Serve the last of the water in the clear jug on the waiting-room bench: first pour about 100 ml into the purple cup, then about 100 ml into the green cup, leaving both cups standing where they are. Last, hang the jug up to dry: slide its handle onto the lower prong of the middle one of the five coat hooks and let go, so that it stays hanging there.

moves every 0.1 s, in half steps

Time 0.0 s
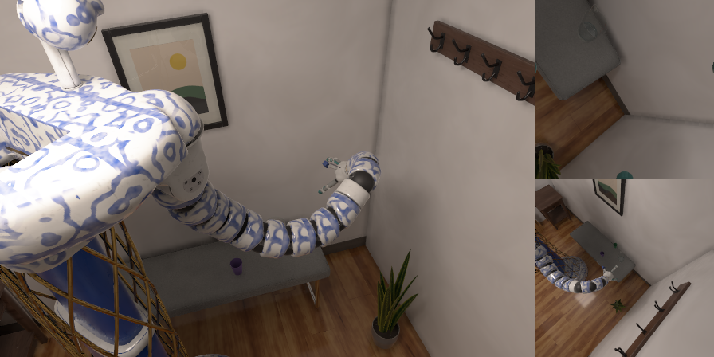C539 R540739540467573560572478566142t500418647i571541647m429541647e525701445

R496498500t500501500i499500500m501500500
R496498500498500496500t500512500i490494500m510494500
R492496502494502490500
R486494505487504475500t500510499i491495499m509495499
R476490509478506461500t500507499i491495499m509495499
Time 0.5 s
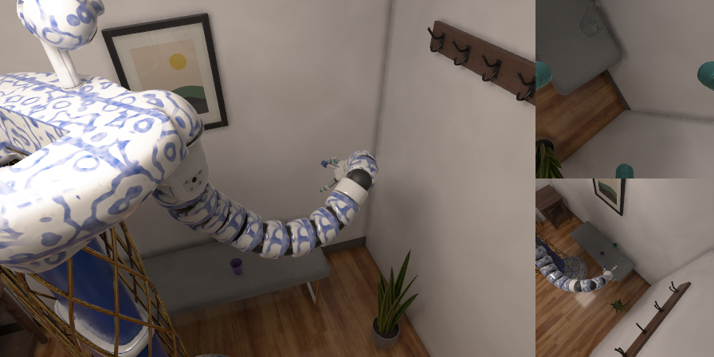C539 R540739541472576558571477566123t500430647i560535647m440535647e524700446

R467488515468506447500t500506500i490495500m510495500
R459488518463508436500t500505500i490494500m510494500
R455486522461504430500t500506500i489494500m511494500
R449484526463500426500t500507500i490494500m510494500
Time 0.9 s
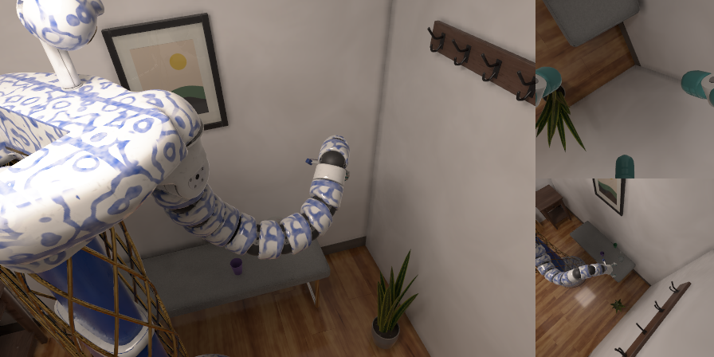C539 R535738543502591542564467569099t500438646i548528647m452528647e516690452

R437480531471486429500t500508500i490494500m510494500e420512583
R418472541483464435500t500509500i490494500m510494500e423530567
R402466548488444441500t500509500i490494500m510494500e428536547
R390462555490432444500t500509500i490494500m510494500e428526537
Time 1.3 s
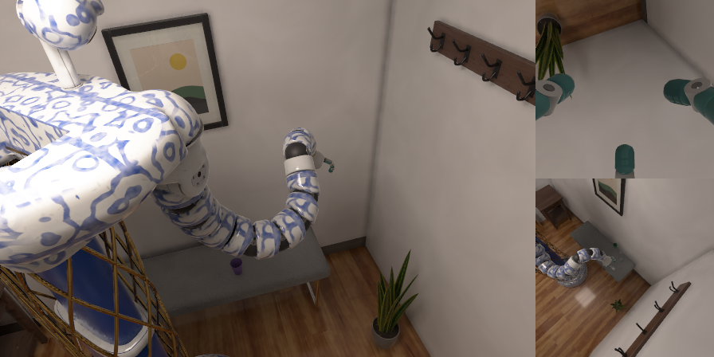C539 R524734549532589534537456582073t500449646i536521647m464521647e504691462

R388468553488430445500t500511500i491495500m509495500e435510531
R388470553486430445500t500512500i496497500m504497500e435510533
R390472553482432441500t500512500i497498500m503498500e428510537
R390472551481436439500t500502500i495497499m505497499e420520545
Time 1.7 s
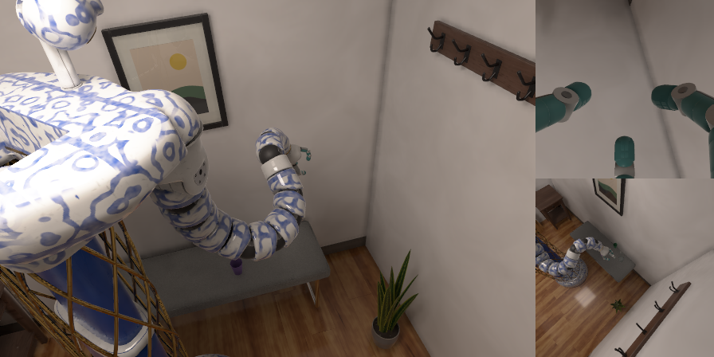C539 R507729558544579542488459590052t500463647i528516647m472516647e493693468

R388470553479438437500t500512496i481489493m519489493e412524550
R388468553477442437500t500504499i496498499m504498499e408526552
R392470553473446435500t500515496i486492494m514492494e404524554
R396474550473450437500t500498502i510506503m490506503e404526554
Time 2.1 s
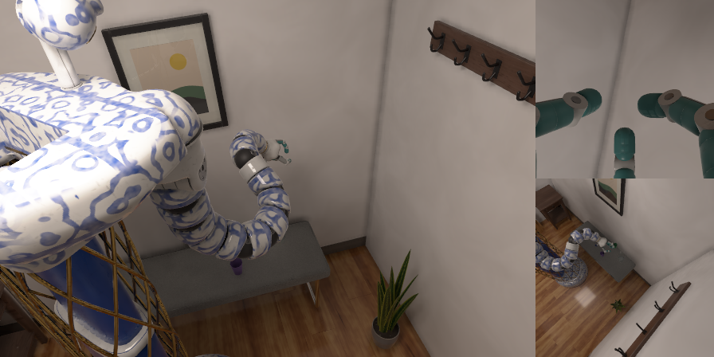C539 R489724567555567550446483582028t500473644i517510643m483510643e478697476

R400476548471456437500e404522550
R404476544471460439500e406518548
R406474544471464439500t500498501e406514546
R408472542470466441500e406514544
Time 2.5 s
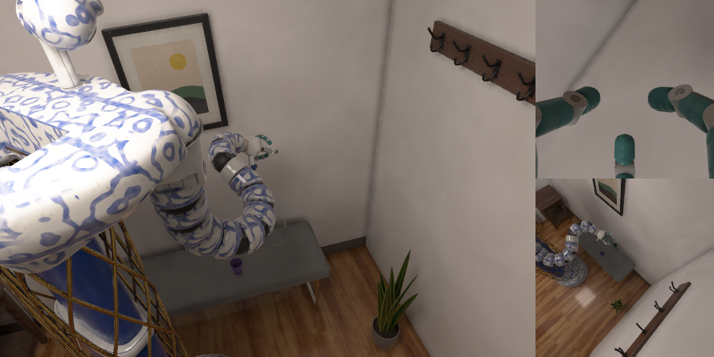C539 R474720575564555554428519566045t500469646i526515646m474515646e462700485

R410474540468470443500e404516542
R414476540468474443500e404514540
R414478540468476443500e400518538
R416478540468478445500e400520534
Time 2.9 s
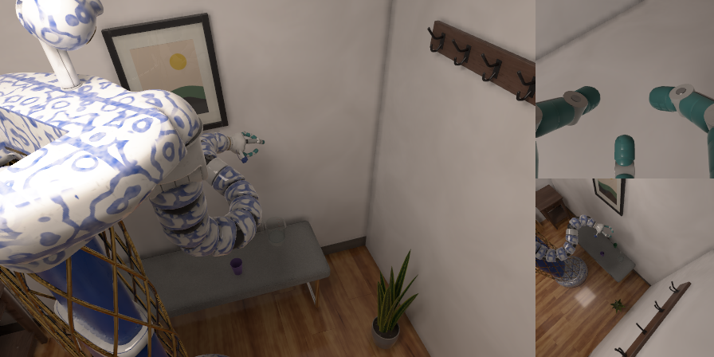C539 R461716583571543556430554547046t500469647i527515646m473515646e446703492

R420480537468480447500e401524530
R427480533470484453500e405524526
R441484526476488461500e421522519
R457488516483492473500e443518512
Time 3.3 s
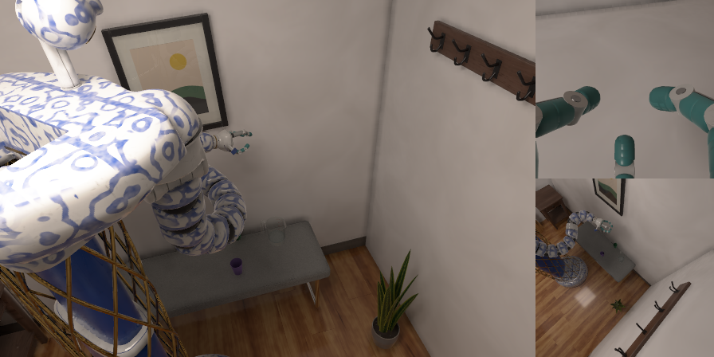C539 R449712589576532557445578529046t500469647i527515646m473515646e431707496

R476494507491496484500e468512505
hold
R496498500
hold
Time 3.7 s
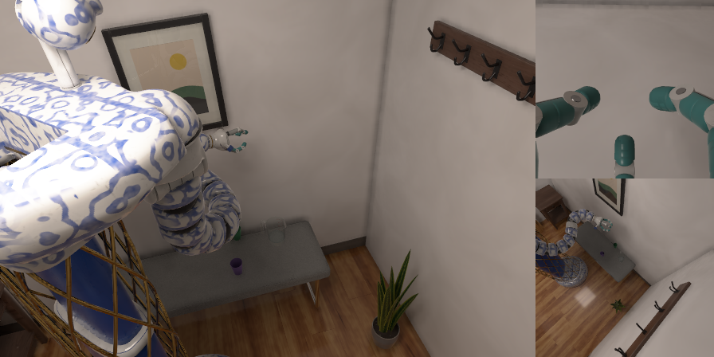C539 R446712590577529557450583525046t500469647i527515646m473515646e427708497

hold
hold
hold
R498500498
R496500498
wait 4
R498502498
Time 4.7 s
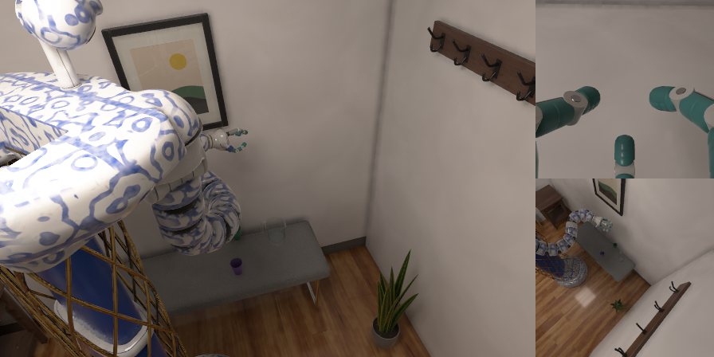C539 R446712590577529557450583525046t500469647i527515646m473515646e426708497

R498508498e502510500
R498516498e502520500
R498526498e502530500
R498534498e500538500
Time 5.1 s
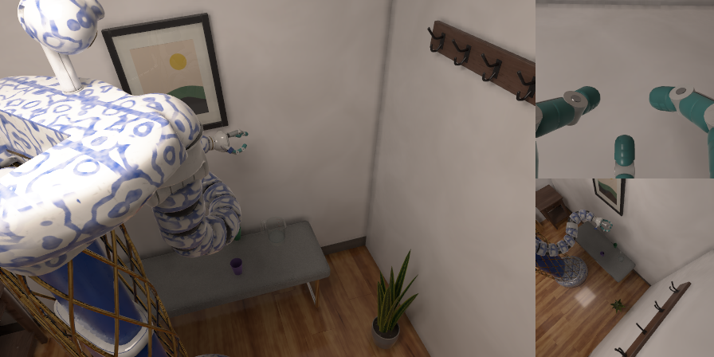C539 R446714590577529557450583525046t500469647i527515646m473515646e427711497

R498546498e500546498
R496554498e500554498
R496564498e500560498
R496564498e500562498
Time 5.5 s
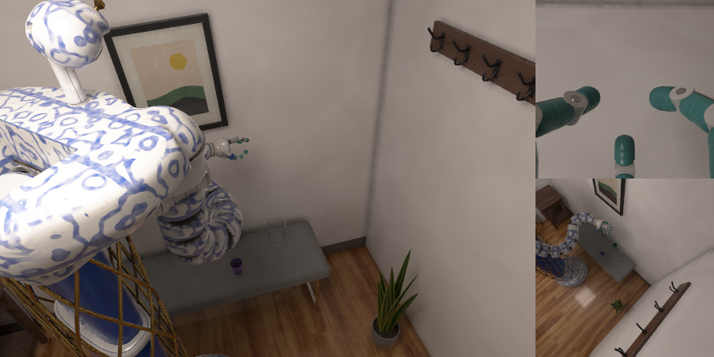C539 R446723590577529557450583525046t500469647i527515646m473515646e427719497

R498562498e500562498
R498558498e500560498
R498556498e500558500
R498556498e500556500
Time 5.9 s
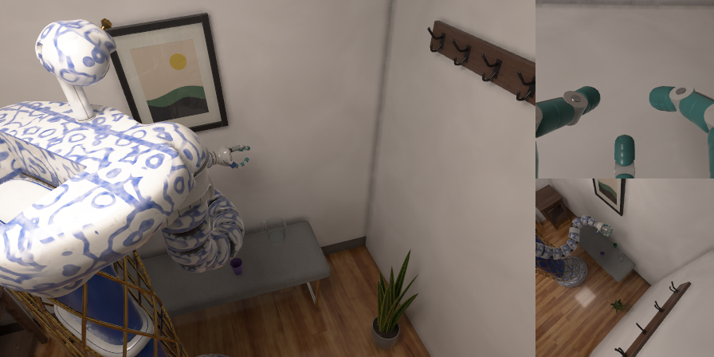C539 R446734590577529557450583525046t500469647i527515646m473515646e426729497

R498552500e500554500
R498552500e500554500
R498550500e500554500
R498554498e502556500
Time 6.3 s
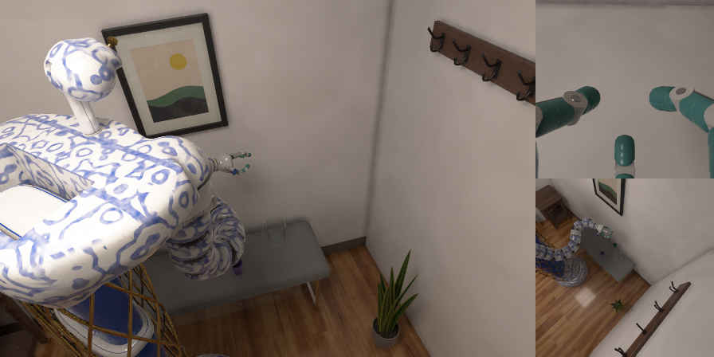C539 R446743590577529557450583525046t500469647i527515646m473515646e426738497

R498556498e502556500
R498558498e502558500
R498556498e500558500
R498556498e500558500
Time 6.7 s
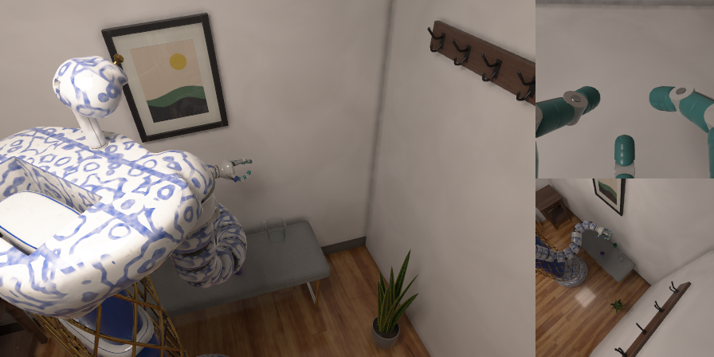C539 R446752590577529557450583525046t500469647i527515646m473515646e427748497

R498556498e500558500
R498554500e500558500
R498554500e500558500
R498554498e500558500
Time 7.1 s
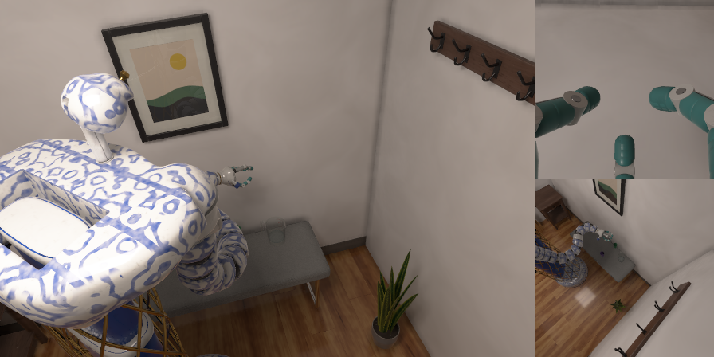C539 R446762590577529557450583525046t500469647i527515646m473515646e426758497

R498556498e502558500
R498558498e500558500
R498556500e500558500
R498558500e500558500
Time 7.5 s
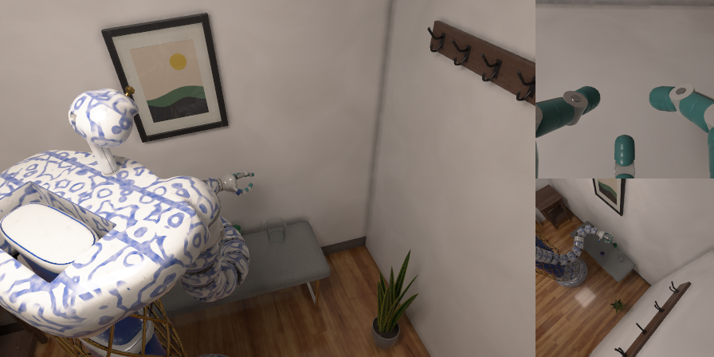C539 R446772590577529557450583525046t500469647i527515646m473515646e427767497

R498556498e500558500
R498554498e502556500
R498556498e500558500
R498556498e500558500
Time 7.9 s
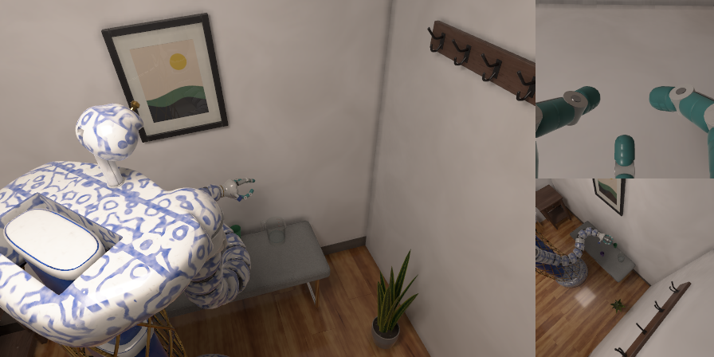C539 R446781590577529557450583525046t500469647i527515646m473515646e427777497

R498556498e500558500
R498552498e500554500
R498544500e500550502
R498536500e502542502
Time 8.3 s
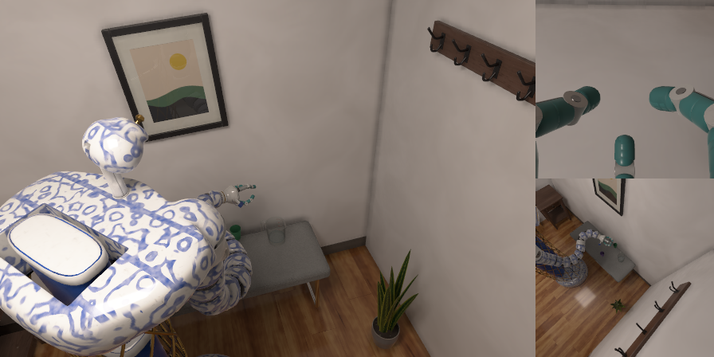C539 R446790590577529557450583525046t500469647i527515646m473515646e427786497

R498526500e500532502
hold
R498506498
hold
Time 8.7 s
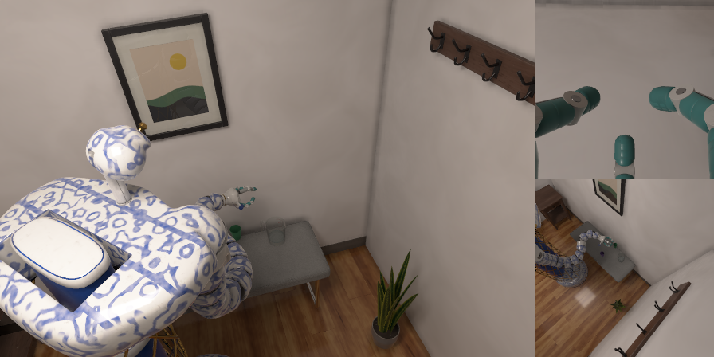C539 R446793590577529557450583525046t500469647i527515646m473515646e427790497

hold
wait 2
R498502500
R498506500e502508500
R498514500e502516498
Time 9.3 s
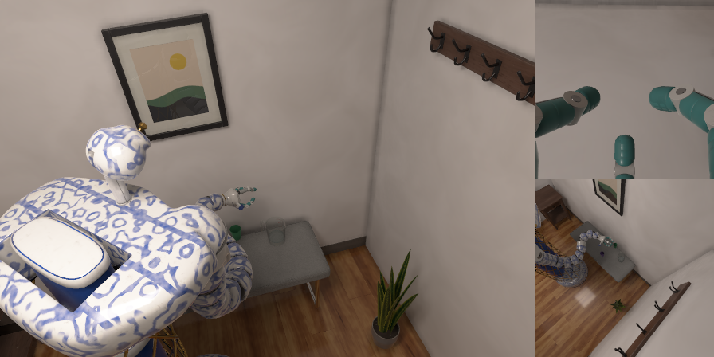C539 R446794590577529557450583525046t500469647i527515646m473515646e426790497

R498524498e502526500
R498532498e500536500
R498544498e500546500
R498552498e500554500
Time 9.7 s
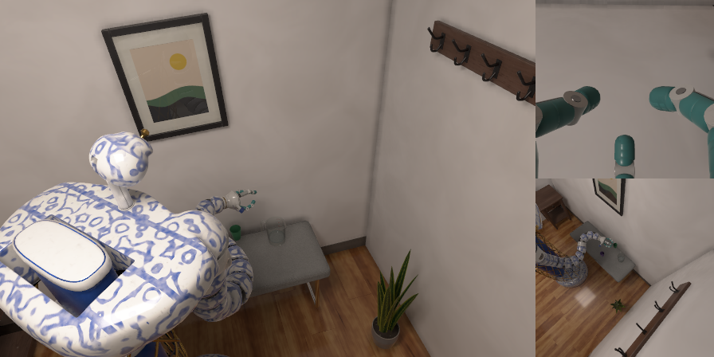C539 R446799590577529557450583525046t500469647i527515646m473515646e427796497

R498560498e500560498
R498568498e500566496
R498570500e500566496
R498566500e500564498
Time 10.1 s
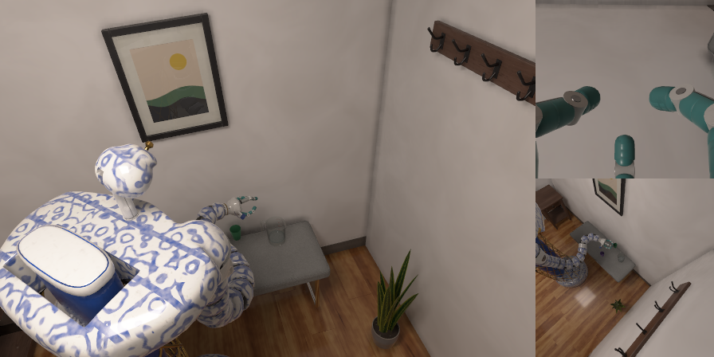C539 R446810590577529557450583525046t500469647i527515646m473515646e427806497

R498560500e500560500
R498558498e500560498
R500556498e500558500
R500556498e500556498
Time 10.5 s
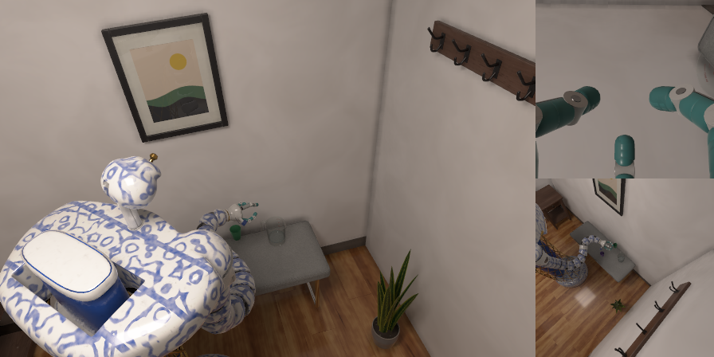C539 R446820590577529557450583525046t500469647i527515646m473515646e426816497

R500548500e502550500
R498550500e500552500
R498550500e500552500
R498552498e500554500
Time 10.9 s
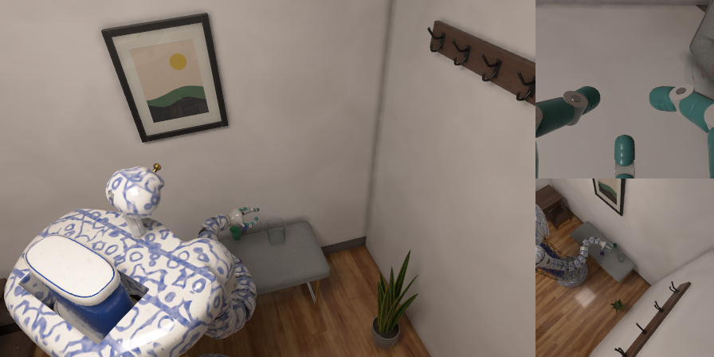C539 R446829590577529557450583525046t500469647i527515646m473515646e426825497

R498552498e500554500
R498552498e502554500
R498556500e500556500
R498554500e500556500
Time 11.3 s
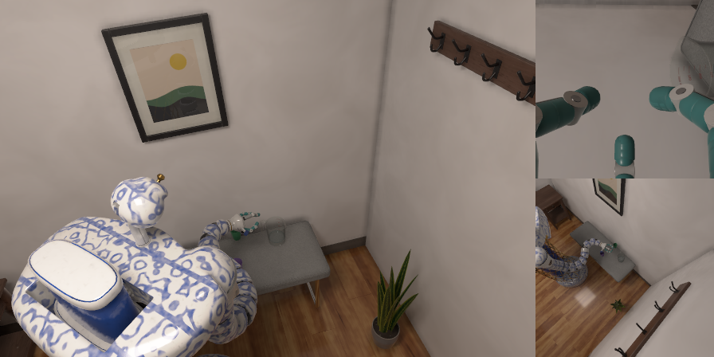C539 R446838590577529557450583525046t500469647i527515646m473515646e427834497

R498554500e500558500
R500554498e500558500
R500556498e502558498
R498556498e502556500
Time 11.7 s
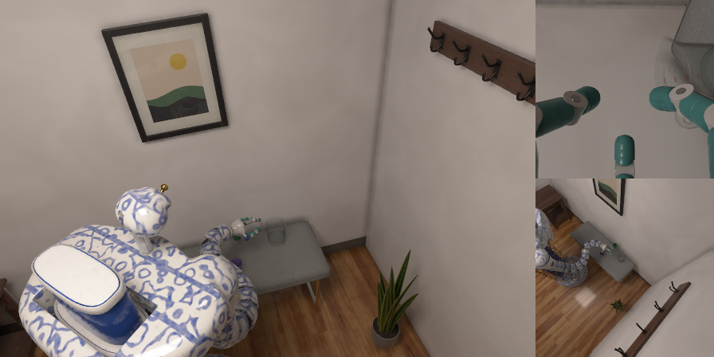C539 R446848590577529557450583525046t500469647i527515646m473515646e427843497

R498558500e500558500
R498554500e500558500
R498558500e500560500
R498556498e500558500
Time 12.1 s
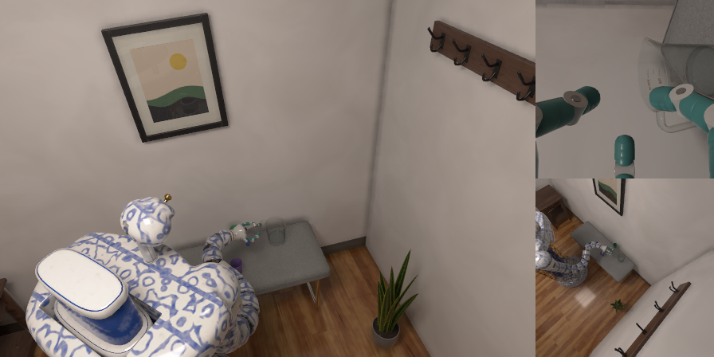C539 R446857590577529557450583525046t500469647i527515646m473515646e427853497

R498556498e500558498
R500554498e500556500
R500552500e500554500
R500552500e502554500
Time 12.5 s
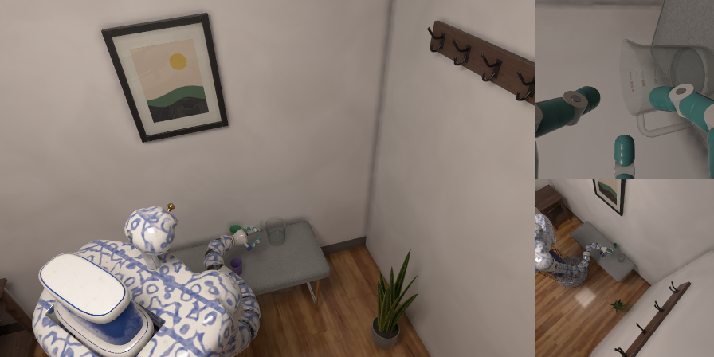C539 R446867590577529557450583525046t500469647i527515646m473515646e427862497

R498546500e502552502
R498540498e502548502
R498530498e502536500
R498520498e500524500
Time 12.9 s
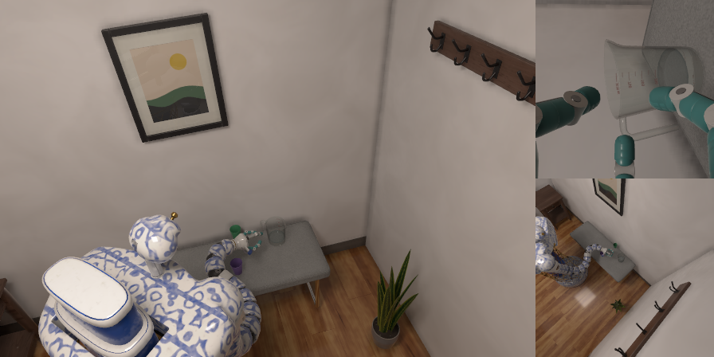C539 R446874590577529557450583525046t500469647i527515646m473515646e427870497

hold
hold
hold
hold
R498506506500496500500
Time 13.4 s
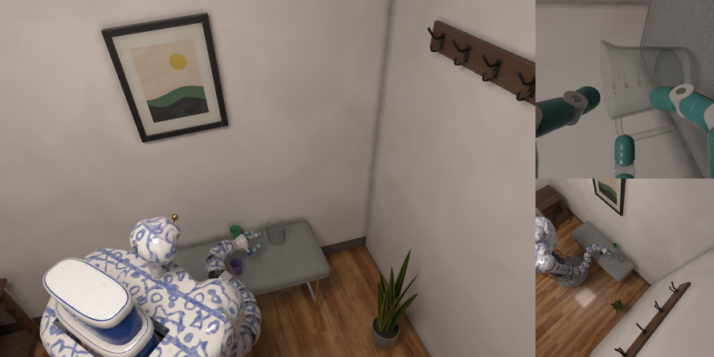C539 R446875590577529557450583525046t500469647i527515646m473515646e427872497

R497512516500490500500e506516496
R495524534498482500500e512524495
R492534550500474500500
R491546566500464500500
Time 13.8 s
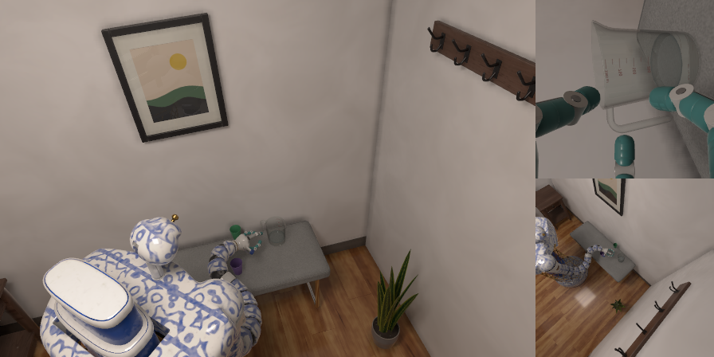C539 R445880596571530564448583519046t500469647i527515646m473515646e428875497

R489556576500458500500
R491564582500454500500
R492564586500454500500
R498556584502460500500
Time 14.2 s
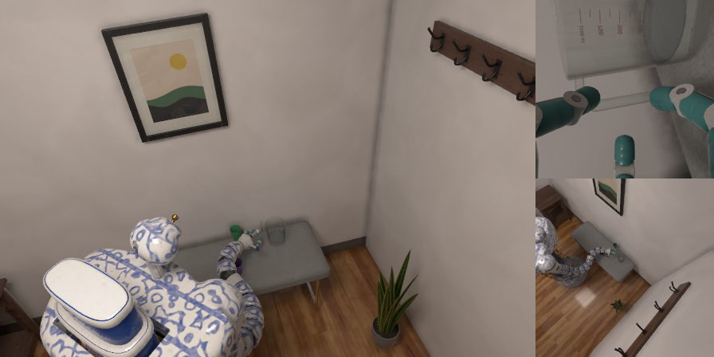C539 R443890610554530579445584506046t500469647i527516646m473515646e433879496

R511548581502468500500
R515534569
R520524555500488500500
R516514541
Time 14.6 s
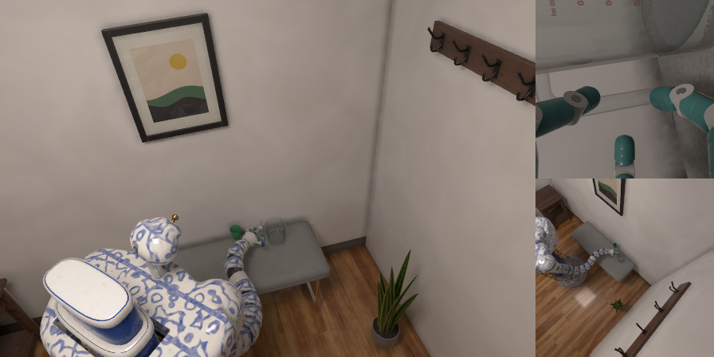C539 R445896622545530584445584500046t500469647i527516646m473515646e435881499

R517510531
R511504522
R507502514
R506502506
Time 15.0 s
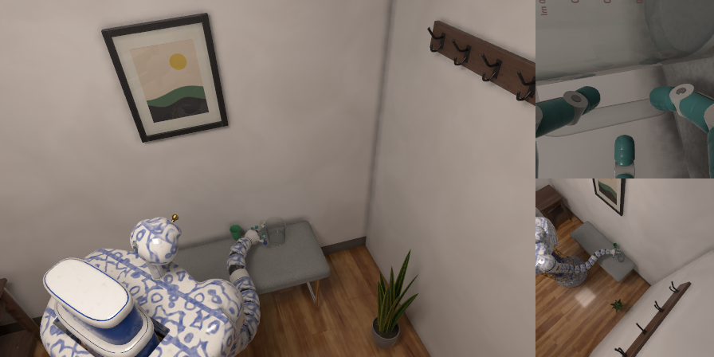C539 R447897626544530585445583500046t500469647i527516646m473515646e434881502

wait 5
R500498500
hold
R500498500
hold
hold
Rm509495502
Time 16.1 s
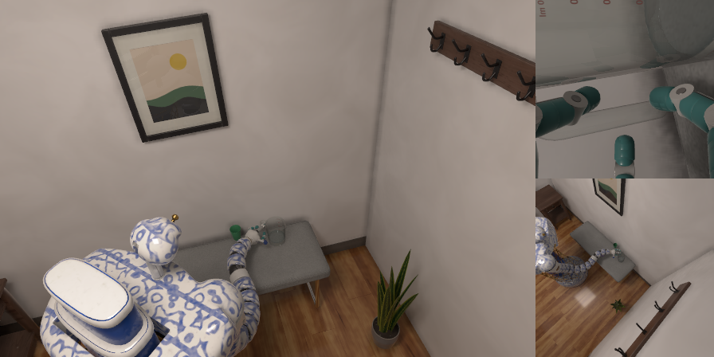C539 R447897626544530585445583500046t500469647i527516646m473515646e434881502

Rm518490493
Rm519489492
Rm518489490
Rm516490488
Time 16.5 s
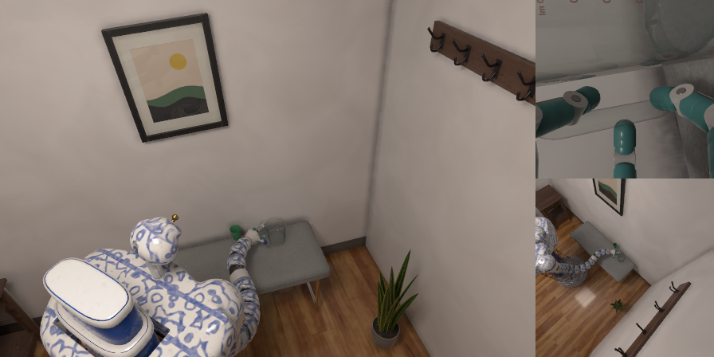C539 R447897626544530585445583500030t500469647i527515646m494504639e434881502

Rm516491487
Rm515491486
Rm515491486
Rm514491486
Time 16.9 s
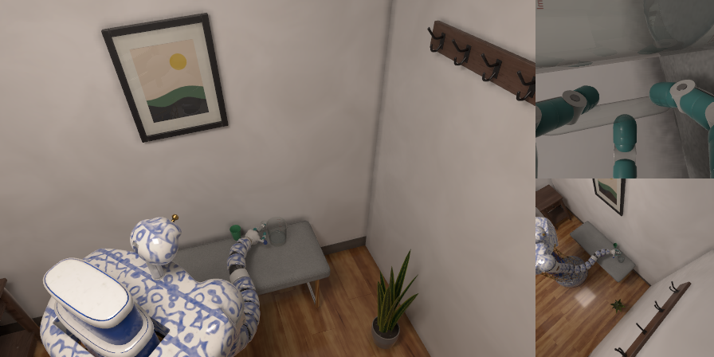C539 R447897626544530584445583500028t500468647i530513646m498501636e434881502

Rm514491486
Ri496502501
Ri496502500
hold
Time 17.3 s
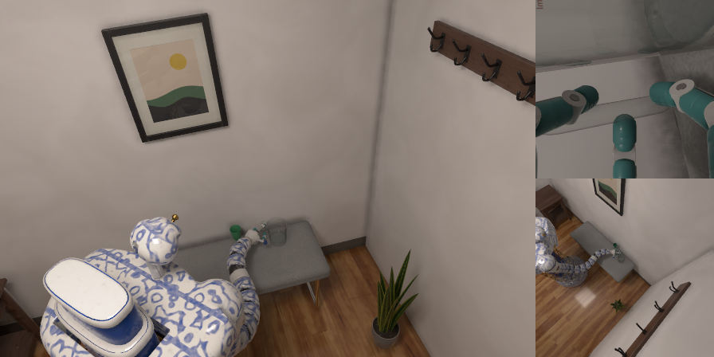C539 R447897626545530584445583500028t500468647i530513647m499501635e434881502

hold
R500490500
R498482498
R496466498
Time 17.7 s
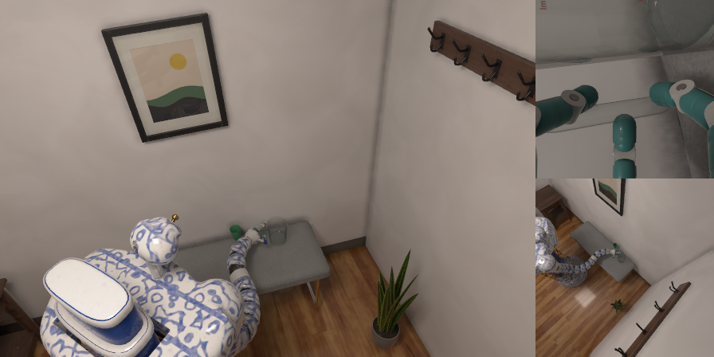C539 R447896626544530584445583500029t500467647i530514647m499501635e434880502

R494456498
R494454498
R492460498
R494474498
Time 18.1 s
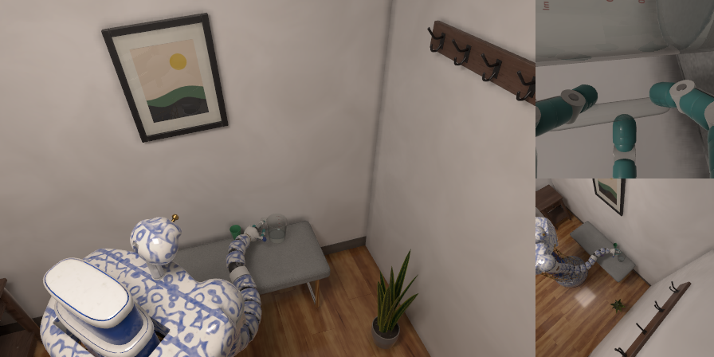C539 R446890626544530585444583500029t500467647i530514647m499501635e435877503

hold
hold
Rt500503499
R498496500500500496500
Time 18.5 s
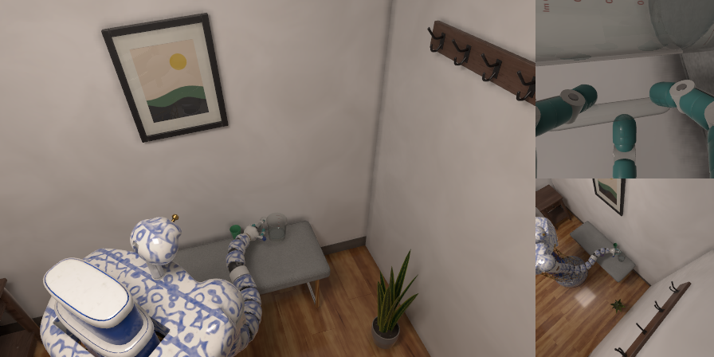C539 R446889625544530585444583500029t500466647i530514647m499501635e435877503

hold
hold
hold
R498498498
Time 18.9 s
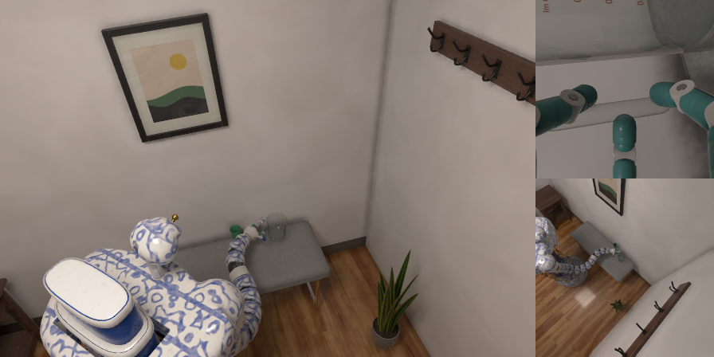C539 R446889626544529585445583500029t500466647i530514647m499501635e435877503

hold
R498498498
hold
hold
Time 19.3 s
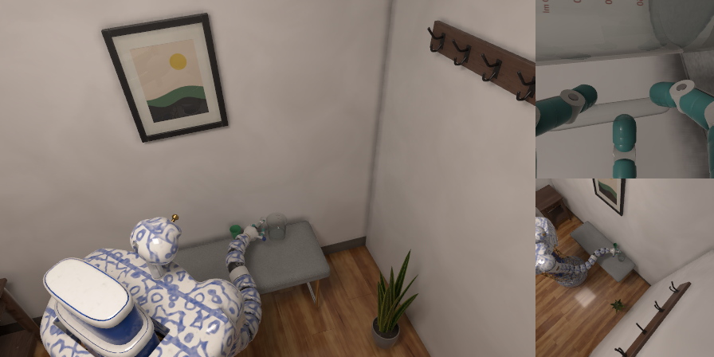C539 R446889625544529585444583500029t500466647i530514647m499501635e435877503

R498490498
R496484496
R484474489502500498500
R469472481502500500500
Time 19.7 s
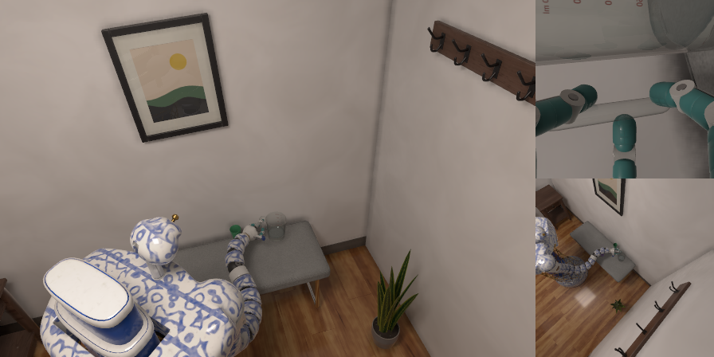C539 R445886625544529585444583501029t500466647i530514647m499501635e435876503

R443476470504502504500
R422478459504502506500
R400478452504502510500
R394476445503502512500
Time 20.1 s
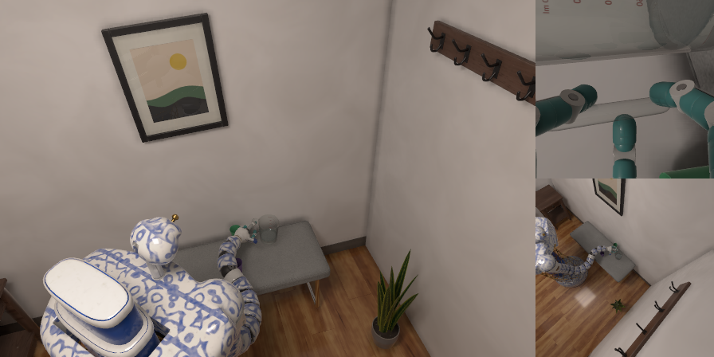C539 R432883618543529585440580503029t500466647i530514647m499501635e432877500

R386472443505502514500
R386472441507502518500
R384468441509502520500
R388466441509502524500
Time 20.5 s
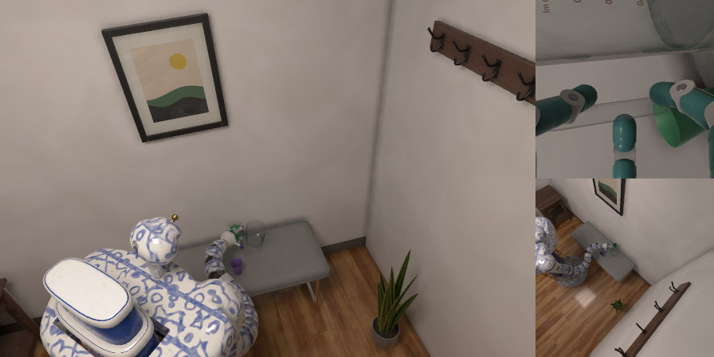C539 R414879608541530586431572507029t500466647i530514647m499501635e423878497

R388462441509502526500
R390456439511502528500
R394450439513502531500
R399448438513502535500
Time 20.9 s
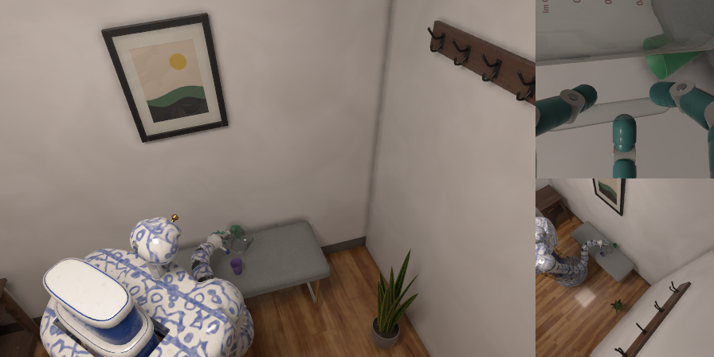C539 R396872598536532588420558512029t500466647i530513647m499500635e413878493

R401454438512502537500
R407466438514502537500
R416482442512502537500
R426490447513502535500
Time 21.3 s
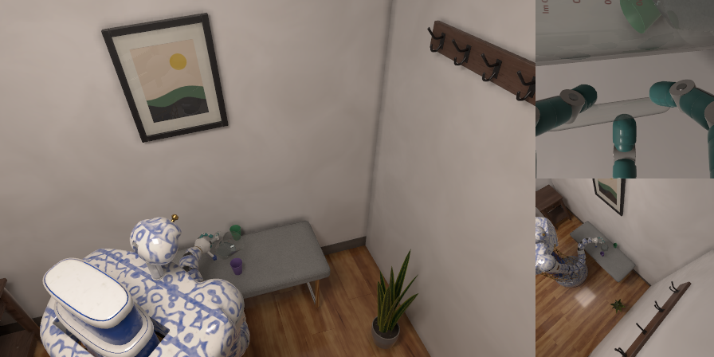C539 R381867589530532590409538517029t500466647i530513647m499500635e403879489

R440496455511502528500
R452502462511502524500
R463502470509502518500
R471504477505500516500
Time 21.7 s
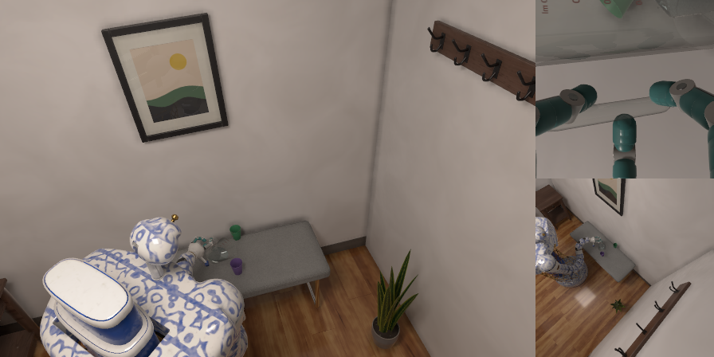C539 R373868583526530592405523520029t500466647i530513647m499500635e398882483

R479502483504500510500
R484500489502500506500
R492498494502500502500
hold
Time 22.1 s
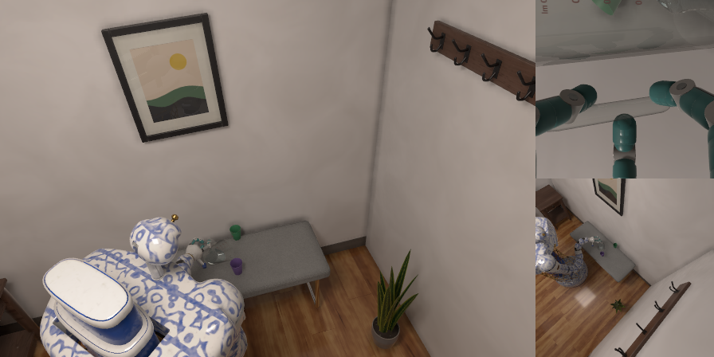C539 R371868581525530592404518520029t500466647i530513647m499500635e396883481

hold
hold
hold
hold
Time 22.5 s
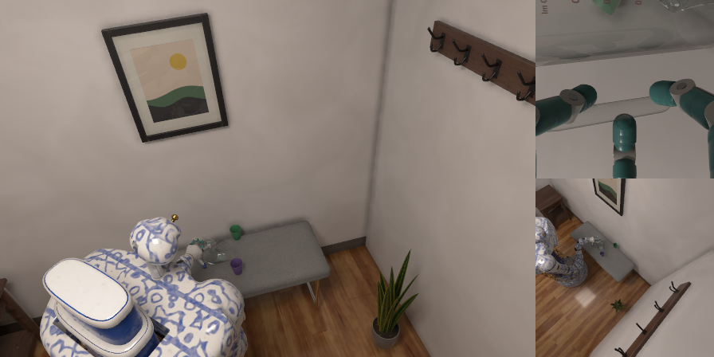C539 R371868581525530592404518520029t500466647i531513647m499500635e396884481

hold
R498498498500500500500
hold
hold
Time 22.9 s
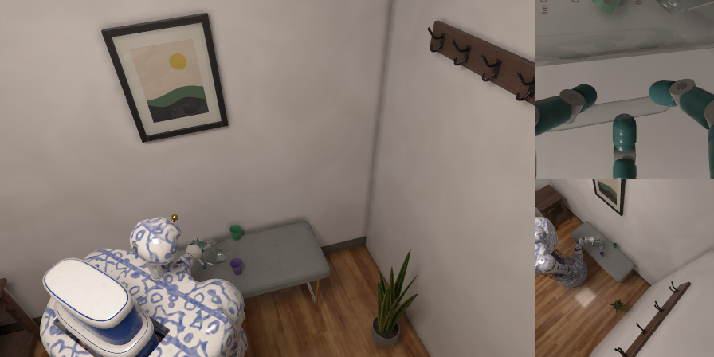C539 R371868581524530592404518520029t500466647i531513647m499500635e396884481

R502492498502502504500
R506486496504502510500
R510482496503502514500
R510482494503502516500
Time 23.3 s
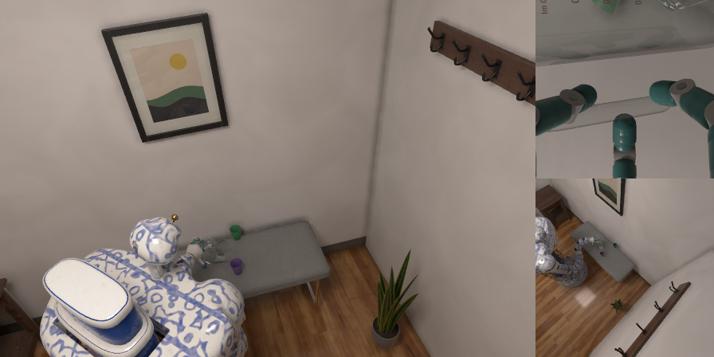C539 R372866580524530592403511521029t500466647i531513647m499500635e396884481

R510482494503502516500
R510482494505504516500
R512480495505502516500
R512478495505502516500
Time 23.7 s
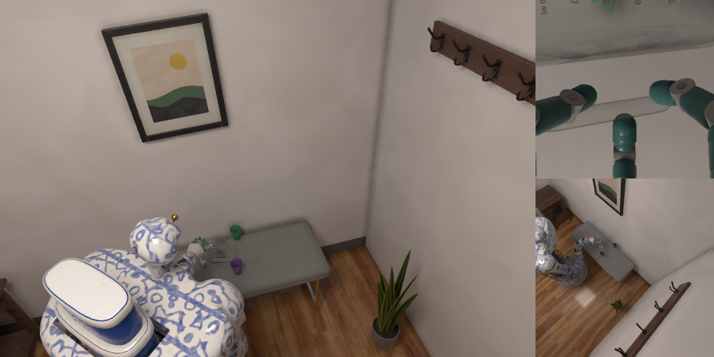C539 R373864580522530593403501522029t500466647i531513647m499500635e397884480

R514476493505502516500
R514478493505502514500
R512482495506500510500
R508486496504500506500
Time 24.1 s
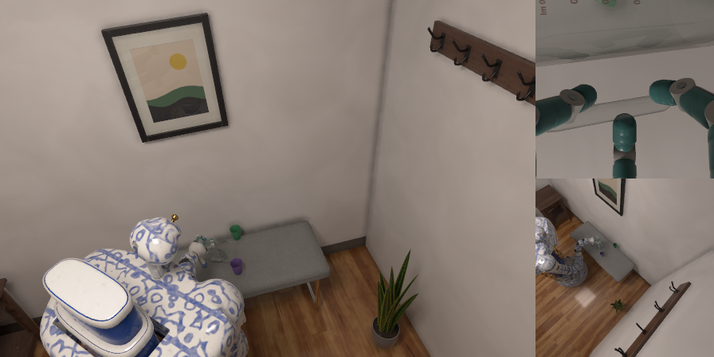C539 R376861579520529594403492523029t500466647i531512647m500500635e398884479

R504490496504500504500
R502492496502500504500
R504492498
R504492498502500502500
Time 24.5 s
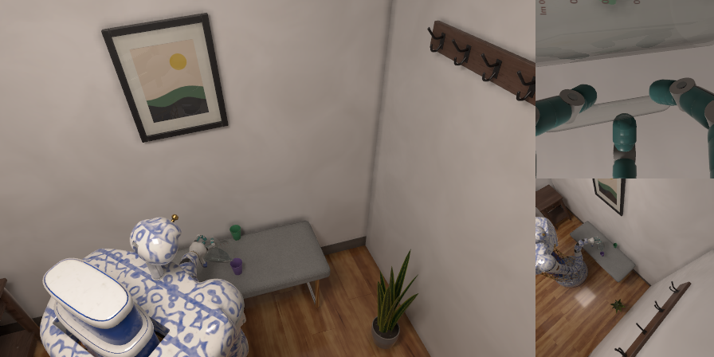C539 R377860578519528594403489523029t500466647i531512647m500500635e399884478

R504492498502500502500
R502494498502500504500
R502492498
R502494498502500502500
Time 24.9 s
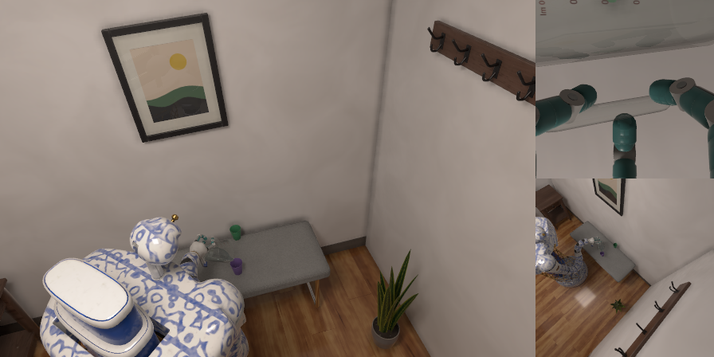C539 R377859578518527594404487523029t500466647i531512647m500500635e399884478

R502494496502500502500
R502494496
R502494496500500504500
R504494498
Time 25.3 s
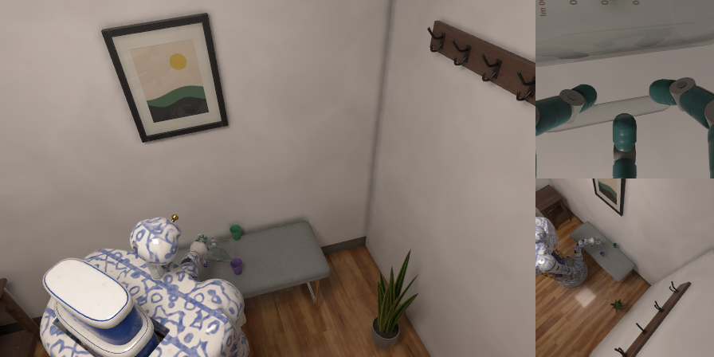C539 R378858578518527595404484523029t500466647i531512647m500500635e400884478

R504494498502500504500
R504494498
R502494498502500502500
R502492498502500502500
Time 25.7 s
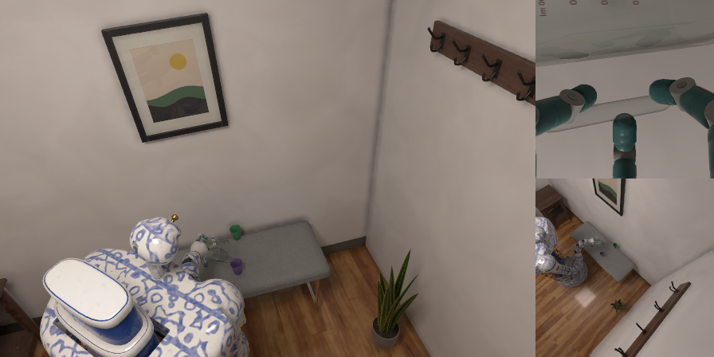C539 R378857578517527595404482522029t500466647i532512647m500500635e400884477

R504492498
R504494496502500502500
R504494496502500502500
R502494498502500504500
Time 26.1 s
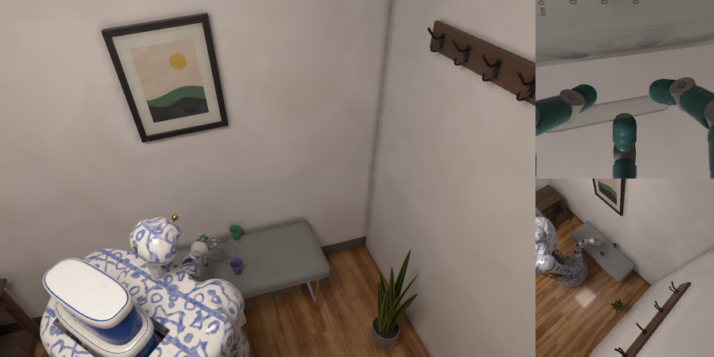C539 R379857577517526595404480522029t500466647i532512647m500500635e400885477

R502494498
R502494498
R502494498500500502500
hold
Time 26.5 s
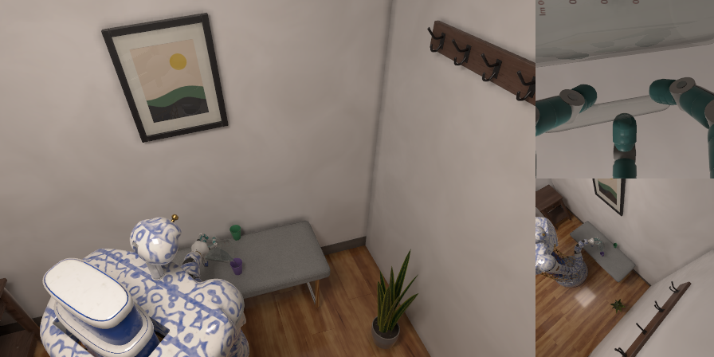C539 R380856577516526595405479522029t500466647i532512647m500500635e401885477

hold
hold
hold
hold
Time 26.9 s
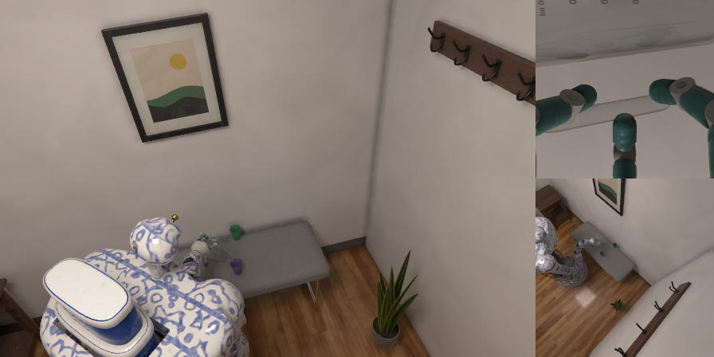C539 R380856577516526595405478522029t500466647i532512647m500500635e401884477

hold
hold
hold
hold
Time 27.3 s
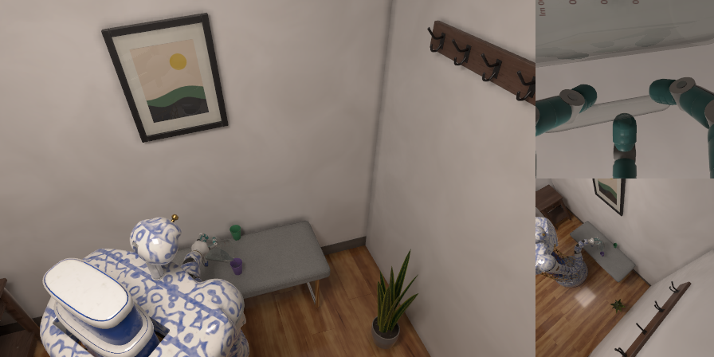C539 R380856577516526595405478522029t500466647i532512647m500500635e401884477

hold
hold
hold
hold
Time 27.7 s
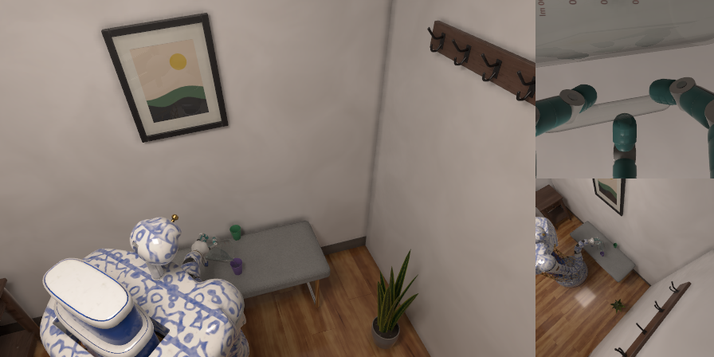C539 R380856577516526595405478522029t500466647i532512647m500500635e401884477

hold
hold
hold
hold
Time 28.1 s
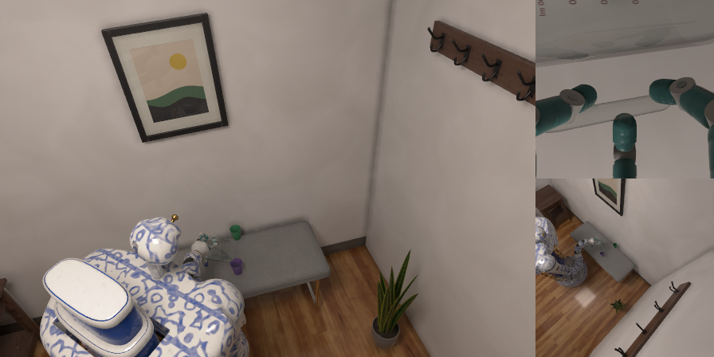C539 R380856577516526595405478522029t500466647i532512647m500500635e401884477

hold
hold
hold
hold
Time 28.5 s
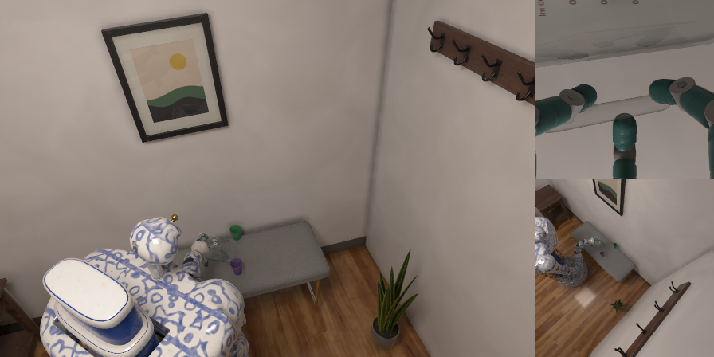C539 R380856577516526595405478522029t500466647i532512647m500500635e401884477

hold
hold
hold
hold
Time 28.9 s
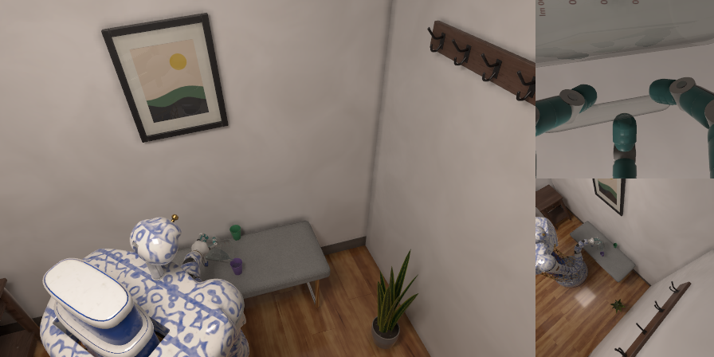C539 R380856577516526595405478522029t500466647i532512647m500500635e401884477

hold
hold
hold
hold
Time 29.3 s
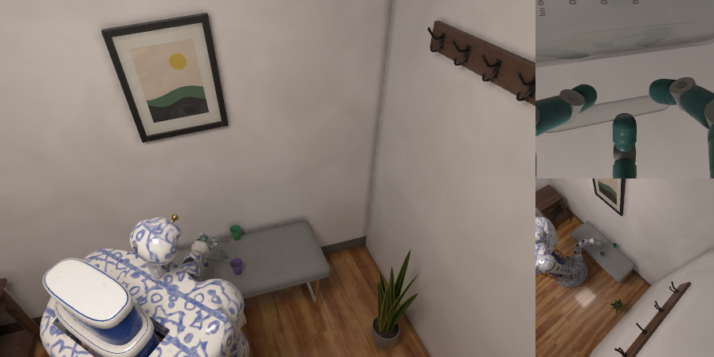C539 R380856577516526595405478522029t500466647i532512647m500500635e401884477

hold
hold
hold
hold
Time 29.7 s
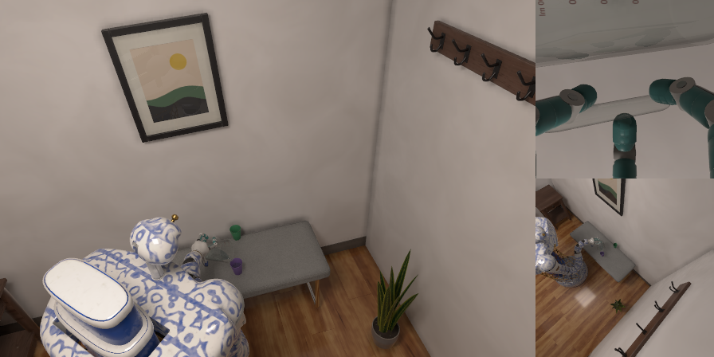C539 R380856577516526595405478522029t500466647i532512647m500500635e401884477

hold
hold
hold
hold
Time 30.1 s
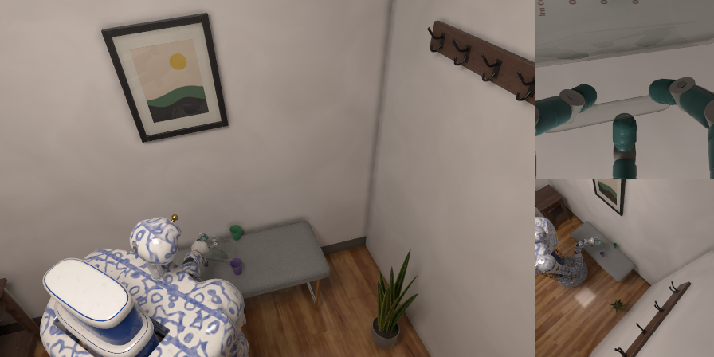C539 R380856577516526595405478522029t500466647i532512647m500500635e401884477

hold
hold
hold
hold
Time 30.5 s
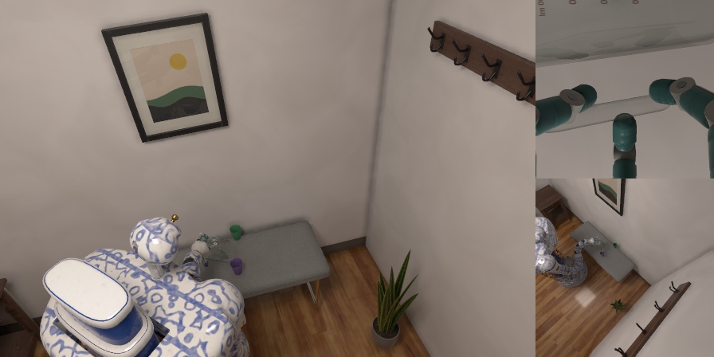C539 R380856577516526595405478522029t500466647i532512647m500500635e401884477

hold
hold
hold
hold
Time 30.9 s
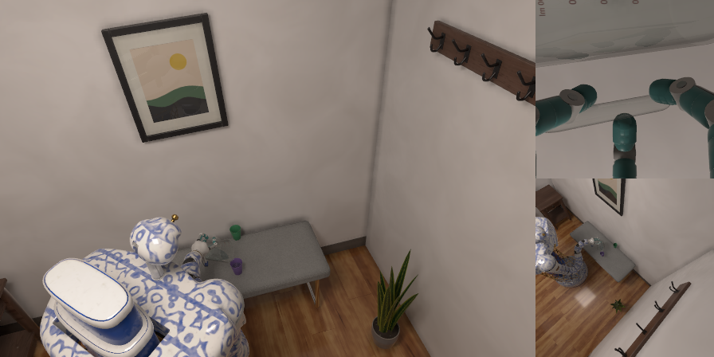C539 R380856577516526595405478522029t500466647i532512647m500500635e401884477

hold
hold
hold
hold
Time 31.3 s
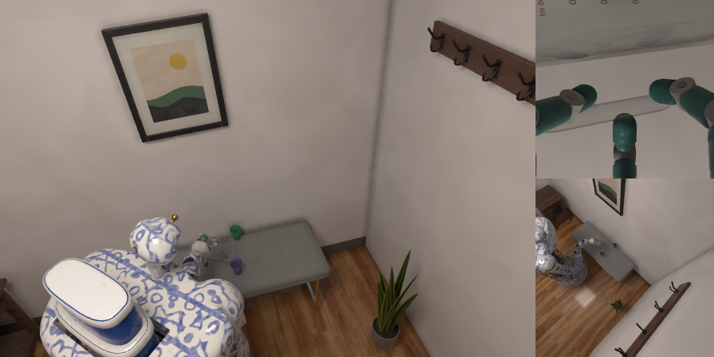C539 R380856577516526595405478522029t500466647i532512647m500500635e401884477

hold
hold
hold
hold
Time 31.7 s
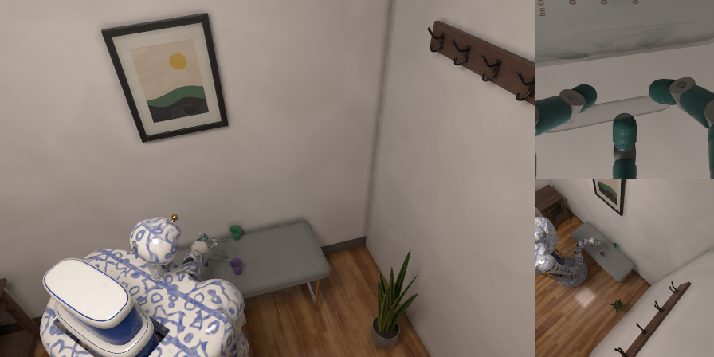C539 R380856577516526595405478522029t500466647i532512647m500500635e401884477

hold
hold
hold
hold
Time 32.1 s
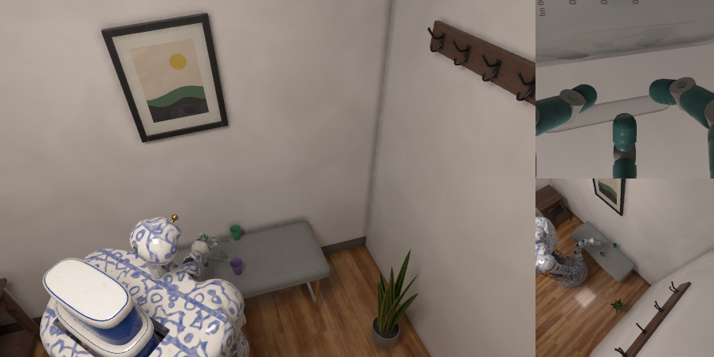C539 R380856577516526595405478522029t500466647i532512647m500500635e401884477

hold
hold
hold
hold
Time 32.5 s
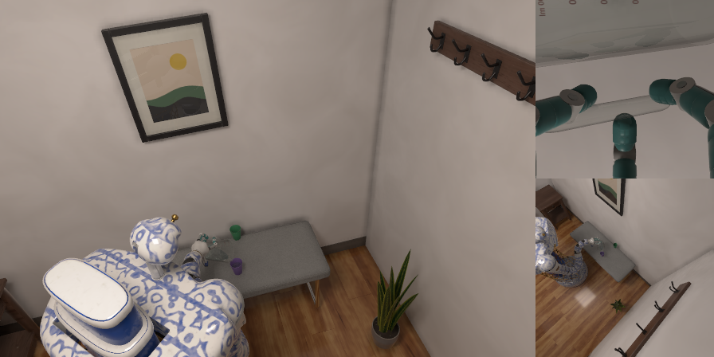C539 R380856577516526595405478522029t500466647i532512647m500500635e401884477

hold
hold
hold
hold
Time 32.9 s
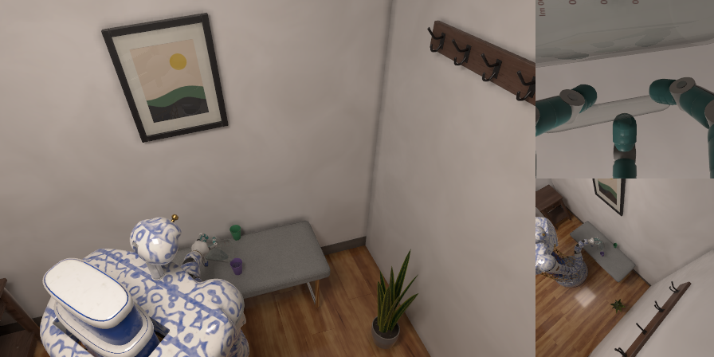C539 R380856577516526595405478522029t500466647i532512647m500500635e401884477

hold
hold
hold
hold
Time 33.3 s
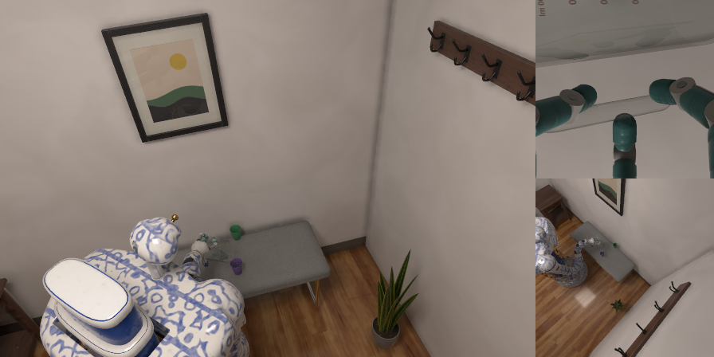C539 R380856577516526595405478522029t500466647i532512647m500500635e401884477

hold
hold
hold
hold
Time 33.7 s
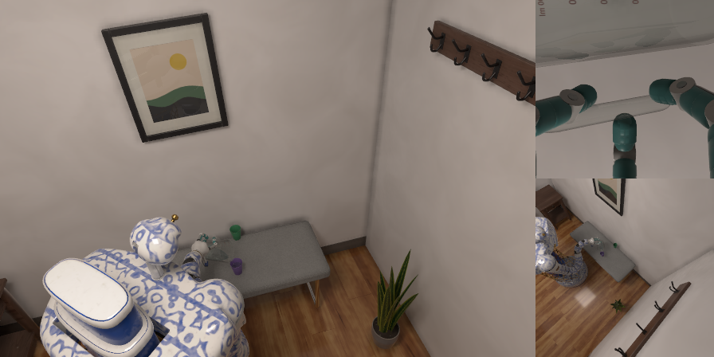C539 R380856577516526595405478522029t500466647i532512647m500500635e401884477

hold
hold
hold
hold
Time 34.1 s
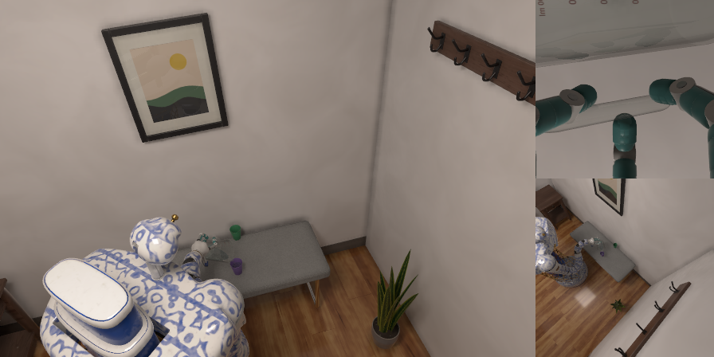C539 R380856577516526595405478522029t500466647i532512647m500500635e401884477

hold
hold
hold
hold
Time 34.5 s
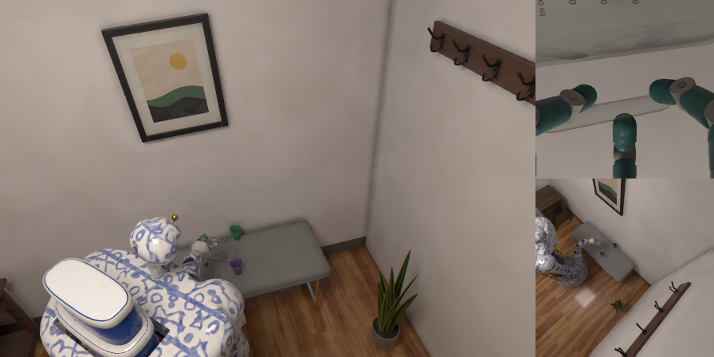C539 R380856577516526595405478522029t500466647i532512647m500500635e401884477

hold
hold
hold
hold
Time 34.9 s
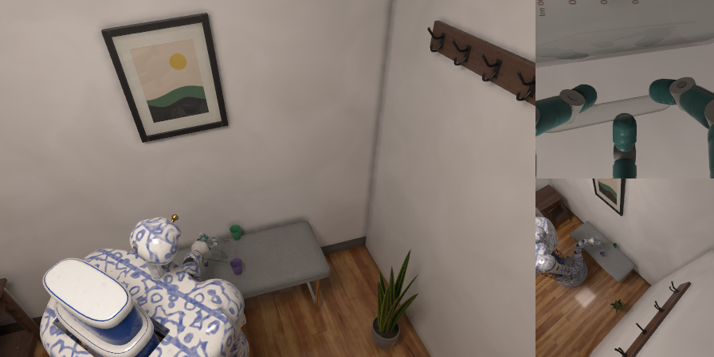C539 R380856577516526595405478522029t500466647i532512647m500500635e401884477

hold
hold
hold
hold
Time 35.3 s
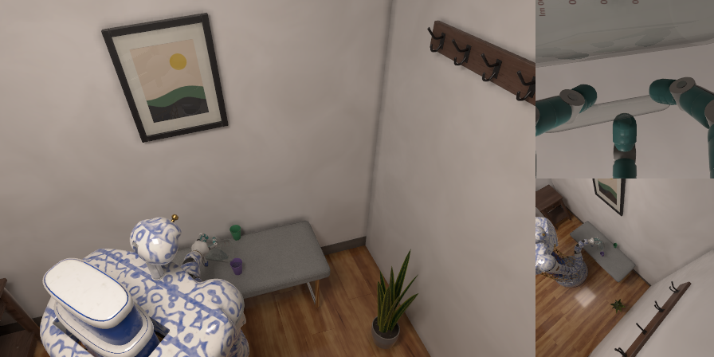C539 R380856577516526595405478522029t500466647i532512647m500500635e401884477

hold
hold
hold
hold
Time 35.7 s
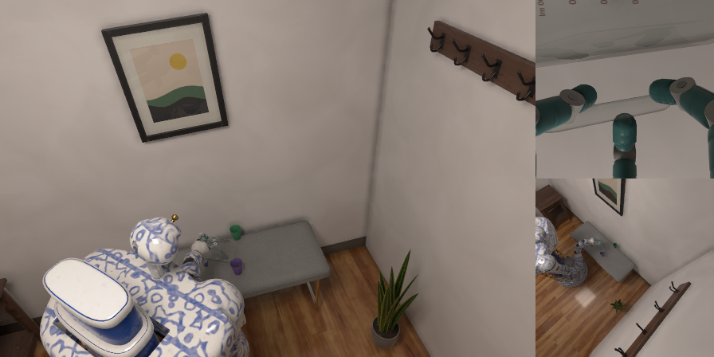C539 R380856577516526595405478522029t500466647i532512647m500500635e401884477

hold
hold
hold
hold
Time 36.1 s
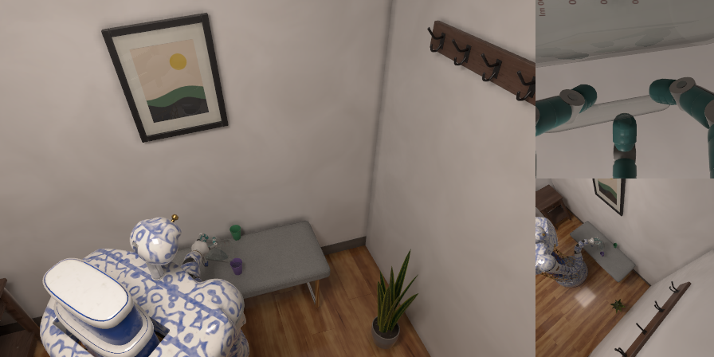C539 R380856577516526595405478522029t500466647i532512647m500500635e401884477

hold
hold
hold
hold
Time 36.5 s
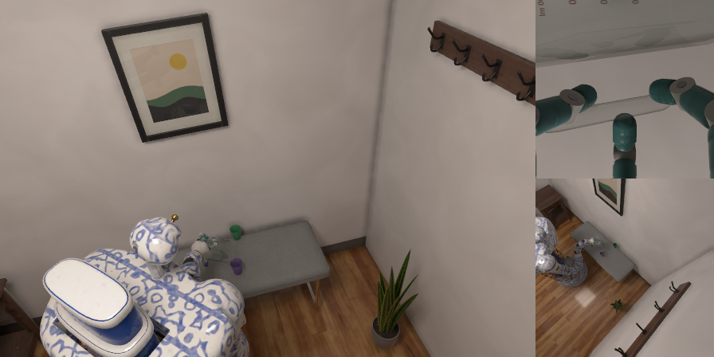C539 R380856577516526595405478522029t500466647i532512647m500500635e401884477

hold
hold
hold
hold
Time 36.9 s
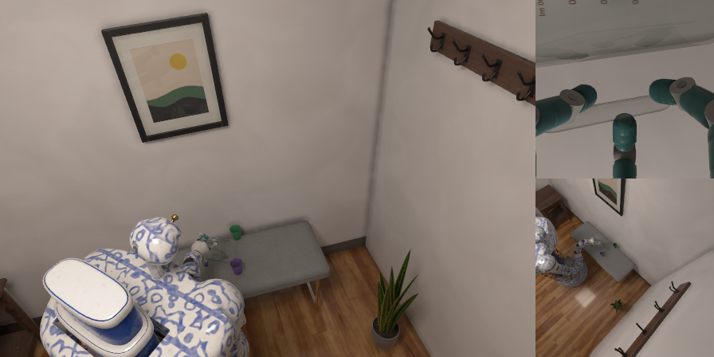C539 R380856577516526595405478522029t500466647i532512647m500500635e401884477

hold
hold
hold
hold
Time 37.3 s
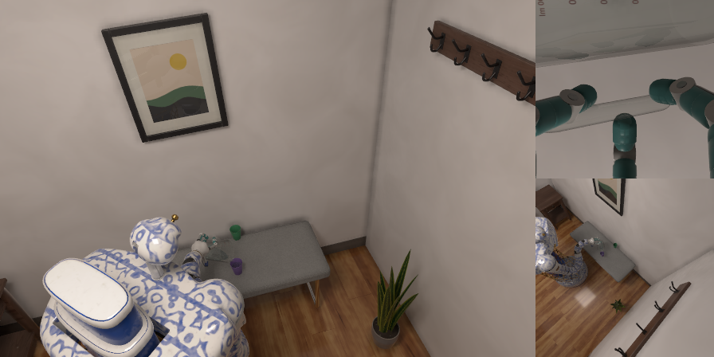C539 R380856577516526595405478522029t500466647i532512647m500500635e401884477

hold
hold
hold
hold
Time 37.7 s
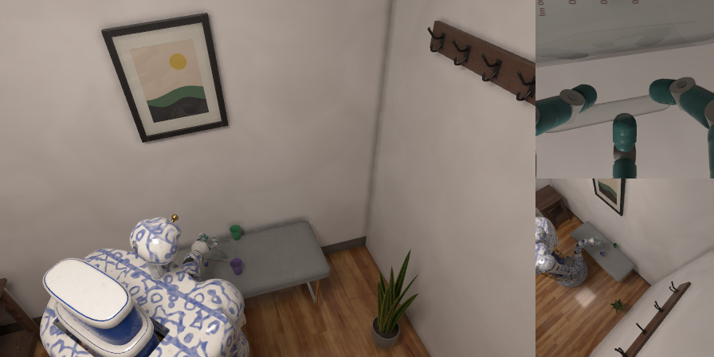C539 R380856577516526595405478522029t500466647i532512647m500500635e401884477

hold
hold
hold
hold
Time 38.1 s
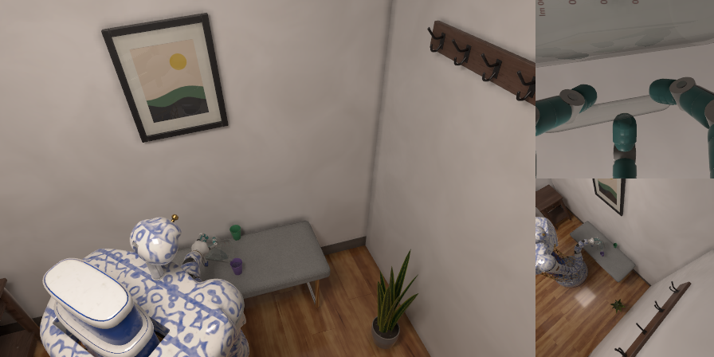C539 R380856577516526595405478522029t500466647i532512647m500500635e401884477

hold
hold
hold
hold
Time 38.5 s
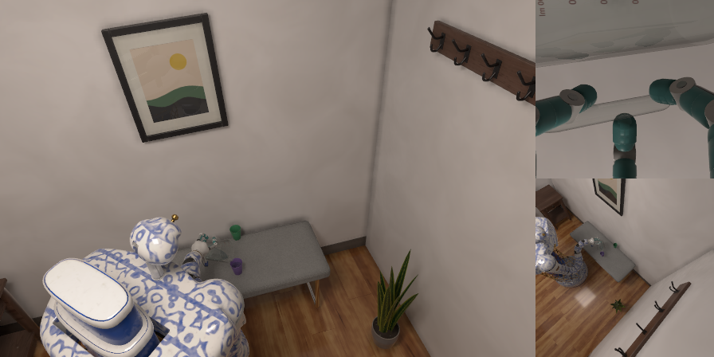C539 R380856577516526595405478522029t500466647i532512647m500500635e401884477

hold
hold
hold
hold
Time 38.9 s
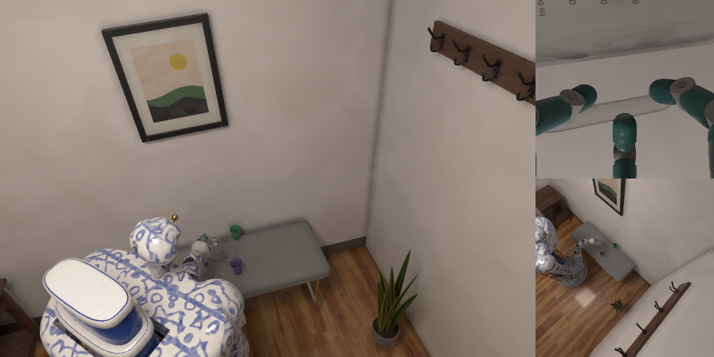C539 R380856577516526595405478522029t500466647i532512647m500500635e401884477

hold
hold
hold
hold
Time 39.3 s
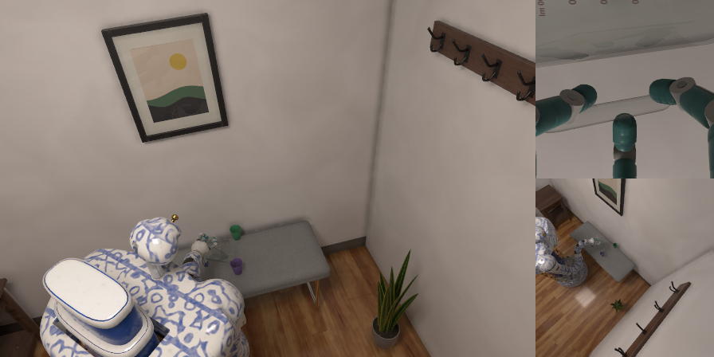C539 R380856577516526595405478522029t500466647i532512647m500500635e401884477

hold
hold
hold
hold
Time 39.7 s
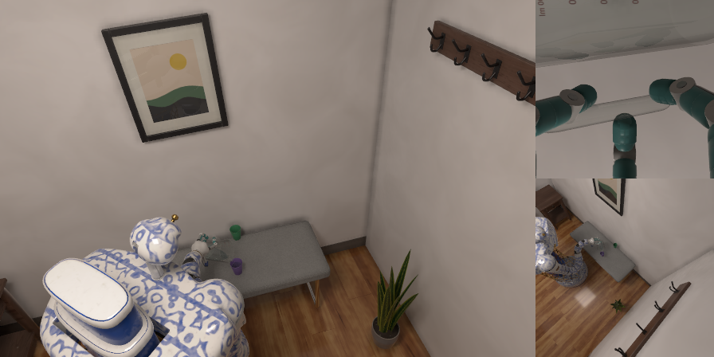C539 R380856577516526595405478522029t500466647i532512647m500500635e401884477

hold
hold
hold
hold
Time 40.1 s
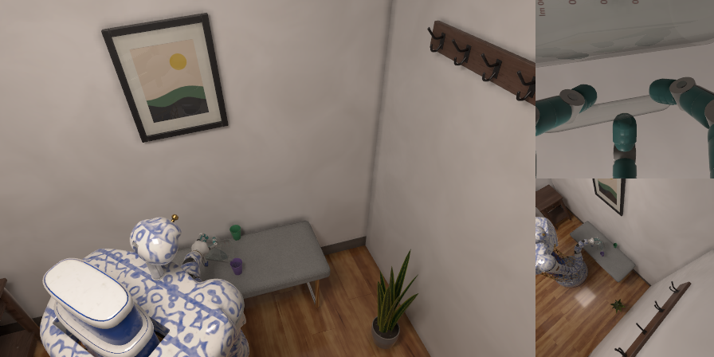C539 R380856577516526595405478522029t500466647i532512647m500500635e401884477

hold
hold
hold
hold
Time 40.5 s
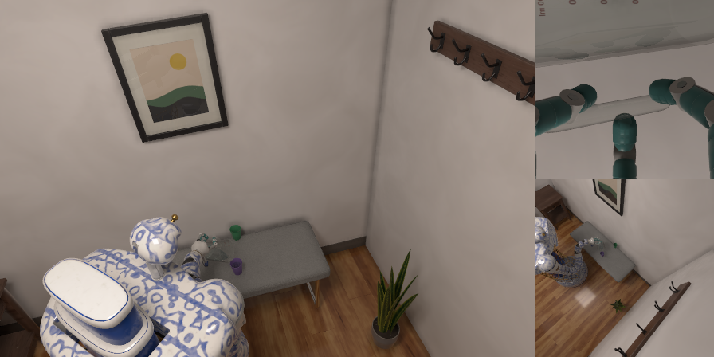C539 R380856577516526595405478522029t500466647i532512647m500500635e401884477

hold
hold
hold
hold
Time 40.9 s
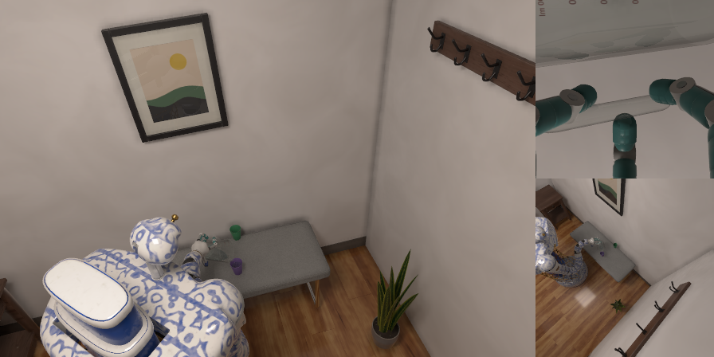C539 R380856577516526595405478522029t500466647i532512647m500500635e401884477

hold
hold
hold
hold
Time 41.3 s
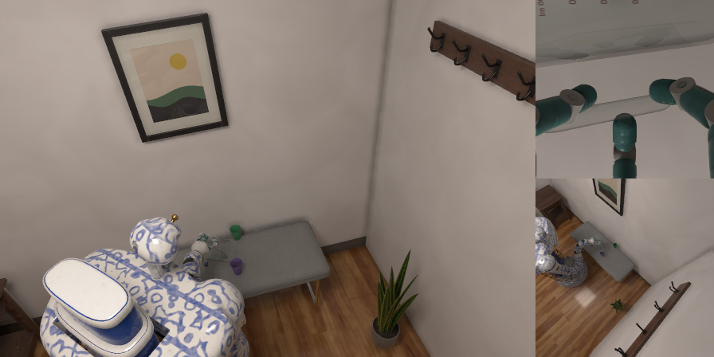C539 R380856577516526595405478522029t500466647i532512647m500500635e401884477

hold
hold
hold
hold
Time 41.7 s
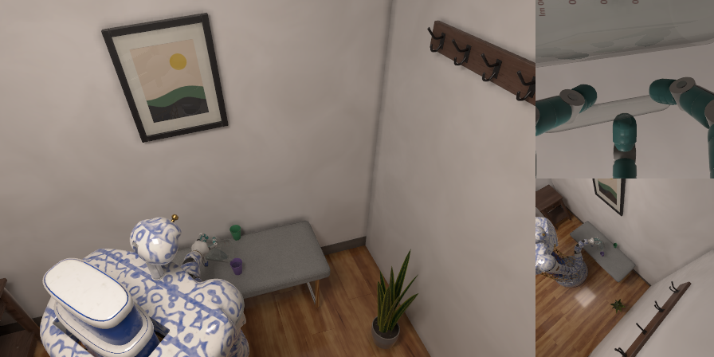C539 R380856577516526595405478522029t500466647i532512647m500500635e401884477

hold
hold
hold
hold
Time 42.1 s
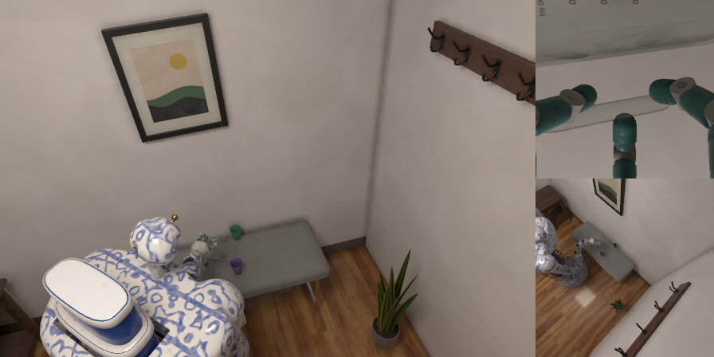C539 R380856577516526595405478522029t500466647i532512647m500500635e401884477

hold
hold
hold
hold
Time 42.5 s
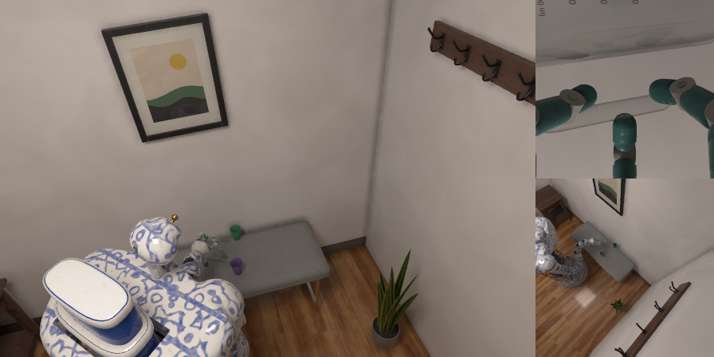C539 R380856577516526595405478522029t500466647i532512647m500500635e401884477

hold
hold
hold
hold
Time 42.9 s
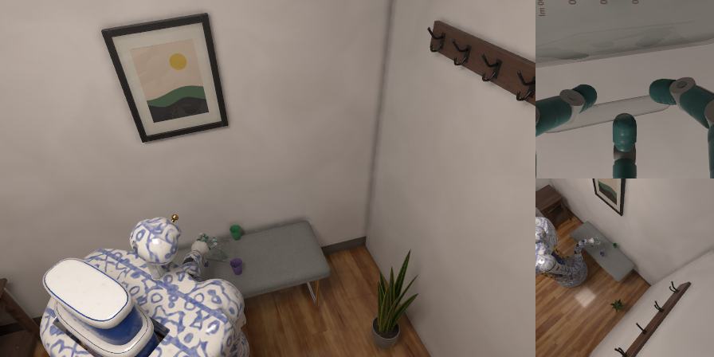C539 R380856577516526595405478522029t500466647i532512647m500500635e401884477

hold
hold
hold
hold
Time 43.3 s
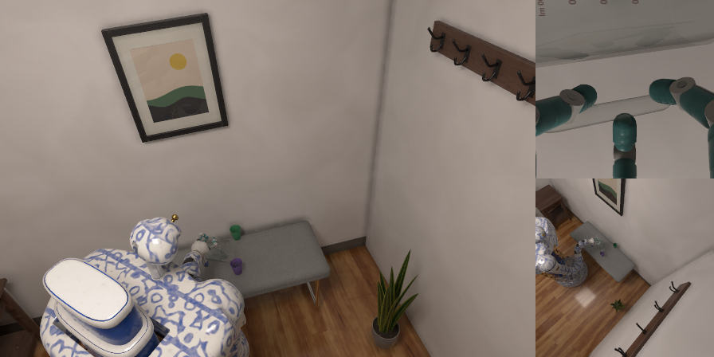C539 R380856577516526595405478522029t500466647i532512647m500500635e401884477

hold
hold
hold
hold
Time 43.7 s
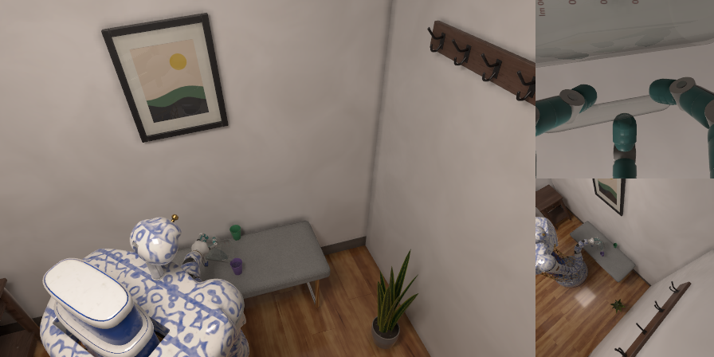C539 R380856577516526595405478522029t500466647i532512647m500500635e401884477

hold
hold
hold
hold
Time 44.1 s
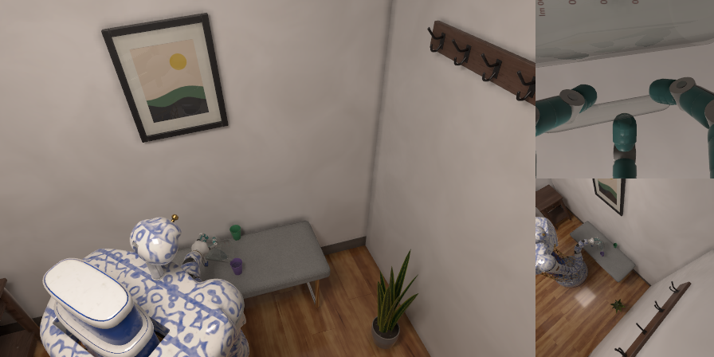C539 R380856577516526595405478522029t500466647i532512647m500500635e401884477

hold
hold
hold
hold
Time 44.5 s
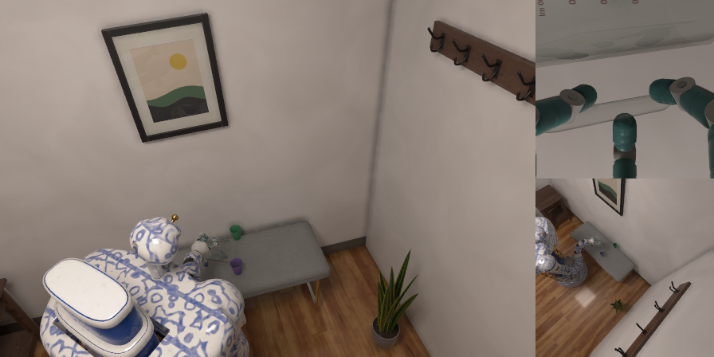C539 R380856577516526595405478522029t500466647i532512647m500500635e401884477

hold
hold
hold
hold
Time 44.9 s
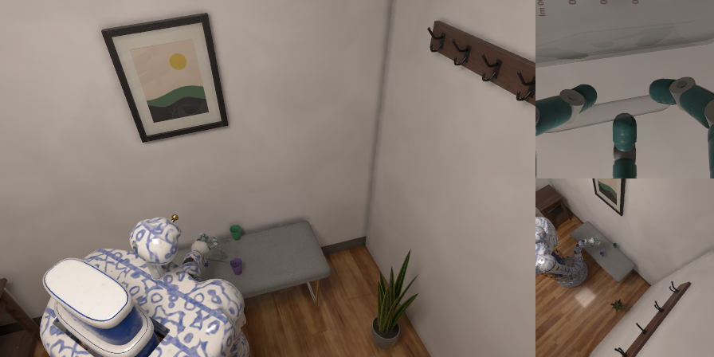C539 R380856577516526595405478522029t500466647i532512647m500500635e401884477

hold
hold
hold
hold
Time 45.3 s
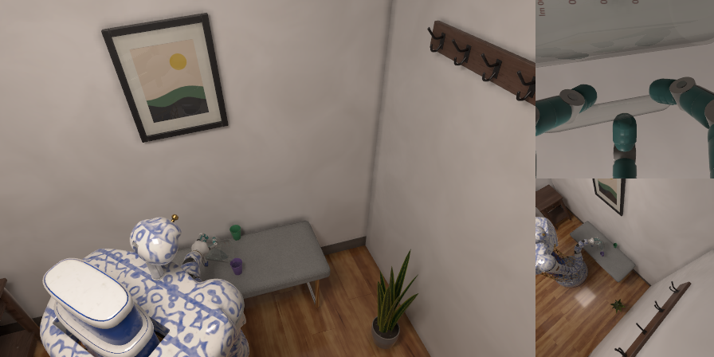C539 R380856577516526595405478522029t500466647i532512647m500500635e401884477

hold
hold
hold
hold
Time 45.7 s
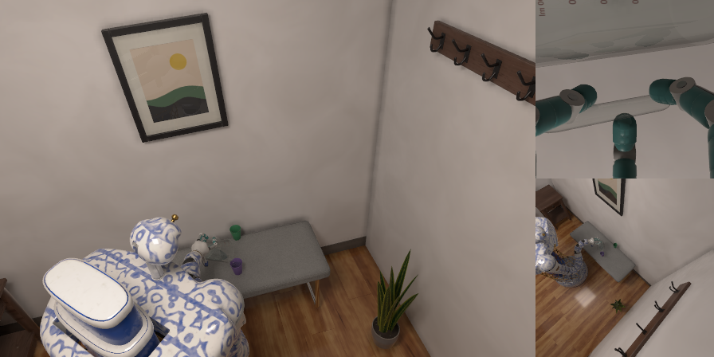C539 R380856577516526595405478522029t500466647i532512647m500500635e401884477

hold
hold
hold
hold
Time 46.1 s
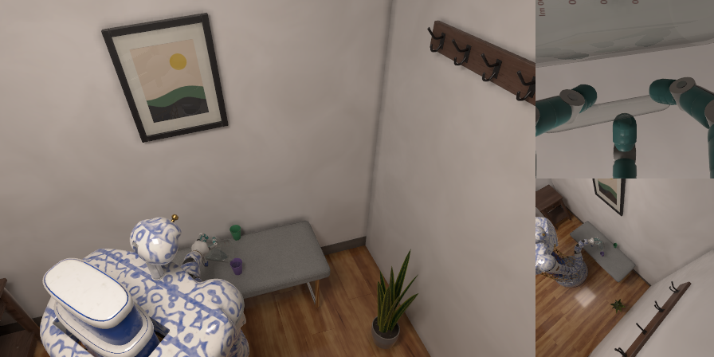C539 R380856577516526595405478522029t500466647i532512647m500500635e401884477

hold
hold
hold
hold
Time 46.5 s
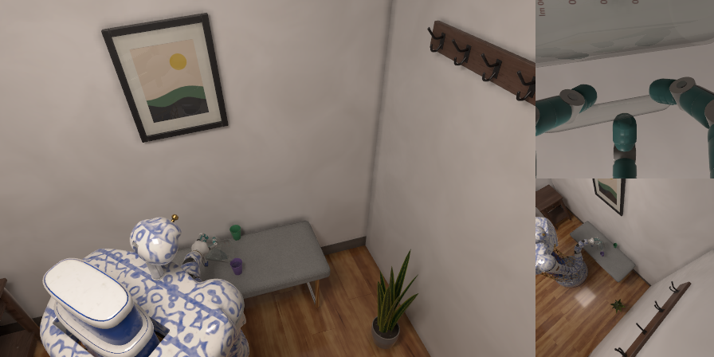C539 R380856577516526595405478522029t500466647i532512647m500500634e401884477

hold
hold
hold
hold
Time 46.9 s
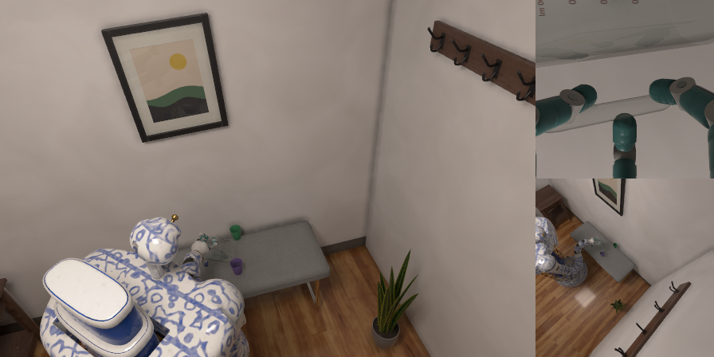C539 R380856577516526595405478522029t500466647i532512647m500500634e401884477

hold
hold
hold
hold
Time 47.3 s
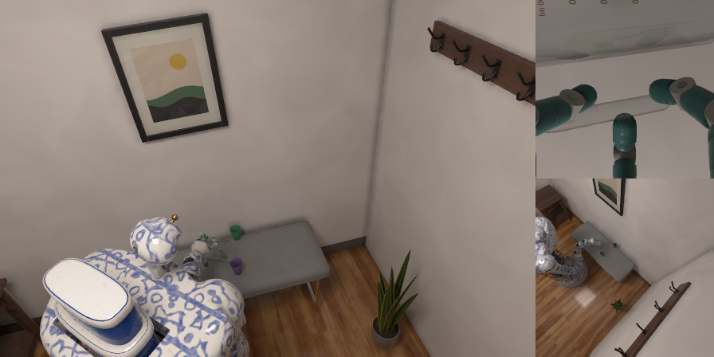C539 R380856577516526595405478522029t500466647i532512647m500500634e401884477

hold
hold
hold
hold
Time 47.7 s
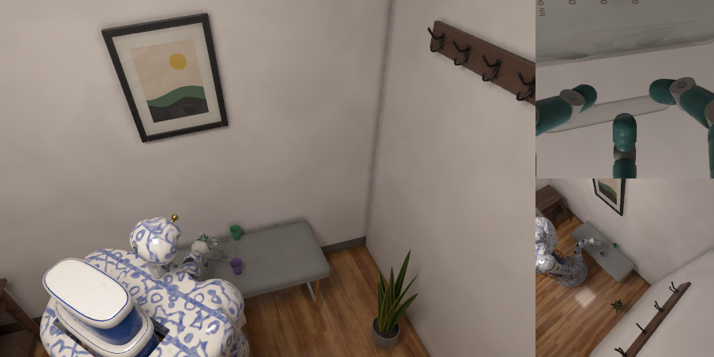C539 R380856577516526595405478522029t500466647i532512647m500500634e401884477

hold
hold
hold
hold
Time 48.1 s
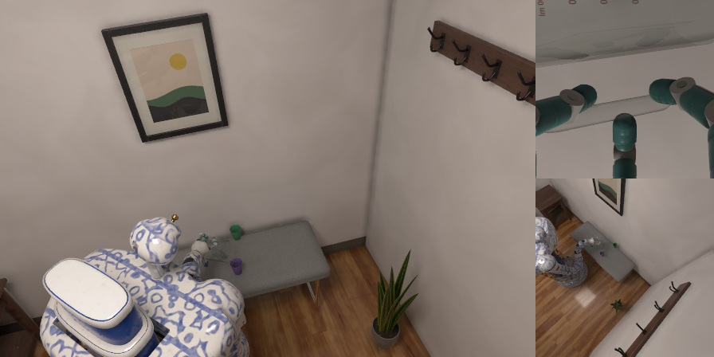C539 R380856577516526595405478522029t500466647i532512647m500500634e401884477

hold
hold
hold
hold
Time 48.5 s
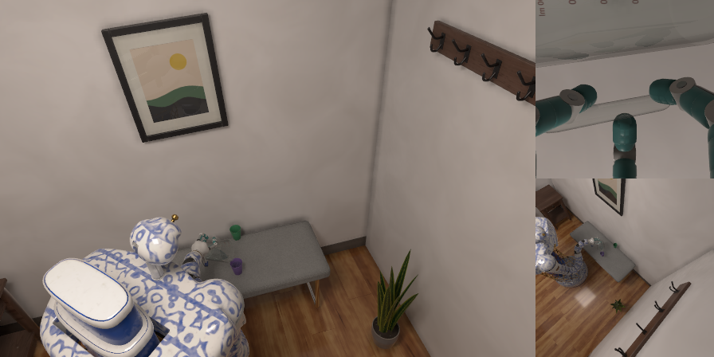C539 R380856577516526595405478522029t500466647i532512647m500500634e401884477

hold
hold
hold
hold
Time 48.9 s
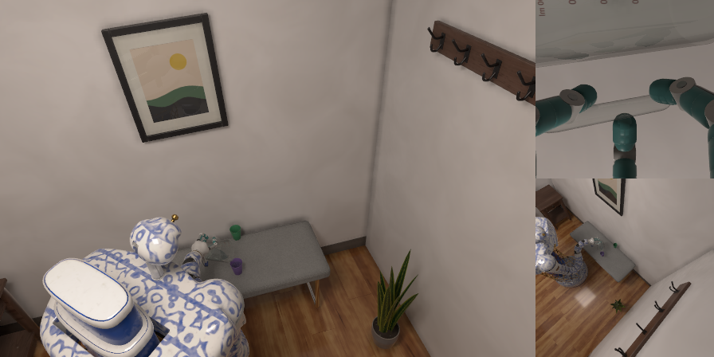C539 R380856577516526595405478522029t500466647i532512647m500500634e401884477

hold
hold
hold
hold
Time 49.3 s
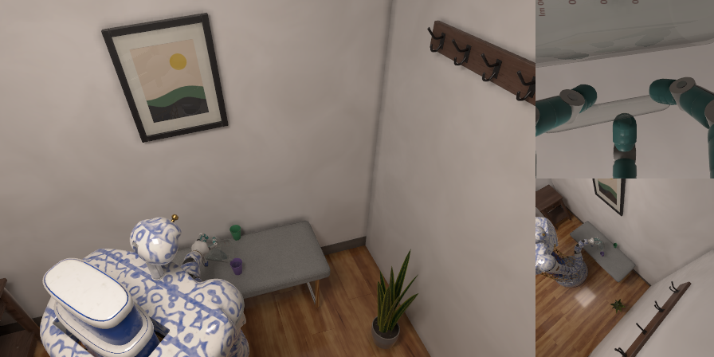C539 R380856577516526595405478522029t500466647i532512647m500500634e401884477

hold
hold
hold
hold
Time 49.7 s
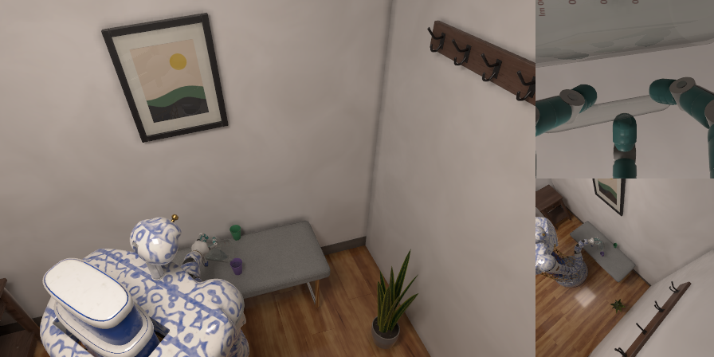C539 R380856577516526595405478522029t500466647i532512647m500500634e401884477

hold
hold
hold
hold
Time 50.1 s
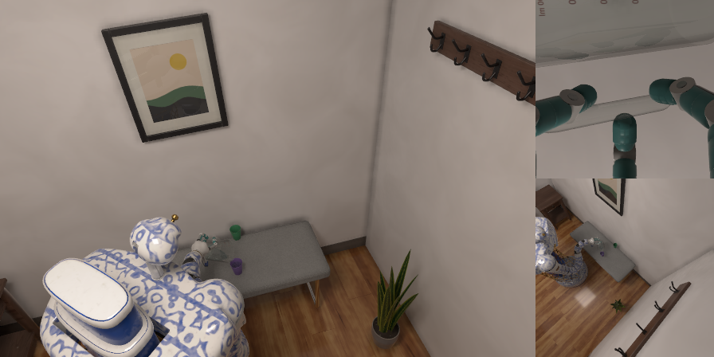C539 R380856577516526595405478522029t500466647i532512647m500500634e401884477

hold
hold
hold
hold
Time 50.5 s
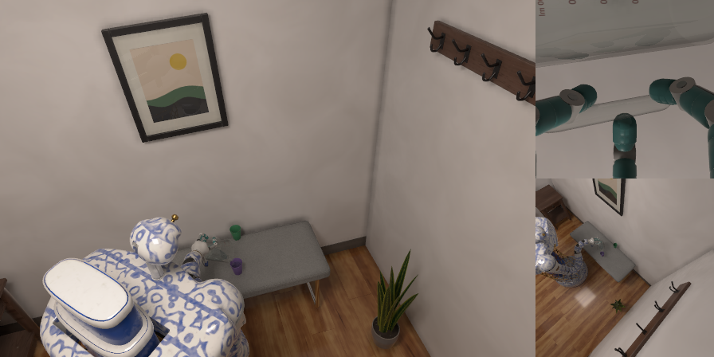C539 R380856577516526595405478522029t500466647i532512647m500500634e401884477

hold
hold
hold
hold
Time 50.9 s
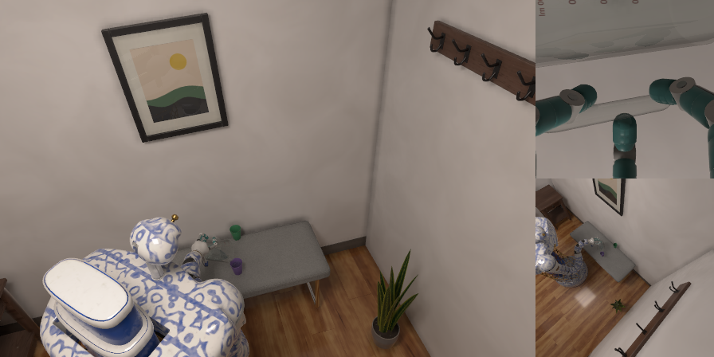C539 R380856577516526595405478522029t500466647i532512647m500500634e401884477

hold
hold
hold
hold
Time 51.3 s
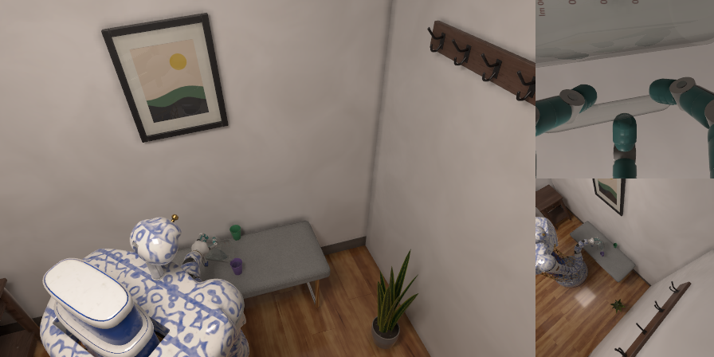C539 R380856577516526595405478522029t500466647i532512647m500500634e401884477

hold
hold
hold
hold
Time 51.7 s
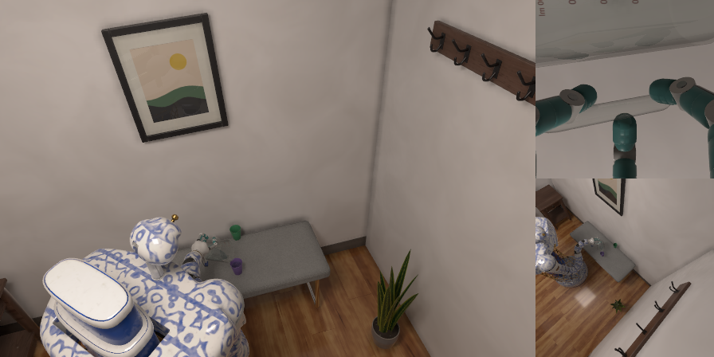C539 R380856577516526595405478522029t500466647i532512647m500500634e401884477

hold
hold
hold
hold
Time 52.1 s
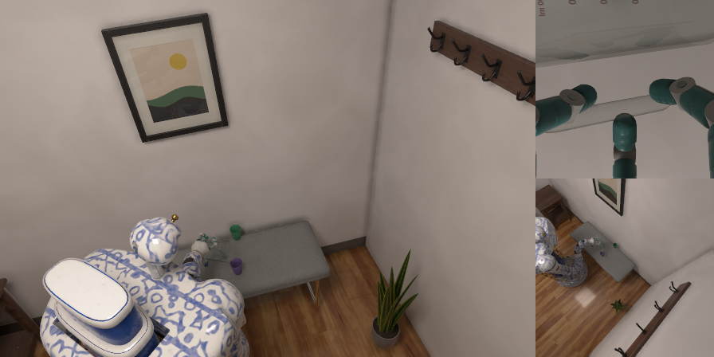C539 R380856577516526595405478522029t500466647i532512647m500500634e401884477

hold
hold
hold
hold
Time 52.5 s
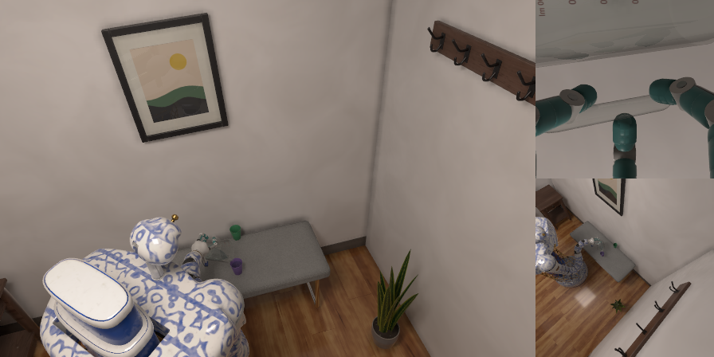C539 R380856577516526595405478522029t500466647i532512647m500500634e401884477

hold
hold
hold
hold
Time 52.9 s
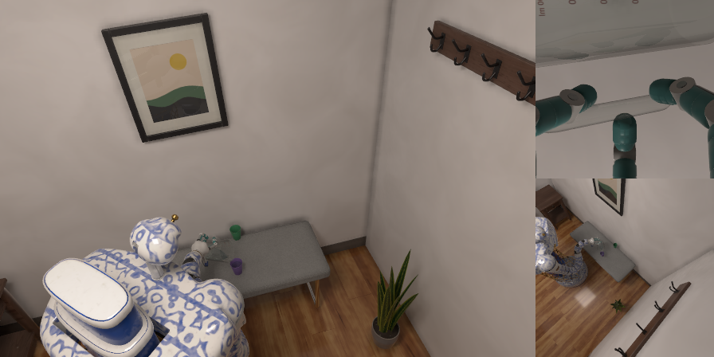C539 R380856577516526595405478522029t500466647i532512647m500500634e401884477

hold
hold
hold
hold
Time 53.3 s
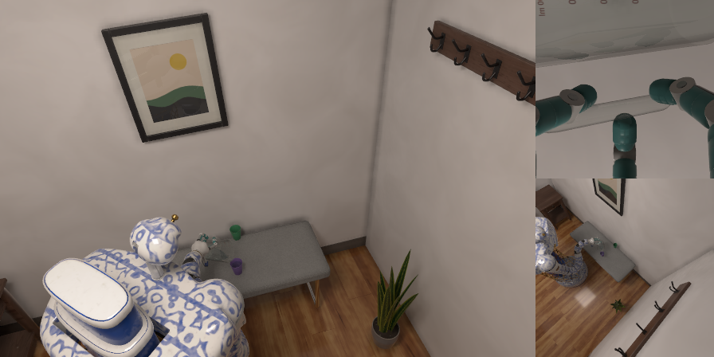C539 R380856577516526595405478522029t500466647i532512647m500500634e401884477

hold
hold
hold
hold
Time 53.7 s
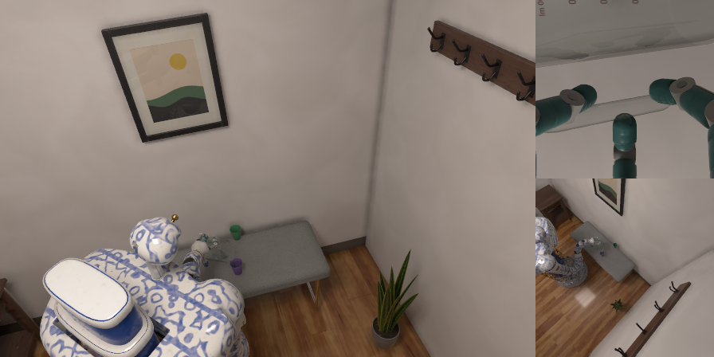C539 R380856577516526595405478522029t500466647i532512647m500500634e401884477

hold
hold
hold
hold
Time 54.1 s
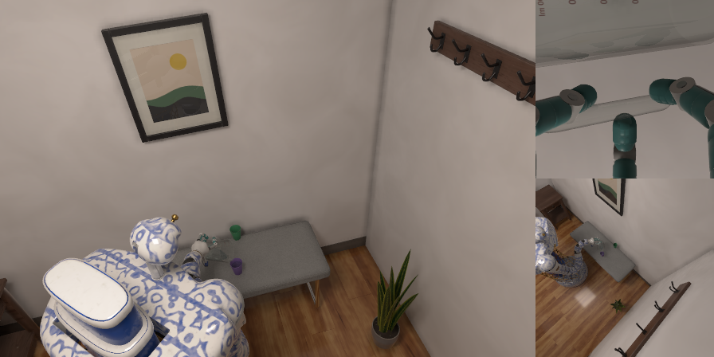C539 R380856577516526595405478522029t500466647i532512647m500500634e401884477

hold
hold
hold
hold
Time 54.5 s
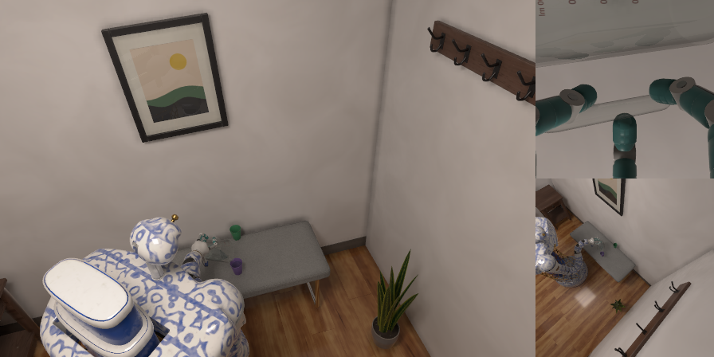C539 R380856577516526595405478522029t500466647i532512647m500500634e401884477

hold
hold
hold
hold
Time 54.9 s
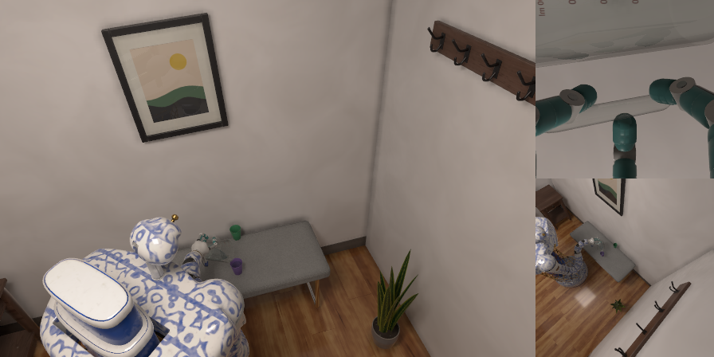C539 R380856577516526595405478522029t500466647i532512647m500500634e401884477

hold
hold
hold
hold
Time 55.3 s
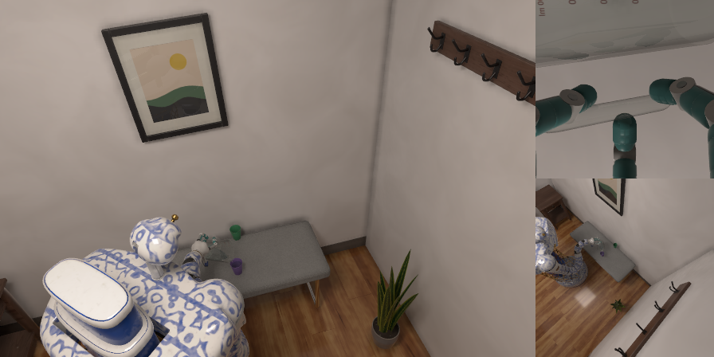C539 R380856577516526595405478522029t500466647i532512647m500500634e401884477

hold
hold
hold
hold
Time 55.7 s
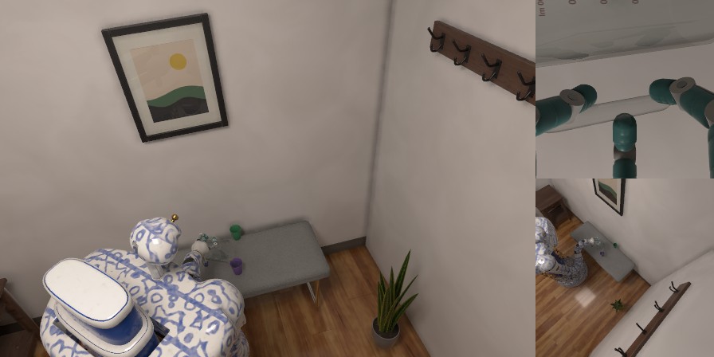C539 R380856577516526595405478522029t500466647i532512647m500500634e401884477

hold
hold
hold
hold
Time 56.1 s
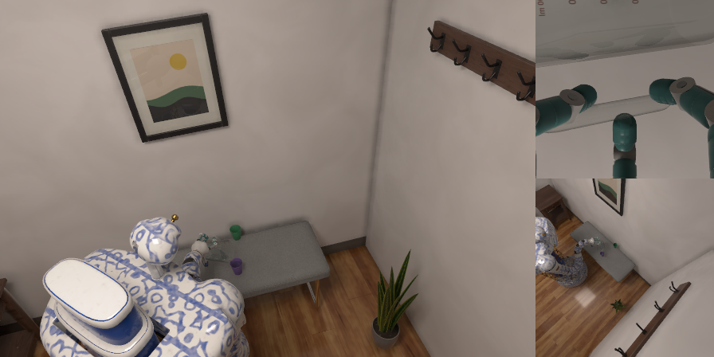C539 R380856577516526595405478522029t500466647i532512647m500500634e401884477

hold
hold
hold
R496500500500500496500
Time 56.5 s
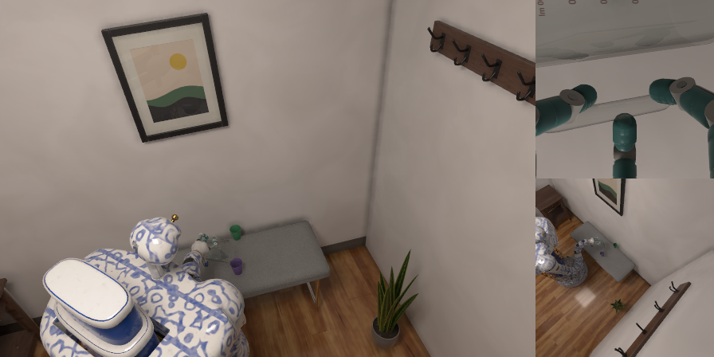C539 R380856577516526595405478522029t500466647i532512647m500500634e401884477

R494504500498498494500
R488510503497496488500
R484514505495494484500
R478516507495488478500e506502504
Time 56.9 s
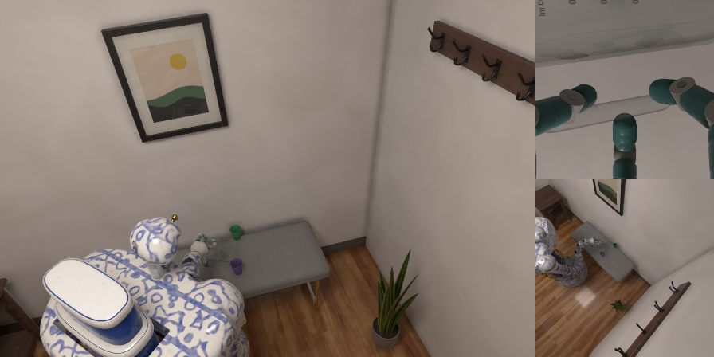C539 R378858578516527595403485520029t500466647i532512647m500500634e401884477

R478518509493480474500
R482516509493472472500
R488514509493464474500
R494510506495458478500
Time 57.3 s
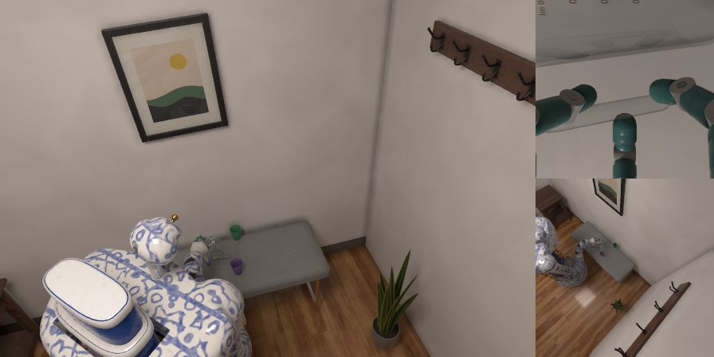C539 R374860580505529596400500505029t500466647i532512647m500500634e405885478

R498510504497456482500
R502506502499454486500
R506504500501452488500
R512502501500450492500
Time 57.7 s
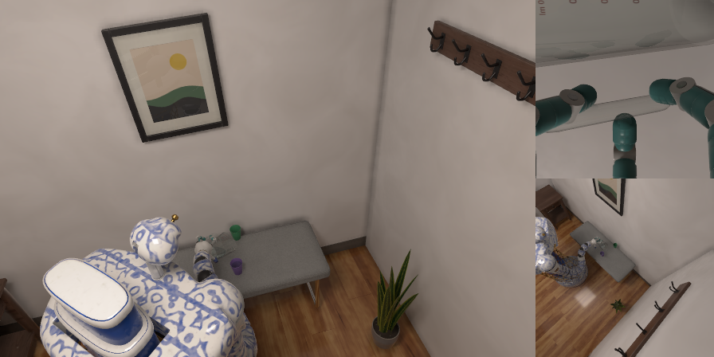C539 R374862581482530594403509479029t500466647i532512647m500500634e418885479

R514500499500450494500
R518500501500450496500
R520498501502450498500
R524498501500450500500
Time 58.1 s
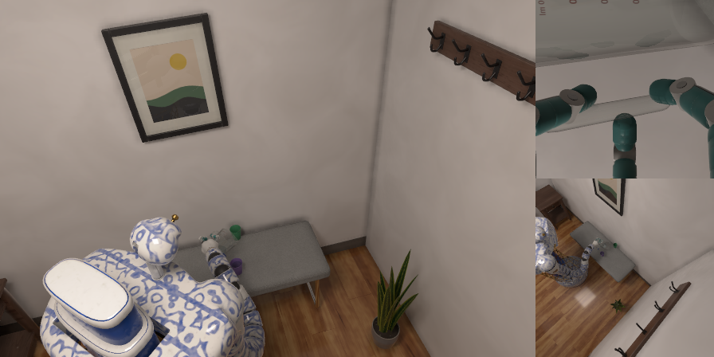C539 R376862581458531585413511453029t500466647i532512647m500500634e435884481

R528496501500452502500e601484522
R532494503498452502500e591482530
R534494507498452504500e578484537
R534490509498452506500
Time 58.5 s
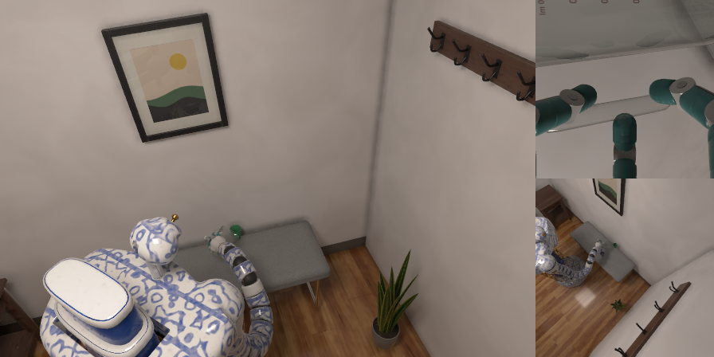C539 R381862581436531570429509430029t500466647i532512647m500500634e450881485

R536490512496452506500
R535490514494452506500
R535486518494454506500
R531488517494454506500
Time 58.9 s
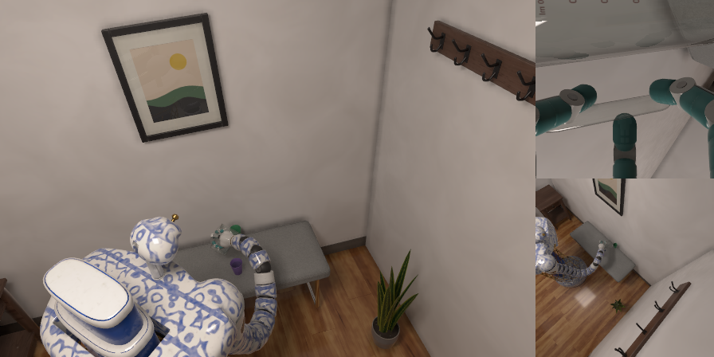C539 R386861584418529549450503414029t500466647i532512647m500500634e458879495

R531486519492458506500
R527488517492460504500
R525488517492466504500
R523494517492470502500
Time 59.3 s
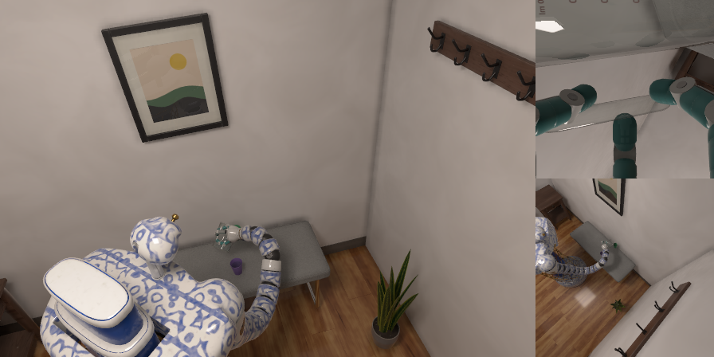C539 R391859586408528527471497404029t500466647i532512647m500500634e461874509

R519492517494474502500
R515494513496480500500
R512492511496484500500
R508494504498488500500
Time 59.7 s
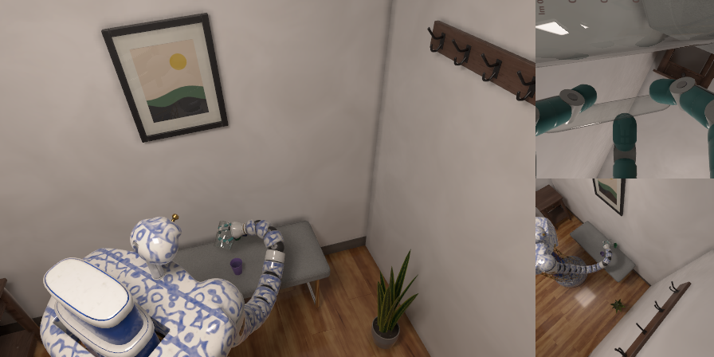C539 R394859588405527515483493402029t500466647i532512647m500500634e464868517

R506498504
hold
hold
hold
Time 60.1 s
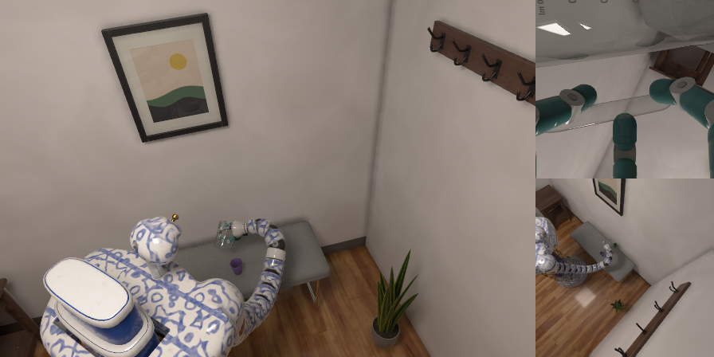C539 R394859588405527513485493401029t500466647i532512647m500500634e465867519

hold
hold
hold
hold
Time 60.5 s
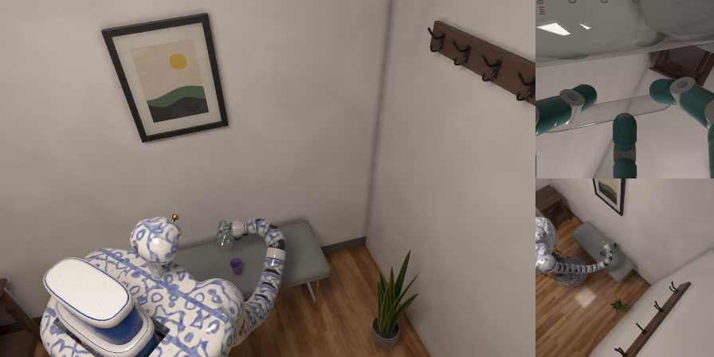C539 R394859588405527513485493401029t500466647i532512647m500500634e465867519

hold
hold
hold
hold
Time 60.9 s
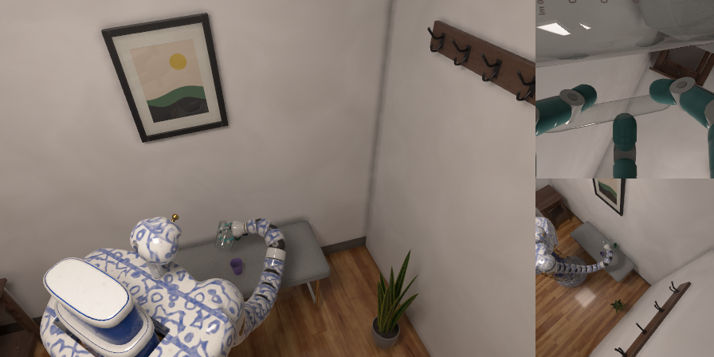C539 R394859588405527513485493401029t500466647i532512647m500500634e465867519

hold
hold
hold
hold
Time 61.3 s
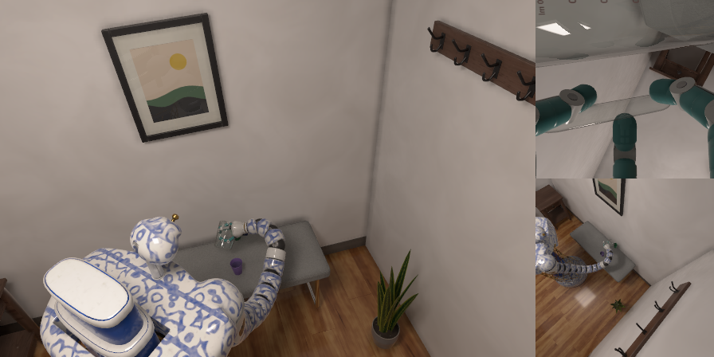C539 R394859588405527513485493401029t500466647i532512647m500500634e465867519

hold
hold
hold
hold
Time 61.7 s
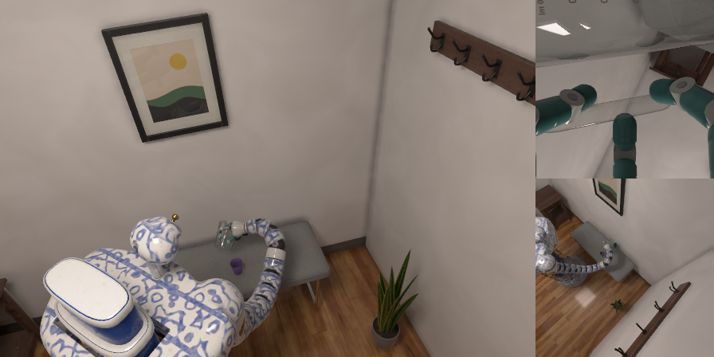C539 R394859588405527513485493401029t500466647i532512647m500500634e465867519

hold
hold
hold
hold
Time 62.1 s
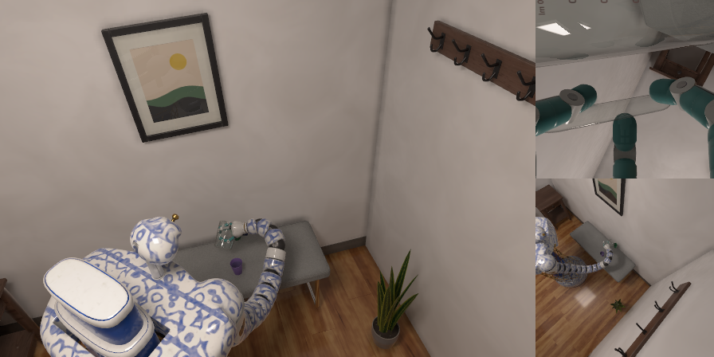C539 R394859588405527513485493401029t500466647i532512647m500500634e465867519

hold
hold
hold
hold
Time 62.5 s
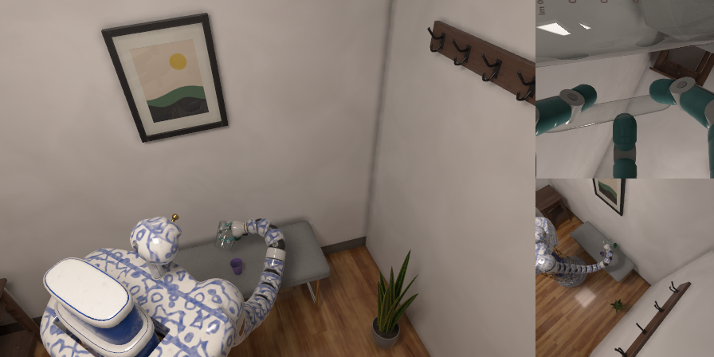C539 R394859588405527513485493401029t500466647i532512647m500500634e465867519

hold
hold
hold
hold
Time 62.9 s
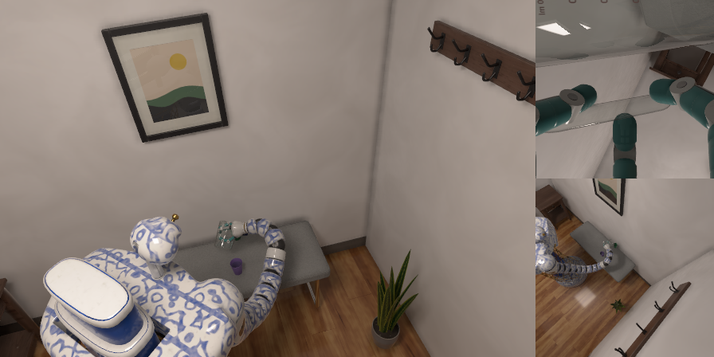C539 R394859588405527513485493401029t500466647i532512647m500500634e465867519

hold
hold
hold
hold
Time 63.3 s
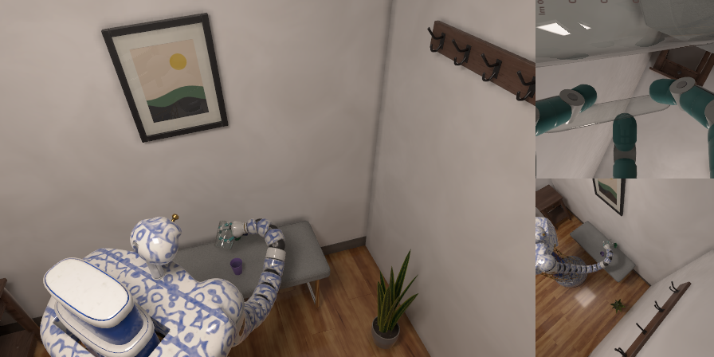C539 R394859588405527513485493401029t500466647i532512647m500500634e465867519

hold
hold
hold
hold
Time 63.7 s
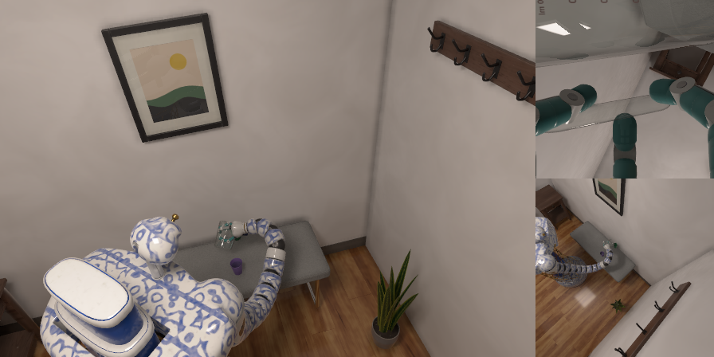C539 R394859588405527513485493401029t500466647i532512647m500500634e465867519

hold
hold
hold
hold
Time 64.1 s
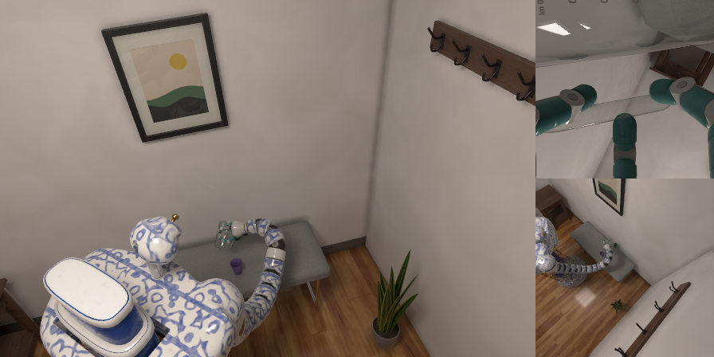C539 R394859588405527513485493401029t500466647i532512647m500500634e465867519

R500494504496500502500
R502490508490500502500
R503486512486502503500
R503486514484502503500
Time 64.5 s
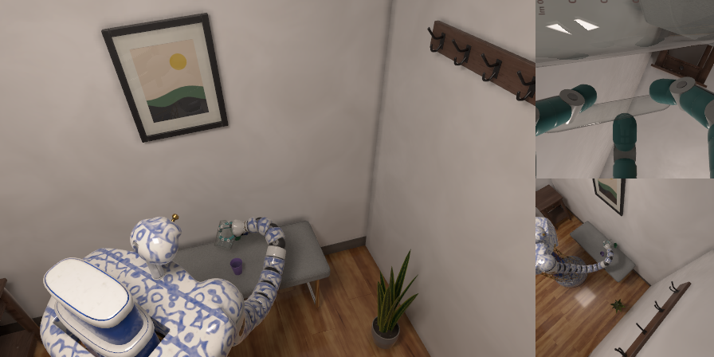C539 R395857590404526512484487402029t500466647i532512647m500500634e465865521

R503488514484502505500
R503490512484502505500
R504492510486502503500
R502492508490502502500
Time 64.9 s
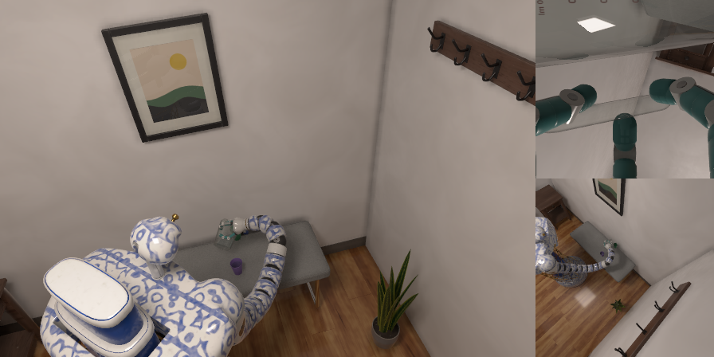C539 R396856592404524510484477404029t500466647i532512647m500500634e466863523

R502492506
R500492504496502502500
R500490504496500502500
R500490506496500502500
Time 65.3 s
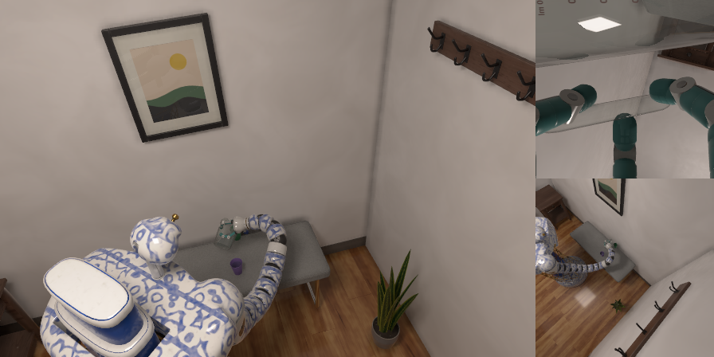C539 R396855593403524510484474405029t500466647i532512647m500500634e466862524

R502490506496500502500
R502492506496500500500
R502492506494500502500
R500492506
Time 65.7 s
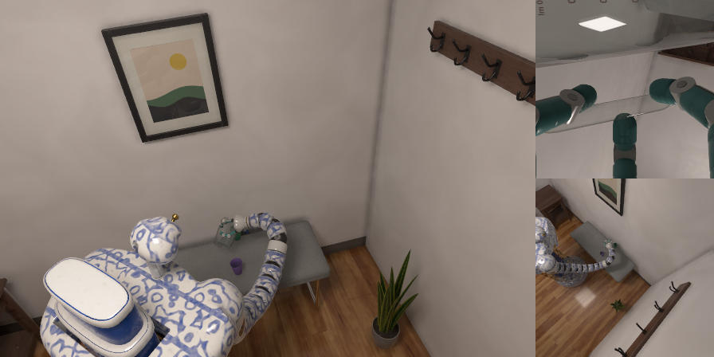C539 R396854594403523509484471406029t500466647i532512647m500500634e466861526

R500492506494500502500
R502492506
R502492506494500502500
R502492506
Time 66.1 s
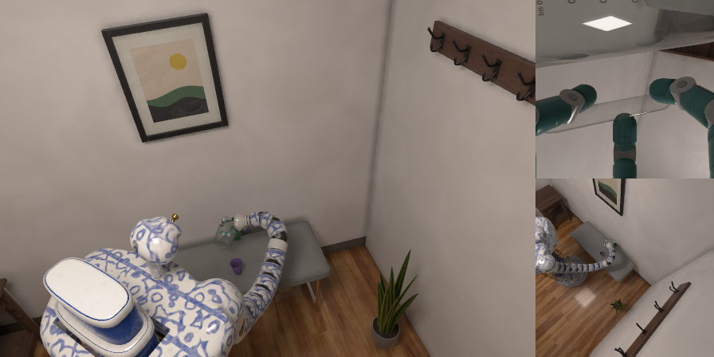C539 R397853595403522508485468407029t500466647i532512647m500500634e467859527

R500494506496500502500
R500494506496500502500
R502494506494500502500
R502492506
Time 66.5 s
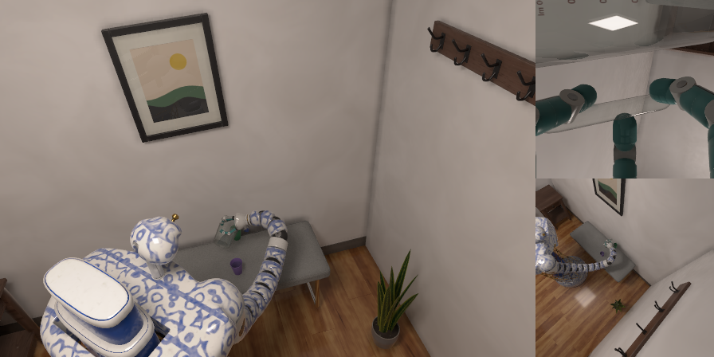C539 R397852597403521508485465408029t500466647i532512647m500500634e467858529

R502492504496500500500
R502492506496502500500
R502492506494502502500
R502492508494500502500
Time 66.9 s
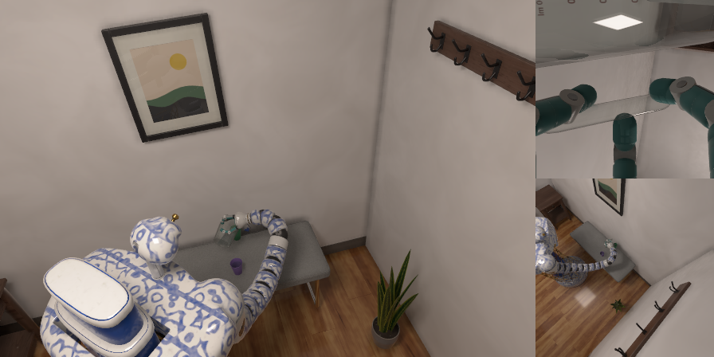C539 R397851598403521508485462409029t500466647i532512647m500500634e467857530

R502490510492500504500
R503488514490500504500
R505486516488500503500
R505486518488500503500
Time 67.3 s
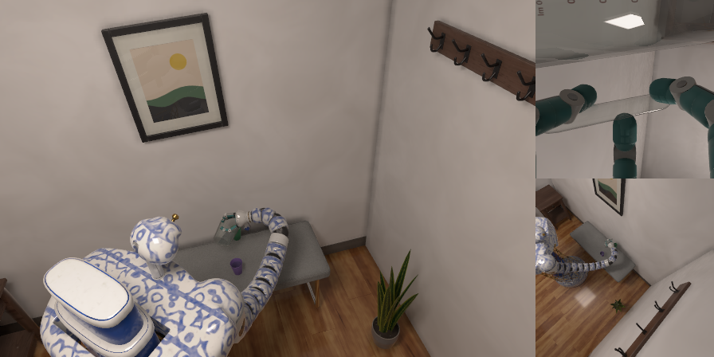C539 R398849600402519506486456411029t500466647i532512647m500500634e468854532

R505484518488500503500
R505488518486502503500
R507488518486502503500
R507488520486502503500
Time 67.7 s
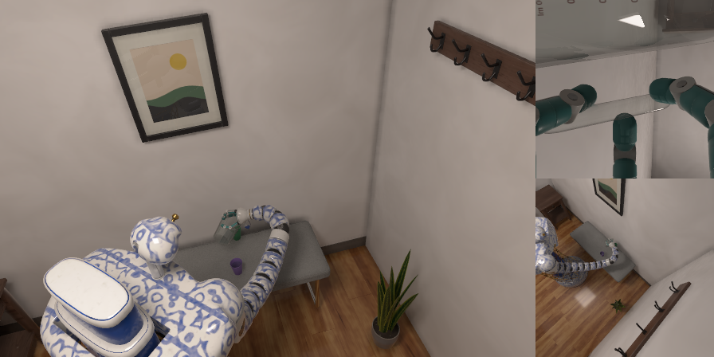C539 R399848603402517505487449415029t500466647i532512647m500500634e469850535

R507486520488500503500
R505488520488500503500
R503492514
R502496508494502502500
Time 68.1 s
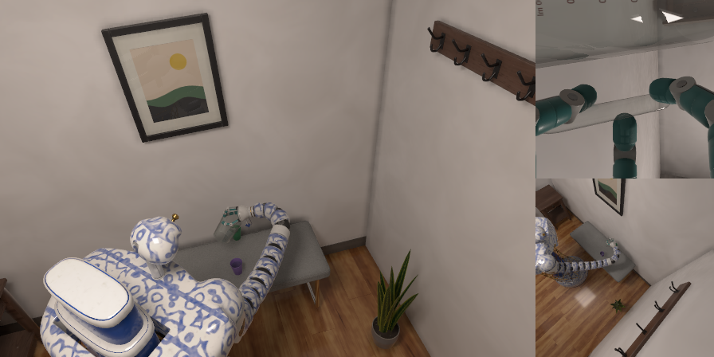C539 R400846606401515503489443418029t500466647i532512647m500500634e469845539

hold
hold
hold
hold
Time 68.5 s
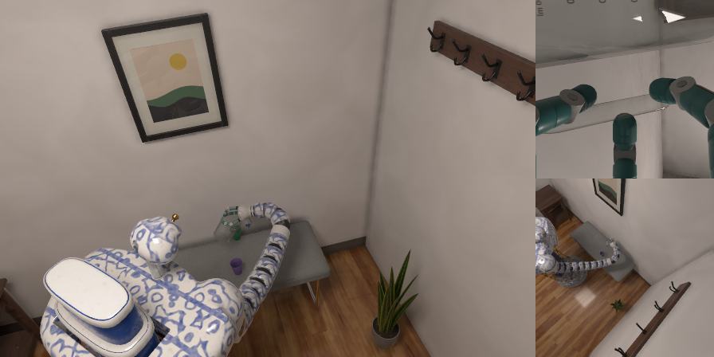C539 R401846607401515504488443419029t500466647i532512647m500500634e470845539

hold
hold
hold
hold
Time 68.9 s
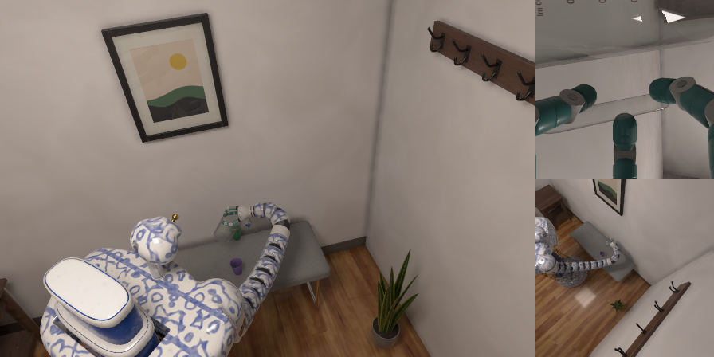C539 R401846607401515504488443419029t500466647i532512647m500500634e470845539

hold
hold
hold
hold
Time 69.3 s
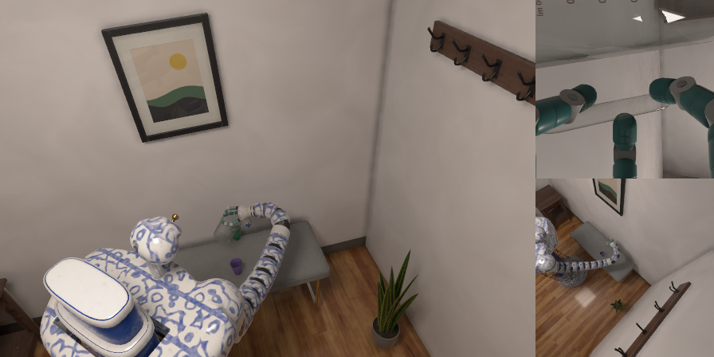C539 R400846607401515504488443419029t500466647i532512647m500500634e470845539

hold
hold
hold
hold
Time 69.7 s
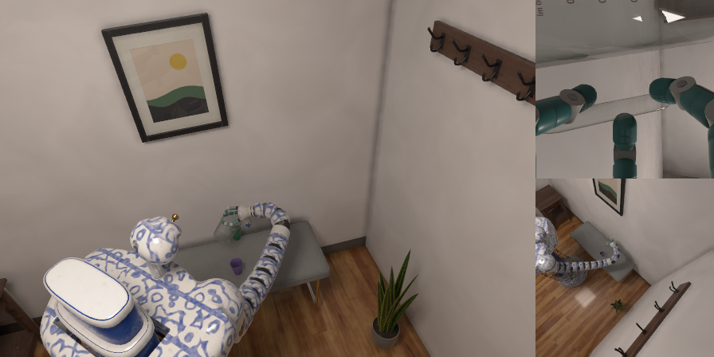C539 R401846607401515504488443419029t500466647i532512647m500500634e470845539

hold
hold
hold
hold
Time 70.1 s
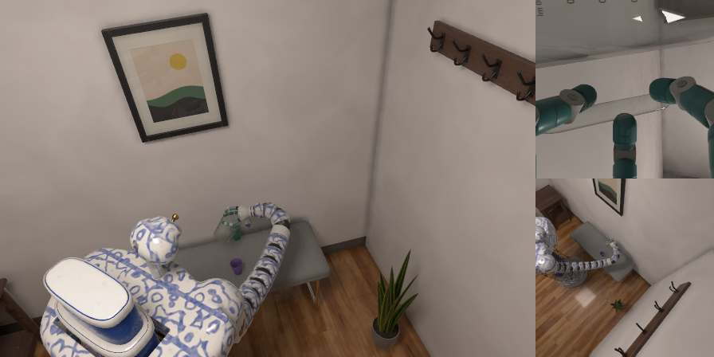C539 R401846607401515504488443419029t500466647i532512647m500500634e470845539

hold
hold
hold
hold
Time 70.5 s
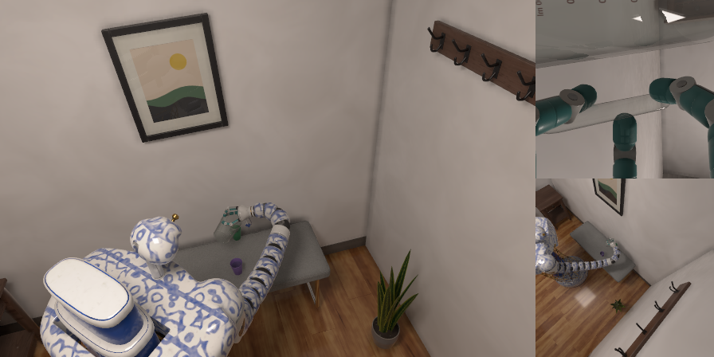C539 R401846607401515504488443419029t500466647i532512647m500500634e470845539

hold
hold
hold
hold
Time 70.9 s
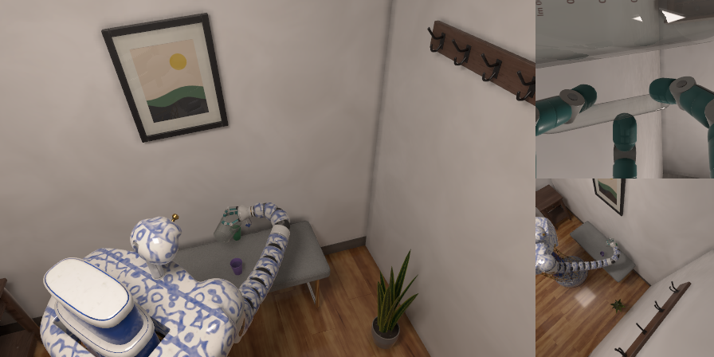C539 R401846607401515504488443419029t500466647i532512647m500500634e470845539

hold
hold
hold
hold
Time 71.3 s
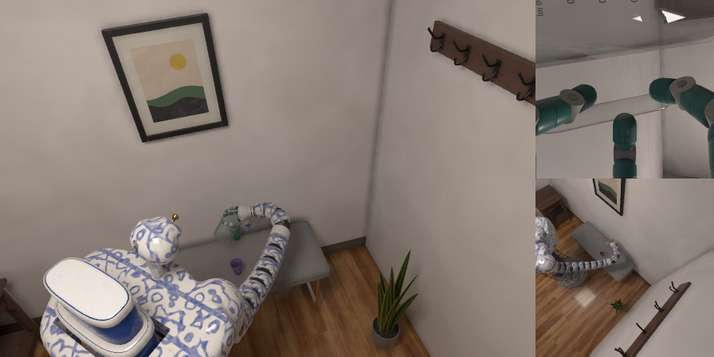C539 R401846607401515504488443419029t500466647i532512647m500500634e470845539

hold
R496500492504498498500
R493502484510498496500
R487504465518498495500
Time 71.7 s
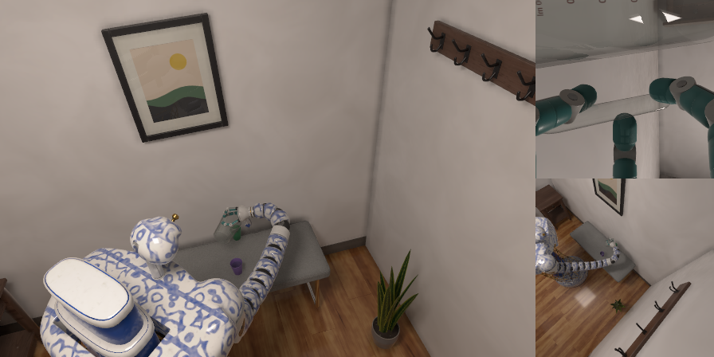C539 R400846605401516504488445417029t500466647i532512647m500500634e469846538

R482508451526500491500
R477510435536500490500
R477508427543500488500
R495498436541504488500
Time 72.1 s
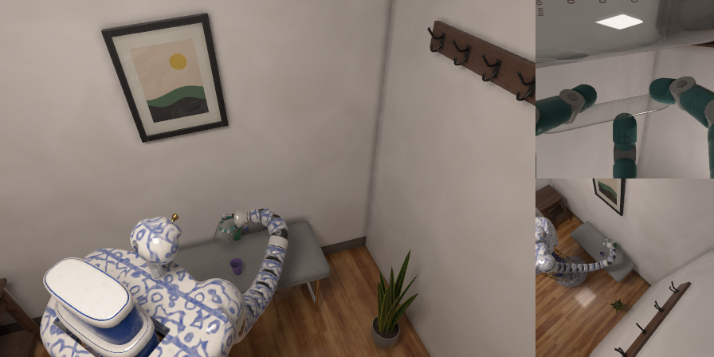C539 R397848595403522509484464408029t500466647i532512647m500500634e467856529

R520482457537512488500
R556460492526522489500e542502456
R583444522516530493500e559476467
R602434542508534496500e569462477
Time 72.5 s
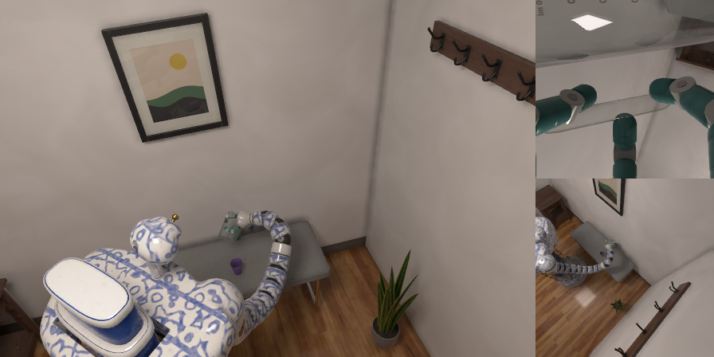C539 R406842594407525525470479407029t500466647i532512647m500500634e472859521

R610434547504538498500e565462479
R618438545504540496500
R620446541504542496500
R624448539504542496500
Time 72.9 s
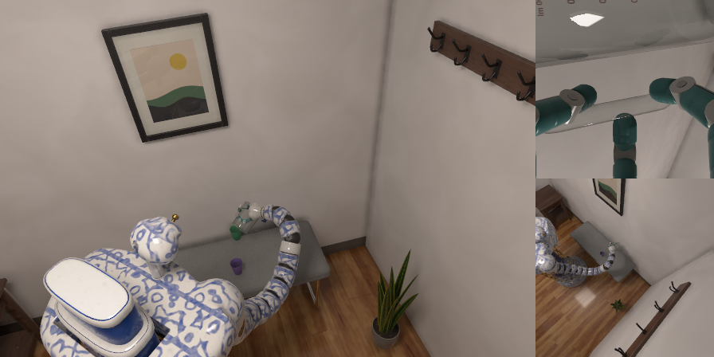C539 R426832602415527546449482416029t500466647i532512647m500500634e483852517

R627452533502542496500
R631456530502542496500
R631458526502542494500
R631462520502542494500
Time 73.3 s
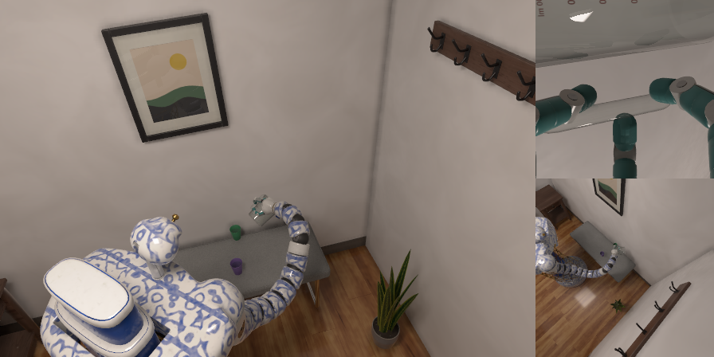C539 R449825608429528564430484430029t500466647i532512647m500500634e493847511

R631462516502544494500
R634462512502544494500
R632464506502542494500e548466450
R632466500502542494500
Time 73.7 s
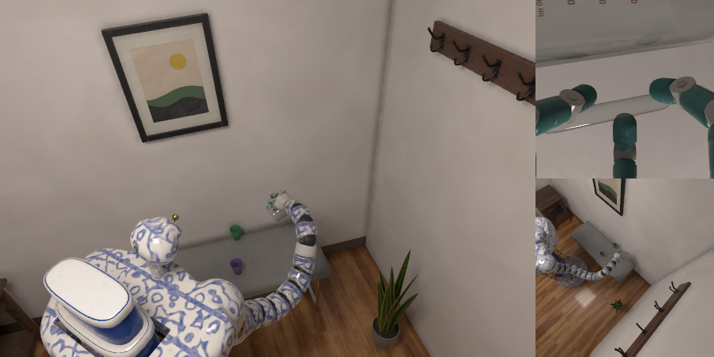C539 R472820610448530580415487449029t500466647i532512647m500500634e501842504

R632466498502542494500
R634466492502542494500
R633470488500540494500
R633472482500540494500
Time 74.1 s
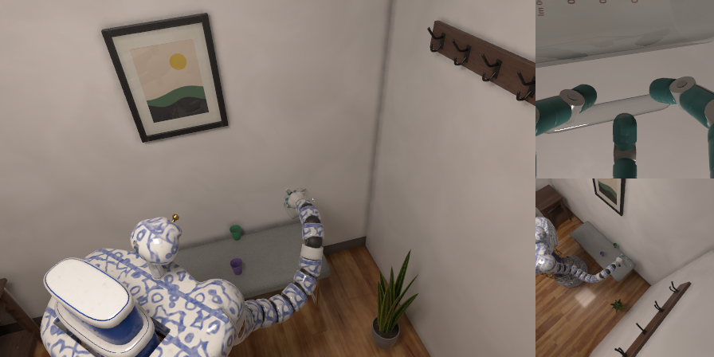C539 R495815609468531590405490470029t500466647i532512647m500500634e508836496

R633472478498542494500e528462451
R633472474498542494500e522464453
R631472470498542494500e520464457
R628474463498540494500e524474465
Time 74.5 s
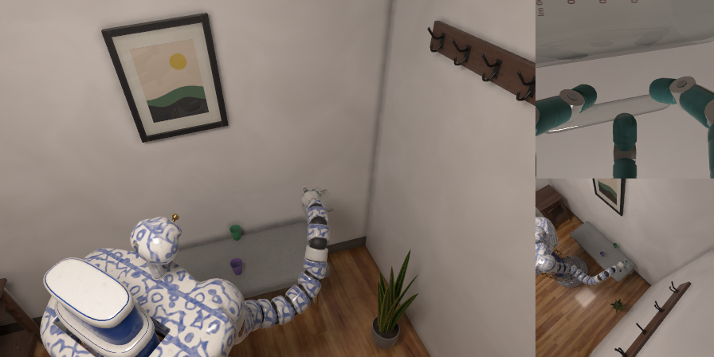C539 R518811605491532594401492493029t500466647i532512647m500500634e512831489

R622474461498538494500
R610478463498534494500
R589482470498530496500e515492485
R565486477498522496500
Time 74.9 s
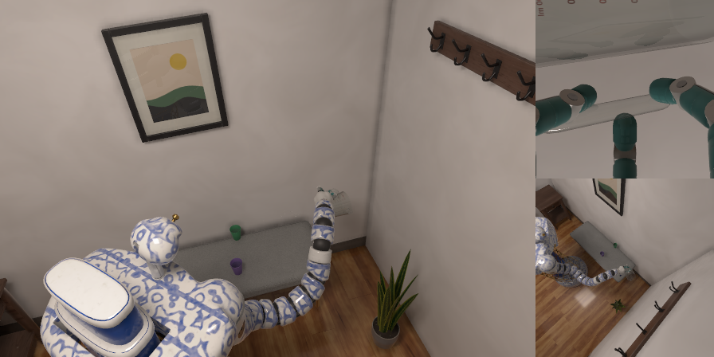C539 R537808599510533594401495512029t500466647i532512647m500500634e516827484

R543490484500516498500
R522494491
hold
R502498498
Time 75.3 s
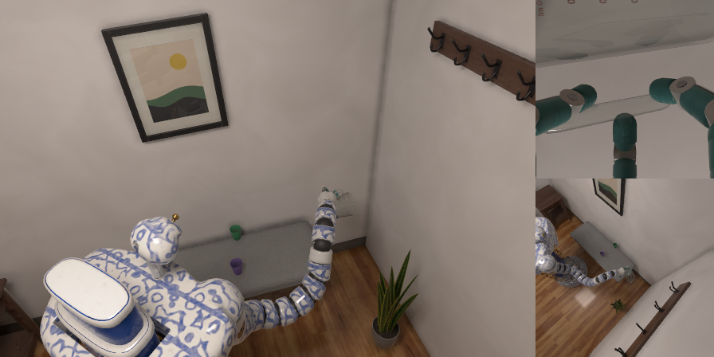C539 R542807597514533593402495517029t500466647i532512647m500500634e517827484

hold
hold
hold
hold
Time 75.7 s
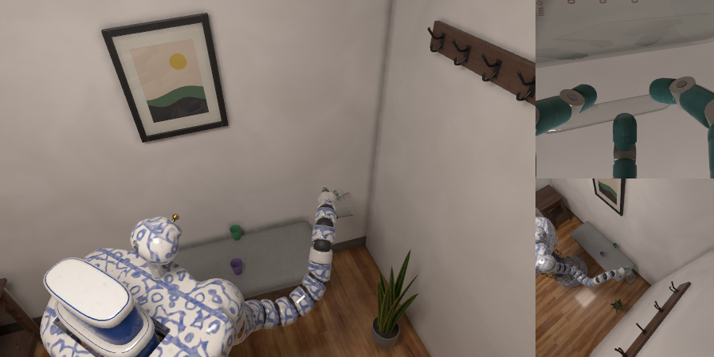C539 R542807597515533593402495517029t500466647i532512647m500500634e517827484

hold
R496496502
hold
hold
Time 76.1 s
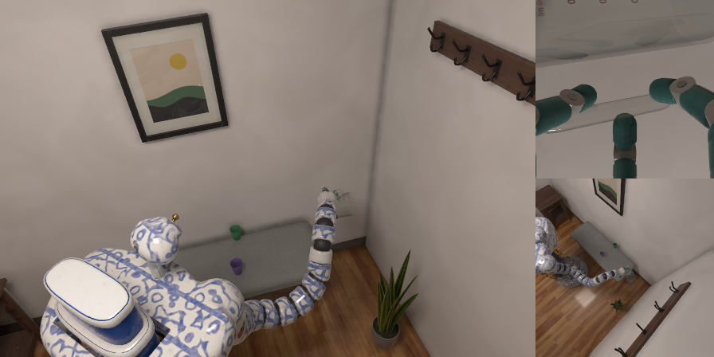C539 R542807598515533593402495517029t500466647i532512647m500500634e517827484

R496496500
hold
hold
R498496498
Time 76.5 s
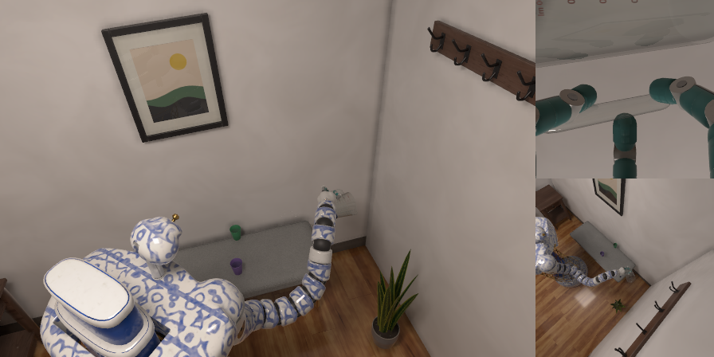C539 R541807598515533593402495517029t500466647i532512647m500500634e516827484

R498490498
R498482498e500484500
R498472500e498472500
R496464500498500498500e498464500
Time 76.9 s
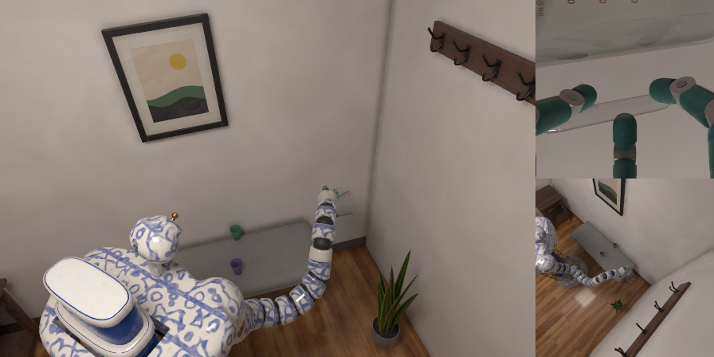C539 R542804598515533593402495517029t500466647i532512647m500500634e516825484

R496456500e500458502
R496446500e500450502
R498438500e500442500
R500432498e500436500
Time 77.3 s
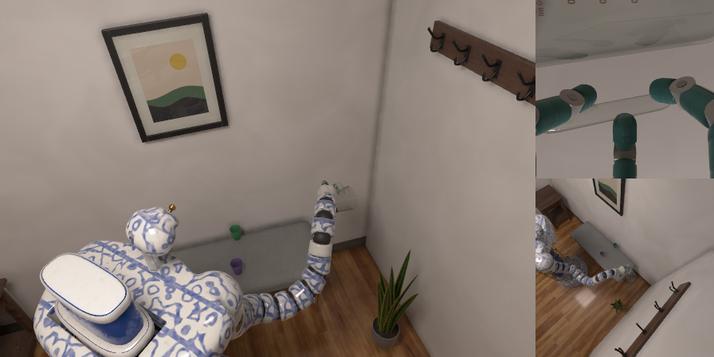C539 R541795598515534593402496517029t500466647i532512647m500500634e516817484

R498428498e500434502
R498432498e500438502
R496438500e500444502
R496442500e500446500
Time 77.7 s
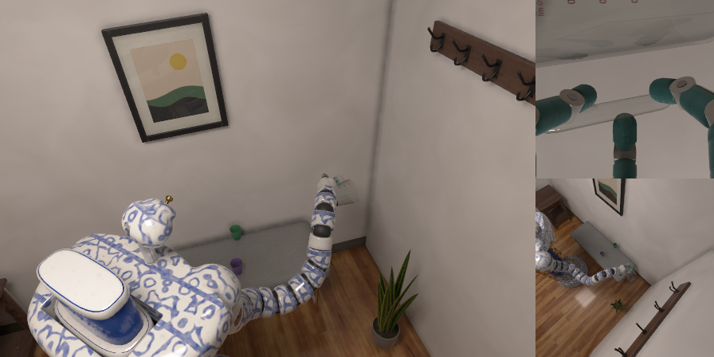C539 R541785598515534593402496517029t500466647i532512647m500500634e517806485

R496440500e500444500
R498438500e500442500
R498438500e500442500
R498438500e500442500
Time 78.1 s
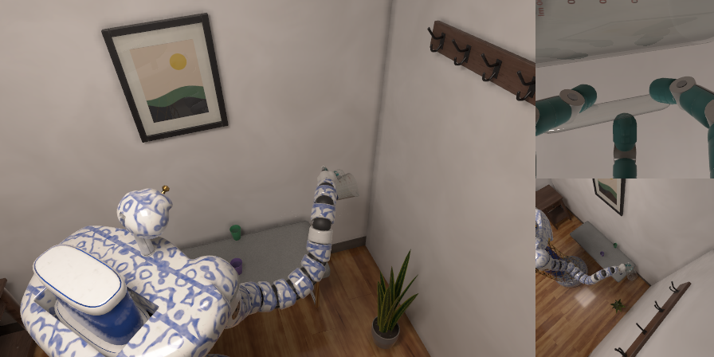C539 R541775598515534593402496517029t500466647i532512647m500500634e516797485

R498438498e500442498
R498438498e500440498
R498436498e500440498
R498436500e500440500
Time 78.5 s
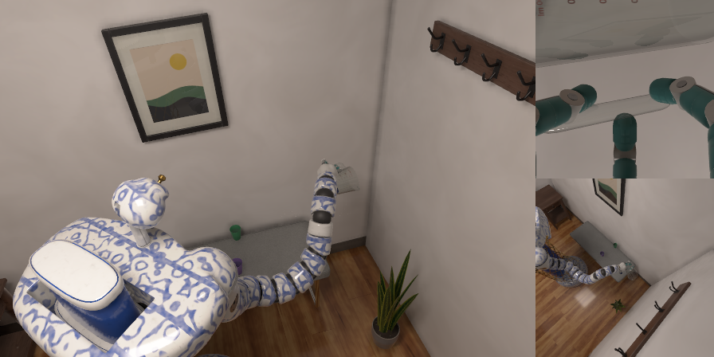C539 R541765598515534593402496517029t500466647i532512647m500500634e517787485

R496436500e500440500
R498440500e500442498
R498440498e500442498
R498440498e500442498
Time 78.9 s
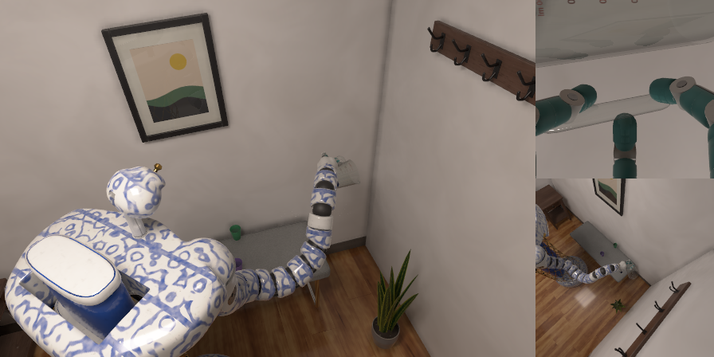C539 R542755598515534593402496517029t500466647i532512647m500500634e517777485

R496436500e500440500
R496436500e500440500
R496436500e500440500
R498436498e500440498
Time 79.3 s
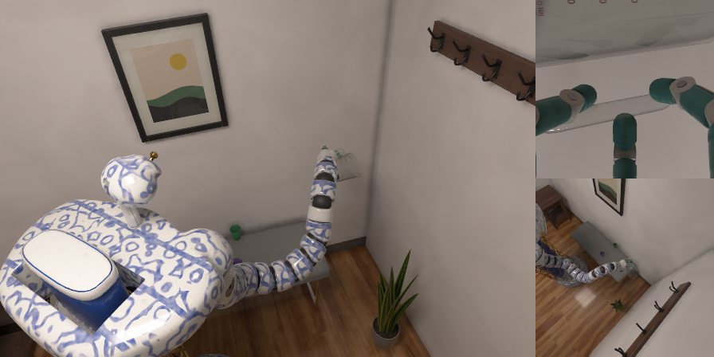C539 R541745598515534593402496517029t500466647i532512647m500500634e517767485

R498436498e500440500
R496440500e500444500
R496442500e498446500
R496446500e498450500
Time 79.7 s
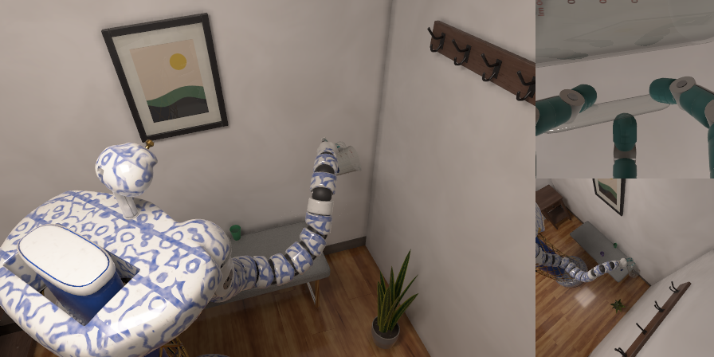C539 R541735598515534593402496517029t500466647i532512647m500500634e517757485

R498450498e500452498
R496448500e500450500
R496444500e500448500
R496444500e500446500
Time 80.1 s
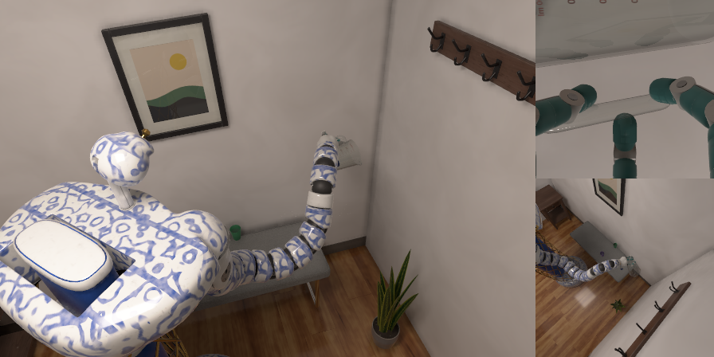C539 R541727598515534593402496517029t500466647i532512647m500500634e516749485

R496448498e500448496
R498456498e498456494
R498466498e500466498
R498476500e498476500
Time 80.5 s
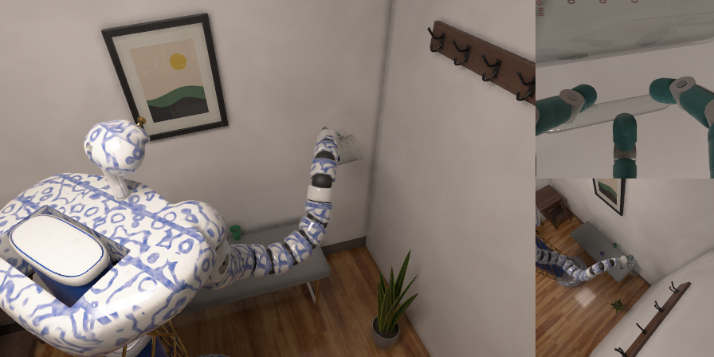C539 R542721598515534593402496517029t500466647i532512647m500500634e516741484

R496484500
hold
hold
hold
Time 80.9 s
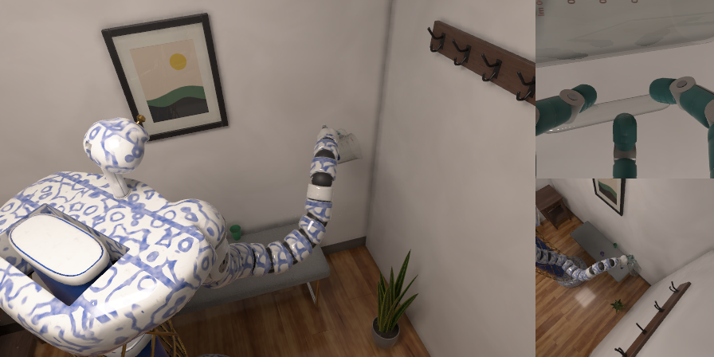C539 R542720598515534593402496517029t500466647i532512647m500500634e516739484

hold
hold
R496490500e500496502
R496482500e500488502
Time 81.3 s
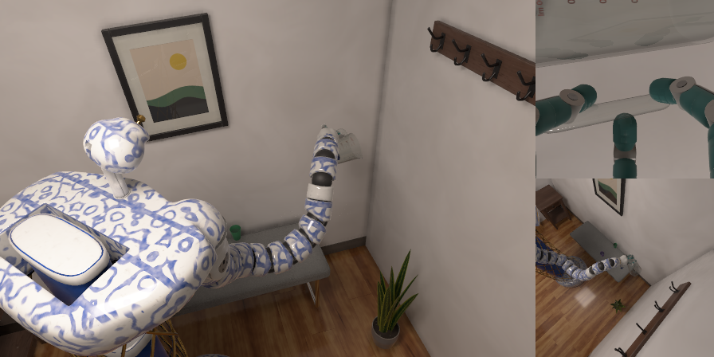C539 R542719598515534593402496517029t500466647i532512647m500500634e516739484

R496472500e500478502
R496464498e500468500
R496456498e500460500
R498448498e500452500
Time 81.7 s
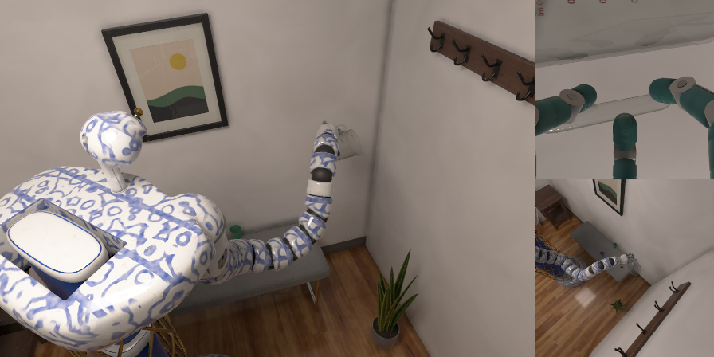C539 R541713598515534593402496517029t500466647i532512647m500500634e516734484

R496438500e500446504
R496436500e502444504
R496438500e500444502
R498438498e500442500
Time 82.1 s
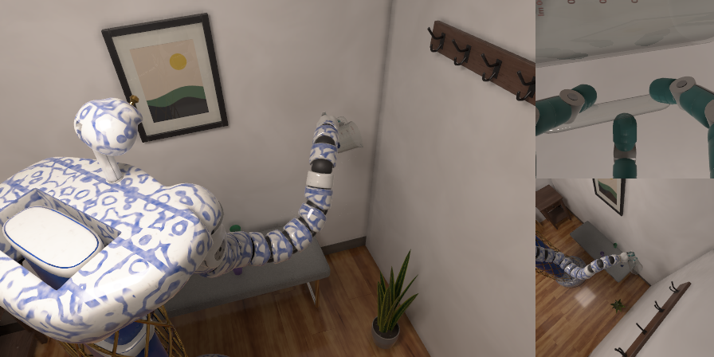C539 R541703598515534593402496517029t500466647i532512647m500500634e516725485

R498442498e500444498
R498440498e500444500
R496442500e500446500
R496440500e500444500
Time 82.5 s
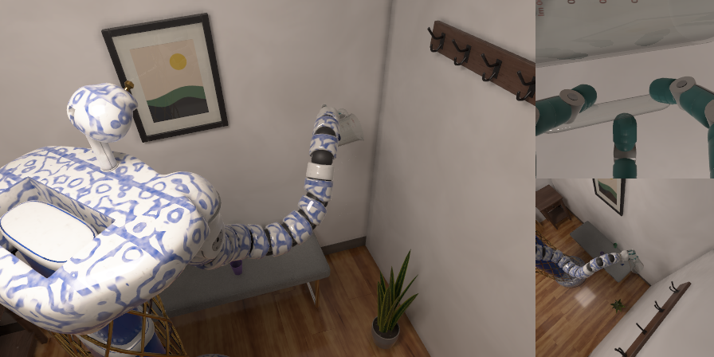C539 R542694598515534593402496517029t500466647i532512647m500500634e517715485

R496440500e500442500
R496438498e500442498
R496438498e500442498
R496438498e500440500
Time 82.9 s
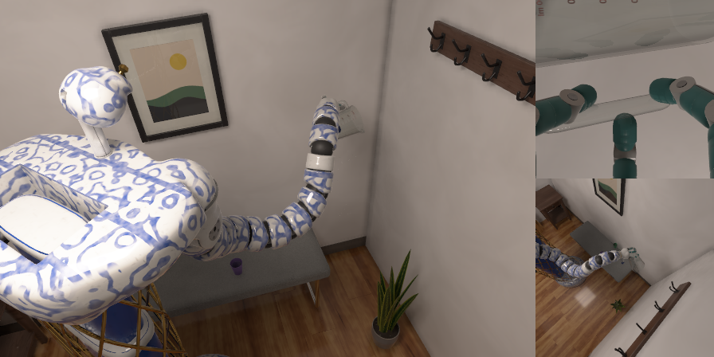C539 R541684598515534593402496517029t500466647i532512647m500500634e517706485

R498436498e500440500
R496440500e500442500
R496438500e500444502
R496438500e500442502
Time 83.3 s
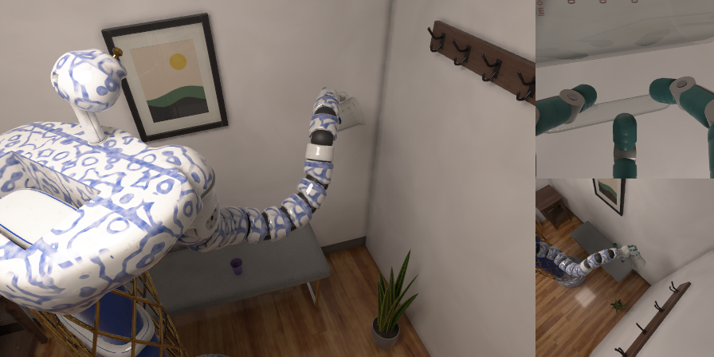C539 R542674598515534593402496517029t500466647i532512647m500500634e516696485

R496436498e500440500
R496440498e500442498
R496440498e500444498
R496438500e500442500
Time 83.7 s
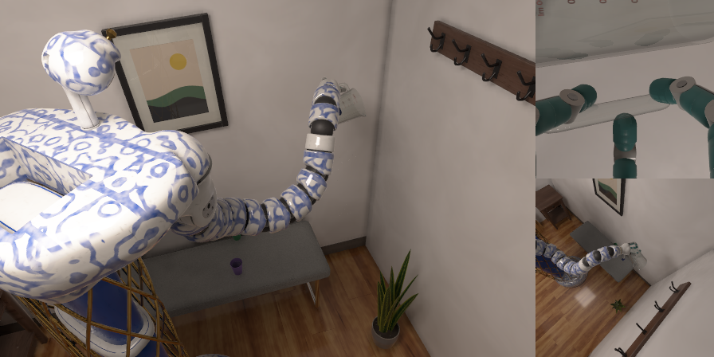C539 R542665598515534593402496517029t500466647i532512647m500500634e517686485

R496436500e500440500
R496438500e500440500
R496438498e500440500
R496438498e500440500
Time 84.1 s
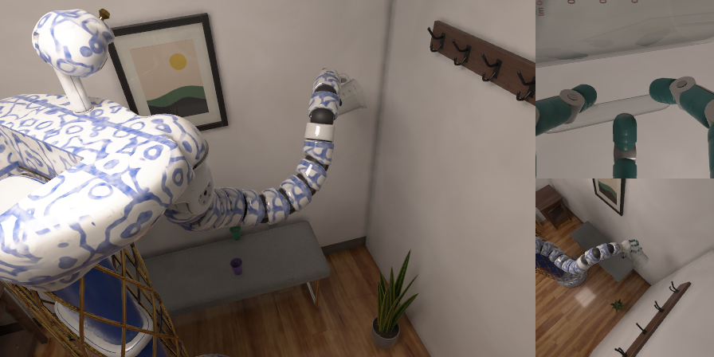C539 R542655598515534593402496517029t500466647i532512647m500500634e516676485

R496438498e500440500
R496436500e500440500
R496438500e500442500
R496438500e500442500
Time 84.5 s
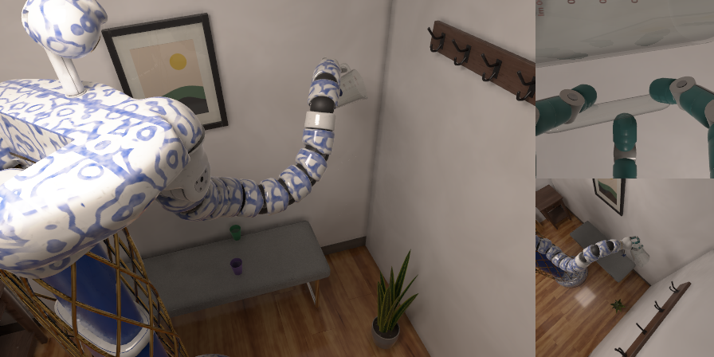C539 R542645598515534593402496517029t500466647i532512647m500500634e516666485

R496438498e500442500
R496440498e500444498
R496446498e500448498
R496456500e498456498
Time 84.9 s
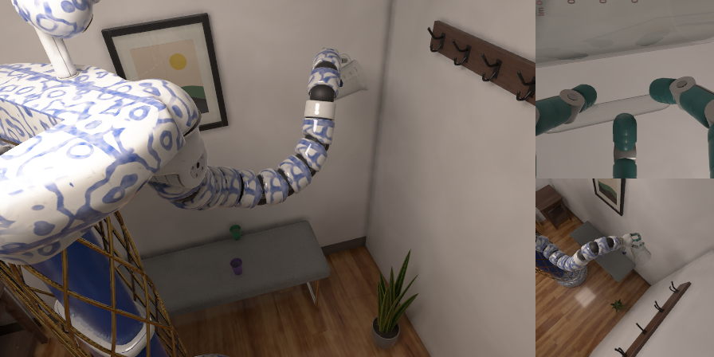C539 R542636598515534593402496517029t500466647i532512647m500500634e517657485

R496466500e498464500
R496476498e498476496
R496484498
hold
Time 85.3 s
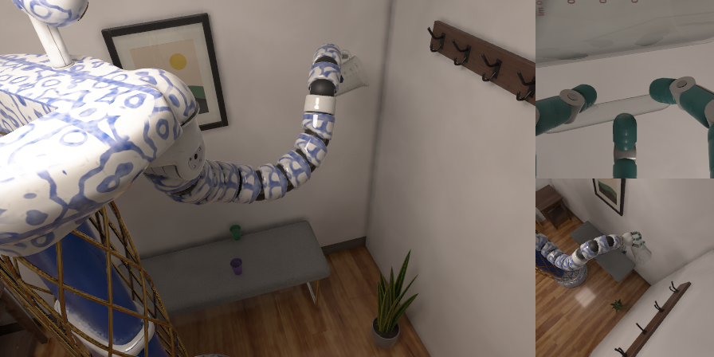C539 R542633598515534593402496517029t500466647i532512647m500500634e516652484

hold
hold
R494494500
hold
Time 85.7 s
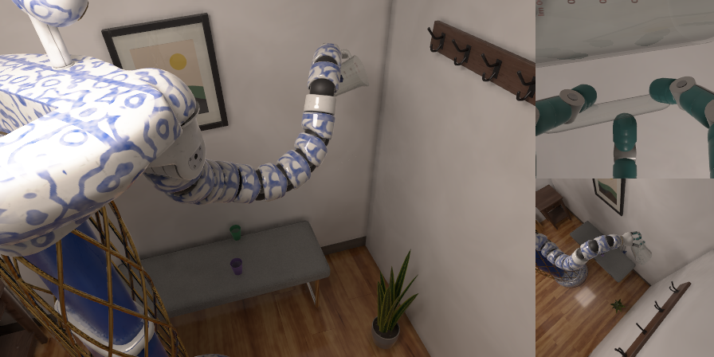C539 R542632598515534593402496517029t500466647i532512647m500500634e516652484

hold
R504494494500502500500
R519492487500508498500
R543488474500516498500
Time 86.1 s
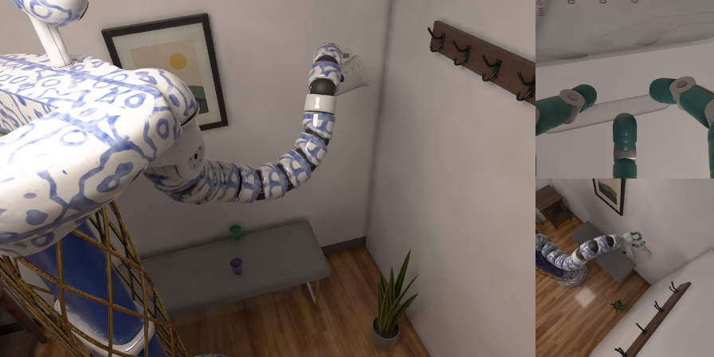C539 R544632597517534593402496519029t500466647i532512647m500500634e517651484

R566484461498524496500e513496485
R590480448498530496500e517488481
R607476438498536496500e517482481
R613476433496538496500e517482481
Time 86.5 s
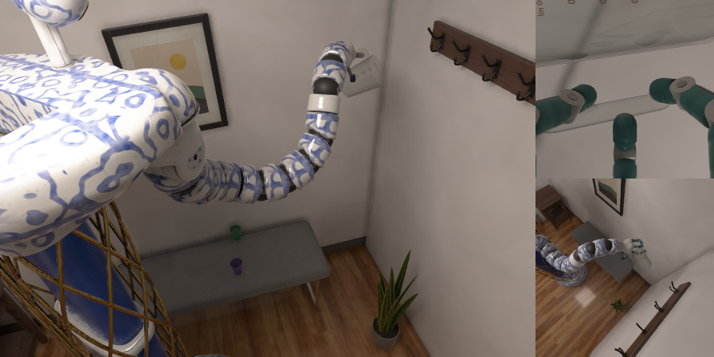C539 R560629588533534588407498536030t500466647i532512647m500500634e519650480

R613476427496540496500e515480483
R611476421496540496500e519486487
R610476419496540496500e516486489
R606476414496540496500
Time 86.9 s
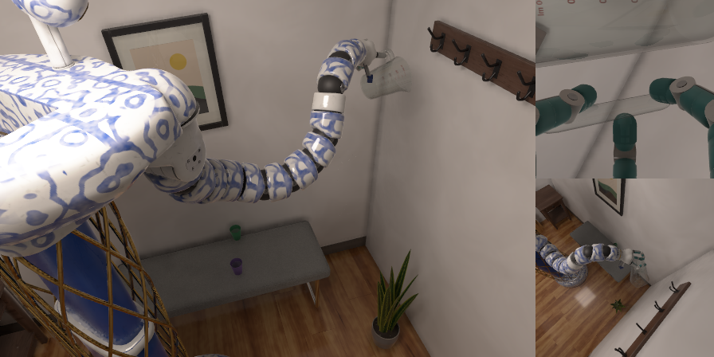C539 R580626575552536578417500556030t500466647i532512647m500500634e522647477

R604476412494540498500
R600476408494540498500e514482495
R596476404494540498500
R594476400494540498500
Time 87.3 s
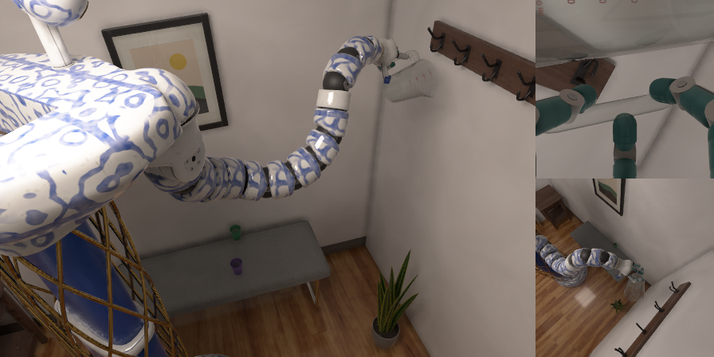C539 R597623559568537563431503573030t500466647i532512647m500500634e524644475

R590476400496540498500e510482498
R586476398494540498500e512484505
R581476395494538498500
R570480401494536500500
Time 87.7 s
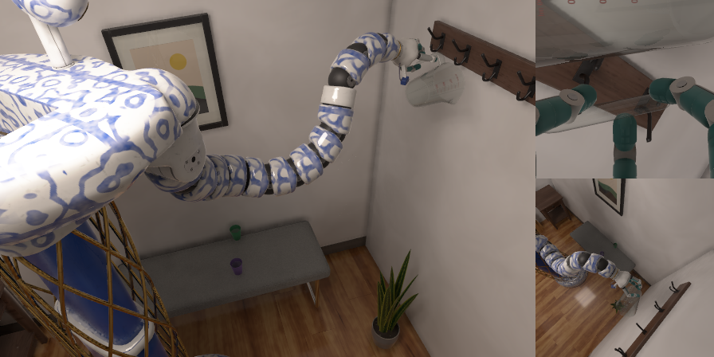C539 R613620542580538546449505586030t500466647i532512647m500500634e527641474

R560482412496532500500
R545484428496526500500
R535484441496520498500e510492508
R524486457498516498500e508496510
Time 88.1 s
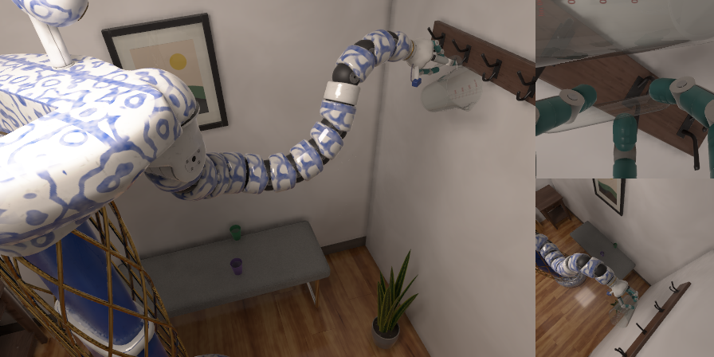C539 R622618529586539533462507592030t500466647i532512647m500500634e528638474

R515490471e510500508
R505492486
R500494494498502500500
R496494496498502500500
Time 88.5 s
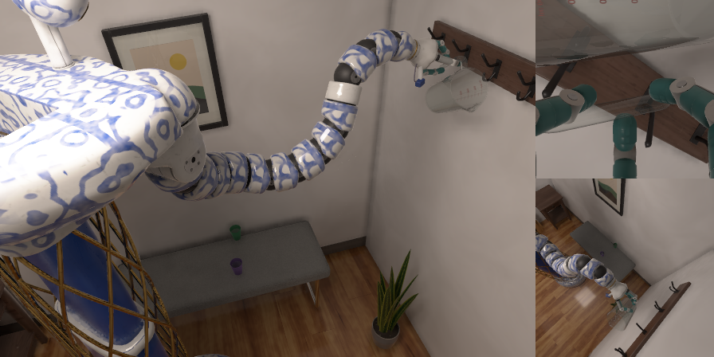C539 R624617527587539530464507593030t500466647i532512647m500500634e529638474

R496496498
hold
hold
R496498500500500502500
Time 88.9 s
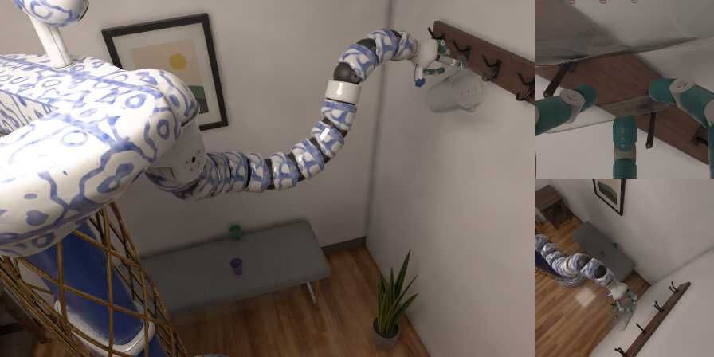C539 R624617527587539529465507593030t500466647i532512647m500500634e528638475

R500500500498500508500
R506502500497502516500
R510508500495502524500
R514512503495504532500e510438552
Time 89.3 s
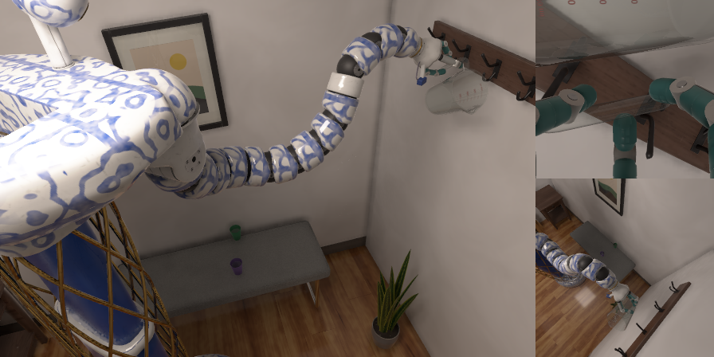C539 R626619527583548528465505594030t500466647i532512647m500500634e529633478

R516512503494504536500e520426559
R522514503494504540500e528414557
R524514505494504540500e532406553
R528514505494504538500
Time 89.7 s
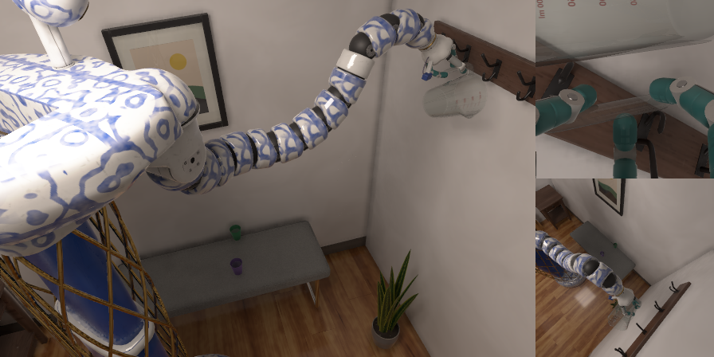C539 R630623527571566525467499594030t500466647i532512647m500500634e533621487

R534510507493502534500
R534510507493502528500
R530508509495500522500
R520504505497500516500e534436499
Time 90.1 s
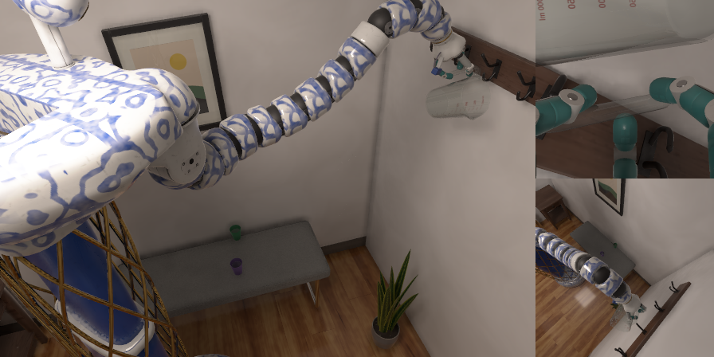C539 R636626529559577523468497595030t500466647i533512647m500500634e537603492

R512502505498500510500
hold
R500498500
hold
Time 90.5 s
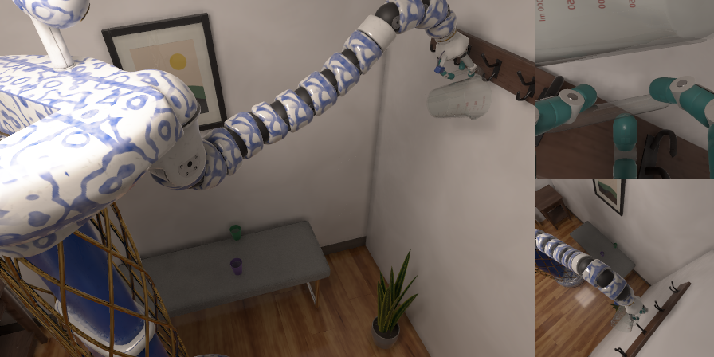C539 R637626530557579522468497595030t500466647i533512647m500500634e540599492

R494496500
R496496498
hold
R496496498
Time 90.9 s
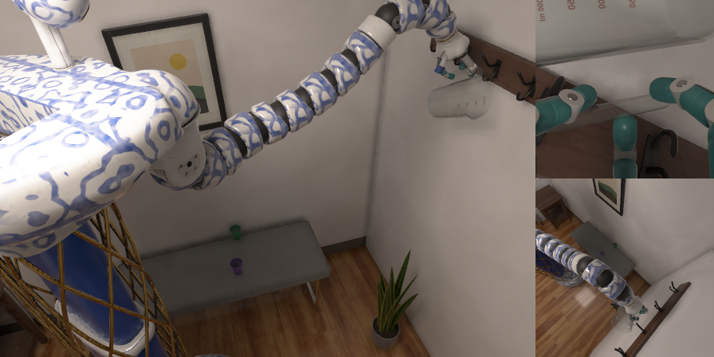C539 R638626529557579522468497595030t500466647i533512647m500500634e541599492

hold
R494496498
hold
R494496498500500502500
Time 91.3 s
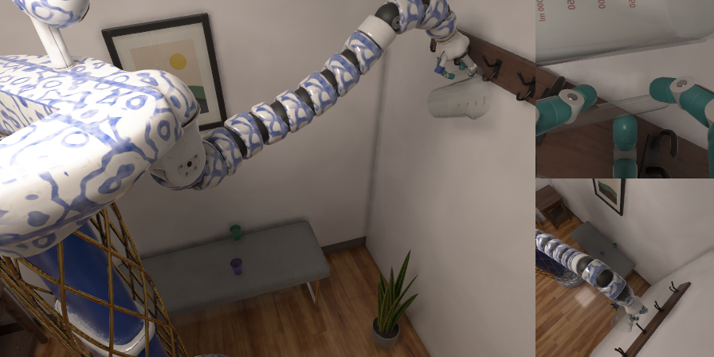C539 R637626529557579522468497595030t500466647i533512647m500500634e541599491

hold
hold
R500496500500498500500
R504498500
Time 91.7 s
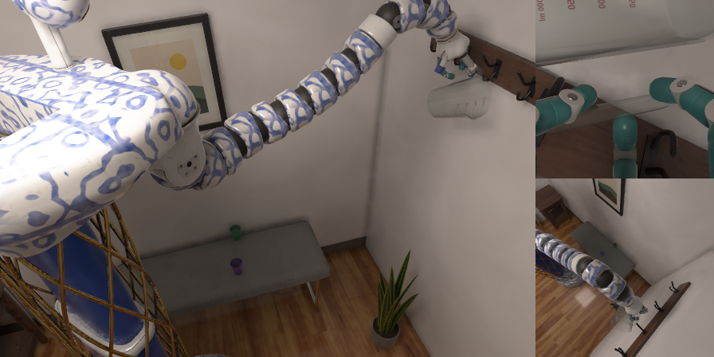C539 R638627529556579523468496595030t500466647i533512647m500500634e541598491

R510500500500496498500
R514500503e520494491
R518500503e524488489
R520502501500498500500e525482487
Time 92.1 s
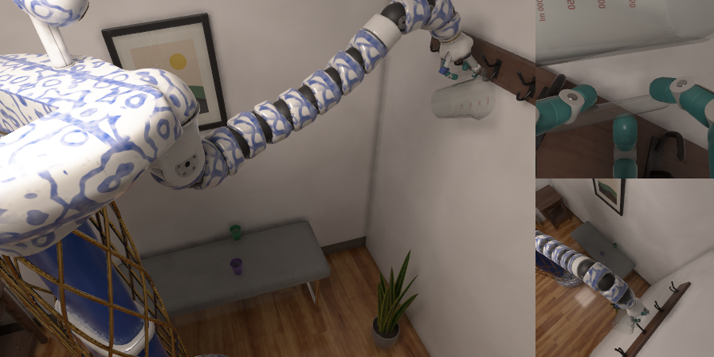C539 R641627530557579523466496594030t500466647i533512647m500500634e543598490

R520504503e523480487
R518504503e525480485
R516506505
R516510503
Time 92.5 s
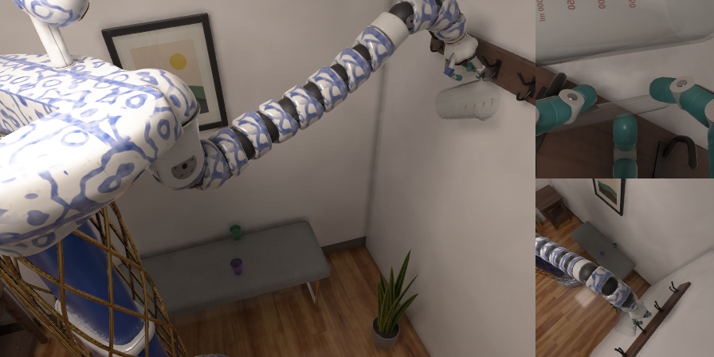C539 R645629531556579524466496594030t500466647i533512647m500500634e547595488

R510512502e514494491
R506516500e517512487
R504518498e519520485
R504518496
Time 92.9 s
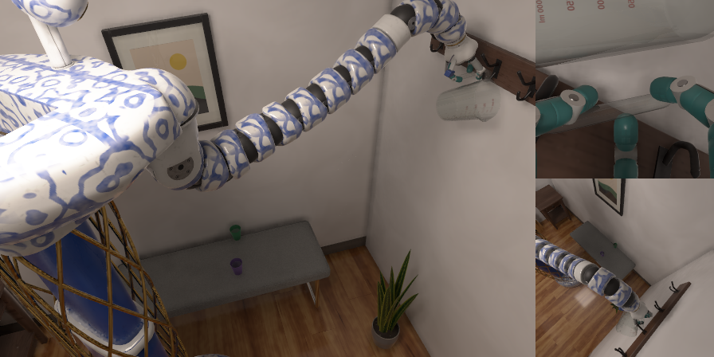C539 R646631532557579523466497594030t500467647i533512647m501501634e549596487

hold
Rt500501500
R502502492
hold
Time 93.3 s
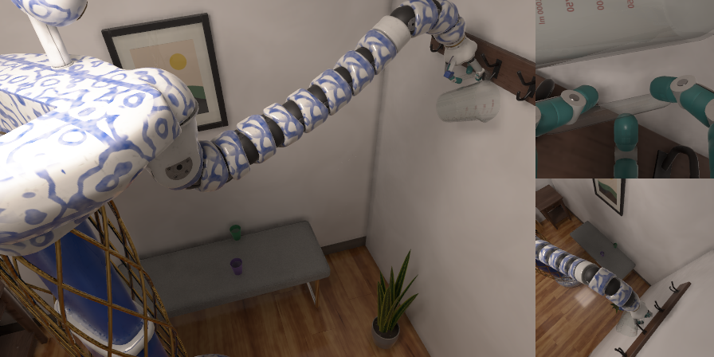C539 R646632532557579523466497594030t500467647i534512647m501501634e549597487

hold
Rm486508507
Rm488507504
R502502492i494502499m489506503
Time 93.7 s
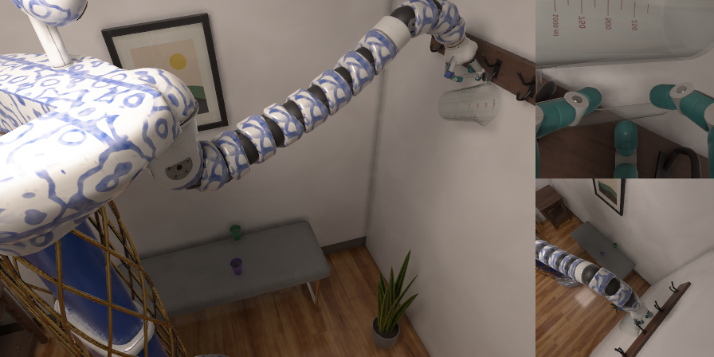C539 R646632532557579522466497594031t500471646i527515646m491506638e549597487

Ri498500500m489506502
Ri499500500m487507503
R502500494m487508503
R502500492502498500500m486508503
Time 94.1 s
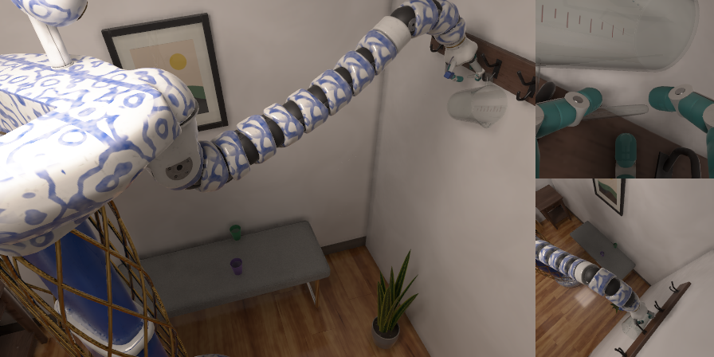C539 R646632532557579523466497594041t500471646i526515646m478514641e549598487

hold
hold
Rm498502500
hold
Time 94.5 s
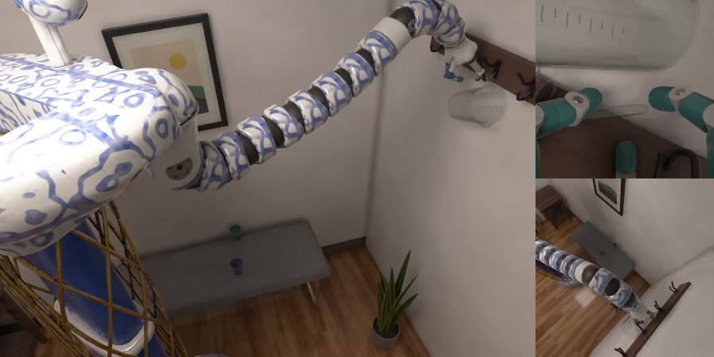C539 R646632532557579523466497594047t500471646i526515646m470519642e549598487

R502498494
hold
hold
R496490492t500482500i513507500m491503505
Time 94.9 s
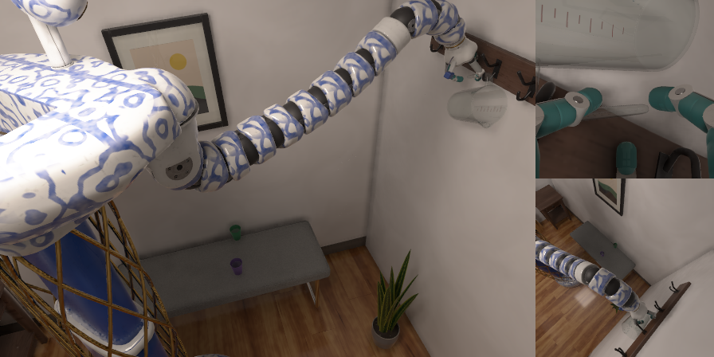C539 R646632532557579523467497594048t500470646i527515646m470519642e549598487

R489478488t500466499i523513500m481509505
R473458481t500450496i531518500m472514503
R461442472t500441489i533519499m469518500
R445440464t500449487i524514499m477513499
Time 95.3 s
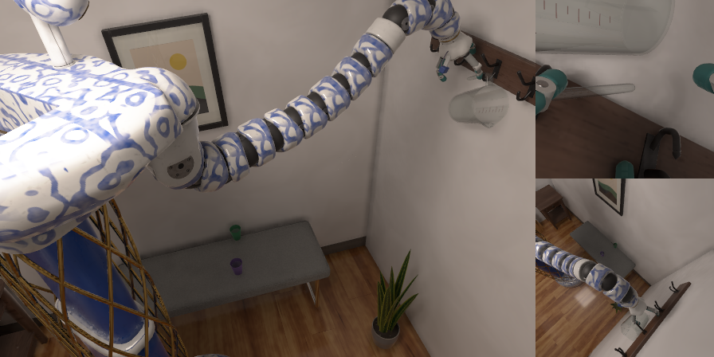C539 R640627534557579525465496594122t500438648i563536647m437536647e547600488

R434454453m482510497
R424468449t500470488m493504499
R409492476498498502500t500507505m499501500
R410506488t500517510m503499501
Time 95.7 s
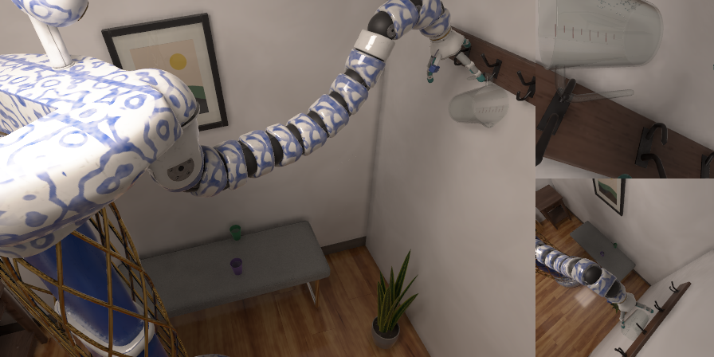C539 R629622525558578524466496594142t500405640i571541646m427542646e544608485

R420504495t500516509
R440506491t500509504
R458502490t500504502e441482516
R476498491e447470516
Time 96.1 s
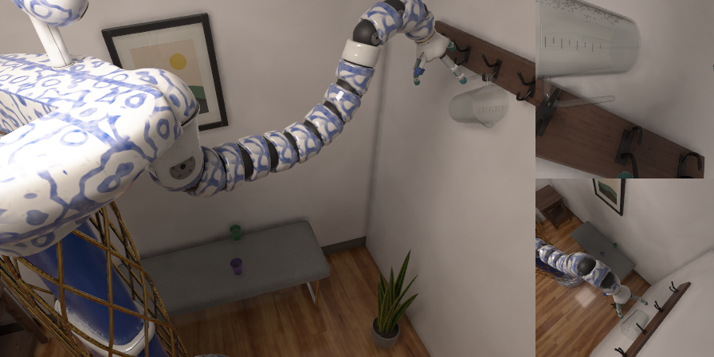C539 R620624525557579524465497594142t500418646i571541646m429541646e539615485

Re451468512
R484496489
hold
R488494491
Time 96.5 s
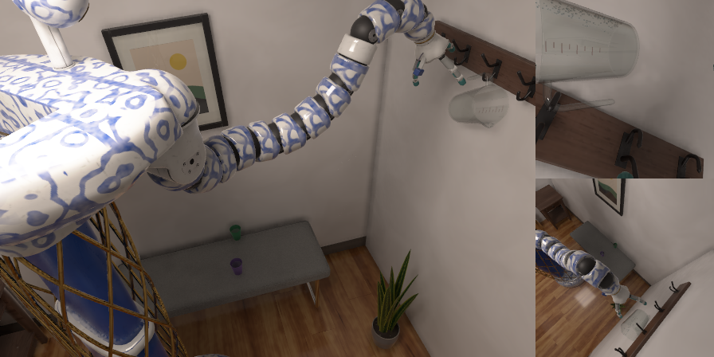C539 R619624523556579524465496594142t500418647i571541646m429541646e534611486

hold
hold
R494498504
R494496500
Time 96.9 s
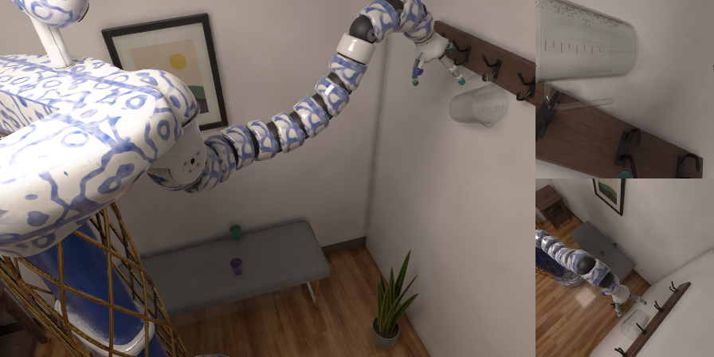C539 R619624524556579524465496594142t500418647i571541646m429541646e533611487

hold
R496496496
R496498498
hold
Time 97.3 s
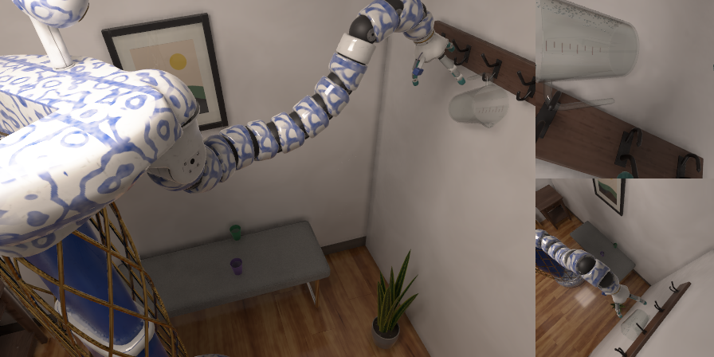C539 R619624523556579524466496594142t500418647i571541646m429541646e533611487

hold
hold
hold
hold
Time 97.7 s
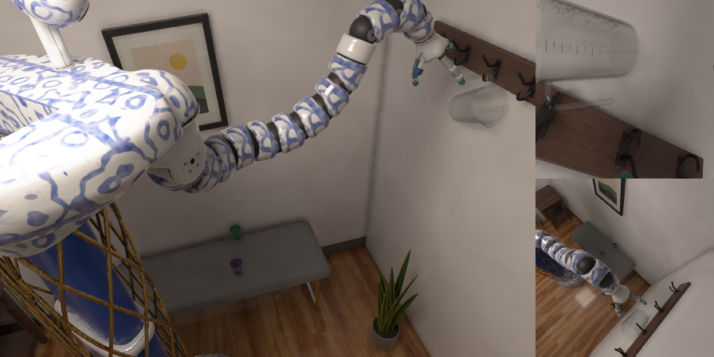C539 R619624524556579524466496594142t500418647i571541646m429541646e533611487

hold
hold
hold
hold
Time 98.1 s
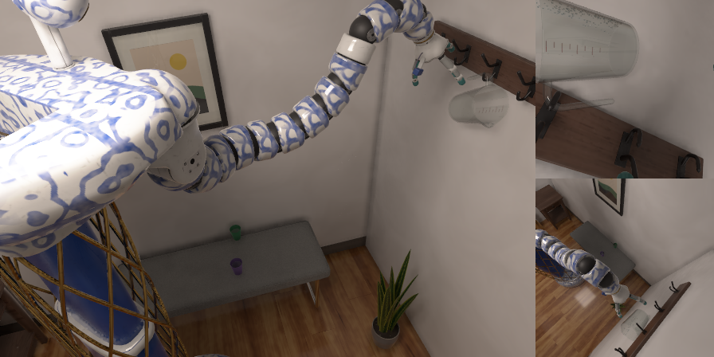C539 R619624524556579524466496594142t500418647i571541646m429541646e533611487

done
